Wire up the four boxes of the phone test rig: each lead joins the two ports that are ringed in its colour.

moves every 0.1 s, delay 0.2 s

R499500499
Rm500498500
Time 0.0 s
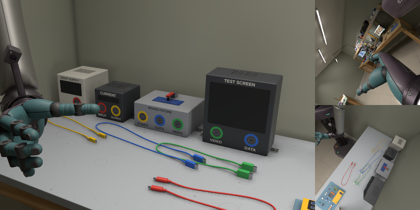C520 R469544353589483457456499410096t515488623i521606624m504606625r487607622l472604602e418475426

Ri498500500m500481499r500489501l500498501
Ri496500500m500456485r500458494l502476507
R500499498i495500500m502446462r502437467l506446496
Rm502461457r503452448l507440467
Ri498500500m502484471l504464455
Rl501491466
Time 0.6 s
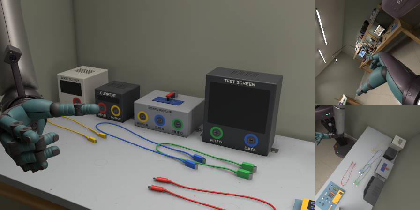C520 R469544353589483457456499410076t515488623i516605624m505551598r489548600l476560604e418475426

Rm500499494l500501488
Rm500500495r500500495l501501495
Rl501501497 B501501504
Rr500500498l500500498 B503503513
Rr500500499l500500499 B505506527
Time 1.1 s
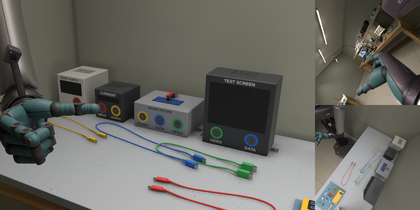C520 R469544353589483457456499410072t515488623i515606624m506543575r490540569l479539562e418475426

B507509541
B510511553
B512514563
B513516571
B513517576
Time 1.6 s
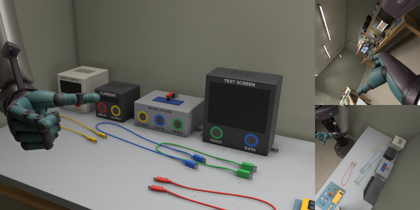C520 R468544370594483469468499405072t515488623i515606624m506543574r490540566l479539560e405475438

B514517578
B514517578
B514517576
B513516571
B511514563
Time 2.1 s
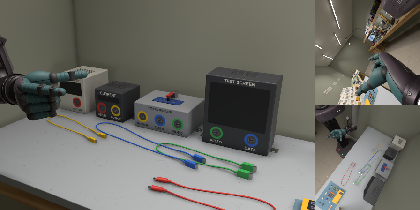C520 R459544401598483493492499400072t515488623i515606624m506543574r490540566l479539560e385475450

B509511553
B507509541
R501500498 B505506528
B503503514
hold
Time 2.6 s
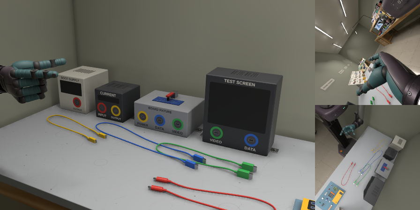C520 R445544426597483515515499401072t515488623i515606624m506543574r490540566l479539560e361475458

hold
hold
hold
hold
R501503499e500503500
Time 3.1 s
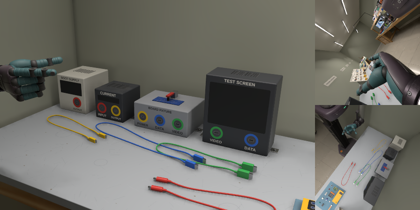C520 R444544428597483516516499401072t515488623i515606624m506543574r490540566l479539560e360475458

R501510498e500511500
R501520498e500520500
R500528498e500528501
R500532499e500532501
R500531499e500532501
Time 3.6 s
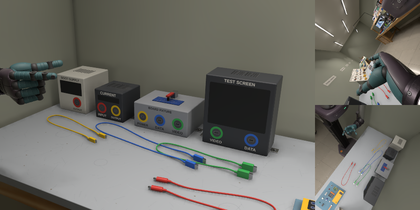C520 R444548428597484516516499401072t515488623i515606624m506543574r490540566l479539560e360480458

R501526498e500526500
R501516498e500517498
hold
hold
hold
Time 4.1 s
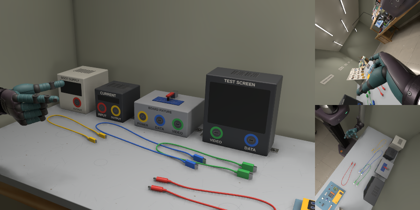C520 R444558428597483516516499401072t515488623i515606624m506543574r490540566l479539560e360490458

hold
R508503502506506502500t500508502i500493502
R517505505512512505500t500512502i500489502
R530508510521520508500t500512501i500487501
R540510513527525510500t500510500i500489500
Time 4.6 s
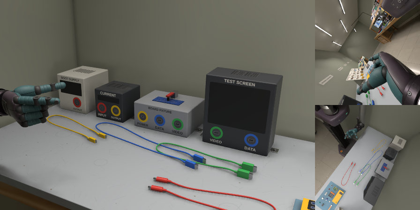C520 R446559429598485511511504401061t515495625i515598626m506543574r490540566l479539560e363488458

R548511515532527511500t500509499i500490499
R552511516536527511500t500510500i500489500
R555511515538525510500t500511500i500488500
R557512515539523509500t500511500i500488500
R558513514539521508500t500509500i500488500
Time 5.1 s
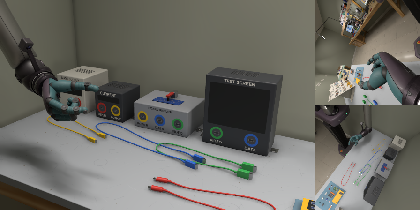C520 R464565433596503472473544414035t515511625i515579626m506543574r490540566l479539560e389474456

R559514514540520507500t500509500i500490500
R560515513541519505500t500509500i500495500
R560516513541518504500t500505499i500493499
R561517512541517503500t502524493i504474491m500500498r500501498l500500498
R560517512542517502500t500508498i500492498m500501500r500500499l500500499
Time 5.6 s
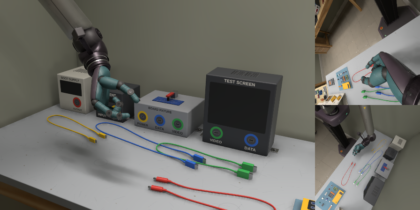C520 R487572439583533455449577462015t515525624i516566625m506543574r490540566l479539560e415466445

R560518511542517500500t502522492i503482492m500500498r500500498l500500498
R559519510542517499500t499491503i497515504m500500501r500500501l500500501
R558521510541518497500i497514504
R556522509541519496500
R554524509540521495500m500500501
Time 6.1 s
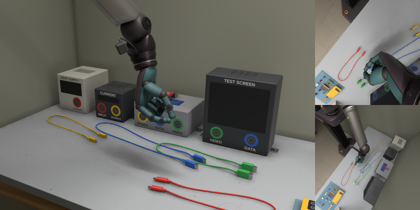C520 R512581444572558463446581523005t515533623i517561625m506544573r490540565l479539559e438465429

R552525508540522494500i499501500
R550526508539523492500i499501500
R548527508538525491500
R545528508535528490500
R541529507533530489500
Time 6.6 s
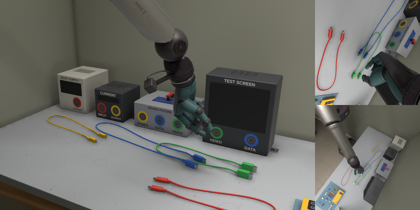C520 R534591448569569476469557576011t515529624i515565625m506544574r490540566l479539559e457474410

R537529507531532488500
R533529507529534487500
R530529507526536486500e512550508
R525529507522536486500
R518525505517531488500
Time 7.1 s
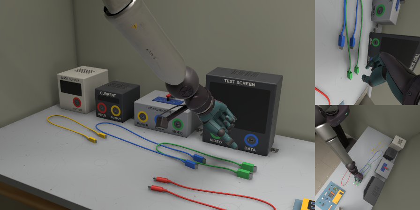C520 R549601450569568475512523596011t515528624i515565625m506544574r490540566l479539559e466488402

R511519504511524491500
R504511503506515494500
R500506503503507497500
hold
hold
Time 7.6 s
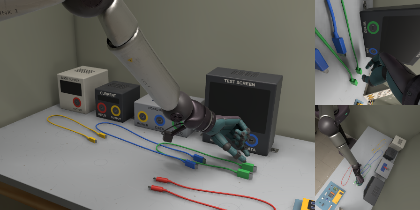C520 R557609452566565462549500587011t515528624i515565625m506544574r490540566l479539559e466505411

hold
hold
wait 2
R498498499
hold
R498498499
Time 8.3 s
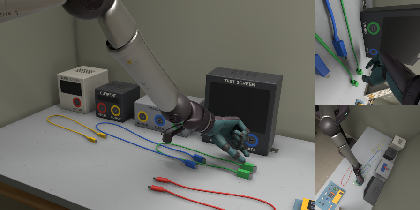C520 R556609452567565463549500587011t515528624i515565625m506544574r490540566l479539559e466505412

hold
hold
R500500499
R501502498
R502503497
R502504496
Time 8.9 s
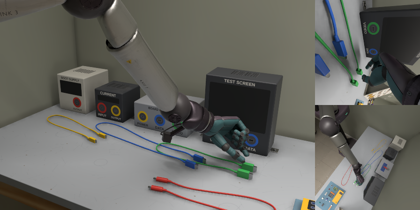C520 R556609452567565463549500587011t515528624i515565625m506544574r490540566l479539559e466505411

R502504496
R501505497
R501506498
R500507499
R499507500
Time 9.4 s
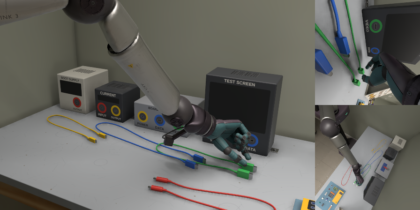C520 R558612451566565463549500587011t515528624i515565625m506544574r490540566l479539559e467507411

R499507500
R499506500
R499505499
R499504499
hold
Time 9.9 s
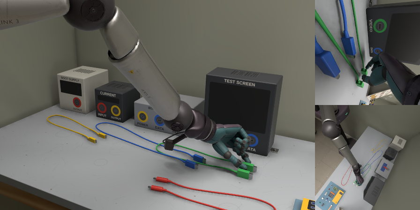C520 R558615451567565463549500587011t515528624i515565625m506544574r490540566l479539559e467510411

hold
hold
Rt500505500i500496500
hold
Rt500505500i500496500
Rt500504500i500496500
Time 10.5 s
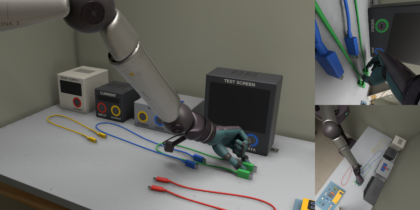C520 R558616451567565463549500587008t515531624i515563625m506544574r490540566l479539559e467511411

R498499500t500504500i501496500
Rt500504500i501495500
Rt500501499i500498499
Rt501507497i501493497m500500498r500500499l500500499
Rt501512496i502488496m500500497r500500497l501500497
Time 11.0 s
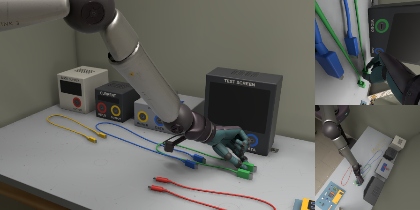C520 R558616451567565463549500587001t515536625i516559626m506544574r490540566l479539559e467511411

Rt501514495i502487495m500500497
Rm500500497r500500497l501501497
Rm500500497r500500497
Rm500500497r500500497l500500498
Rt502513496m500500497r500500497l500500498
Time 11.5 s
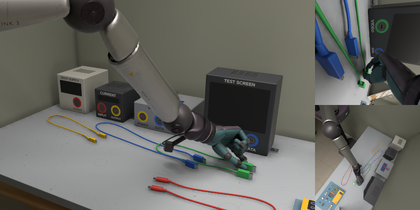C520 R557616451567565463549500587000t515537624i516557625m506544571r490540562l479540556e467511411

hold
Rm500500497r500501497l500501498
hold
Rm500500497l500501498
R500499499m500500497r499501499
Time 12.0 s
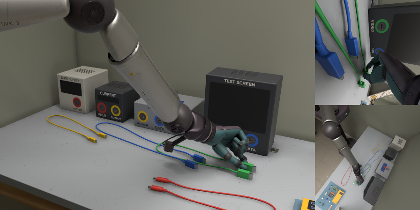C520 R557616451567565463549500587000t515537624i516557625m506544566r491541557l479541552e467511411

hold
hold
Ri502488496m500501499r500502499l500501500
hold
hold
R494491502494496498500
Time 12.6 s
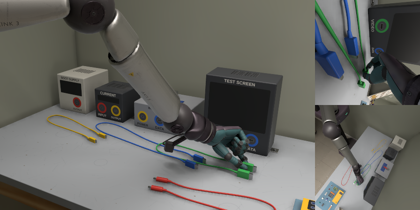C520 R558616451567565463549500587000t515537624i516558625m506545563r490543556l478542551e467511411

R487483506488491497500
R477475513480484497500e488467520
R467473519475479497500e482462528
R460475523471476498500e475461535
R456479525469475498500e468464541
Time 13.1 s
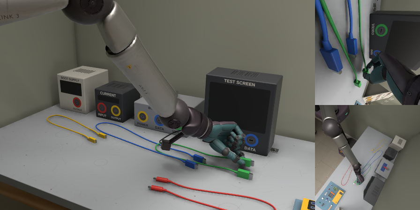C520 R554610453572557462539511591000t515537624i516558625m506545562r490543556l478542551e464503416

R454483526468474497500e462470546
R453487526468474496500e457477549
R453491527468474495500e452485551
R454494527468475494500e448492551
R456497527469475493500e445500550
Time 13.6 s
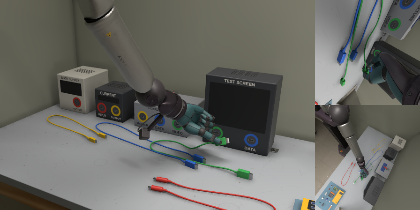C520 R536602464587538470507550586000t515537624i516558625m506545562r490543556l478542551e449491434

R457499527469475492500e442506548
R459502526470474490500e439514546
R462504526470473488500e439521542
R466507526470473487500e441528537
R471509526470473486500e441534532
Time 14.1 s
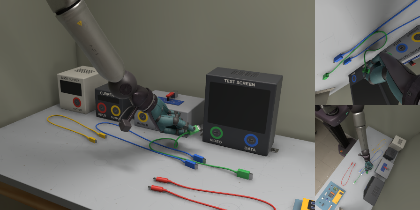C520 R519601476598519492488583555000t515537624i516558625m506545562r490543556l478542551e426493453

R478513525470473486500e445543527
R485515524471474486500e447551522
R493514519475478489500e461545514
R499512515480483492500e474538508
R502508508487490496500e487524503
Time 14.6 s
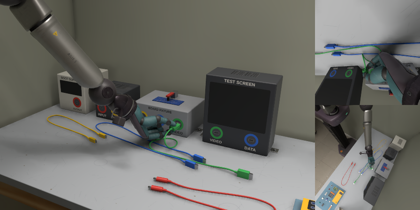C520 R510605487597504522492598516000t515537624i516558625m506545562r490543556l478542551e408505462

hold
hold
hold
hold
R500499498
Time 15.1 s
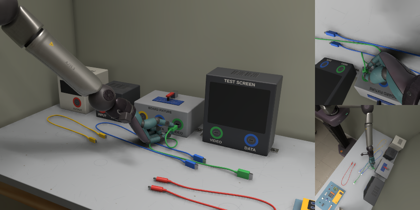C520 R509608492593503536498600496000t515537624i516558625m506545562r490543556l478542551e401515464

hold
R500499499
R502500502501500501500
R503500505502501502500
R504500506502501503500
R504500506
R503500505
R503500503
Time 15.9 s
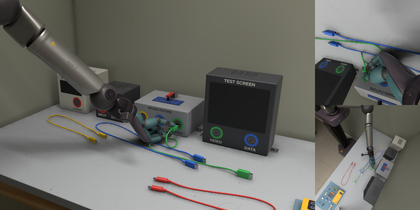C520 R510609493593505536496600498000t515537624i516558625m506545562r490543556l478542551e403514464

R502498502
R501497501
R501497501
R501498502
R501499503
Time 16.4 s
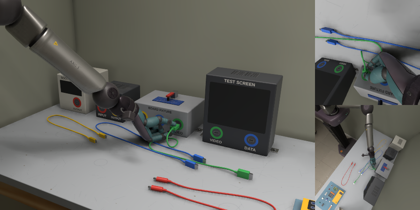C520 R511608495593505536495600498000t515537624i516558625m506545562r490543556l478542551e404514463

R501499503
hold
hold
hold
Rt502519492i503479491m500500501
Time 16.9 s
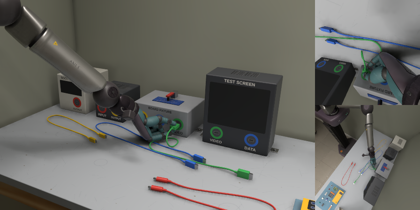C520 R511608495593505535495600498000t516537624i516558625m506545562r490543556l478542551e403515464

R502499502t503526488i505474487
R502499502i499473486
R502499502t508524489i495475486
R503498506t514525489i501475487
R503498508t516526488i502477488m500500499
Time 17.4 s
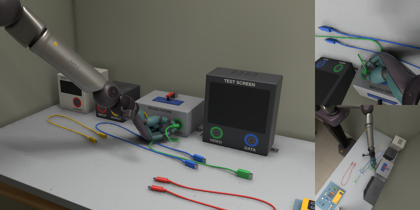C520 R511608495593505535495600498000t507539622i519555624m506545563r490543556l478542551e403516464

Rt517528488i502479489
R503497507
Rt518529487
hold
Rt519529486
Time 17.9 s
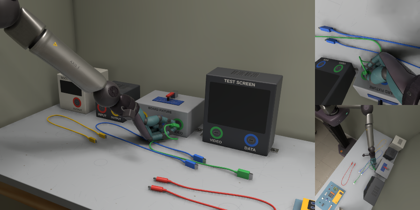C520 R511609496594506535495600497000t508537623i519553624m506545562r490543556l478542551e403517464

hold
hold
Rt519530486
hold
hold
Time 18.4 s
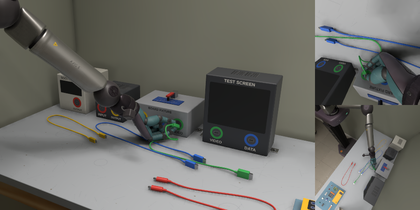C520 R511609496594506535495600497000t510536624i519553624m506545562r490543556l478542551e403516464

R498497498t517529487i501481491
R495497492t516525490i501484493
R494497490t515522491i500486494
Rt510520492
Rt505517494
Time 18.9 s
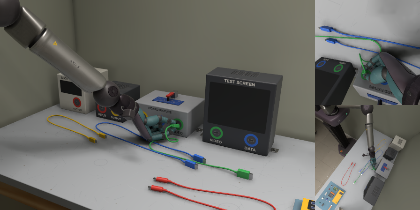C520 R510608495593505536495600498000t517537624i522556625m506545562r490543556l478542551e403514464

Rt498515495i501486495
Rt494512496i502487495
hold
Rt494512496i502487495
Rt495511496
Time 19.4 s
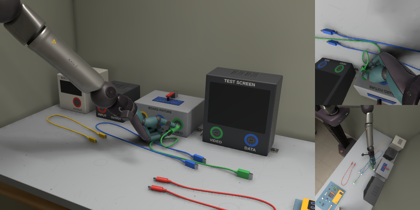C520 R510608494593505536495600498000t525539624i516557625m506545562r490543556l478542551e403513464

R501500498t495511496
hold
hold
hold
R500500498496495498500
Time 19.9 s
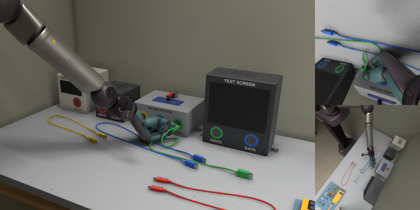C520 R510608493593505536495600498000t521538624i516558625m506545562r490543556l478542551e403513464

R500500498492491496500t496512496
R500500497488487495500
R500500497487486494500
R501500497487486494500
R501501497488487494500e495509501
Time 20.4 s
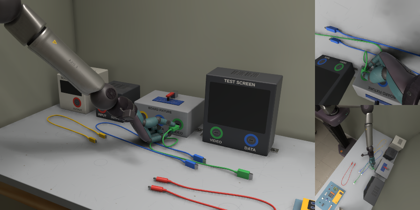C520 R510608493590505544500599489000t519537624i516558625m506545562r490543556l478542551e404513463

R500500497491490496500t498514495i502486495
R500500498
hold
hold
hold
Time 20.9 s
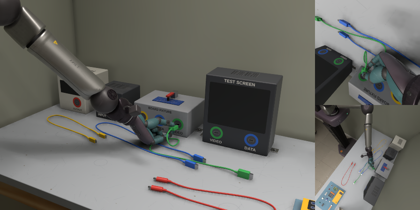C520 R509609493583506556508597477000t518537624i516558625m507545562r490543556l478542551e403515464

R500500499508502506500
R500500500515503510500
R502499502516503510500
R502499504
R502499505
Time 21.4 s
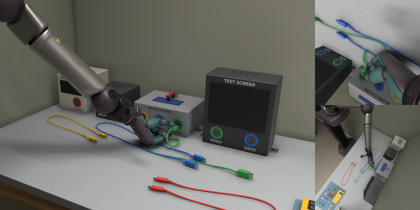C520 R510609493583507555504598482000t518537624i516558625m507545562r490543556l478542551e408511462

R502499505
R502500504
R502500503
R502499501
R501497501
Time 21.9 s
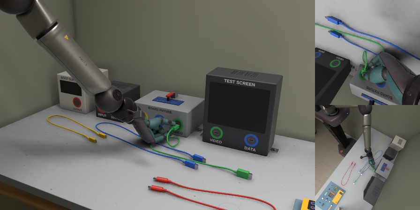C520 R510609495583506555498600491000t518537624i516558625m507545562r490543556l478542551e414508460

R501497502
R501498503
R502499504
R502499504
R502498504
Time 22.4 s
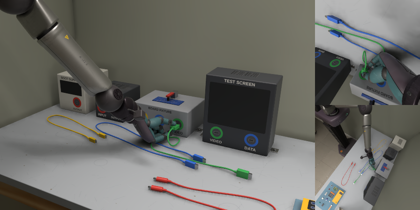C520 R511609496584507555498600491000t518537624i516558625m507545562r490543556l478542551e414508460

hold
hold
Rt499521492i504478491m500500501
R501497505t500527488i505472487
R502497506t501527487i506472486
R502496507t501528487
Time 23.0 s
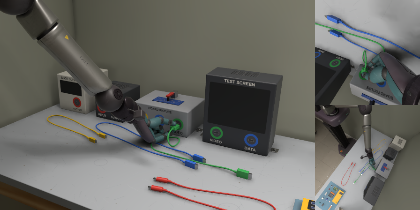C520 R511609496584507554498600491000t518538624i517558625m507545563r490543556l478542551e414508460

R503496508t500527487i505472486
hold
R503496509
hold
R503496508
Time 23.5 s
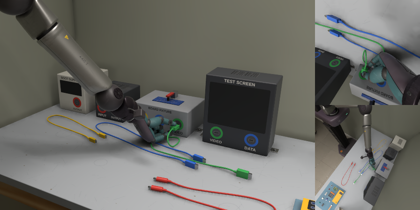C520 R511609496584507554498599490000t519539624i516558625m507545563r490543556l478542551e413508461

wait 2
R500497501t499523490i504475489
R498498495t499520492i504478491
R499498495t498518493i503479492
R500499497t498517493i503481492
R500499499t498516494i503482493
R500499501
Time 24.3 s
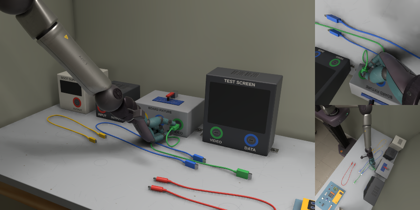C520 R510609496583506555498600491000t519538624i516558626m507545563r490543556l478542551e413508461

R500498501t498515495i503483494
R500497501
R500496500
R502497499
Rt499514495i503483494
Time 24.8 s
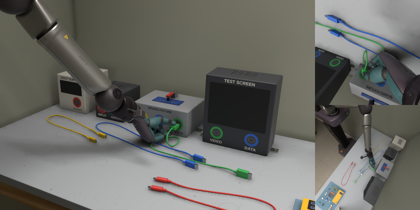C520 R510608496583506555498600491000t518538624i516558626m507545563r490543556l478542551e413508461

R504499498
R503500499i503484494
R503501499
R502502499
R501503499
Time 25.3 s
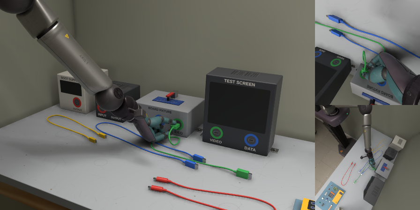C520 R511608496583506555498600491000t517538624i516558626m507545563r490543556l478542551e414508460

R500503500
R499502501
R498501501
R497500501
R498499501
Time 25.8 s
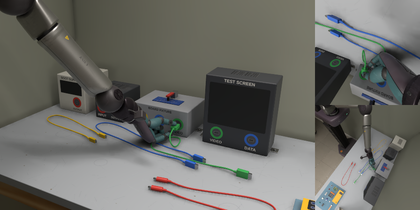C520 R511609496583506555499600491000t518538624i516558626m507545563r490543556l478542551e413509461

R498498501
R499498500
R501498499
R502498499
R503499500
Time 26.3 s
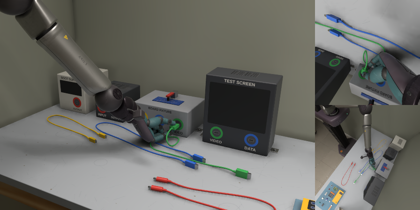C520 R510608496583506555498600491000t518538624i516558626m507545563r490543556l478542551e413508461

R502499502
R502499503
hold
hold
hold
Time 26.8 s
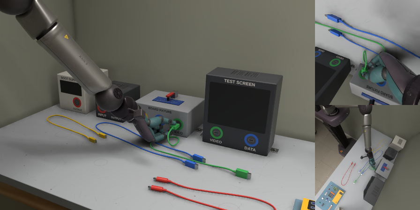C520 R511608496584506555498600491000t518538624i516558626m507545563r490543556l478542551e413508461

Rt500522491i504477490
R502499502t501528487i505471486
R502499503
R503498505t501528487
R503497506i506470485
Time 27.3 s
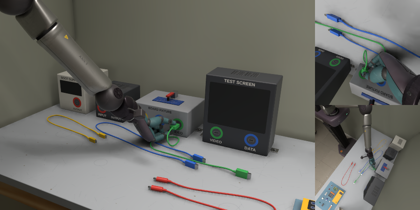C520 R511608496584507555498600491000t518539624i516558626m507545563r490543556l478542551e413508461

R503497507
R503497506
hold
hold
R504497505t501533483i508465481
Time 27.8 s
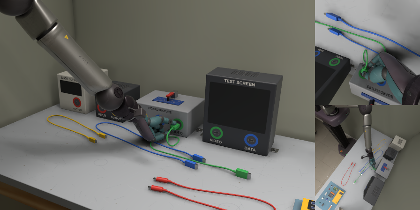C520 R511608497584507554498600491000t519539624i516558626m507545563r490543556l478542551e413509461

Rt501534481i508464479
R505496506
R505496507i508463479
R505495509
R505495510
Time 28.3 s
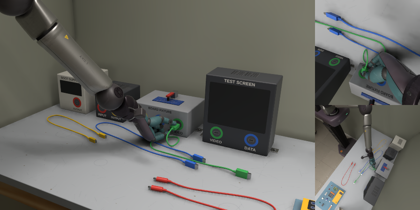C520 R511608497584507554498600490000t520540623i516558626m507545563r490543556l478542551e413509461

Rt500532483
hold
hold
hold
R506494506495499500500t501533482i509461478
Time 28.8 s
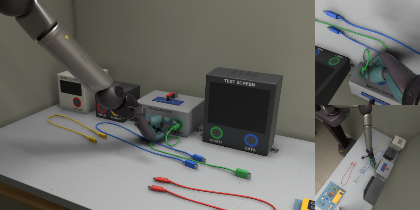C520 R511608498584507554498599490000t520541623i516560626m507545563r490543556l478542551e413509461

R507493506490499501500
R507493508490499501500
R506494508
hold
hold
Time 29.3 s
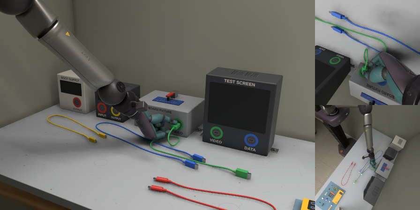C520 R512608498584514553496598480000t520542623i515560626m507545563r490543556l478542551e413508461

R505496508
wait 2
R504498502t499529484i508463480m500500499
R502499496t498525488i506467484
R502500495t498522490i506470487
Rt498520491i505473488
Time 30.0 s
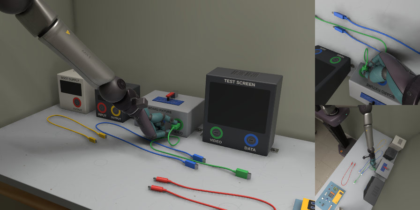C520 R512608499584514553496598479000t521542623i515560626m507545563r490543556l478542551e413508461

R502499497t498519492i505475490
Rt498518493i504477491
Rt498517493i504478491
hold
Rt498516494i503479492
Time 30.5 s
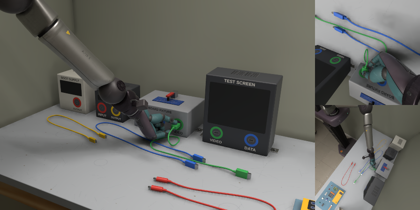C520 R512608498583514554497598480000t520540624i516560626m507545562r490543556l478542551e413507461

R501499496t499515494
hold
Ri504480493
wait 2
R502499496t499508497i500489497
Rt499500500i499500500
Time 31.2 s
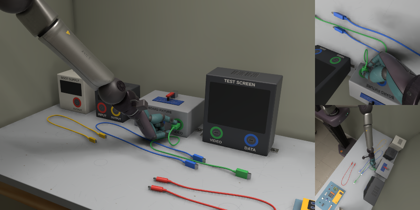C520 R512608498583513554497598480000t520540624i517560627m507545562r490543556l478542551e413507461

R501499496t500498500i499502499
R499499496t501496500i500503499
R494499494t500491500i499506499m500500502r500499502l500499501
R489497492t497491500i499505499m500497504r500500504l501498505
R482494487i500501499m500500505r500499504l500499503e489488502
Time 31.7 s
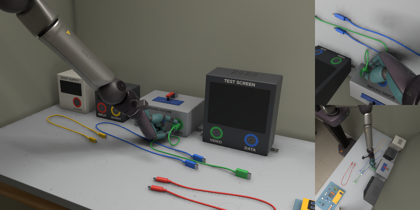C520 R512608497583513554497598480003t519537624i516564626m507545562r490543556l478542551e412507461

R478492485t497497500i500499500m500498505r500497504l501498503
R481493487i500498500m500500507r500497504l501498503
Rr500499505
hold
Rm499500502r500500502l500500502
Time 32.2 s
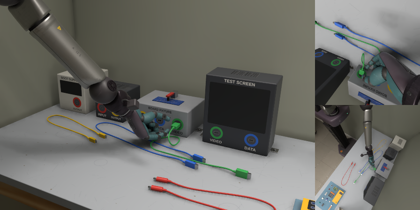C520 R505606493583514554497598480011t516529624i515566625m507543571r490540563l479539557e408502462

Rr500500501
Rm500500501
R498496499503502502500t499502500i500497500l500501501
R496490500509505506500t500507498i501492498m500501499r500500498l500501499
R495481500517510510500t500503499i500497499m500501500r499500500l500501500
R496473499524515515500t500498501i500502501r500500501
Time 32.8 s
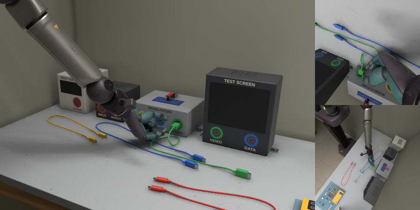C520 R504605492584514553496598482009t515530624i515564625m506543574r490540566l479539559e408500461

R500470494529520517500i499504501m500500501
R507471488531523518500
R515477481531525518500l501499500
R522484475531527517500e555474454
R528492470530528515500e553486456
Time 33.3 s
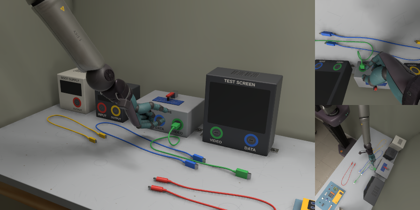C520 R503596491591515539477596515010t515529624i515564625m506544574r490540566l478540559e420485452

R531499467529530512500e547498462
R531505467528531510500
R529510469528532509500
R526514472528533508500
R523516475528533507500
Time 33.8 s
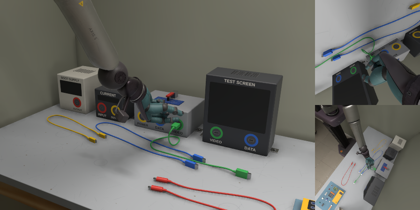C520 R516594477597525505478572566010t515529625i515564625m506544574r490540566l479539559e443480434

R520516479528534506500
R516517482528534506500e518523491
R513517486528535505500e516523492
R509517489528535505500
R506516491527535505500
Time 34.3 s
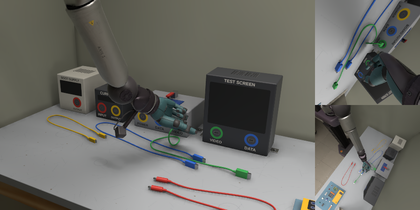C520 R524600467589538476507542591010t515529625i515564625m506544574r490540566l479539559e450486430

R504516494527535505500
R502513496524531504500
R500511497520526504500
R499507498514518502500
hold
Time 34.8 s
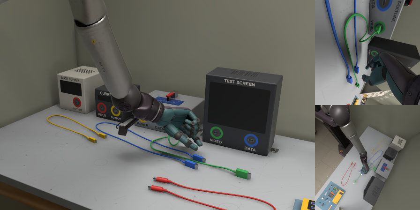C520 R526609463566559454553506585010t515529625i515564625m506544574r490540566l479539559e455496428

hold
hold
hold
hold
hold
R499499500
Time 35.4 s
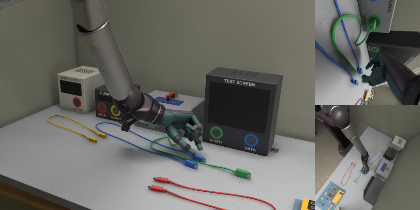C520 R526610463560564452563500578010t515529625i515564625m506544574r490540566l479539559e455497428

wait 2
R499501499
R500503499
R500505499
R500506499
R500506499
R499507499
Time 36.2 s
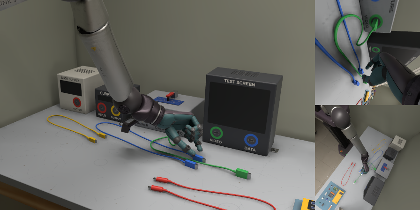C520 R526612463560564452563500578010t515529625i515564625m506544574r490540566l479539559e455499428

R499507499
R499507499
R500506499
R500505500
R500504500
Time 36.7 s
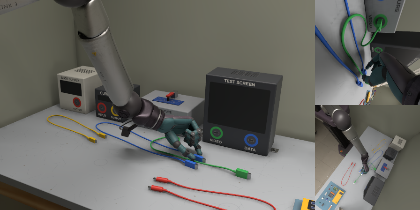C520 R526615463560564452563500578010t515529625i515564625m506544574r490540566l479539559e455501429

R499503500
hold
hold
Rt500506500i500496500
hold
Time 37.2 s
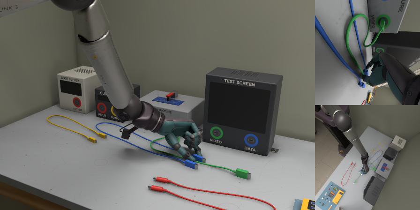C520 R526616463560564452563500578010t515529625i515564625m506544574r490540566l479539559e455503429

Rt500506500i500496500
Rt500505500i500496500
Rt500505500i500496501
Rt500506500i500499500
Rt500507499i500501499
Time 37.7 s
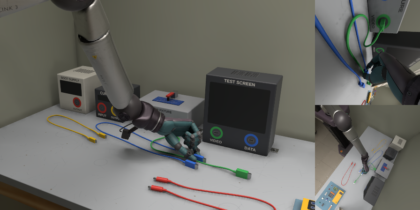C520 R526616463560564452563500578000t515536625i516559626m506544574r490540566l479539559e455503429

Rt500509499
Rt500506498i501493499
Rt501510496i502486497m500500498r500500498l500501499
Rt502515494i503481494m500500497r500500497l500500497
Rt502516494i503482494m500500497r500500497
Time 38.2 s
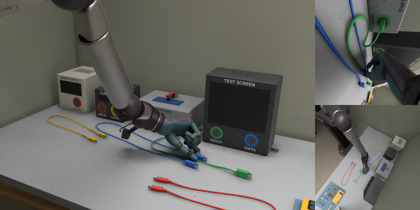C520 R526616463560564452563500578000t514540625i515560626m506544574r490540566l479539559e455503429

Rm500500497r500500497l501500497
Ri503483494m500500497r500500497
Rm500500497r500500497l501501498
Rt502517494m500500497r500500497l500500498
hold
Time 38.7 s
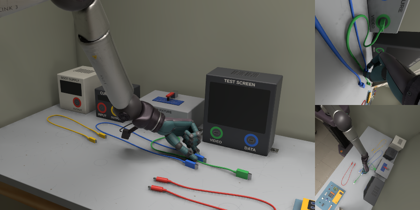C520 R526616463560564452563500578000t515540625i516558626m506544568r490540560l479540554e455503429

Rm500500497r500501497l500500498
hold
R498494500499497502500m500500497l500501499e502494496
R494483503496492503500r499501499l500501499e500480494
R488472508492483506500
R478464514487474508500
R471465518482467509500m500501499r500501499l500501499
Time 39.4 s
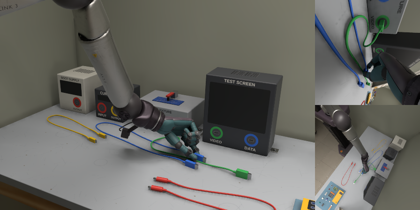C520 R525614464561565454559503581000t514540625i516558626m507544564r490541557l479540552e455498428

R465470521479464509500
R463477522476463508500e474463511
R464483522475463506500e469471519
R465488522474463504500
R467493522473463501500
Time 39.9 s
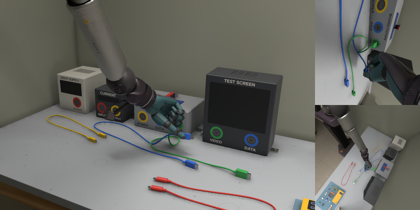C520 R515602471571562466521528594000t514540625i516558626m507545563r490542556l478542551e449483428

R469496522472464498500
R471499522471465495500
R474501521471466492500
R477504520471466489500
R481507520471466485500
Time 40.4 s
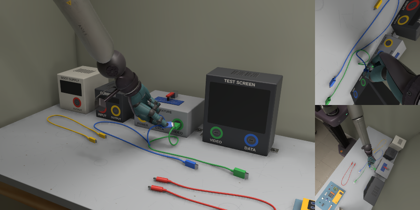C520 R501599482585551486472566570000t514540625i516558626m507545563r490542556l478542551e425479447

R484510520472467482500
R488513520473468479500
R492516520475468477500
R497517520479471477500
R501517517484476480500
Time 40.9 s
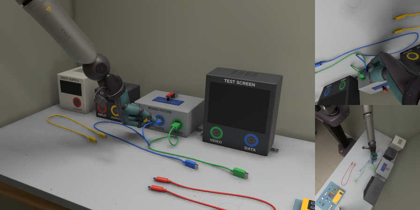C520 R494602492595529513468592522000t514540625i516558626m507545563r490542556l478542551e401494461

R503513513489483486500
R502508507494491492500
hold
hold
hold
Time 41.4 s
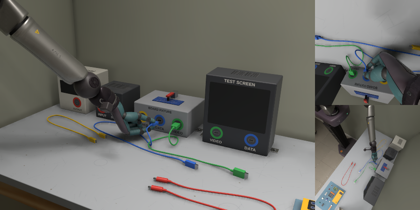C520 R495607499593513535488599497000t514540625i516558626m507545563r490542556l478542551e391509465

hold
hold
R501499498
R502499497
hold
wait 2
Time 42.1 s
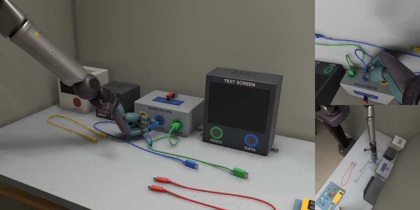C520 R495607498593512535488599497000t514540625i516558626m507545563r490542556l478542551e392509465

R502501502504498500500
R503503504507497500500e523492497
R504503506507497500500
R504501506
R503500505
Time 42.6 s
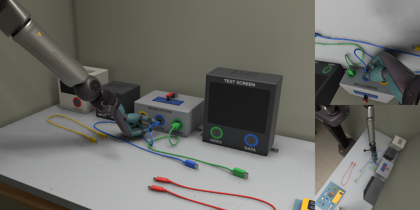C520 R495608500592511537488599501000t514540625i516558626m507545563r490542556l478542551e394508465

R502500504
R502499502
R502497501
R502497502
R502498502
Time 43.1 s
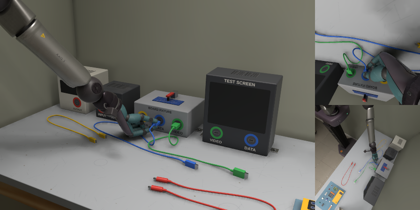C520 R496608502592510538488599503000t514540625i516558626m507545563r490542556l478542551e398508464

R502499503
R502498504
hold
hold
R503498503
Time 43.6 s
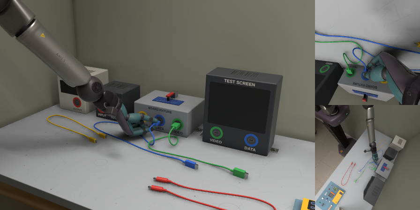C520 R496608502592510538488599503000t515540625i516558626m507545563r490542556l478542551e397508464

hold
hold
Rt503524490i504476490r500501500l500500501
R503498503499500501500t504530485i506470485
R503498504t504531485i506469485
R504497506
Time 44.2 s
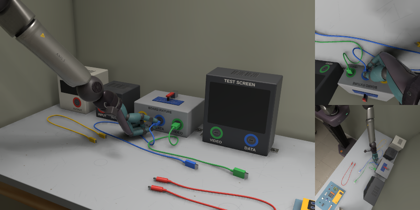C520 R496608502592510538488599503000t515540625i516558626m507545563r490543556l478542551e397508464

R504497507l500500499
R504497508501499499500
hold
hold
hold
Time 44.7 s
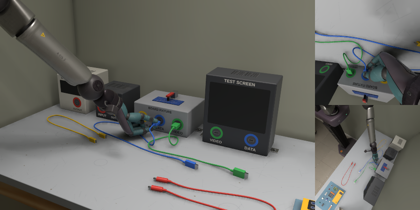C520 R496608502592512537486599501000t516541625i516558626m507545563r490543556l478542551e397509464

R501498501502499499500t502526488i505473487
R499499495503499499500t502523490i505476490
Rt502521491i504478491
R501499498t503520492i504479492
R501499500t503519492i504480492
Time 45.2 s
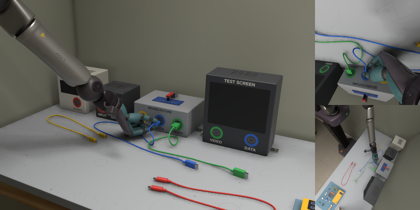C520 R496608502592511538487599503000t515540625i516558626m507545563r490543556l478542551e397508464

R500499501t503518493i503481493
R500499501
R500498501t502517494i501482493
R501497500
R502497499
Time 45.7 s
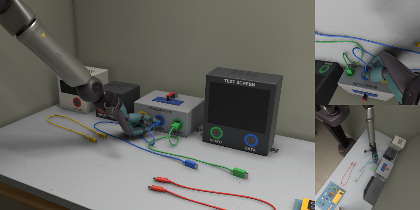C520 R496608502592510538487599504000t515540625i516559626m507545563r490543556l478542551e398507464

hold
R503499498
R503500499t503516494
R502501499
R501502499
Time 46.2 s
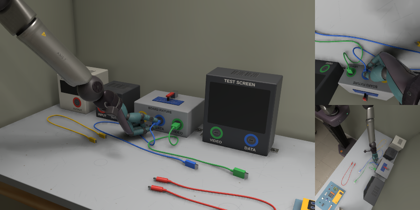C520 R497608502592510538487599504000t515540625i516558626m507545563r490543556l478542551e399507464

R500502500
R500502500
R499501500
R499500500
R498499500
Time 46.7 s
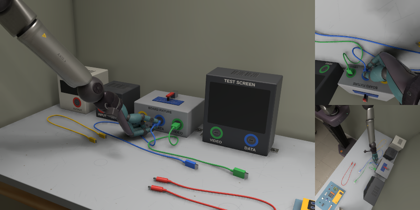C520 R497608502592510538488599504000t516540625i516558626m507545563r490543556l478542551e399508464

hold
R499498500
hold
R501498499
R502498499
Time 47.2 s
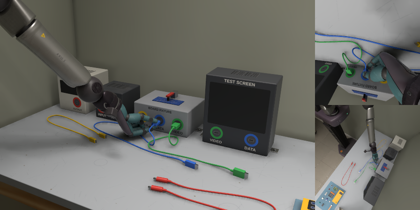C520 R496608502592510538488599504000t516540625i516558626m507545563r490543556l478542551e398508464

R503498500
R503498502
R502498503
hold
hold
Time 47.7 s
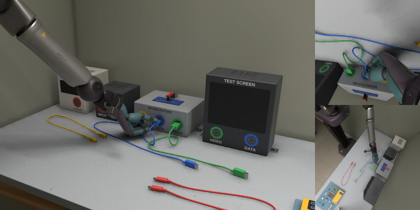C520 R496608502592510538487599504000t516540625i516558626m507545563r490543556l478542551e398508464

hold
R502499502497500499500t503524490i504476490m500500501l501500501
R502499502494499498500t503530485i505470485
R502498504494499498500t504531485i506469485
R502497506m500500499
R503497507
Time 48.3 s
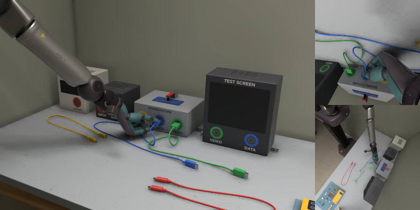C520 R497608502592511538488599499000t517541625i516558626m507545563r490543556l478542551e395510465

R503497508
hold
hold
hold
R504497507496499499500t502535481i507464479
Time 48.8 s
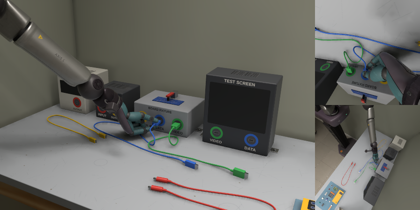C520 R497608503592512537489599497000t518541625i516558626m507545562r490543556l478542551e393512465

R504497508492499498500t503536480i508462478
R504496510492499497500
R504496511495499498500t503537479
Ri508462478
hold
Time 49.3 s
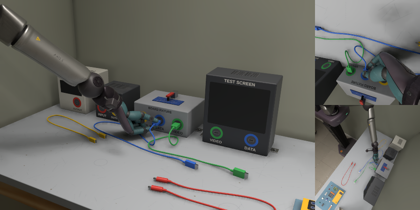C520 R497608504592513536490599488000t518542624i516559626m507545562r490543556l478542551e389517465

R504497509
hold
hold
hold
Rt500531482
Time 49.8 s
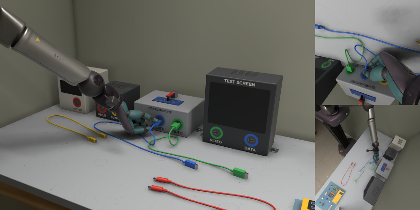C520 R497608504592514536490599487000t519545623i516561627m507545562r490543556l478542551e389518465

hold
Rt500529483
R503497504499499501500
R503496500494499503500
R503495499491499505500e509490500
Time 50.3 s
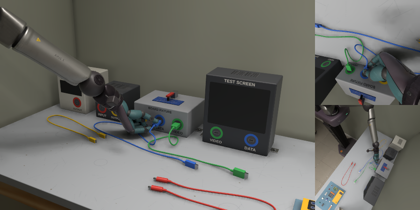C520 R497608505592514536490599487000t520547623i515563627m507545562r490543556l478542551e389518465

Re508492500
R502497499
hold
hold
R501497500496500501500
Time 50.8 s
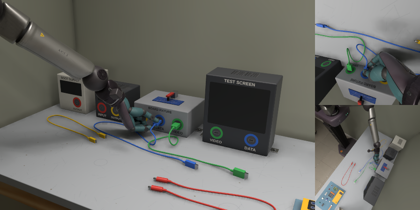C520 R497607505591521536486597479000t519547623i515563627m507545562r490543556l478542551e391515465

R502496501492499501500i509456475
R503496504
R503496506e500510500
R503496507e498510500
Re499507500
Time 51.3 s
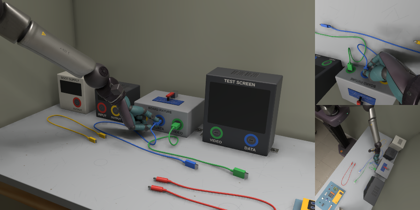C520 R498607505591525534485595472000t520547623i515563627m507545562r490543556l478542551e391516465

hold
hold
R502498500t499527485i508458478l500500499
R500499497t498522489i507462482
R500499497t497519491i506465484
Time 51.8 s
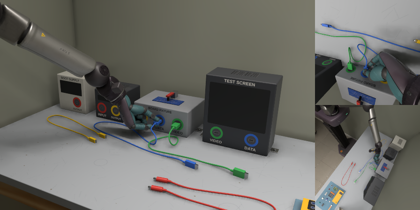C520 R498607505591525534485594471000t520547622i515563627m507545562r490543556l478542551e391517465

R500499497t497517492i506468486
Rt497517493i505470488
Rt497516493i505472489
Rt498515493i505473489
Rt498515493
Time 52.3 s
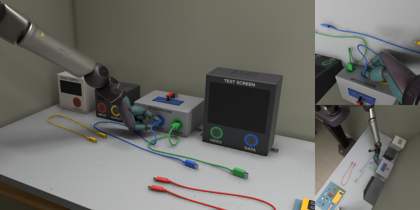C520 R498607505591524535486595472000t518545624i516562627m507545562r490543556l478542550e390516465

Rt498514494i505474490
R500499498i505475490
hold
Ri505475491
hold
Ri504476491
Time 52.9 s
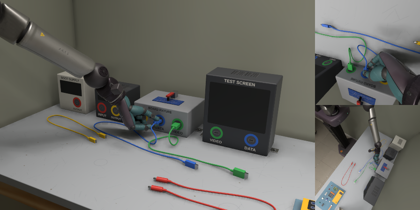C520 R498607505591524535486595472000t518544624i516561627m507545562r490543556l478542550e390516465

R501499497
hold
R501498496499501500500t497511496i498480493
Rt499504498i499494498
R501499498t500499500i501501500
R500499498t501497500i502503500
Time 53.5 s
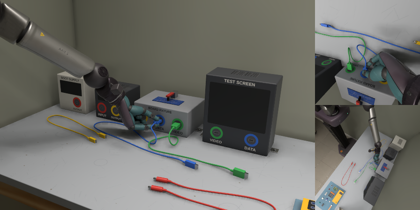C520 R497607505591524535485595472000t519543624i518562627m507545562r490543556l478542550e390516465

R498499497t501495500i501504499
R494497496t498487500i499506498m500499505r500499502l501498502
R488496495t497488500i497504498m500498507r500498506l501498505
R480492492t497492500i497499499m500499508r500499504l500499504
R475489490t498497501i497497500m500500506l500499506
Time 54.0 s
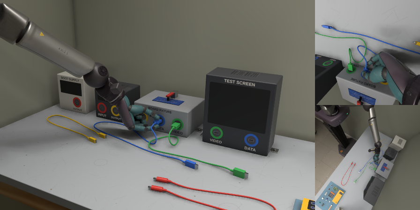C520 R497606504591524534485595471004t519537624i520567626m507545564r490543557l478541551e390516465

R479490491t498499500i498497500m499500504r500500502
Rm499500503
Rt499500500r500500502l501500502
Rr500500502
Rr500500502
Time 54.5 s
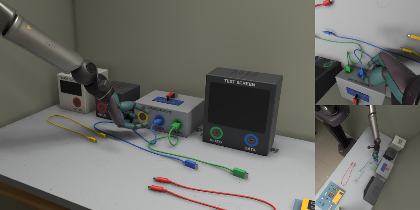C520 R489603501591524534485595471011t515529624i515566626m506543574r490541563l478539559e382510465

Rr500500502
R500496499504502500500t500503499i500497499r500499502
R500490499510506500500t501508498i501491498m500500498r500499500l500501498
R501483497518512502500t500503499i500497499m500501500r500499500l500500499
R504478494526518503500t500507498i500494498m500500498r500500498l500500498
R508476489532523505500t499496501i499504501m500500501r500500501l500500501
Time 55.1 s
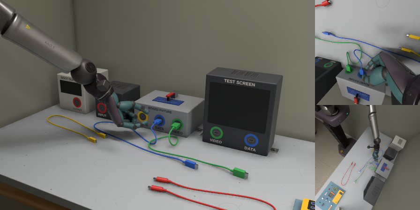C520 R489602501592523532484596477004t516533623i516561624m506543573r490540565l479539559e382508465

R511478485534525507500
R515480480534526508500t500494502
R518485476533527509500
R521489473532527510500
R523494470531528510500
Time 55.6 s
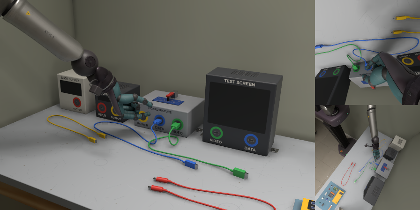C520 R492594497597520513477595521009t515530624i515564625m506543574r490540566l479539559e389495463

R526496468531528510500e576464463
R527500466530529509500e575473459
R528503464529529509500
R529507464528530508500
R529510463528530507500
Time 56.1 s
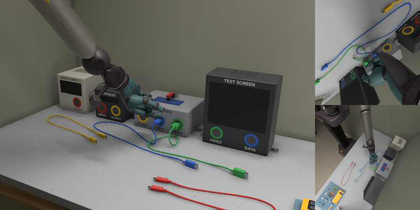C520 R503592482592536484486569571010t515529625i515564625m506543574r490540566l479539560e422477448

R528514462527531506500
R526518462527532504500
R525521464527532502500e543519470
R522523466527532499500e538525475
R519526469526532496500e533530480
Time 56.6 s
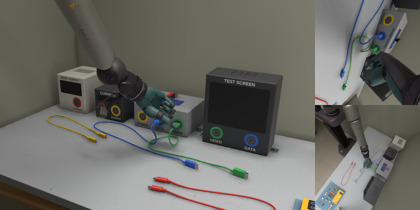C520 R513597468578552465513540591010t515529625i515564625m506543574r490540566l479539560e440478436

R514525474524529494500
R508521481519524493500
R504514487513516494500
R501507493507509496500
hold
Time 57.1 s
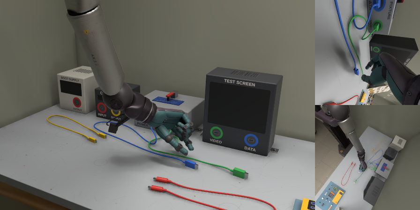C520 R520608456563564456553506585010t515529625i515564625m506543574r490540566l479539560e453489428

hold
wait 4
R499499500
R498499501
hold
R499499500
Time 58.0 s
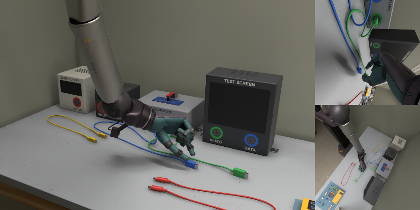C520 R520610455562564455560500580010t515529625i515564625m506543574r490540566l479539560e454492428

hold
hold
R500501499
R500503499500501501500
R501505498
R501506499
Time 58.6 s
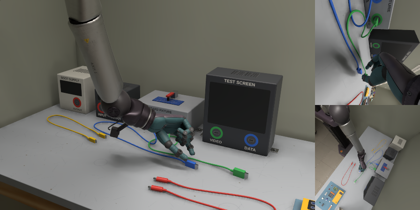C520 R520610455562564455560500580010t515529625i515564625m506543574r490540566l479539560e453492428

R500506499
R500507499
R499507499
R499507499
R499507499
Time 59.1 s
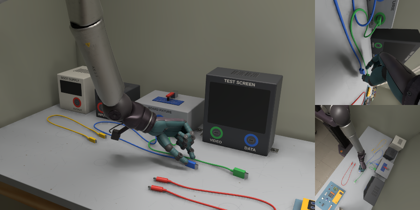C520 R520613455561565454560500580010t515529625i515564625m506543574r490540566l479539560e454495429

R500506500
R500505500
R500504500
R499502499
hold
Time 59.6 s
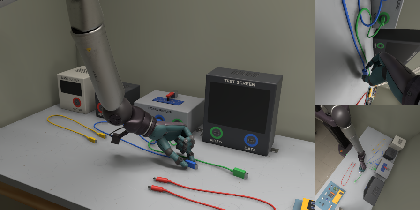C520 R520616455561565454560500580010t515529625i515564625m506543574r490540566l479539560e454497429

hold
Rt500506500i500497501
hold
Rt500506500i501495500
Rt500506500i501493500
Rt500505500i501493500
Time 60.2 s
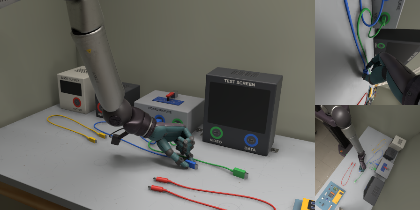C520 R520616455561565454560500580003t515535625i516561626m506543574r490540566l479539560e454498429

Rt500506499i501493499
Ri501493497
Rt501510496i502489495m500500497r500500497l500500498
Rt501507497i501492497l501500497
Rm500500497r500500497
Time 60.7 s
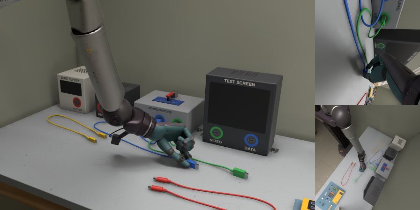C520 R520616455561565454560500580000t515538625i516557626m506543573r490540565l479539559e454498429

Rm500500497r500500497l501501497
Rm500500497r500500497
hold
Rm500500497r500501498l500500498
R500499499499500500500t501508498i501492498
R502492500496496501500t501512496i502489496m500500497r499501498l500501498
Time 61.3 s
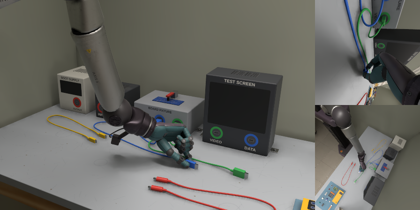C520 R520616455561565454560500580000t515537624i516557626m506544568r491540560l479540555e454498429

R506484502491491503500i502488496m500500497r499501498
R512474503485483505500l500501498
R518470503479476507500m500501498r500501498e493470496
R522470503475471507500e492473497
R524474501473469506500t501512496i502487496r500501499
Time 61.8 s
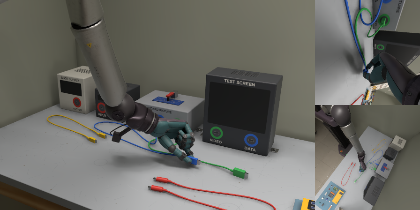C520 R522612455563563454553508584000t515538624i516557626m506544564r490542558l479541552e453494429

R526480500472468504500t502515495i503485494
R526484500471468503500t502518494i503482493
R527488499470468501500t502520492i503480491
R527491499470468498500t503522491i504478490
R527495499470468495500t503524489i501476488
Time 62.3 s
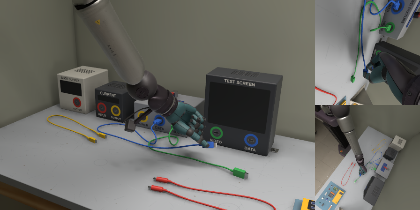C520 R533602456578550463509549587000t515538624i516556626m506545563r490543556l478541551e449486431

R528498499471468493500t506521491i498478489r500501499
R528500500471468490500t509519493i501480491
R528503500472469488500
R527506501472469485500
R527509502473469483500t507512496i497486494m500500499l500501500
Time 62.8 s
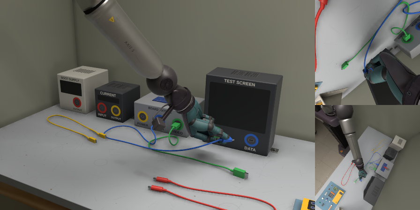C520 R546600457594531486482581556000t513539624i520556626m506545563r490543556l478541551e450493433

R527513505475469481500t507510497i496488495
R528517507477469480500i498488495e512543495
R524519509481473483500i501489496
R518519509485479486500t501512496
R510513508491486492500t498514495i503486495
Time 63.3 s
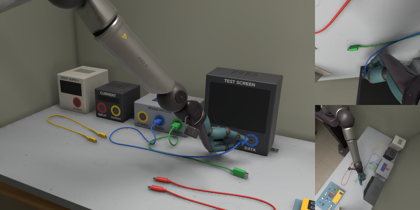C520 R556603460598510517487597519000t518537625i516556626m506545562r490543556l478542551e453504433

R504507504495493496500t497512496i502488496
hold
hold
hold
R499500501500494503500
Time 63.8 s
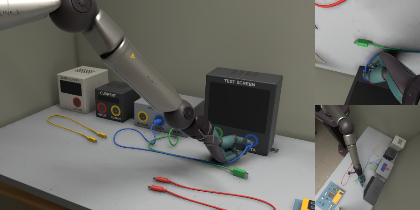C520 R561608464593502536496600504000t515538624i516557626m506545562r490543556l478542551e455514431

R500499503499490506500
R503496503499490505500e524490462
R504495504t502514495i503484494e513496477
R503496505t502516494i503482493e506502490
R501499505t501511496i502487495e503505496
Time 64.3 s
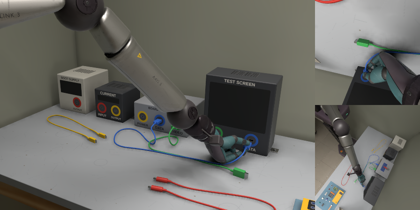C520 R562608465590507543491600502000t515538624i516557626m506545562r490543556l478542551e461511422

R501499504e500503498
R501499503e501503500
R500498502e499501500
R500497502e500502501
R500497502t501513496i502486495e500501500
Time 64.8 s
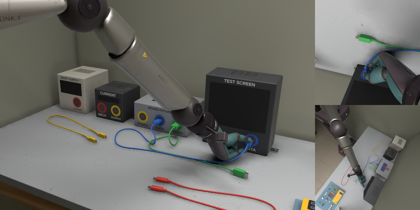C520 R562608467589507544491600502000t515538624i516556626m506545562r490543556l478542551e462512421

R501498503t502515495i503484494e501502500
R501497504t502518494i503482493e500503501
R501497504t502520492i504479491e500503501
R501497504t502522491i504477490e500503501
R501497504t502524490i505475489e500502500
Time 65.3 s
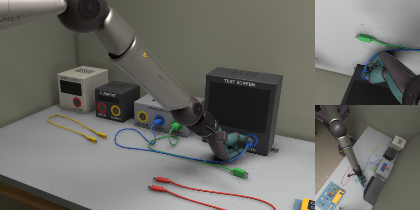C520 R562608467589508544491600501000t516538624i516557626m506545562r490543556l478542551e462513421

Re502501499
Ri504475488
hold
hold
hold
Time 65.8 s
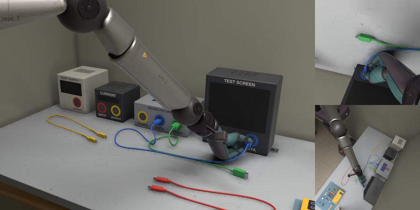C520 R562608467589508544491600501000t516539624i516557626m506545562r490543556l478542551e462513421

R498497498
R495497492e499493502
R495497491e499493502
Rt502520492i504478491e499495501
Rt501513495i502485494
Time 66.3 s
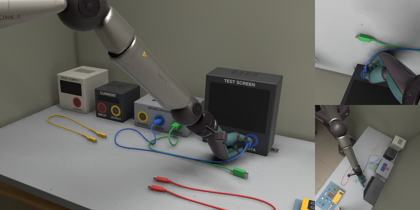C520 R562608466589507545491600502000t515539624i516556626m506545562r490543556l478542551e462511421

Rt501511497i502487496
hold
Rt501511496
R499500499500501501500t501513496i502486495
R499501499499503502500
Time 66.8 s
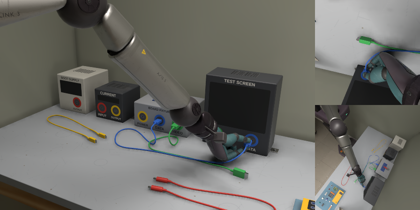C520 R561608465589507545491600502000t515538625i516557626m506545562r490543556l478542551e462510421

R500502500498503502500
R500501502
R501500503
R501499504500501500500
R501499504
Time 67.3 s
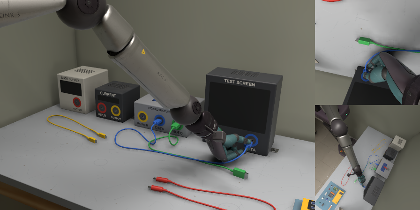C520 R562608465590510542489599500000t514538625i516557626m506545562r490543556l478542551e461511422

R501500504
R501499503
R501497502
R500496502
R500497502
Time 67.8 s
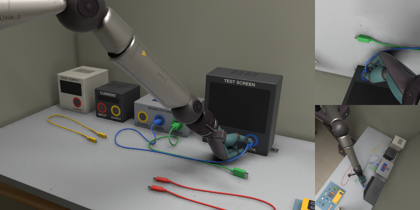C520 R563609467591510541489599500000t514538625i516557626m506545562r490543556l478542551e461513423

R500498503
R500498503
R500498503t502515495i503484494
Rt502518494i503481493m500500501
Rt503520492i504479491
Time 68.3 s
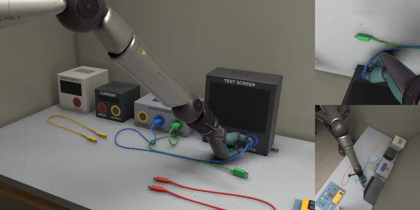C520 R563608467591510541489599500000t515538625i516557626m506545562r490543556l478542551e461513423

Rt503522491i505477490
Rt503525489i505474488
Rt503526489i505473488
Rt504528487i506471486
Rt504530486i506469484
R501499502
R501498503
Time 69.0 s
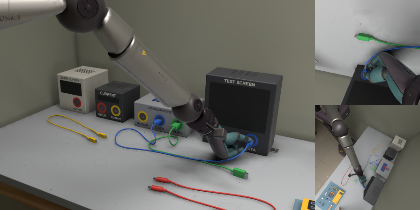C520 R563608467591510541489599500000t515539625i516556626m506545563r490543556l478542551e461513423

R502497505
R502496507
R502496508
hold
hold
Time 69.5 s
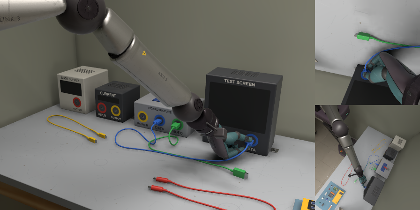C520 R563608468591510541489599500000t515539625i516556626m506545563r490543556l478542551e461514423

hold
R501496505
hold
hold
R501497504t505537480i508463478
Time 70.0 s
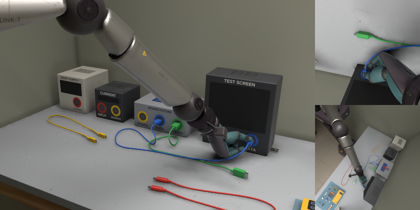C520 R563608469591511541488599500000t515539625i516556626m506545563r490543556l478542551e461514423

Rt505538479i508461477
R502497506i508461476
R502496507
hold
hold
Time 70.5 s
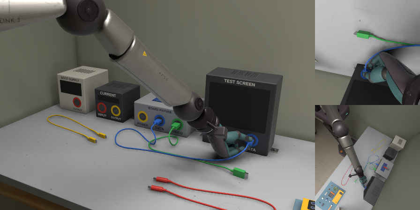C520 R564608469591511541488599500000t515539624i516556626m506545563r490543556l478542551e461515423

hold
R500497502t504533483i507466481
R499498498t503529486i505469484
R499498497t503526489i505472487
Rt503524490i505474488
Rt502523491i504476489
Rt503522491i505477490
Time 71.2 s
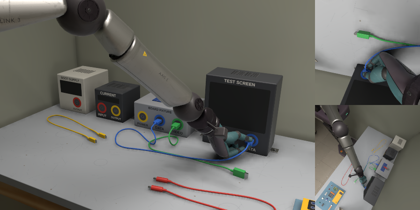C520 R564608469591510541489599500000t515539624i517556626m506545563r490543556l478542551e461514423

Rt502521492i504477491
Rt503520492i504478491
Rt503517493i504480492r500499501l500499501
R499499500t502506497i501491496m500499505r500498503l501498503
Rt500494499i497503498m500500506r500499505l501498506
Rt499490500i495508499m500499508r500499505l501498507
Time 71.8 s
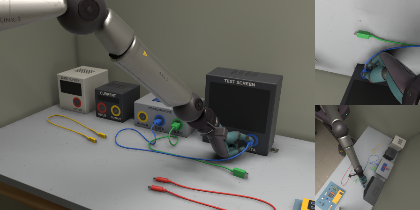C520 R563608469590510541489599501000t516539624i521557627m506544564r490542557l478541552e461514423

Rt499489500i497508499m500499507
Rt500493501i498506500m500499504r500500502
Rt500498500i499502500m500500502r500500502l500500501
Rl500500501
R498499499t500501500r500500502
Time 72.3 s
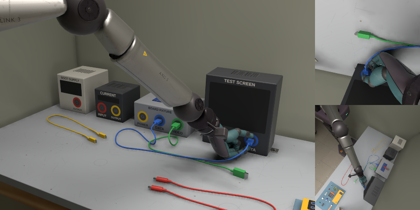C520 R564608468591510541489599500012t515527624i515566625m506543574r490541563l479539559e461514423

R497499499
R494498498r500499501
R490498496r500499501
R483497492
R476494489
R476492488
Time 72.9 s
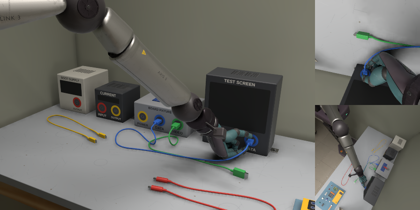C520 R562608468591510541489599500012t515528624i515566625m506543574r490540565l479539560e460511425

R483493491
hold
hold
hold
hold
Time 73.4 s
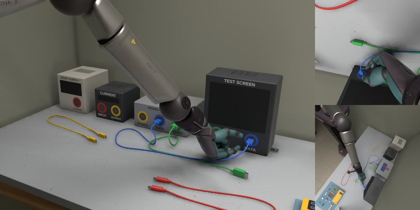C520 R555606465591510541489599500012t515528624i515566625m506543574r490540566l479539560e456505429

R498492499506505502500
R497484499513511505500
R497475497523519509500
R496472495529524512500
R497474491533528514500
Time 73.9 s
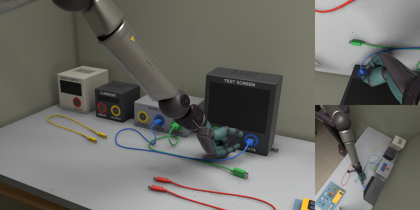C520 R555602464594510533485598513012t515528624i515566625m506543574r490540566l479539560e457501427

R496479489535529515500
R497486485536530515500
R497492483536531515500
R498498482535531514500
R497503481534532514500e512499473
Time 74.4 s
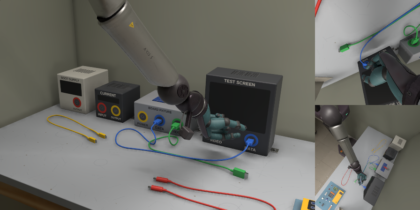C520 R554595458598522500483575564012t515528624i515566625m506543574r490540566l479539560e460491417

R498507480533532513500e512503474
R497511480533533513500
R497515481532534511500
R497518482531536509500
R496521484529537506500
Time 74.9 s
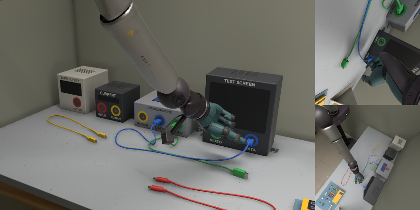C520 R553599449584546473510536593012t515528624i515566625m506543574r490540566l479539560e465492407

R495522487527537503500e504521502
R494519490522532501500
R495515493516526499500
R496509496509516498500
hold
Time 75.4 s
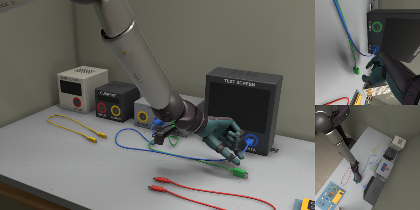C520 R550608444564564457553504585012t515528624i515566625m506543574r490540566l479539560e467499407

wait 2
R499499499500500500500
hold
R500500499
R501502499
R501504499501499500500
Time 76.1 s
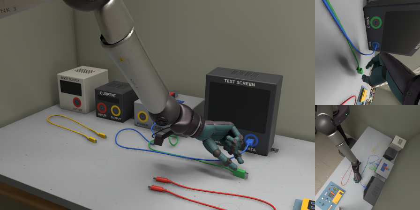C520 R550610443562564455559500581012t515528624i515566625m506543574r490540566l479539560e467501409

R501506499
R500506499
R499507499
R499507500
R499507500
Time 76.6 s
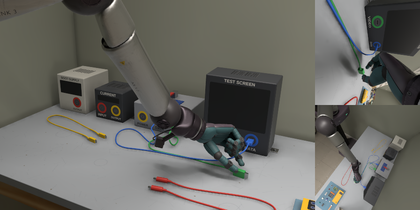C520 R551612443562565456558500582012t515528624i515566625m506543574r490540566l479539560e467503408

R499506500
R499506499
R499505499
hold
hold
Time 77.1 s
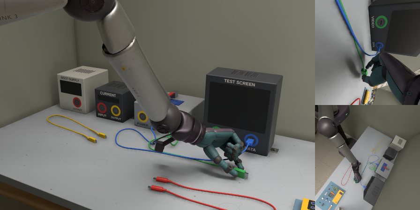C520 R551615443562565456558500582012t515528624i515566625m506543574r490540566l479539560e467506408

hold
Rt500505500i501495500
hold
Rt500505500i500495500
Rt500504500i500495500
Rt500504500i500495500
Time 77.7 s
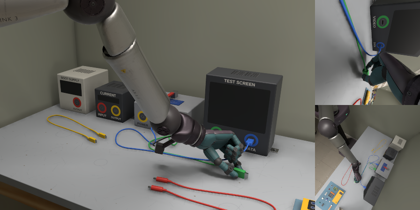C520 R551616443562565456558500582006t515532624i516562625m506543574r490540566l479539560e467507408

Rt500504500i501495500
Rt500503499i501496499
Rt501509497i502491497m500500498r500500498l500500498
Rt501514495i502486494m500500497r500500497l501500497
Rt501514495m500500497
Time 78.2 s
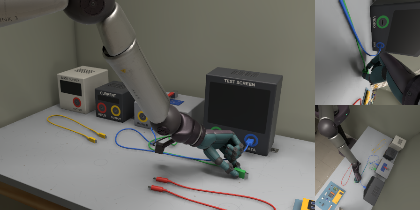C520 R551616443562565456558500582000t515535625i516558626m506543574r490540565l479539560e467507408

Rt501515495i502486495m500500497r500500497l501501497
Rm500500497r500500497
Rm500500497r500500497l500500498
Rm500500497r500500497l500500498
hold
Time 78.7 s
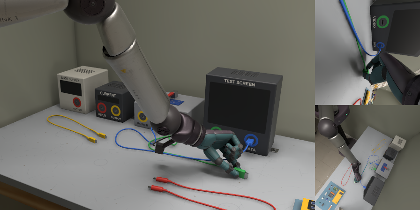C520 R551616443562565456558500582000t515536624i516557626m506544569r490540560l479540555e467507408

Rt502514495m500500497r500501498l500501498
hold
R498492502497497501500m500500497r499501498l500501498
R496480506494492501500
R491469513488485503500
R486465519481478505500m500501499r500502499l500501499
R482467523476473507500
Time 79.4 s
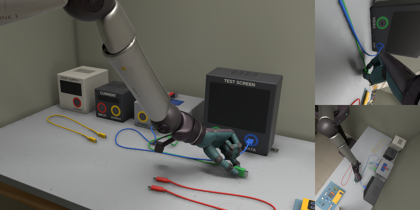C520 R550612444564564457554503584000t515536624i516557626m507544564r490541556l478541551e466502410

R481474524472470507500
R481482524471469506500
R482488523470469504500
R482493522469469501500
R483497521469468499500
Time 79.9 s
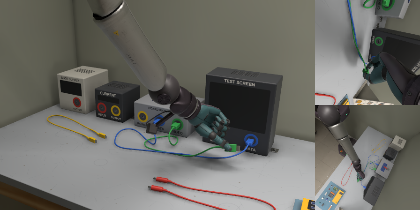C520 R544602454575555463517538591000t515536624i516557626m507545563r490543556l478542551e456489423

R485500520469468496500
R487503519470468494500
R489505518470469491500
R491507517471469489500
R493509516473468486500
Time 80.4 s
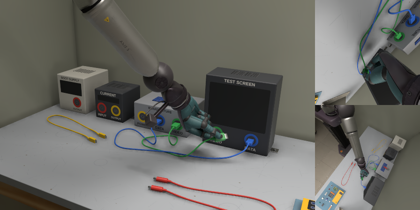C520 R539601463590539480483574565000t515537624i516557626m507545563r490543556l478542551e444491438

R494511515474468484500
R497513515475468482500e489526516
R499515516476468480500e489532516
R502515514480472481500e489536515
R503514512484477484500e487535514
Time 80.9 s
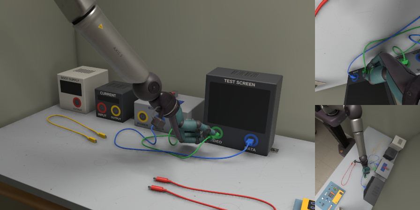C520 R537604471598519509480594528000t515537624i516557626m507545563r490543556l478542551e439498445

R503510508490485489500
R502505504494492494500
hold
hold
hold
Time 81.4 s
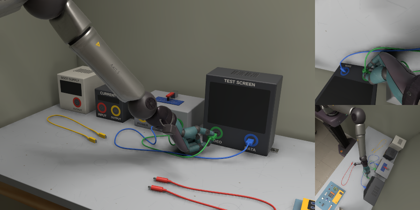C520 R538608476593503536496600502000t515537624i516557626m507545563r490543556l478542551e435510450

hold
R500499500
R501499502500499501500
R503499504
R504499505t503514495i503485494
R504499506
R503500505
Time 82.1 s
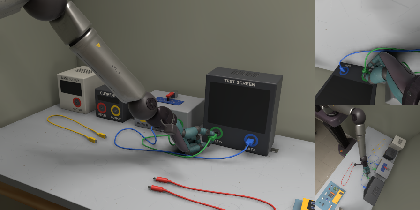C520 R538608477593504537495600501000t515537624i516557626m507545563r490543556l478542551e436510450

R502500504
R501499502
R500497501
R500496502
R500498502
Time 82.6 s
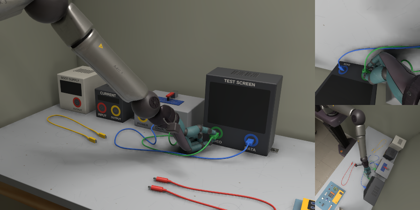C520 R540609479593504537495600501000t516536624i517557626m507545563r490543556l478542551e436511450

R501498503
R501499503
R501498503
hold
hold
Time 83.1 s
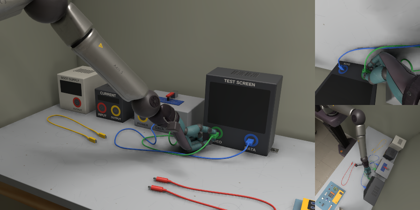C520 R540608480593504537495600501000t516536624i517557625m507545563r490543556l478542551e435512450

hold
R501499502500500498500t504522492i503479491r500500501l500500501
R501500502499500497500t504528488i504473487
R501500504t505529487
R501498506t504528487i506473486
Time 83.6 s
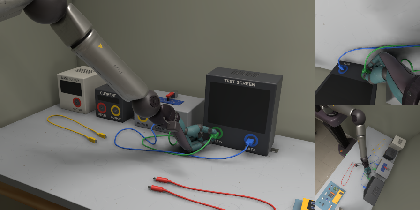C520 R540609480593504536496600500000t516537624i516556625m507545563r490543556l478542551e434513451

R502497507r500500499
R502496508
hold
hold
hold
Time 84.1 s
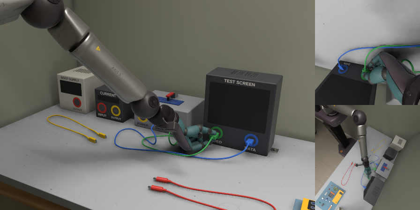C520 R540609480593503536497600499000t518538624i516557625m507545563r490543556l478542551e433515452

R503496507495498497500t502532483i507466481l501500499
R503495508491498496500t502534483i507465480
R502495509491498496500t502534482
R503495510i507465479
R503495510
R503495511
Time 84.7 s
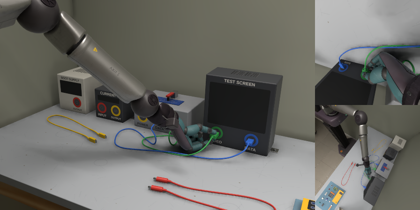C520 R540609481593504536500600491000t518538624i517557625m507545563r490543556l478542551e428519454

R503495511
hold
hold
hold
R500497503t500528487i506469484
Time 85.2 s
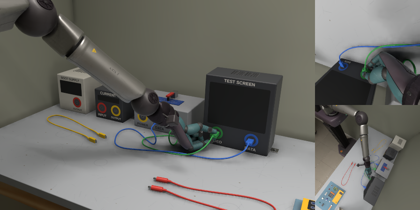C520 R540608482593504536500599490000t518538624i517557625m507545563r490543556l478542551e427520455

R499498499t499524489i505472486
R499498498t498522491i504475488
Rt498520492i504476489
Rt499519493i504478491
Rt498518493i502479491
hold
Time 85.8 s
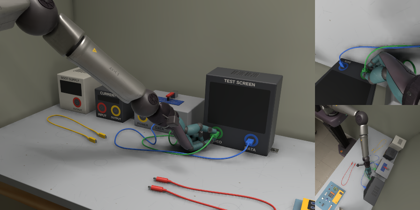C520 R540608482593503537500600490000t517537624i517557626m507545563r490543556l478542551e428519455

Rt499517494i502480492
hold
hold
R499499499t499517494
R499499498t500516494
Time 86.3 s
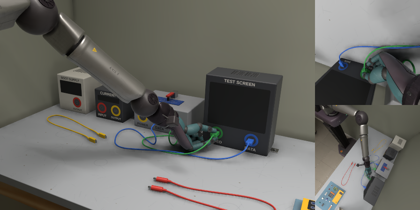C520 R540608482593503537500600491000t517537624i522557626m507545563r490543556l478542551e428519454

Rt501516494
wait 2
Rt500508498i497489496
R499499499t499500500i500499500
Rt500498500i501502500
Rt500496500i501504500
Rt500492499i500508499m500499503r500499502l500499501
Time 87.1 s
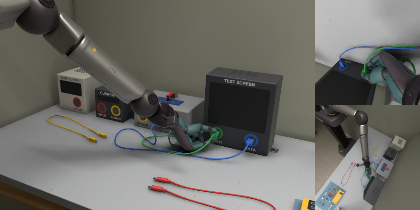C520 R540608481593503537501600490002t516535625i521558627m507545563r490543556l478542551e428519454

Rt499494500i496507499m500499507r500498506l501498505
Ri496504500m500498507r500499504l500499504
Ri497500500m500500506l501498503
R499499499t499500500i497499500m500500504r500498503l500499504
R498499498m500501503r500498504l500499504
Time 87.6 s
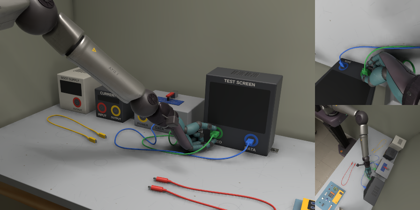C520 R540608482593503537501600490012t516528625i518567626m507543570r490541560l478540555e428519455

R495499497
R490499495r500500502l500500502
R483497493
R476495490r500501501
R476495490r500501501
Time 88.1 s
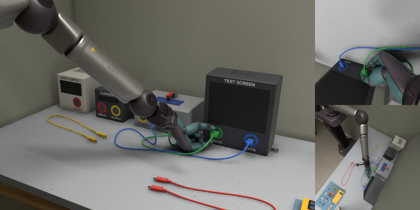C520 R538608481593503537501600490012t515528625i516566626m507544574r490539565l478539559e426517456

R483496492
R492498496
hold
hold
hold
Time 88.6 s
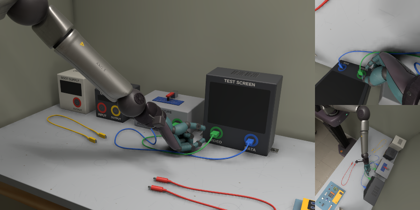C520 R531607478593503537501600490012t515528625i516566626m507544574r490540566l478539560e422514458

R496489499507501500500t500502499i500497499
R491477499514502501500t500502500i500498500e510467493
R481465502525504503500e515447487
R470460505532506505500e514439483
R459463510537508507500e509443483
R451469513539510509500
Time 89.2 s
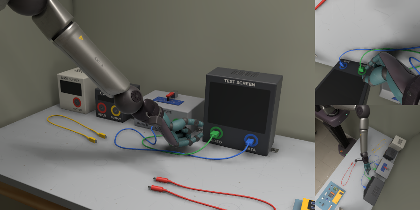C520 R528600478594498535499600508010t515530624i516564626m507544574r490540566l478539560e425500455

R446478516539512511500
R444486517538514513500
R442493519537516514500e493481496
R442499519536518515500e493488499
R442503519535519515500e493494501
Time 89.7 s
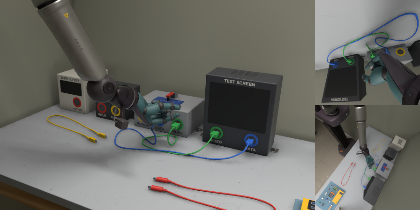C520 R508590483598498517491581559009t515530625i516564626m507544574r490540566l478539560e424484450

R443507519534520516500
R444510519532521516500
R446513519531523517500
R448516518530525517500
R450518517529527517500
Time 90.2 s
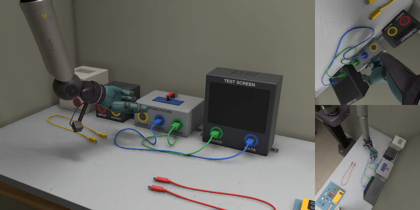C520 R484593491598518493499542591009t515530625i516564626m507544574r490540566l478539560e421483451

R452520516526529517500e497518508
R456522515524531516500
R459524514522533516500
R464525512519534514500
R471522509514530511500
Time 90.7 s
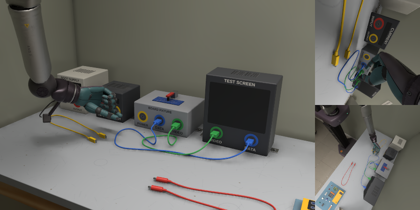C520 R466601496585545471527511596009t515530625i516564626m507544574r490540566l478539560e419488454

R479517506509524508500
R489510503505515505500
hold
R499501499
hold
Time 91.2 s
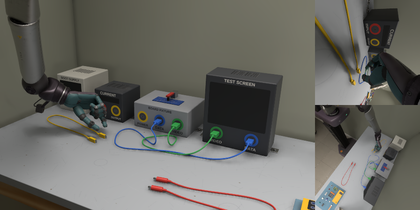C520 R453610500561564453562500579009t515530625i516564626m507544574r490540566l478539560e418499457

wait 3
R502499499
hold
hold
R501500499
R501503498500499500500
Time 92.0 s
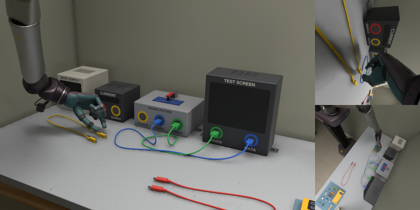C520 R453610500560564452562500578009t515530625i516564626m507544574r490540566l478539560e418499457

R501505498
R501506498
R501507499
R500507499
R500507498
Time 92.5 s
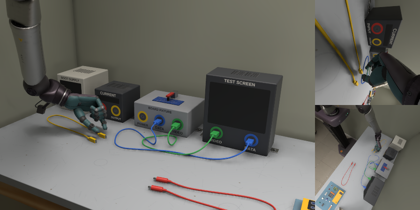C520 R454612500560564453562500579009t515530625i516564626m507544574r490540566l478539560e418500457

R500507498
R500506499
R500506499
R500504499
hold
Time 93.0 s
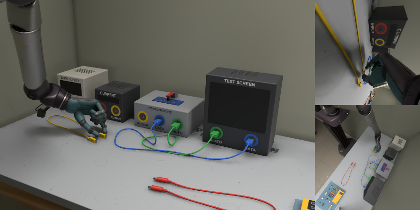C520 R453615500560564453562500579009t515530625i516564626m507544574r490540566l478539560e418503458

hold
Rt500501500i500498500
Rt500505500i500494500
Rt500505500i500494500
Rt500505500i501493500
Rt500505500i501493500
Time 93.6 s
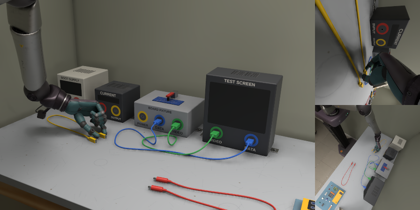C520 R453616500560564453562500579005t515533625i516560626m507544574r490540566l478539560e418503458

Rt500505500i501493499
Rt500503499
Rt501509496i502490496m500500499r500500499l501500498
Rt501515494i502486494m500500497r500500497
Ri502486494l501501497
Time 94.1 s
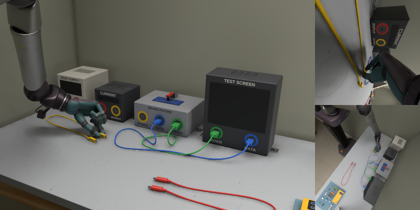C520 R453616500560564453562500579000t515535625i516555626m507544574r490540566l478539560e418503458

Rt502515495m500500497r500500497
Rm500500497r500500497l501500498
Rm500500497l500500498
Rm500500497r500500497l500500498
hold
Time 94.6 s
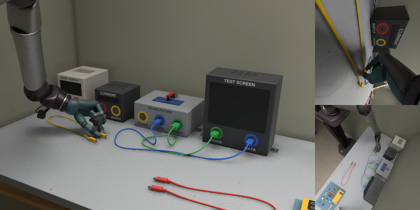C520 R453616500560564453562500579000t515537624i516554626m507544568r491540561l479540555e418503458

R501498499500498500500m500500497r499501497l500501498
R503491498500492501500
R505483497500484502500m500500497l500501498
R507476495498473503500
R509473494495465504500m500501498r500501499l500501498
R510475493491461505500e518453476
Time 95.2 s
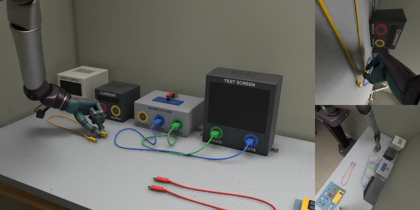C520 R454613500564565459553501585000t515537624i516554626m507544564r490541557l478541552e419496456

R511478493488459505500e521457473
R513482493485459504500t503514495r500502499e522463472
R514484494482460502500e518468474
R515487494479461499500
R515489496476462497500
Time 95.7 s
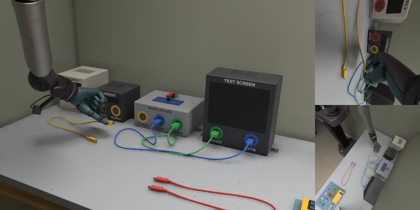C520 R459604499575565489500516599000t515537624i516554626m507545562r490543556l478542551e427479446

R516492497474463493500
R517494499473465490500
R517498500472467486500
R518500501472469483500
R517504502472472480500
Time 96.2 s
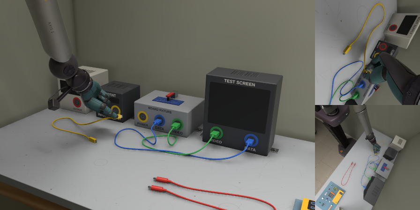C520 R466600499581558508456550575000t515537624i516554626m507545562r490543556l478542550e423473445

R517506504472474477500
R517509506473476473500
R518511509475478470500
R519515512477480468500
R519518515480483468500
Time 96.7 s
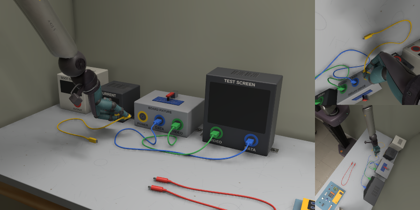C520 R474602501590538522457585529000t515537624i516554626m507545562r490543556l478542550e398485459

R516517516484486473500
R511514514490490479500
R506509509495494488500
R503505503498497494500t501514495i503485494
hold
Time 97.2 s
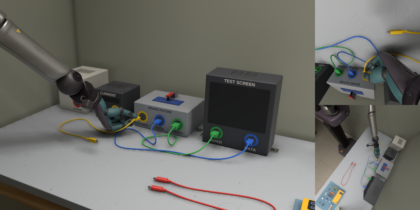C520 R480608507593510536490599500000t515537624i516554626m507545562r490543556l478542550e374517464

hold
hold
hold
hold
hold
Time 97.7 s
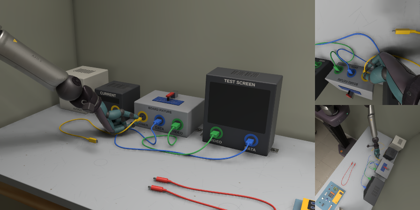C520 R481609508593507537493600498000t515537624i518554626m507545562r490543556l478542550e373520464

R500500498
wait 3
R501500500508498503500
R501501502516497506500
R502500503516497506500e529475503
R502499504
R502498505
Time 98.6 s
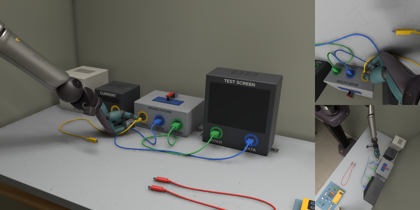C520 R481609508591507540488599510000t515537624i518554626m507545562r490543556l478542550e378515465

R502499504
R503499504
R503500503
R502499502
R501498501
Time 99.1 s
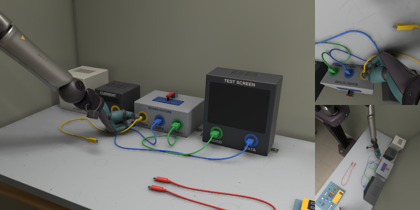C520 R482609511591507541487598513000t515537624i518554626m507545562r490543556l478542550e381513465

R501498501
R502498502
R502499502
R502499503
hold
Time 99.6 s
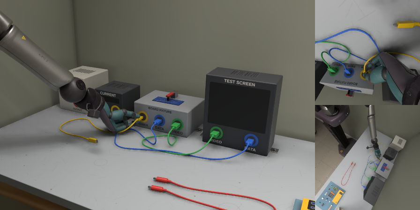C520 R482609511591507541487598513000t515537624i518554626m507545562r490543556l478542550e381514465

hold
hold
R502498502t503521492i503478490m500500501r500500501l500500501
Rt503527488i504472485
R503498503t503528487i505471485
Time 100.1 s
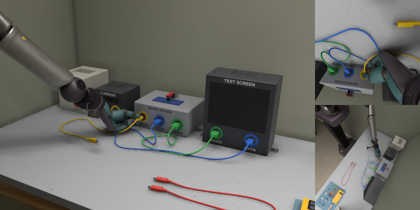C520 R482609511591507541487598513000t515537624i517554626m507545563r490543556l478542551e381514465

R503497505r500500499
R503497506m500500499
R504497507
hold
hold
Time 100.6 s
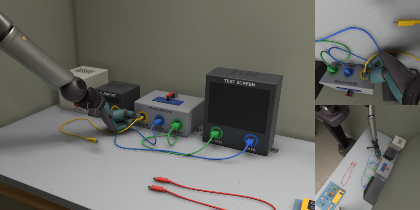C520 R482609512591507541487598513000t515538624i517554626m507545563r490543556l478542551e381514465

hold
hold
R501498500t503525490i505473487l501500499
R499499496t503522491i504476489
Rt503521492i504477490
Rt503520492i504478490
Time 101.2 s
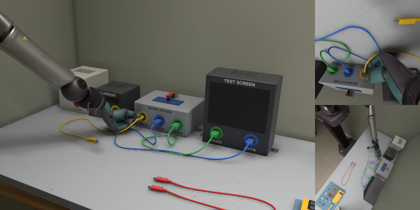C520 R482609512591507541487598513000t514538624i517554626m507545562r490543556l478542551e382514465

Rt503519493i504478491
Ri504479491
Rt503519493
Rt503519493
R500499498t503516494i503482493m500500501r500500501l500500501
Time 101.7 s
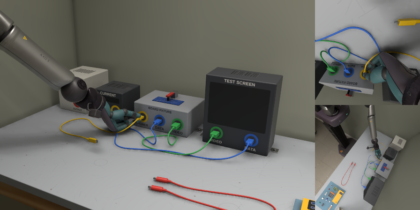C520 R482609512591507541487598513000t514537624i516554626m507545562r490543556l478542551e382514465

Rt502507498i501494497m500499505r500499502
Rt501495500i499506499m500499509r500498505l501498505
Rt501491500i499510499m499499509r500498509l501497507
Rt502491500i499511499r500498507
Rt501495500i499509500m500500503r500499505l500499504
Ri499506500
hold
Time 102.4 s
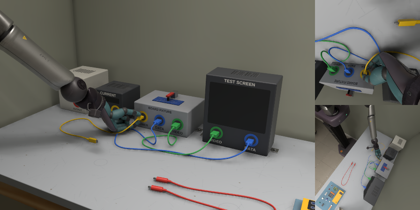C520 R482609512591507541487598513009t515530624i515563625m506544573r490540564l479539558e381514465

hold
R498499498
R495499497i500500501
R490499495
R484497492i500499500
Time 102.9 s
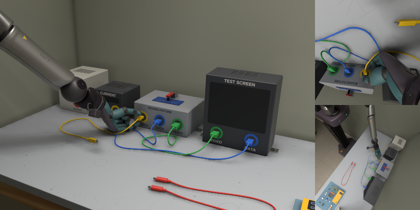C520 R482609512591507541487598513013t515528624i515568625m507544574r490540566l479539559e381514465

R477495488i500498500
R477493488i500498500
R484495491i500498500
hold
hold
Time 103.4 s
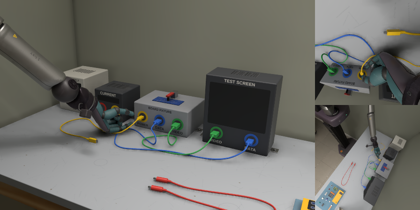C520 R475607508591507541487598513013t515528624i515567626m507544574r490540566l479539559e373511464

hold
hold
R499495499506504503500t500499500i500499500
R498491499513508506500t500504499i501494498r500500499e508484500
R495485499523513510500t500502500i500498500r499500500e512473499
R493482498529517513500t500505499i501495499m500500499r500500499e513468498
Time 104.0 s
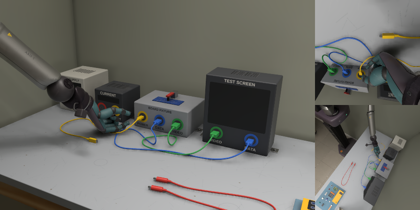C520 R474607508592507540486598516012t515528624i515565625m507544574r490540566l479539559e374509464

R489481496533521514500t500510497i501490497m500500497r500500497l501501498e511469497
R486481495534523515500t499498500i499501500m500500501r500501500l500501500e507471496
R482484492533525515500t500496502i499506502r500500501l500500501e501474495
R479486490533525514500i499507502
R476490487532526514500t500498501
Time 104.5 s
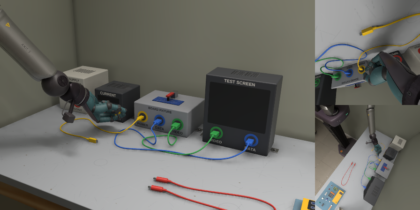C520 R470600506598512518479579558004t515533623i516559624m507544573r490540565l479539559e378497463

R474494485531527513500
R472499482530528513500
R470504481529528513500
R470509480528529513500
R472514480527529513500
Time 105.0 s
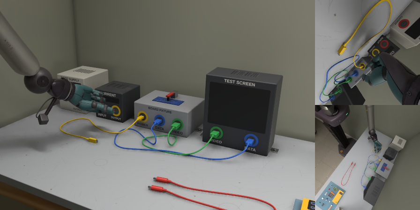C520 R459598500595530490496542591009t515530624i515563625m507544575r490540566l479539560e374491461

R475519481527530514500
R479522484526530514500
R486521488522526513500
R492517492516520511500
R498510495510512507500
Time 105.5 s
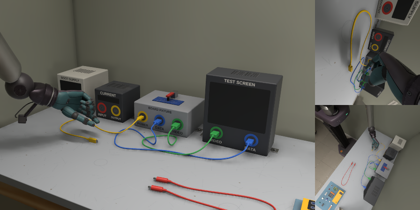C520 R448606492578555470531508595009t515530624i515563625m507544575r490540566l479539560e374491461

hold
R500501499
R500500499
hold
hold
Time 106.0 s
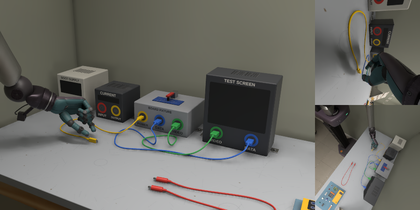C520 R446610491569565467544500590009t515530624i515563625m507544575r490540566l479539560e376492462

R501501498
R501503498
R501505498500499500500
R501506498
R501507498
R501507499
R500507499
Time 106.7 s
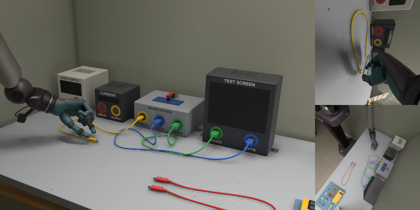C520 R447612490569564467543500590009t515530624i515563625m507544575r490540566l479539560e376494462

R500507499
R500507499
R500506499
R500505499
R500504498
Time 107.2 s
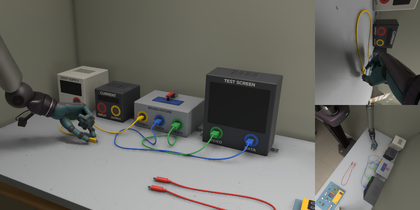C520 R447615490569564467543500590009t515530624i515563625m507544575r490540566l479539560e377496463

hold
hold
hold
Rt500506500i500496500
hold
Rt500506500i500495500
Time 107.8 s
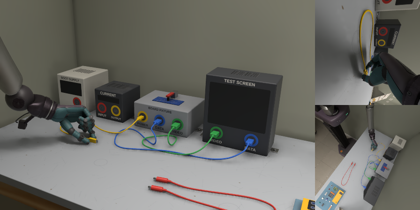C520 R447616490569565467543500590009t515530624i515563625m507544575r490540566l479539560e377498463

Rt500505500i500495500
Rt500505500i501495500
Rt500505500i501494500
R501500499t501503499i501495499m500500499
Rt501509496i501490496m500500497r500500498l500500498
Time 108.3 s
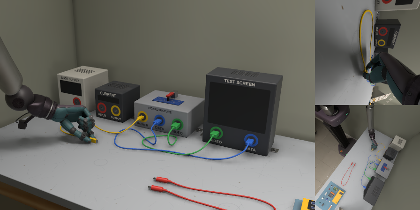C520 R447616490569564467543500590000t515538625i516558626m507544575r490540566l479539560e377497463

Rt502514494i503485493r500500497l501500497
Rt502515494m500500497r500500497
Ri503485494m500500497r500500497l501501497
Rm500500497r500500497
Rt501513496m500500497r500500497l500500498
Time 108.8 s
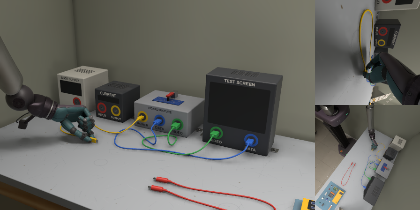C520 R447616490569564467543500590000t515539624i517557625m507544571r490540563l479539557e377498463

Rm500500497r500500497l500500498
hold
Rt502513495m500500497r500501498l500501498
hold
R500495499500496500500m500500497r500501498l500501498
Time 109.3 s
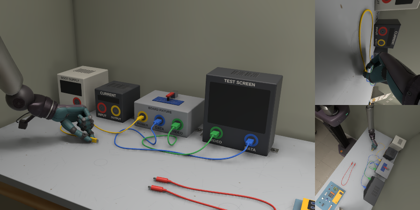C520 R447616490569564467543500590000t515539624i517557625m507544567r490540559l479540554e377498463

R500487500500492500500
R501478501499485500500i501486495m500501498r499501499l500501499
R503473503497479500500t502508498i500490497
R504474505495474501500t502505499i501493498r499502500
R504478507492471501500i501493498m500500501l500500501
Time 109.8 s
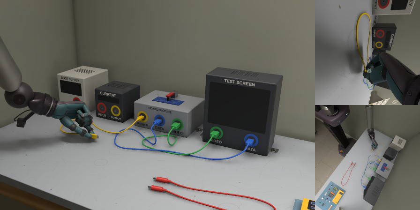C520 R447611491573564476530501595000t515539624i516557626m507545563r490542556l478542551e375493462

R504482509488469501500t501508497i501492497m500499502r500501501
R504485511485468500500t501510497i501491497m500500501
R504488513481467498500t502511496i502489496r500500499l501500500
R505490515478467496500t502512496i502488496m500500499
R505493517476467493500t502514495i503486495l500500499
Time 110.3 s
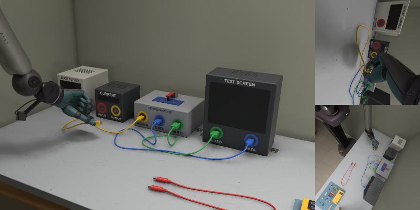C520 R449603497578562498488518598000t515538624i516556626m507545564r490543557l478542552e384482459

R506496518474468490500
R506499519472469487500
R506501519471471483500
R506504520471473480500i501485494
R505506520472475477500
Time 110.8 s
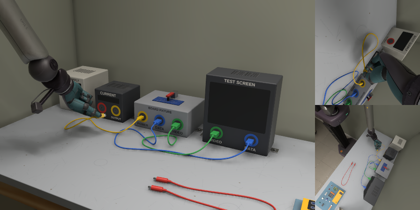C520 R451602505584552513455555570000t516539624i518556626m507545563r490543556l478542551e387480458

R505508520473477474500t502511497i501489496
R506510520474478472500t502511496i501489496
R507512520475480469500
R507514521476482468500t501508497i501492497
R506513519480485470500t502510497i502490497
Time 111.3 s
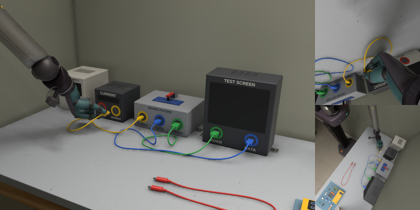C520 R454605514592527527466590528000t516538624i516556626m507545563r490543556l478542551e369497462

R504511516485489476500t502511496i502489496
R503507510491493484500t502513496i502487495
hold
Rt501508497i501492497
R501500499500500499500t501506498i501494498
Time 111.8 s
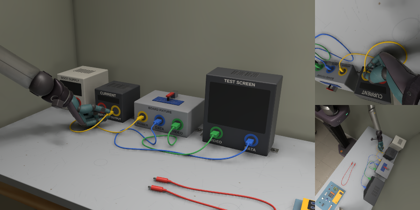C520 R456608521592504538494600504000t516538624i516556625m507545563r490543556l478542551e357521460

Rm500500501r500500501l501500501
Rm500500502
R500500499500500499500
R502500502498500498500
R503500504497500497500
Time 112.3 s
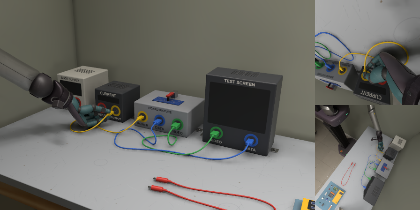C520 R456608521593503538495600504000t516538624i516557626m507545565r490543557l478542552e357522460

R504500506
R504500505
R504500505
hold
R501498502
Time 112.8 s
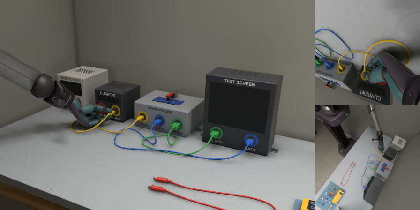C520 R458609523593502538498600501000t516538624i516557626m507545565r490543557l478542552e359524461

R501497502
Rt500508498i501492498
R502498502t500509497i501490497m500500499
R502499503t500510497i501489496r500500499
R503498503t501512496i502487495l500500499
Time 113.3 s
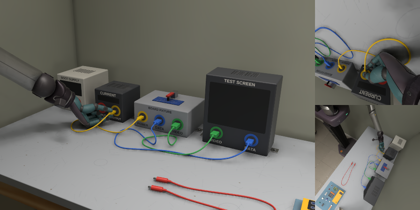C520 R458608524593502538497600501000t516538624i516557626m507545565r490543557l478542552e360523461

Rt501513496i503486495m500500499
Rt501514495
R502498502t500514495
Ri501485494r500501499
hold
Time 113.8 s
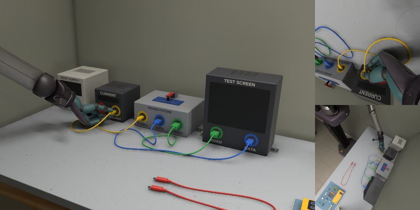C520 R458608524593502537497600501000t517539624i518556626m507545563r490543556l478542551e360523461

hold
hold
R503498501499499501500
R504497501497499502500t501521491i504478490r500500501
R504496502t502527487i506472486
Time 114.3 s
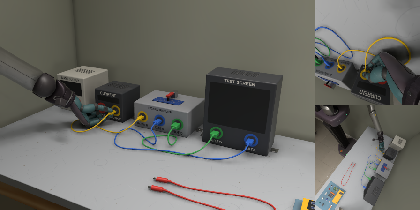C520 R458609524593502537497600501000t516539624i516556626m507545563r490543556l478542551e360523461

R504496504t502528487
R503497506t502527487i505472485r500500499
R504497507
hold
hold
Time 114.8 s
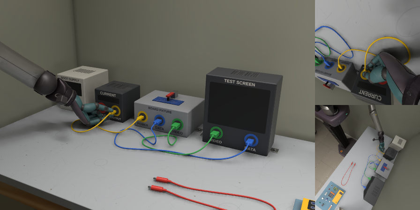C520 R458608525593505538495600498000t517540624i516556625m507545563r490543556l478542551e363521462

hold
R505497504502499501500t501530485i506468482
R506496504503499503500t502533483i507465480
R507496506t502533482i507465479
R507496507
Rt503534481
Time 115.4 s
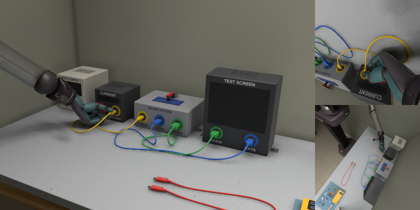C520 R458608525592507538493600499000t517540624i516556625m507545563r490543556l478542551e364519462

hold
R506496507
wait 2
R506496507500499501500
R507496507499499501500
R507496508
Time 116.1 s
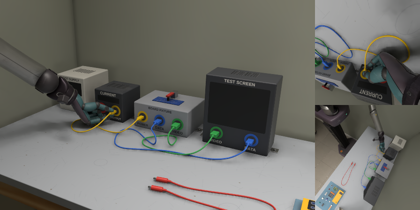C520 R458608525592507538492600500000t517541623i516557625m507545563r490543556l478542551e365519463

R508496509
R507496510500499500500
hold
hold
hold
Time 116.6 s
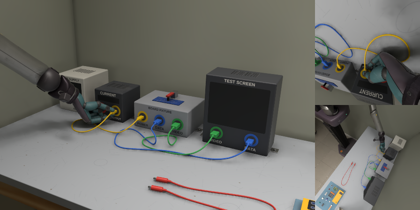C520 R459608526592509537491600498000t518541623i516557625m507545563r490543556l478542551e367517463

R503498500t502530484i507466481
R501499495t501526487i506470485
R501500494t500523490i505473488
Rt501521491i505476489
Rt501519492i504477490
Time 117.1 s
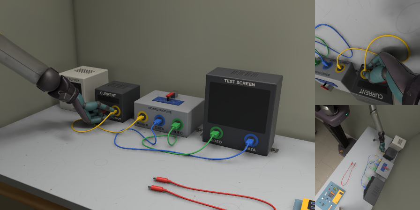C520 R459608526592509538491600498000t517541623i516557626m507545563r490543556l478542551e366517463

R502499496t501519492i504479491
Rt502518493i504480492
Rt502517493
R502499496500501500500t501509497i498490496
R502499497t500501500i490499499
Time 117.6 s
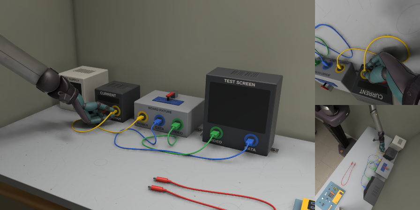C520 R459608525592509539491600498000t517540624i528556626m507545563r490543556l478542551e365517463

Rt501498500i491503500
Rt502496500i497504500
Rt501491500i498508500m500499503r500499502l500499501
Rt500491500i498507499m500500506r500497503l501497503
Ri498504499m500499507r500499505l501498505
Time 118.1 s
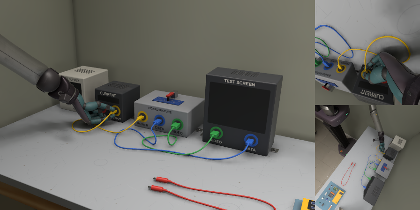C520 R459608525592509538491600498004t516535624i517562626m507544564r490543556l478541551e366517463

Rm499500506r500499503
R500499498t499499500i499499500m499500505r500500502
R498499498i500499500m500500502r500500502l500500502
R495499496m500500502r500500502
R491498495r500500502l500500502
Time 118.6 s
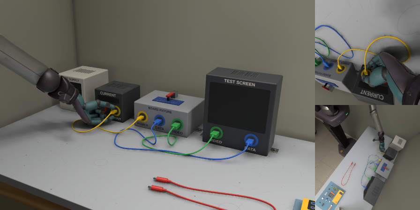C520 R459608525592509538491600498012t515528624i515566625m506543573r490541562l478539556e365517463

R484497492r500500502
R477494490r500500502l501500502
R471486486r500500502
R470473483e466478488
R472460482r500499501e468465486
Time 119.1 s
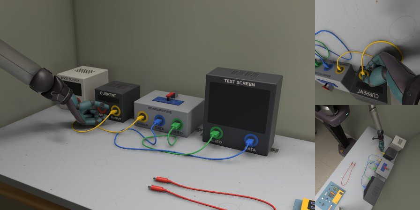C520 R452607522592509538491600498012t515528624i515566625m506543574r490541565l479539559e359515461

R477451482
R482450484
R488455486
R491466491
R495480494
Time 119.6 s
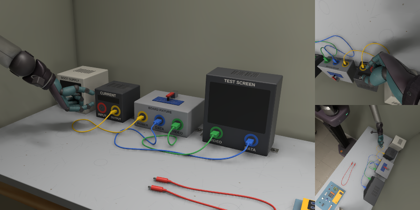C520 R443589515592509538491600498012t515528624i515566625m506543574r490540566l479539559e348498455

R500499499
R500499498500500500500
hold
hold
hold
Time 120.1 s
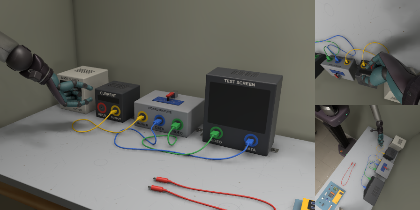C520 R443588515592509538491600498012t515528624i515566625m506543574r490540566l479539559e348497455

R503495493501504504500
R506491487502509509500
R510487480503513512500
R513486478503514514500
R513486477503514514500
R512487479503514513500
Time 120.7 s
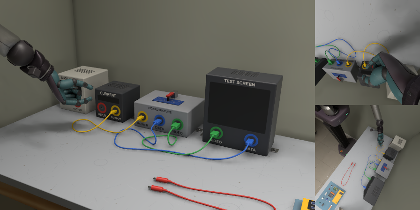C520 R445586511594517530482598501012t515528624i515566625m506543574r490540566l479539559e355487455

R508490485502510510500
R504494491
hold
hold
hold
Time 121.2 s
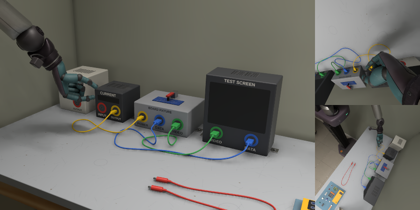C520 R448583504594530517469595508012t515528624i515566625m506543574r490540566l479539559e366476454

hold
Rt500496501i499506501
Rt500484502i499519502
Rt500470501i499531500
Rt500467498i500531497
Rt500476497i501520497
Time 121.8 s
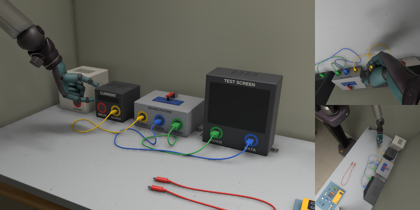C520 R448583504594530516469595508038t515512626i514586627m506543574r490540566l479539559e366476454

hold
hold
hold
hold
hold
hold
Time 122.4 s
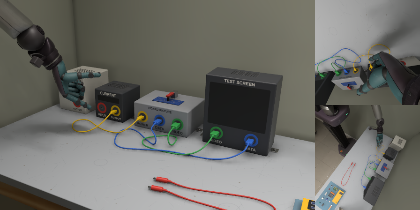C520 R448583504594530516469595508071t515488623i515604624m506543574r490540566l479539559e366476454

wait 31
R505501493501506505500t500515501i500489501
R511503485502513510500t501516500i500488501
R520505475503522517500t500514497i500488498
R527507466505528522500t500509492i500489489
R532508459508532523500t501512484i501487482
R535509455511533523500t501510486i501490486
R536510452514534521500t500511491i501491493
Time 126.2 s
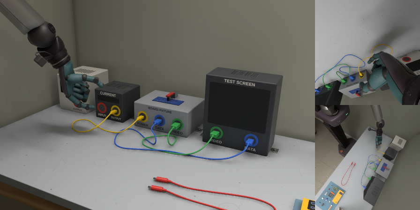C520 R454586495588547495455587520040t515509618i515583618m506543574r490540566l479539559e386469452

R537511450515533520500t500510497i501490499e576484471
R539511449517532518500t501510499e577487464
R539512448517531517500t500501499i500499499
R539512448518531516500t500498500i500496500
R539513448518530516500t500500501i500499500
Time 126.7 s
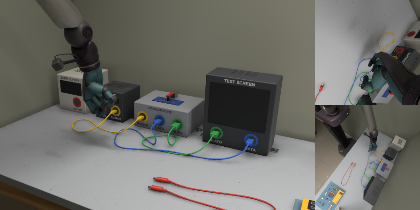C520 R468591475563573472451565558016t517525606i517568608m506543574r490540566l479539559e417462440

R539513448519529516500t500501500i501494499m500500499r500500499l500500499
R538514448519529516500t500503500i500498500m500500501r499500500l500500501
R538516447519529516500t500502499i500498500m500500501l500500501
R537518447519530516500t501506498i501496498m500500498r500501498l500500499
R537520446519530516500t500501500i500499500m500501500r501500500l500500499
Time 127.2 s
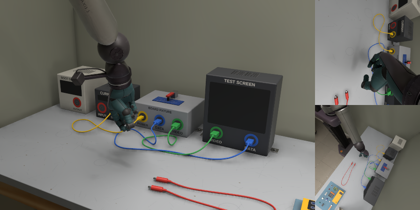C520 R482598455531591473471537588014t517526607i518565607m506543574r490540566l479539560e449464411

R536522446519531517500t501503499i501497499m500500499r500500499l500500499e541538413
R533525447519532517500t500500501i499503501m500500501r500500501l500500501e532544419
R531527450518533517500m500500501r500500501
R524526459515529515500t500499501
R517521469511523512500
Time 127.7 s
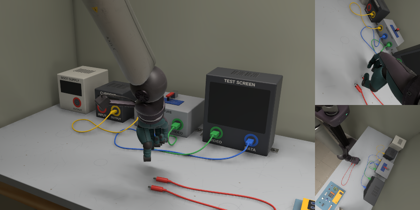C520 R496607434500600491507509599009t517530606i518564607m506543573r490540565l478539559e466480377

R508513482506514507500
hold
R499501497501502501500
R499499499
hold
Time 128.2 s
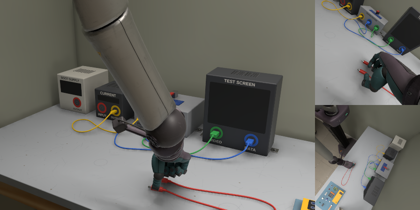C520 R501614425486599505532500595011t517529606i517565607m506544574r490540566l478539560e468488366

hold
R499501500
R499503500499502500500
R499505500
R499506499
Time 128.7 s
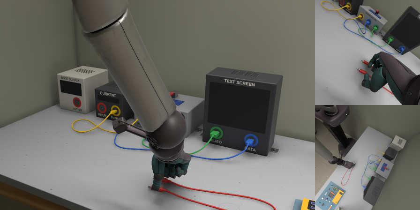C520 R501614425486599505532499595011t517529606i517565607m506544574r490540566l478539560e468488366

R498507499
R499507499500501499500
R499507500
R499506500
R499506500
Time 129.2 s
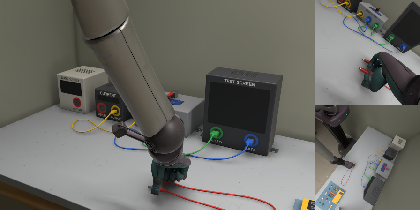C520 R501617425486599505534500594011t517529606i517565607m506544574r490540566l478539560e469490366

R499505500
R499504500
R499499499i500500501
hold
hold
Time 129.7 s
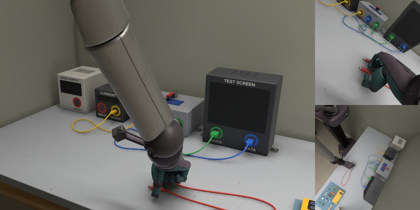C520 R501619425487599506534499594011t517529606i518565607m506544574r490540566l478539560e469493365

hold
hold
hold
R499497500
R499494500500500501500
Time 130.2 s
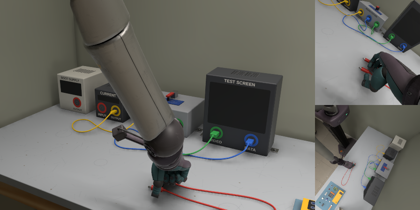C520 R501619425486599505534500594011t517529606i518565608m506544574r490540566l478539560e469492365

hold
hold
hold
R499498499
hold
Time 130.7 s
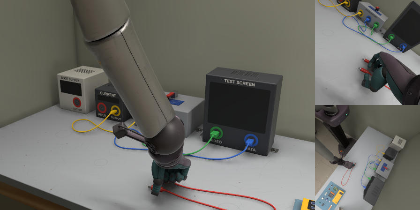C520 R501617425485599505534500594011t517529606i518565608m506544574r490540566l478539560e469491366

hold
R499499500
hold
R498499501
R497499502
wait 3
R499499499
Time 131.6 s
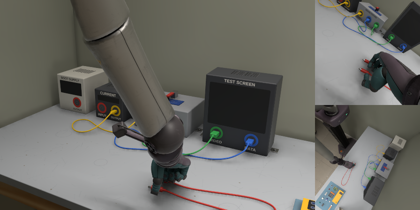C520 R501617425485599505534500594011t517529606i518565608m506544574r490540566l478539560e469491366

R499498498
R498497496
R498495494
R497495493
R497495493500499499500
R497496494
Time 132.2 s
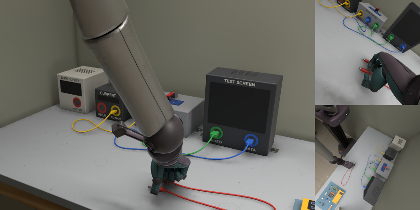C520 R501616424486599505534500594011t517529606i518565608m506544574r490540566l478539560e469490365

R498499496
R498502498
R499503499
R499503500
R499502500
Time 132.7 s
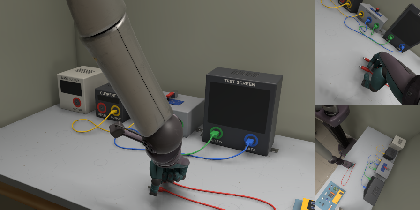C520 R500616422486599505533500594011t517529606i518565608m506544574r490540566l478539560e468490363

R498503500
hold
R499502499
R499502499
R499502500
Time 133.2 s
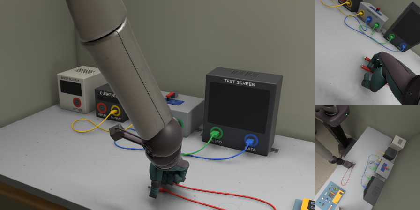C520 R500617422486599505533500594011t517529606i518565608m506544574r490540566l478539560e468491363

R499502500
R499503500
R499499500
hold
hold
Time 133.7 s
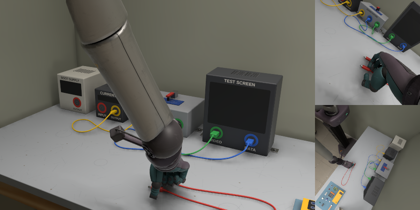C520 R500618423486599505533500594011t517529606i518564607m506544574r490540566l478539560e469491363

hold
Ri499501500
hold
hold
R497499496
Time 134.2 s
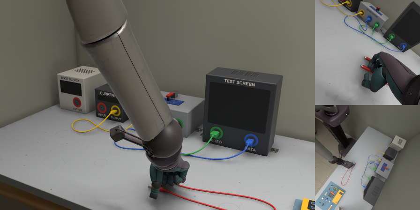C520 R500618422486599505533500594011t517529606i517566608m506544574r490540566l478539560e469491363

R496499493500501501500i500499500
R495499489
R494500487
R494500486
R494500485
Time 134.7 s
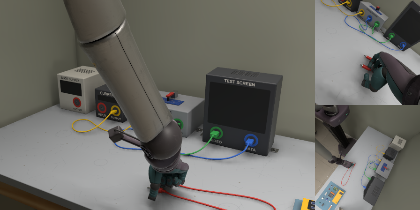C520 R499618420485599505534500594011t517529606i518565607m506544574r490540566l478539560e468491361

R494500486
R494499488
R496496492
R498491498
R501486506
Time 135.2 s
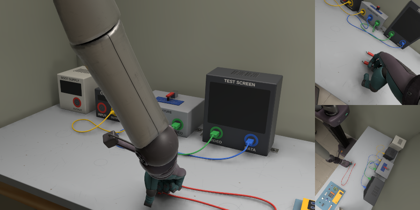C520 R497618415485599505534500594011t517529606i517565608m506544574r490540566l478539560e467490357

R502483512
R502486511
R501492507
R500497502
hold
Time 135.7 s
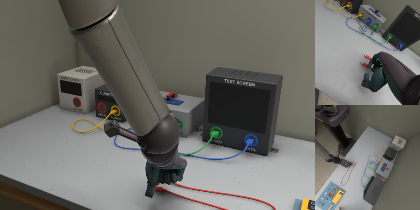C520 R498613418485599505534500594011t517529606i517565608m506544574r490540566l478539560e466486360

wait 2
R500497503500499499500
R502495507
R504496514500498499500
R506500518500497499500
R505505517
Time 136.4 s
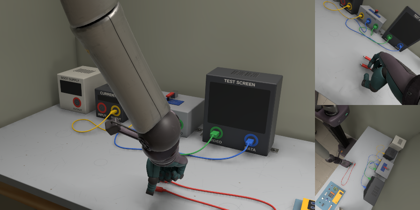C520 R499612419486599505534500594011t517529606i517565608m506544574r490540566l478539560e466485361

R504507513500497500500
R501505507
hold
R499500501
hold
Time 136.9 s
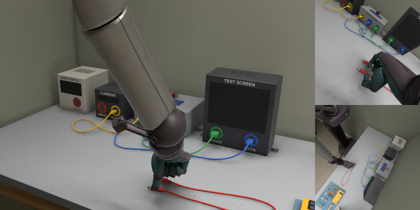C520 R501614425486599504530500595011t517529606i517565608m506544574r490540566l478539560e468488366

hold
R499500500
R499502500
R499505500
R499506500
R499507499
R499507499
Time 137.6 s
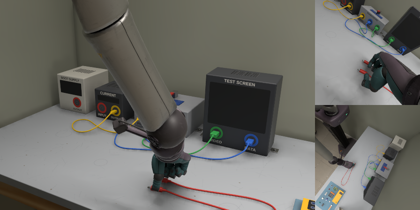C520 R501615425486599504530500595011t517529606i517565608m506544574r490540566l478539560e468489366

R499507499
R499507500
R498506500
R498506500
R498505500
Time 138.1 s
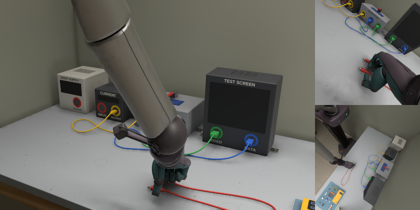C520 R501618425486599504530500595011t517529606i517565608m506544574r490540566l478539560e469492366

hold
R499503500
R499499500i500502501
hold
hold
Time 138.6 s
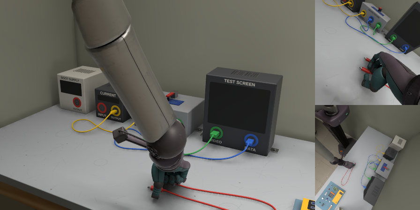C520 R501619425486599505530499595010t517529606i518564607m506544574r490540566l478539560e469493365

R499499500
hold
hold
hold
Ri499500500
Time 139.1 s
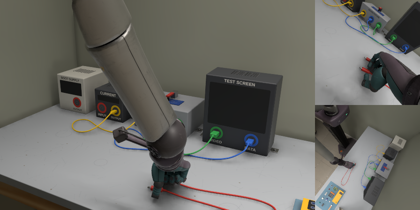C520 R501619425486599505530500595011t517529606i518565608m506544574r490540566l478539560e469493365

R499496500
R499494500500501500500
R499494500
hold
hold
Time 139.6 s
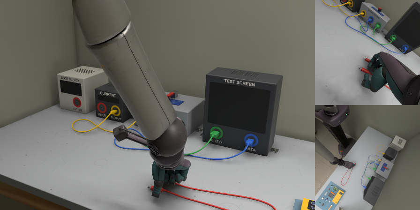C520 R501618425486599504531500595011t517529606i517566608m506544574r490540566l478539560e469492365

hold
R498498499
R498497498
R497496496
R497495495
R497494494
R497494494
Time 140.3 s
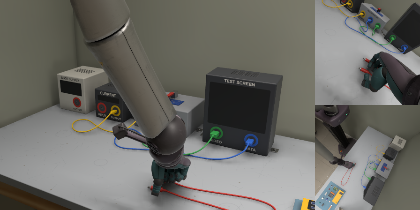C520 R501617424486599504531500595011t517529606i517566608m506544574r490540566l478539560e469491365

R497495495
R497498497500499500500
R498501498
R498503499
R498504499
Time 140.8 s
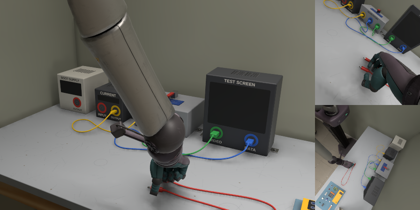C520 R500615422486599504530500595011t517529606i517566608m506544574r490540566l478539560e468489363

R499503500
R499502500
R499502500
R499502500
R499502499
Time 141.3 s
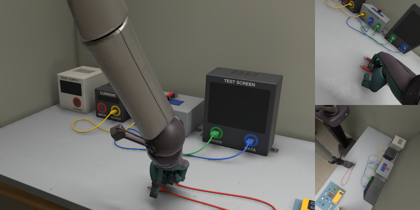C520 R500617422486599504530500595011t517529606i517566608m506544574r490540566l478539560e468491363

R499502499
R499502499
R499503500i500499500
R499499500
hold
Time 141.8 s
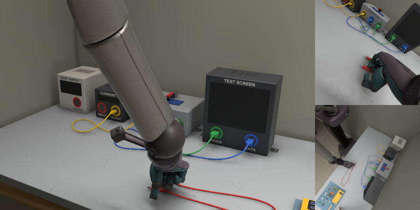C520 R500618422486599504530500595011t517529606i517565608m506544574r490540566l478539560e469492363

hold
hold
hold
hold
R498499496
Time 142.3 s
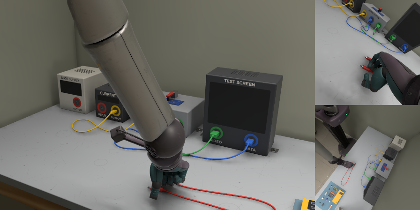C520 R500618422486599504530500595011t517529606i517565608m506544574r490540566l478539560e469491363

R497499492
R496499488
R495500487i500501500
R494500486i500501500
R494500486
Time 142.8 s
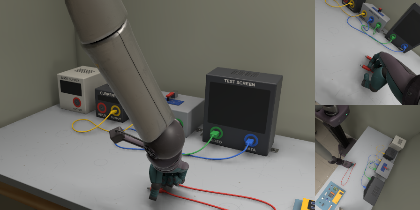C520 R499618420486599504530500595011t517529606i518564608m506544574r490540566l478539560e468491361

R494500486
R495499488
R496496492
R498491498
R501486506
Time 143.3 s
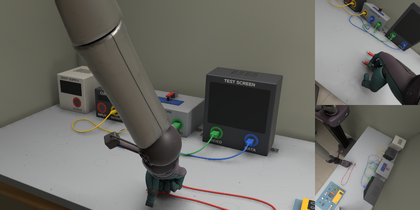C520 R498618414486599504530500595011t517529606i518565608m506544574r490540566l478539560e467490357

R503483512
R503486511
hold
R500497502
hold
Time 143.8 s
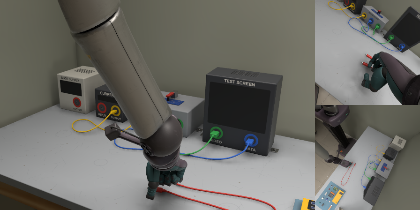C520 R499613417486599504530500595011t517529606i518565608m506544574r490540566l478539560e466486359

hold
R500497504
R501495508
R504496514501498499500
R505500518
R505505516500497500500
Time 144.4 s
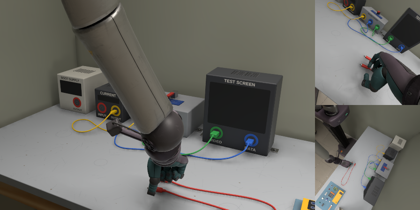C520 R499612419486599504530500595011t517529606i518565608m506544574r490540566l478539560e466486361

R503506513500498500500
R501505507
hold
hold
hold
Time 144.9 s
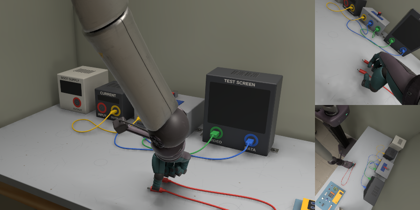C520 R501614424486599504527500596011t517529606i518565608m506544574r490540566l478539560e468488365

hold
R499502500
R498504499500499500500
R498506499
R498507499
R498507500
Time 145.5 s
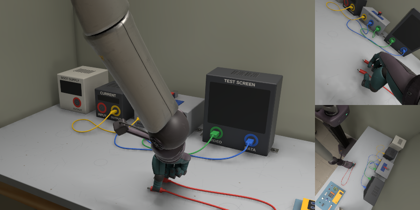C520 R501615424486599504526500596011t517529606i518565608m506544574r490540566l478539560e468490365

R499507500
R499506500
R499506500
R499507500
R499506500
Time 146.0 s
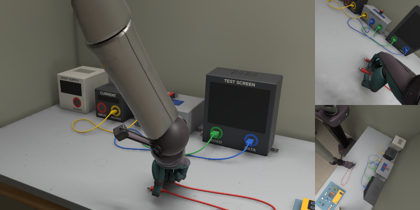C520 R501618424486599504526500597011t517529606i518565608m506544574r490540566l478539560e469492365

R499504500
R499502499
hold
hold
Rt500505500i500496500
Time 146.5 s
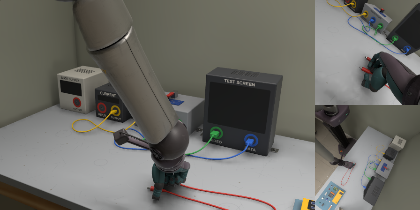C520 R501620424486599504526500597011t517529606i518565607m506544574r490540566l478539560e470494365

Ri500495500
hold
Ri500495500
Rt500501500i500495500
Rt500502500i500495500
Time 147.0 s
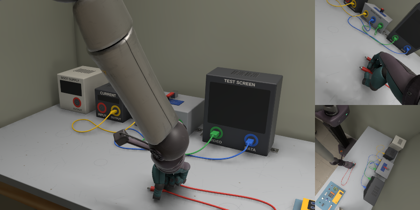C520 R501620424486599504526500597004t517534607i518560608m506544574r490540566l478539560e470494365

Rt500501500i500499500
Rt501501498i501498498m500500499
Rt501504497i501495497m500500497r500500497l501500497
Rt501506496i501493496
Rm500500497r500500497
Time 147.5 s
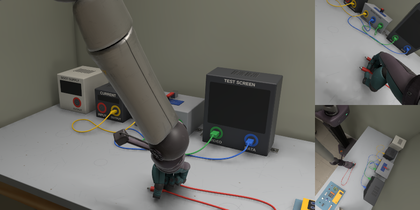C520 R501620424486599504526500597001t518535606i519557607m506544573r490540565l479539559e470494365

Rt500507498i501493497m500500497r500500497l501501497
Rm500500497
Rt500507497i501492496m500500497r500500497l500500498
Rm500500497r500500497l500500498
hold
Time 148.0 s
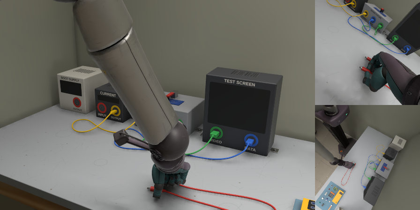C520 R501620424486599504526500597000t518535606i518556608m507544568r490540560l479540554e470494365

Rm500500497r500501498l500501498
R497495503498502501500t501512494i502488493m500501498
R492487509496507503500t502518489i504482487r499501499l500501499
R485478521493513506500t503520488i503481486m500501499r499501499l500501499
R476471534491521509500t503521487i500481486
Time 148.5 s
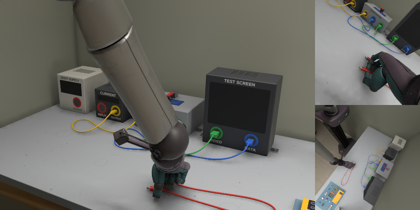C520 R500619425484599503528502596000t517536606i523555608m507545564r490541557l479541552e469492366

R468470546491527510500m500500499r500501499
R462472554491530510500r500502499
R459476558493531509500i504480485
R457480561494531508500
R456484562496532507500
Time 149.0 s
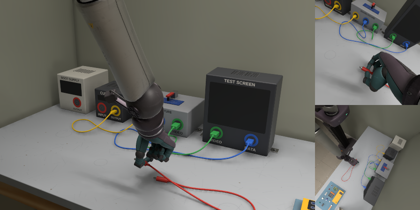C520 R488608443472596499558518579000t517536606i519556608m507545563r490543556l478542551e464476387

R456487563497532506500
R456490563498531505500e468487563
R457492563498530505500e466492562
R458495563499530504500e467498557
R458497563499530504500e471504551
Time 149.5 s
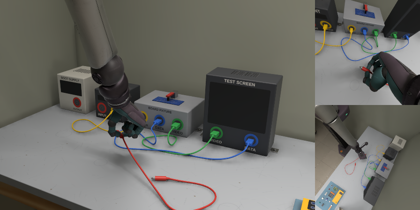C520 R470603469465593509585527546000t517536606i519556608m507545563r490543556l478542551e452469412

R458499564499531503500
R458500566499531502500
R459503567499531501500
R460506567498532500500
R464510566498532499500
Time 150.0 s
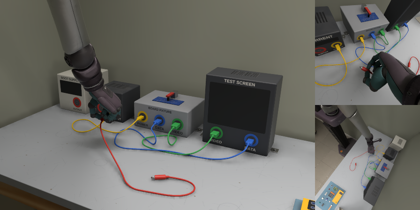C520 R454602496468592523595531506000t517536606i519556608m507545563r490543556l478542551e441473432

R469515565496532497500
R477518557495529496500
R486518542495523496500
R494514525496515497500
R499508512498508498500
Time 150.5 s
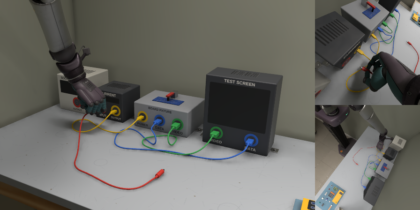C520 R443608520482594528590528467000t517536606i519556608m507545563r490543556l478542551e431487448

hold
R501500500
hold
hold
Rt504520488
hold
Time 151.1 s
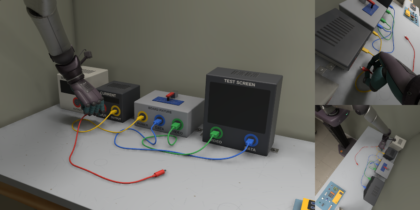C520 R442611525487595527587525457000t517536606i519556608m507545563r490543556l478542551e426497454

R502499498
hold
hold
hold
hold
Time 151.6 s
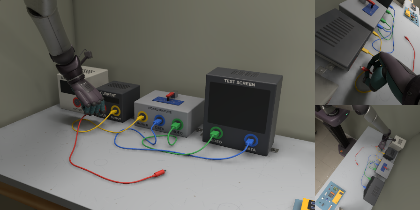C520 R443611525487595527587525458000t518536606i519556608m507545563r490543556l478542551e426497454

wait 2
R504499505t503522486i505478482
R508499511t503523485i505477481
R509499513
R507499511
R505499507
R504499505
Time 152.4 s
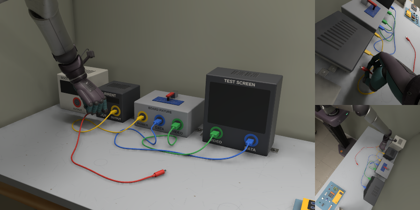C520 R445611528486595527587525458000t518536606i519556608m507545563r490543556l478542551e426500454

R503498505
R503498504
R504497504
R504497504
R504497505
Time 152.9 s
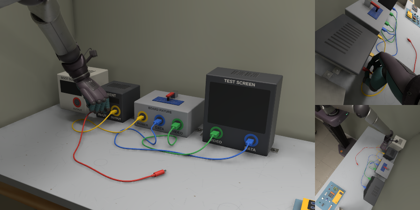C520 R446611531486595527587525458000t518536606i519556608m507545563r490543556l478542551e425503455

R504497505
R504497505
hold
Rt505523485i506476480
hold
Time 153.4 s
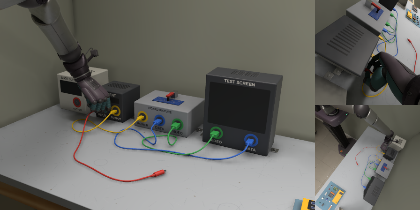C520 R447611531486595527587524457000t516536606i519556608m507545563r490543556l478542551e425504455

hold
hold
hold
hold
R504496505t506527481i507474476
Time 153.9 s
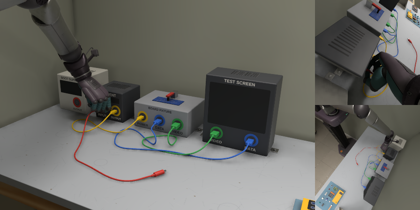C520 R447611532486595527587524458000t516536606i518556609m507545563r490543556l478542551e425504455

R506495508t507529478i508472473
R506494508t507530477i508472471
hold
Rt507529475i508471473
hold
hold
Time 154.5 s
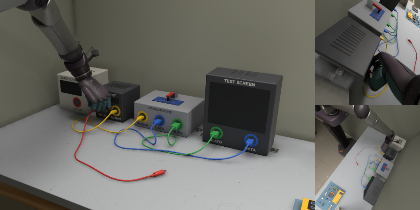C520 R447611533486595527587525457000t516538606i518557609m507545563r490543556l478542551e425506455

R508494506
R508494507
hold
R508493507t507527476
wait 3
R504496501t507524480i507472477m500500499
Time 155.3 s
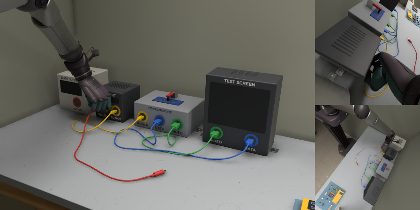C520 R447611533486595527587525457000t514539606i518558609m507545563r490543556l478542551e425506456

R501498496t507521484i506475481r500500499l500501499
Rt506517487i505479485
R501499496t505513491i504483489
Rt504512492i503485490
Rt503511493i503487492
Rt503511494
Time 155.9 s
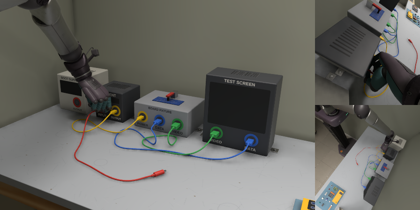C520 R447611533487595528587525457000t516537606i518556609m507545562r490543555l478542550e425504455

Rt502511494i502489493
Rt502510495i502489494l500499501
R500498498i502490494
R499498498
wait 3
R500498499t501508496i501493496
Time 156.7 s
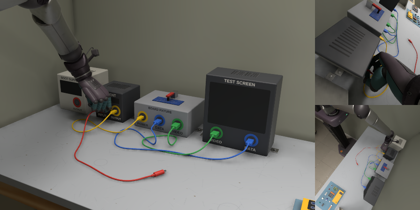C520 R447611532487595527587525458000t516536606i518556609m507545562r490543555l478542551e425504455

Rt500503499i500497499
R500497499t500499500i500501500
R500496497t500497500i500503500
R499493495t500495500i499505499
R499488491t500492500i499509498m500499505r500497503l501499504
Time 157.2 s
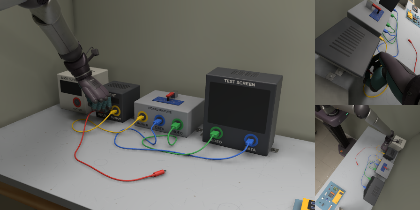C520 R447610532487595527587525458003t516534606i518558609m507545562r490543555l478542551e425504455

R499479487t501496500i499507499m500499506r500498506l501499503
R500473483i500503500m500500506r500499504l501498505e503468491
R500477486m500500506r500500506l500500503e502474492
R500486491m500500506l500500503
Rr500500504
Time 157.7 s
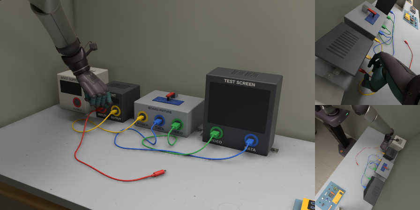C520 R447602528487595528587525458012t517529606i518566608m507544570r490541561l478540556e427494452

Rl500500502
Rr500500502
Rl501500501
R503494494500502499500i500499500l501499501
R508487485499505498500
R517480470497509496500
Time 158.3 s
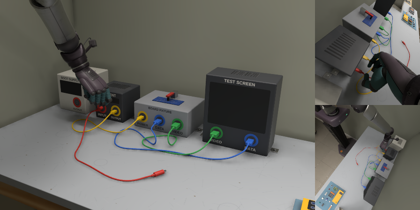C520 R447601527487595527587525458012t517529606i518566608m507544574r490541566l478540559e427493452

R527478453496512495500
R535481440495513495500
R539487433495513496500
R541494430495512496500
R541500430496511497500
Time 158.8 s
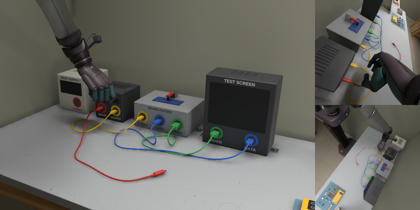C520 R456595512496597525582518445011t517529606i518565608m507544574r490541566l479539560e431481444

R541504430496511497500e515484478
R542508430496510497500
R541511430496510497500
R541515431496510497500
R540518431496510497500
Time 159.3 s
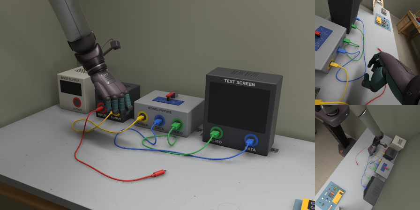C520 R473596484503598519573511432011t517529606i518565608m507544574r490541566l479539560e438474435

R540522432496510497500
R539525433496510497500
R538530435496510498500
R534530443497510498500
R526529455497509498500
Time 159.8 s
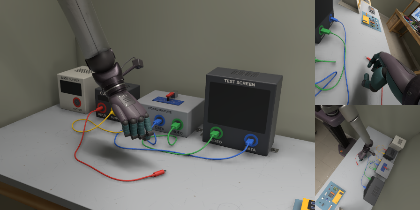C520 R490604456510599513563504422011t517529606i518565608m507544574r490541566l479539560e446478428

R517521470
R508512485499504499500
hold
hold
hold
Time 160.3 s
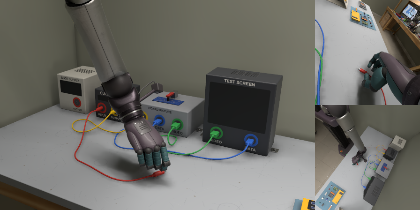C520 R499613442512599509555501417011t517529606i518565608m507544574r490541566l479539560e451484427

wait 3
R499500500
hold
hold
R499501500
R499503500
R499505500499500500500
R500507499
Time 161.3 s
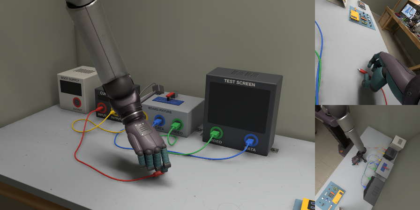C520 R499614442513599509555500416011t517529606i518565608m507544574r490541566l479539560e452485427

R500507499
R500507499
R499507499
R499507499
R499507500
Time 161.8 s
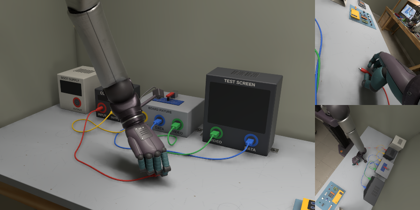C520 R499617442513599508555500416011t517529606i518565608m507544574r490541566l479539560e452488428

R500506500
R500505500
hold
R499501499
R499500499
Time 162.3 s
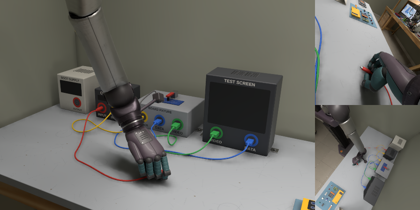C520 R499620442513599508555500416011t517529606i518565608m507544574r490541566l479539560e453490428

Rt500505500i500495500
hold
Ri501495500
Ri501495500
Rt501501500i501495500
Rt500502500i500497500
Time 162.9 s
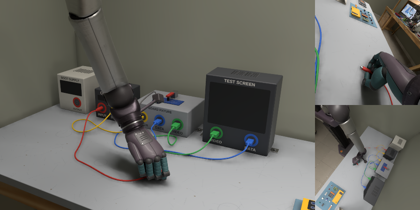C520 R499620442513599508555500416004t517533606i518560608m507544574r490541566l479539560e453490429

Rt500500499i500498498r500500499
Rt501503498i501496497m500500498r500500497l500500498
Rt501506496i501493495m500500497l501500497
Ri501494497m500500497r500500497
Rt500507497i501493497m500500497r500500497l501501497
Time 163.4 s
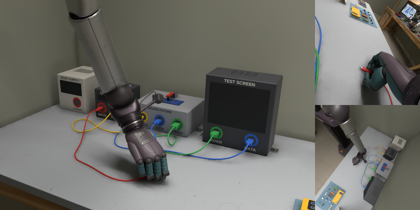C520 R499620442513599508555500416002t518534606i519556607m507544573r490541564l479539558e453490429

Rm500500497r500500497
Rm500500497r500500497l500500498
Rt501507497m500500497r500500497l500500498
hold
Rm500500497r500501497l500501498
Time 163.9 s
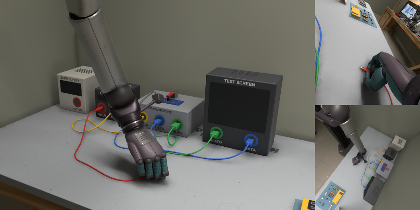C520 R499620442513599508555500416000t517535606i519556608m507544568r490540560l479540554e453490429

hold
R496493505t502513493i503487492m500501498r499501499l500501499e496495503
R489484513500498502500t502519488i504481487r499502499e492488504
R478475527501496504500t502520488l500501499
R465470540502494506500i504480487m500500499
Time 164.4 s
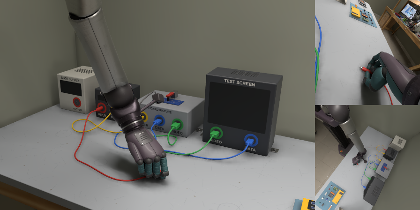C520 R499619442513599508555500416000t518535605i519556608m507545564r490541557l478541552e452489429

R455470549504493507500t503520488
R448473554506493508500i504480486
R445478556507493508500
R445482557508492509500
R444486557509492509500
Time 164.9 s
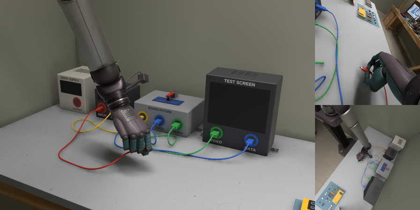C520 R485609458504599512560507421000t517535606i519555608m507545563r490543556l478542551e446481430

R445488557510492509500
R444490558511493509500e487498512
R445492558511493509500e488502514
R445495559511492510500e489506515
R445497559511492510500
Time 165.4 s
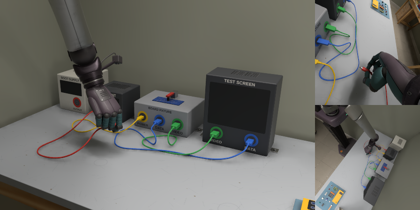C520 R460603484489596525567526430000t517535606i519555608m507545563r490543556l478542551e440477435

R446499559512492511500
R447500559512491511500
R449503560513491512500
R450505561513491513500
R454510562515490515500
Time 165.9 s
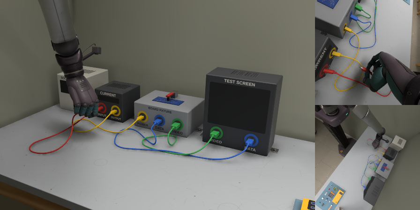C520 R437602509472588537569546444000t517535606i519555608m507545563r490543556l478542551e437483441

R458515562516490516500
R468519554516491515500
R480519542514492513500
R492515526511495510500
hold
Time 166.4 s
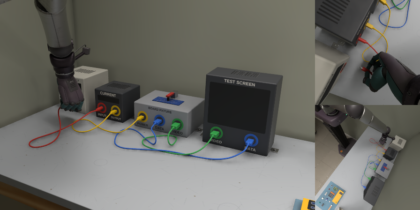C520 R418607535450572548564568464000t517535606i519555608m507545563r490543556l478542551e438501447

R501503503
hold
hold
hold
hold
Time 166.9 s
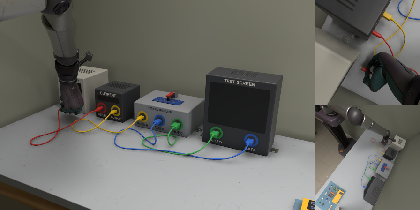C520 R417610540443564551560575472000t517535606i519555608m507545563r490543556l478542551e440506446

hold
R501499499
R501499498
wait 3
R504500505t503522486i505479483
R506500511499501500500t503524484i505478481e493510506
R507500513e491512509
R505500511
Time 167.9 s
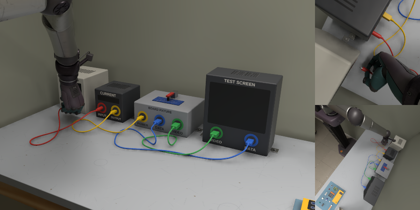C520 R418610540443565551560575472000t517535606i519555608m507545563r490543556l478542551e440507446

R504500508
R504499506
R503498505
R504498504
R504497504
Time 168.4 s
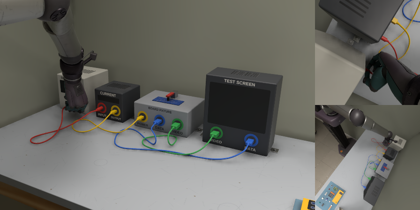C520 R420611545444565551559575470000t517536606i519555608m507545563r490543556l478542551e437511449

R505496505
R505496505
R505496506
hold
R504496505
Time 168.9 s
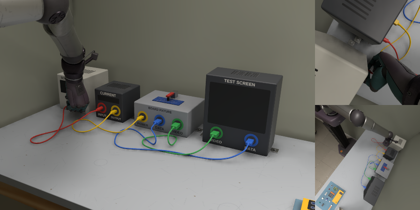C520 R420610545443565551559575470000t516536606i519555608m507545563r490543556l478542551e436512449

hold
hold
R506495506t507526481i507474477
R507494508t507529478i507472474
Rt507529477i508472473
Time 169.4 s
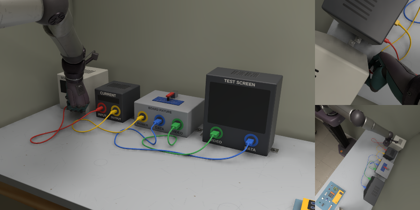C520 R420610546444565551559575470000t516536606i519555608m507545563r490543556l478542551e436512449

R507495508t507529476
hold
hold
hold
R503497501t509526479i508470475
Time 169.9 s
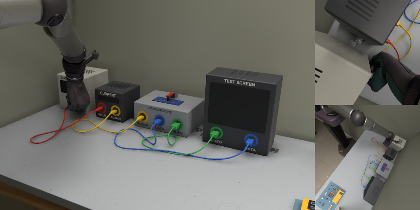C520 R421610547443565550559575470000t513539605i518558608m507545563r490543556l478542551e436513450

R500499498t507519487i506477484r500500499
R500499497501500500500t503507496i502491496
Rt500499500i500501500r500500501
Rt499497499i499503500r500500501
R500498499t499496499i499505499
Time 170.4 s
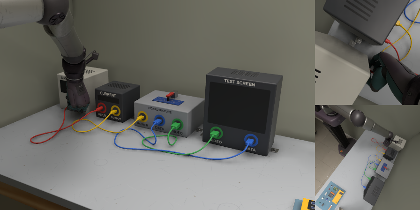C520 R421610546444565551559575470000t513537605i519558609m507545563r490543556l478542551e437512449

Rt502493501i499507499m500499505r500499504l500498504
Rt504495501i500504499m500498507l500499503
Rt504497501i500501500m500499507l501498505
R499499497m499500506r500498504l500500503
R495499490l500500503
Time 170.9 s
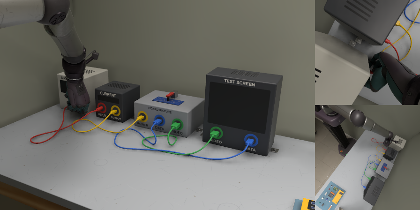C520 R421610546444565551559575470009t516530606i518565608m507543570r490542560l478540555e437512449

R492499483r500499503l500500502
R491501484m500500501r500500502
R494503490r500500502l501500501
R497503496l501500501
R499502498
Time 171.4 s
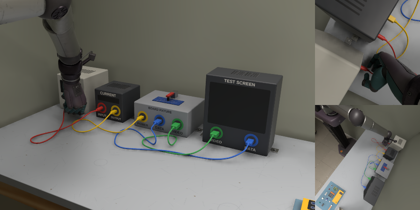C520 R418611542444565551559575470009t517530606i518564608m506543574r490540565l478540558e438509447

Rl500499501
Rt500504501i500495500
hold
Ri501495500
Rt501502500i501495500
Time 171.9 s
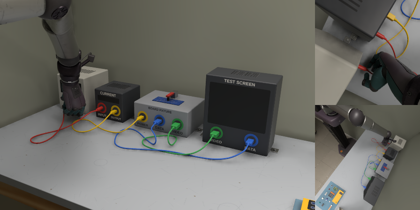C520 R418611542444565551559575470005t517532607i518561608m506543574r490540566l478539560e438509448

Rt501502500i501495500
Rt500502500i500495500
Rt500503500i501495500
Rt500503500i501495499
Rt500501499i500500499
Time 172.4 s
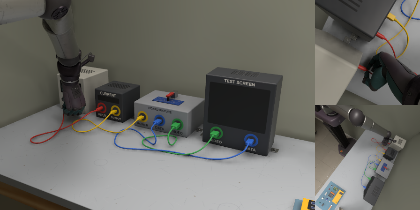C520 R418611542444565551559575470000t518536607i519554609m506543574r490540566l478539560e438509448

Rt500504497i500495497l501500499
Rt501508495i502490494m500500497r500500497l501500497
Rt501511494i502487493
Rm500500497r500500497l501500497
Rm500500497r500500497l501501497
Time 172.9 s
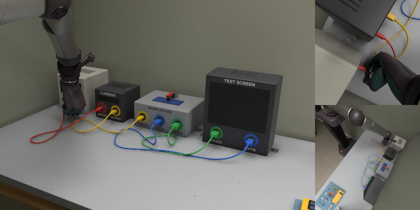C520 R418611542444565551559575470000t518537606i519552608m506543572r490540564l479539558e438509448

Rt501511494m500500497
Ri501489493m500500497r500500497l500500498
Rm500500497r500501497l500500498
Rm500500497l500500498
Rm500500497r500501498l500501498
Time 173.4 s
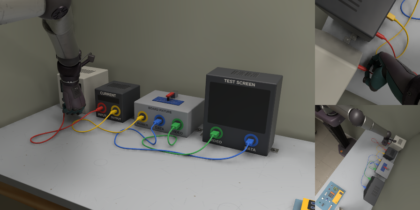C520 R418611542444565551559575470000t518537606i520552608m506543567r490540559l479540553e438509448

R500498500m500501498
R500497501r500501499l500501499
R499497501m500501499l500501499
Rm500501499r499501499
Rr499501499
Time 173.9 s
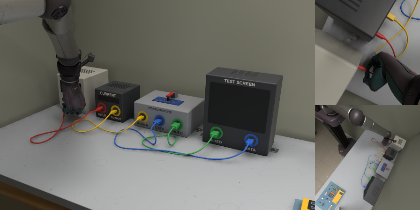C520 R418611542444565551559575470000t518537606i520552608m506544563r490541557l478541551e438509448

Rr500501499
Rr500502499
hold
Rt501513493i502487492
R502498501t502517489i503483488
R503497502t502518489
R504497504
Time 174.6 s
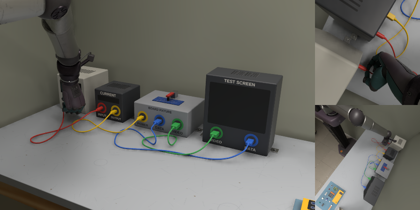C520 R418611542444565551559575470000t518537606i519552608m506545563r490543556l478541551e438509448

R505496505i504483488
R505496506
R507495506t503513493i504484487
R508495508t503514492
R508495507i504484488
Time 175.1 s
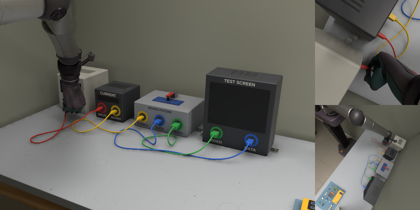C520 R418611543443565551559575470000t517542603i520549607m506545562r490543556l478541551e438510448

R504498504
hold
Rt504515491i504484487
hold
hold
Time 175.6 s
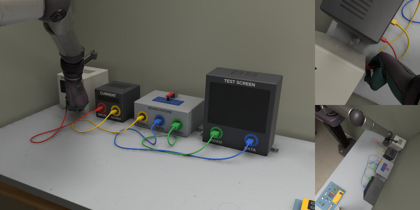C520 R420610544444565551559575470000t516542604i520549607m506545561r490543556l478541551e438511448

R501500504t504517489i504482485
R501500506t504518489
R502499508
R502498509
R503498509t505518488i504481484
R503497509
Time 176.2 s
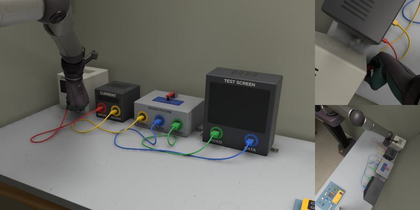C520 R421610545444565551559575470000t515542604i520549608m506545560r490543556l478541551e437512449

R504497510
R505497511
R505497511i505481483
hold
hold
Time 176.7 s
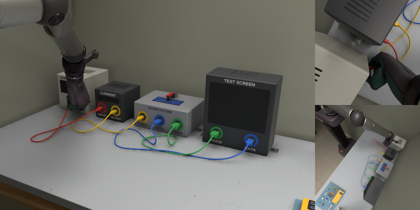C520 R421609546444565551559575470000t515543605i519549608m506545559r490543556l478541551e436513449

hold
R505498511
R505499513
R506498514
R507498515
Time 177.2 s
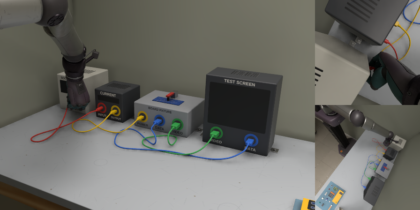C520 R421609546444565551559575470000t515543605i519549608m506545559r490543556l478541551e436513449

R508497515
R509496516
hold
hold
hold
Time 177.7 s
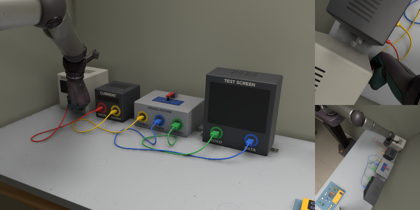C520 R421610547443565551559575469000t515543605i519549608m506545558r490543556l478541551e435515450

R498500498
R490503483e509480493
R488504480
R490504483
Rt506518488
hold
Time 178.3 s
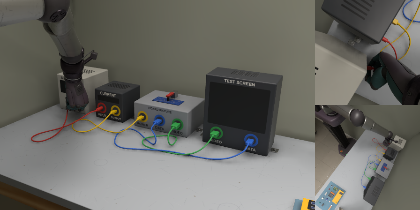C520 R419611544444565552559575470000t515543604i519549607m506545561r490543556l478541551e438509448

hold
hold
hold
hold
R499499499
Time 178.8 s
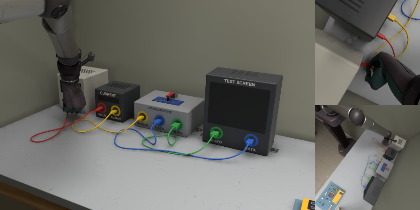C520 R418611542444565551559575470000t515543604i520549607m506545562r490543556l478541551e438509448

hold
hold
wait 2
R501498497t505516489i504483485m500500501r500500501l500500501
R503494496t504505496i502495493m500498503r500500503
R506485493t503492502i499510499m500500506r500499506l501498504
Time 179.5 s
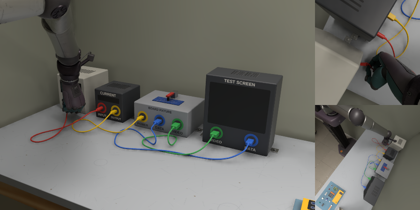C520 R418611542444565551559575470000t515543604i520549607m506545562r490543556l478541551e438509448

R508474490t503485504i498517501m500500510r500498506l501498507
R503461484t501485504i498517501m500500508
R497454479i498513501
R495463481t500497499i499507500m500500502r500500502l500500502
R496479488m500500502r500500502
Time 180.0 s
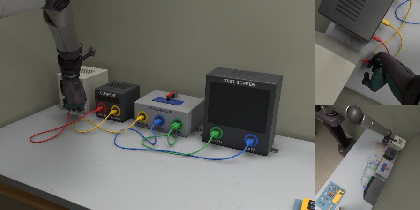C520 R419602539444565551559575470012t517529607i517567608m506544573r490541563l479539558e441499443

Ri500501500
Ri500499500r500499501
Ri500498500r500499501
Ri500497500m500499499
Ri500497500
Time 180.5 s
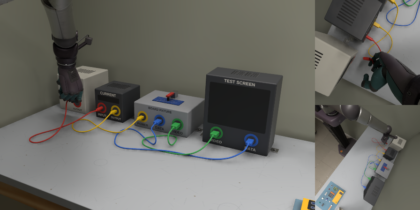C520 R418595535444565551559575470016t518527606i517571608m506544575r490541565l478539559e442494441

Ri500497500
hold
Ri500498500
Rm500501500
hold
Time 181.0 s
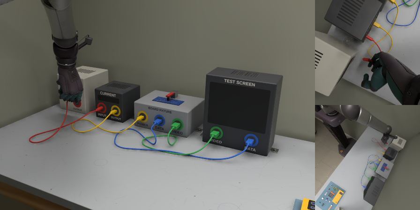C520 R418595535444565551559575470013t518527606i517567608m506543574r490540566l478539559e442494441

hold
Ri500499499
hold
R499499492t500498500i500502499
R497500477
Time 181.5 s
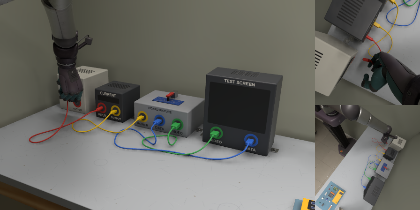C520 R418595535444565551559575470013t517527606i517566608m506544574r490540566l478539559e442494441

R497502460i500503500e508477483
R500505446m499500500e511474478
R505510438e512474475
R512515434
R517518435
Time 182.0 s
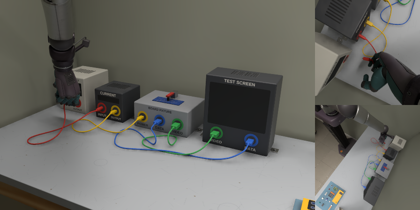C520 R417596523444565551559575471017t517525606i517569607m506544574r490540566l479539559e446486435

R520519438
R520519444i499500501
R519520451m501500500
R515519460
R511518468i500499500
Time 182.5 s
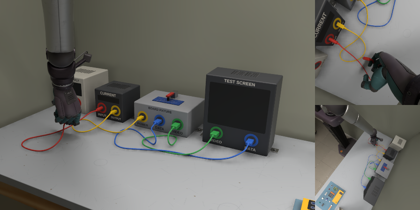C520 R424604498444565552559575471017t517525606i517570608m505544574r490540566l479539559e452481424

R506517474
R503515479
R501512482i500499499
R500508486
R499505490
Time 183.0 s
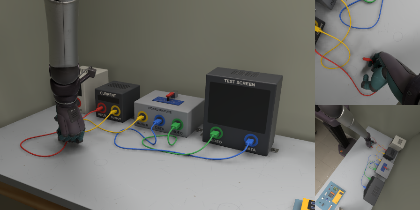C520 R428611487443565551559575471017t517525606i517569608m506544574r490540566l479539559e454482422

hold
hold
hold
hold
hold
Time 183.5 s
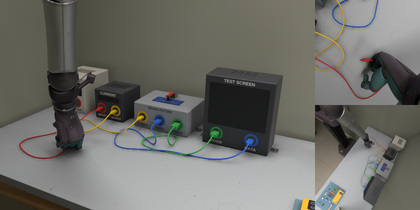C520 R428613484444565551559575470016t517525606i517568607m506544574r490540566l479539559e453482422

hold
R500500500i500500501
hold
hold
Ri500501500
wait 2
R499502499497500495500t500499500i500502500
R499504499494500490500t499497500i499504500e460483539
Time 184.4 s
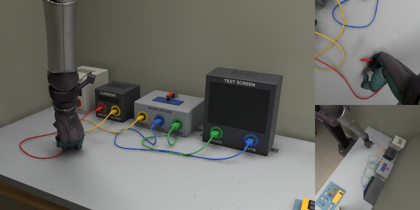C520 R428613484444565551559575470016t517525606i517568608m506544574r490540566l479539559e453482423

R499505499491500484500i499505500e439478554
R500505499490500480500t499497500i499508500e430481556
R502504498489500478500i499509501e430489550
R503503498489500478500t500497500i499511501e436495542
R505503498489501478500i499510501
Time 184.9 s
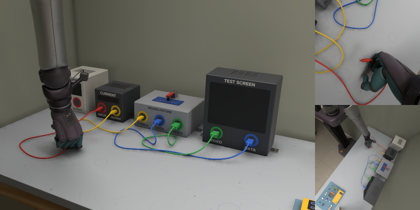C520 R428615483456578544571560464020t516522606i517569606m506544574r490540566l479539559e432475440

R505504497489501478500i499507501
R506504496489500479500i499503501
R507503496490500480500i500497500
R507501496491500484500i501495500
R507498495493500488500
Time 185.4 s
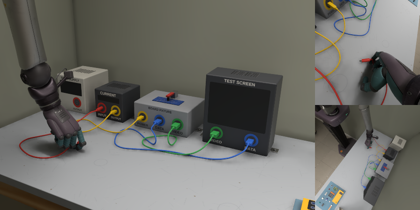C520 R431617482482594531585530457028t517519606i516580608m506544574r490540566l479539559e413477452

R507492496496500493500i500497500
R505487495t500501500i500499500
R503482497t500505499i501494498m500500499r500500499l500500499
R501480498t501512497i502487495m500500497r500500497l500500497
R500485499t502519494i503481492l501500497
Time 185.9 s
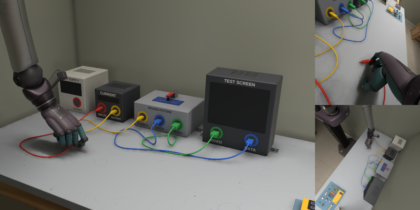C520 R434615480495597523588515455025t517520606i516574608m506544574r490540566l478539559e409477453

Rt502518494i503485494m500500497r500500497
R500497499t499490503i498512505m500500502r500500502l500500502
Ri496520507r500500502l500500502
Ri496519506m500500504r500500502
Ri499506501m500500502r500500502l500500501
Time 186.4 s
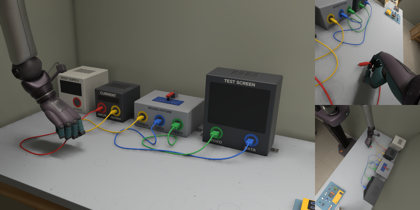C520 R434611480495597523588515455009t517531604i518565606m506544572r490540564l479539558e409474451

Ri500498500l500500501
Ri501496499
R501499498
Ri500498499
Ri500499500
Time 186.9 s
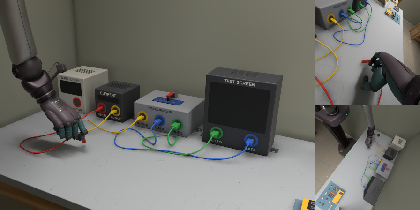C520 R434611481495597523588515455023t517521606i517574608m506544575r490540566l478539559e409474451

hold
hold
R501501499t499495501i499505500
R500503499t499494501i499506500
R500504499t499491506i499509507
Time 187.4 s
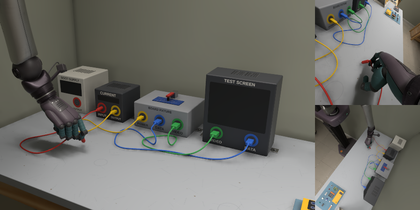C520 R435611480495597523588515455022t516521606i517573608m506544575r490540566l478539559e409473451

R500504499t499495503i499504503
Rt499493509i499507510
Rt500494508i500505507
Rt500496506
hold
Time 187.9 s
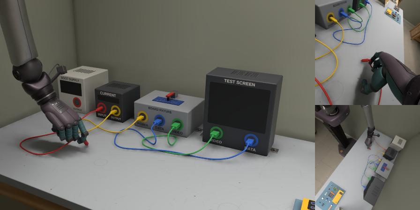C520 R435612480495597523588515455040t515510615i514585617m506544575r490540566l478539559e409475452

hold
hold
hold
R499499499499500496500t500497505i500504506e490503504
R497498500497500493500t500495506i500506506e484505507
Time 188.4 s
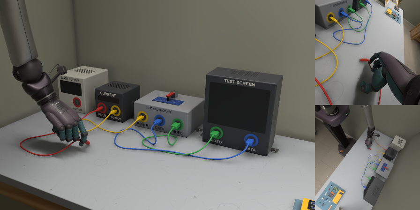C520 R435612480495597523588515455043t515507619i515586620m506544575r490540566l478539559e409475452

R494498501496500491500t501495504i500505504
R493498502495500491500t502496501i500503500
R494499501495500490500t501493500i500505500
R494500501495500490500t499494500
R494501501495500490500t498493500i500506500
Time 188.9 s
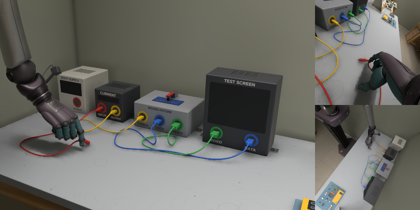C520 R433612481506598518589503455056t517499624i515595625m506544575r490540566l478539559e403477455

R495502501495500491500t499496500
R497502500496501493500
hold
hold
R501499499500500500500
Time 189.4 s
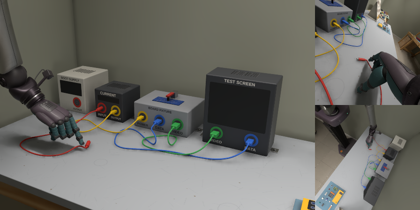C520 R432613481517598512588490454065t515493624i515601625m506544575r490540566l478539559e397482458

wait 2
R500500499
hold
R503497498500497501500t500510500i500489500
R508491498500492502500t500511499
R518487498500486503500t500509497i500490495
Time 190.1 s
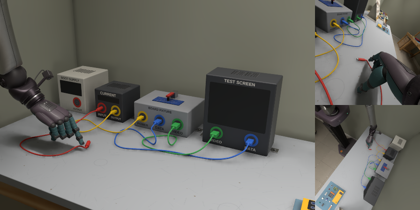C520 R432613481517598512588490454065t515493624i515601625m506544575r490540566l478539559e397482458

R527489498500480505500t500508492i500489485
R534496498500476506500t501511485i501489483
R535505497500475506500t501510485i502490488e512495495
R529510497500478506500t501511490i502490496e510503499
R520512497500483505500t500511496i501489499
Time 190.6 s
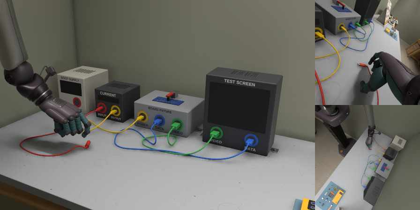C520 R440610482509599515597495476033t516513613i516578609m506544575r490540566l478539559e402476455

R512509498500489503500t501512499i500495500
Ri500496500
Rt500499499i501496498m500500498r500500499
Rt499496500i500498500m500500499r499500500
Rt500499500r500500501
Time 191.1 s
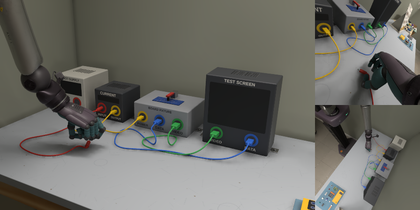C520 R447614481501599515600500496012t517528607i517567608m506544575r490540566l478539559e404478455

Rt501503500i500500501m500500501r500500501
Rt500502499i500498499
Rt501509497i502490496m500500498r500500498l500500498
Rt500503499i500497499m499500500r500500499l501500500
Rt500500501i499503502m500500501
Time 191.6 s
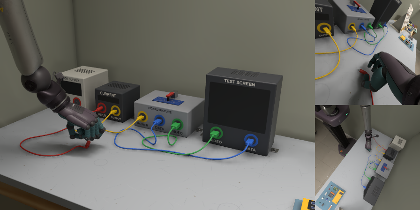C520 R447614481501599515600500496012t517527606i518565607m506543574r490540566l478539559e404478455

Rr500500501l500500501
hold
Ri500501500
hold
hold
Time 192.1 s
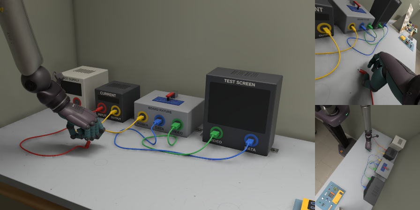C520 R447614481501599515600500496010t517529606i518565608m507544575r490540566l478539559e404478455

R500501498
R500503498500501500500
R500506498
R500507498500502500500
R500507498
R500507499
R500507499
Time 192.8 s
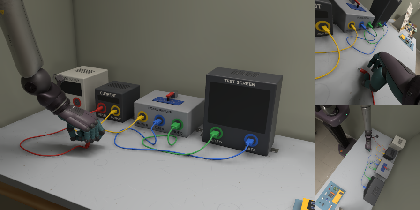C520 R447616481501599515600500494010t517529606i518565608m507544575r490540566l478539559e404480456

R500507499
R501507499
R501507499
R501505499
R500503499
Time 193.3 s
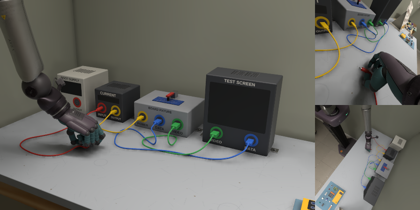C520 R447619481501599515600500494010t517529606i518565608m507544575r490540566l478539559e404483457

hold
hold
hold
Rt500505500i500495500
hold
Ri500495500
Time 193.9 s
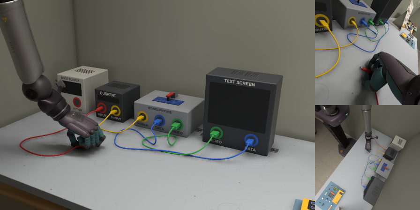C520 R447620481501599515600500494009t517530606i518564608m507543575r490540566l478539559e404484457

Ri500495500
Rt500501500i500495500
Rt500502500i500497500
Rt500500499i500498498m500500499
Rt501503498i501496497m500500497r500501498l501500498
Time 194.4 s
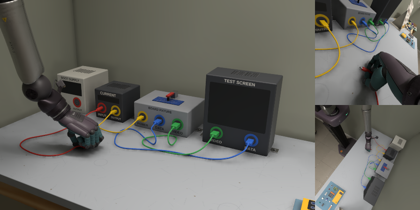C520 R447620481501599515600500494002t517534607i518557609m507543575r490540566l478539559e404484457

Rt501506497i501493496r500500497
Rt501506497i501494497m500500497r500500497l501500497
Rt501507497i502493497m500500497r500500497
Rm500500497r500500497l501500498
Ri501492496m500500497r500500497l500500498
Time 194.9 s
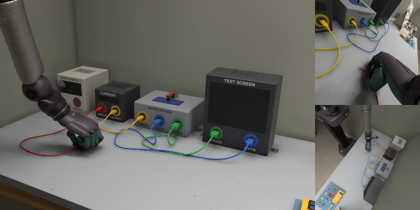C520 R447620481501599515600500494000t518535606i519556608m507544570r490540563l479539556e404484457

Rt500508496m500500497r500500497l500500498
hold
Rm500500497r500501497l500501498
R500498499500500501500t501510496i502490495
R498490504500501502500t502516491i503485490m500501498l500501499
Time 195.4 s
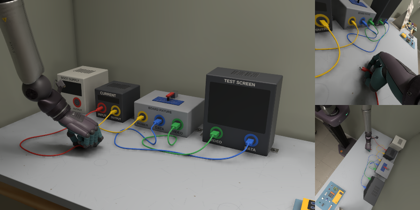C520 R447620481501599515600500494000t518535606i519556608m507544566r490540559l479540553e404484457

R495479511501502503500t503520487i505481486r499501499l500501499
R487469524501505506500m500501499
R480464535502507508500t502521487i504480486r500501499l500501499
R471466547502509511500r500501499
R466471553503510513500t502520487m500500499r500502499
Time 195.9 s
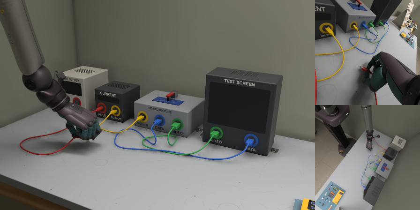C520 R443612487497599516599505490000t518536606i519556608m507545563r490542557l478541552e406477454

R462479559504511515500
R461486561505511517500
R460493563506512518500
R462500563507513518500
R467507564508514518500
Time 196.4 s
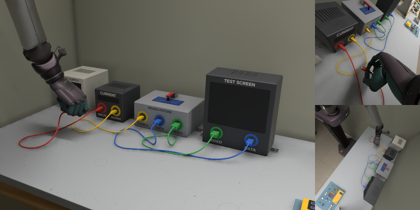C520 R428604512480595523594526476000t518536606i519556608m507545563r490543556l478542551e414477451

R472514562509514518500e508548516
R484518551508512516500e507546513
R494518537507509512500
R500513520505506507500
hold
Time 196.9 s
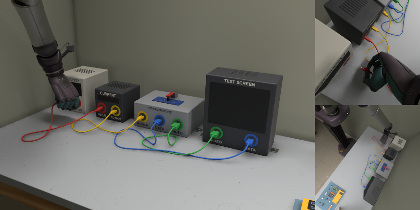C520 R417609536464586537579549464000t518536606i519556608m507545563r490543556l478542551e418494457

R501502502
hold
hold
hold
hold
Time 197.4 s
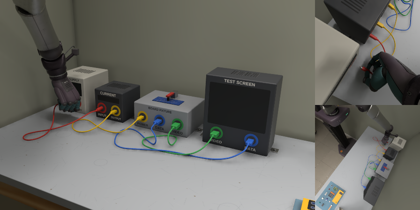C520 R417610538463584540577552463000t518536606i519556608m507545563r490543556l478542551e418497457

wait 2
R504499506t503522485i505478483
R507500512t503524484i505477481
R508500515
R507500512
R505499508
R504498506
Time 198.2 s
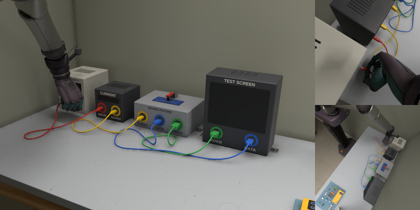C520 R419611543463584540577552463000t518536606i519556608m507545563r490543556l478542551e418501458

R503498504
R503498504
R503497504
R504497505
R504496505
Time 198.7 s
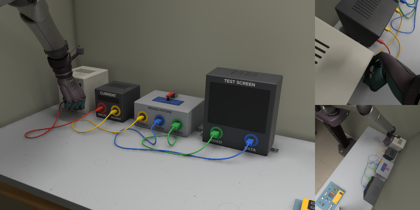C520 R420611544463584540577552463000t518536606i519556608m507545563r490543556l478542551e418504458

R505496506
hold
hold
hold
hold
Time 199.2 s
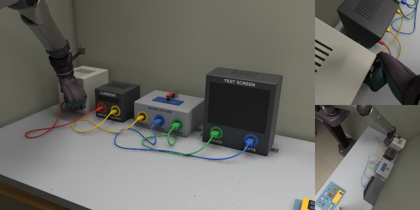C520 R421611545463584540577552462000t516537606i519556609m507545563r490543556l478542551e418505459

hold
R503496505t507527480i507474476
R505495507t507529477i508472473
R506494509t507529476i508471472
R508494510
R507494510
R507494508
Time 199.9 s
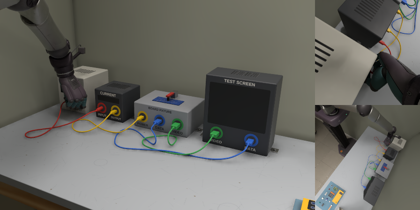C520 R421611546463584540577552462000t514538605i518557609m507545563r490543556l478542551e418507459

hold
hold
R507494506
R507493507
Ri508470473
R507493507502500500500
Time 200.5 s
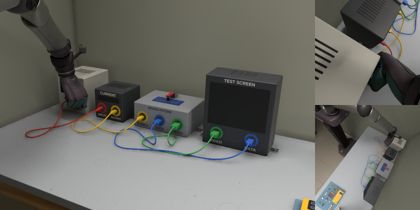C520 R421610547463584539577552462000t514539605i518558609m507545563r490543556l478542551e417508459

hold
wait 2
R504496502t508524481i507472478
R501498498t507520485i506475482r500500499l500500499
R500498497t506517488i505478485m500501499
Rt505513492i504482489
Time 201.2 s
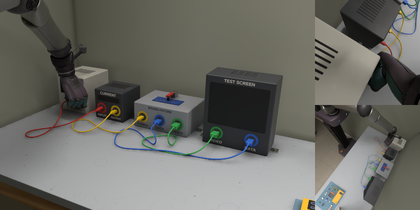C520 R421610547463584540576552462000t514538605i518558609m507545563r490543556l478542551e418507459

Rt504512493i503485491
Rt504511493i503486491m500499501
Rt503511494i502487492
Rt503510494i502488493r500500501l501500501
R500498499t502509495
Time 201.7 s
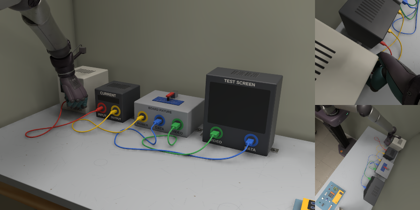C520 R421611546463583541577552463000t516536606i519556609m507545562r490543555l478542550e418506459

Ri498489493
R499497499
hold
Rt502509495
hold
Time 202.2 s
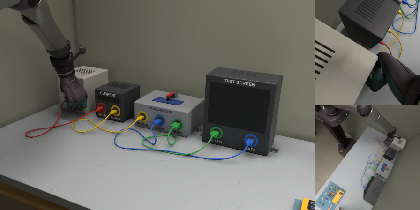C520 R421610546463583541577553463000t516536606i518556609m507545563r490543556l478542551e418505458

hold
R500499498t501505498i501495497
R500499499t499500500i500499500
R500498498t500498500i500502500
R501497497t500495501i499504500
R501494494t500492500i499509499m500499503r500499502l500499501
R503489490t501494501i499508499m500499507r500500504l500499503
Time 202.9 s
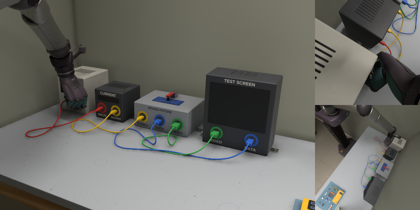C520 R421610546463583541577553463003t516534606i518558609m507545563r490543556l478542551e418505458

R505481484t501498500i500504499m500498507r500499504l500499503
R505472478m500500506l501498506
R503462468m499500505r500497504e510450482
R499456460r500498504l500499504e508441476
R494457453r500499504l500500502e505439473
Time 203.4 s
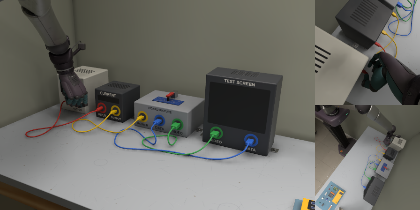C520 R422604541463583541577553463012t517528607i518566608m507543571r490542561l479539557e422493455

R491462451e502445473
R489472457e499456477
R490480466
R493489478r500500501
hold
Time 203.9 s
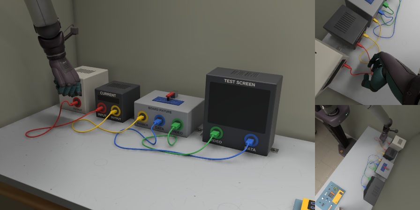C520 R419589524463583541577553463012t517528607i518566608m506543574r490540565l479539559e422472444

hold
hold
hold
hold
hold
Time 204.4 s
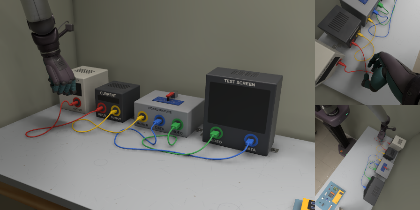C520 R418587520463583541577553463012t517528607i518566608m506543574r490540566l479539559e422469443

hold
hold
hold
hold
hold
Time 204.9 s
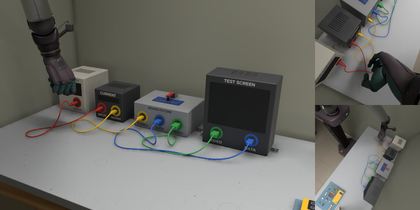C520 R418587520463583541577553463012t517528607i518566608m506543574r490540566l479539559e422469443

done
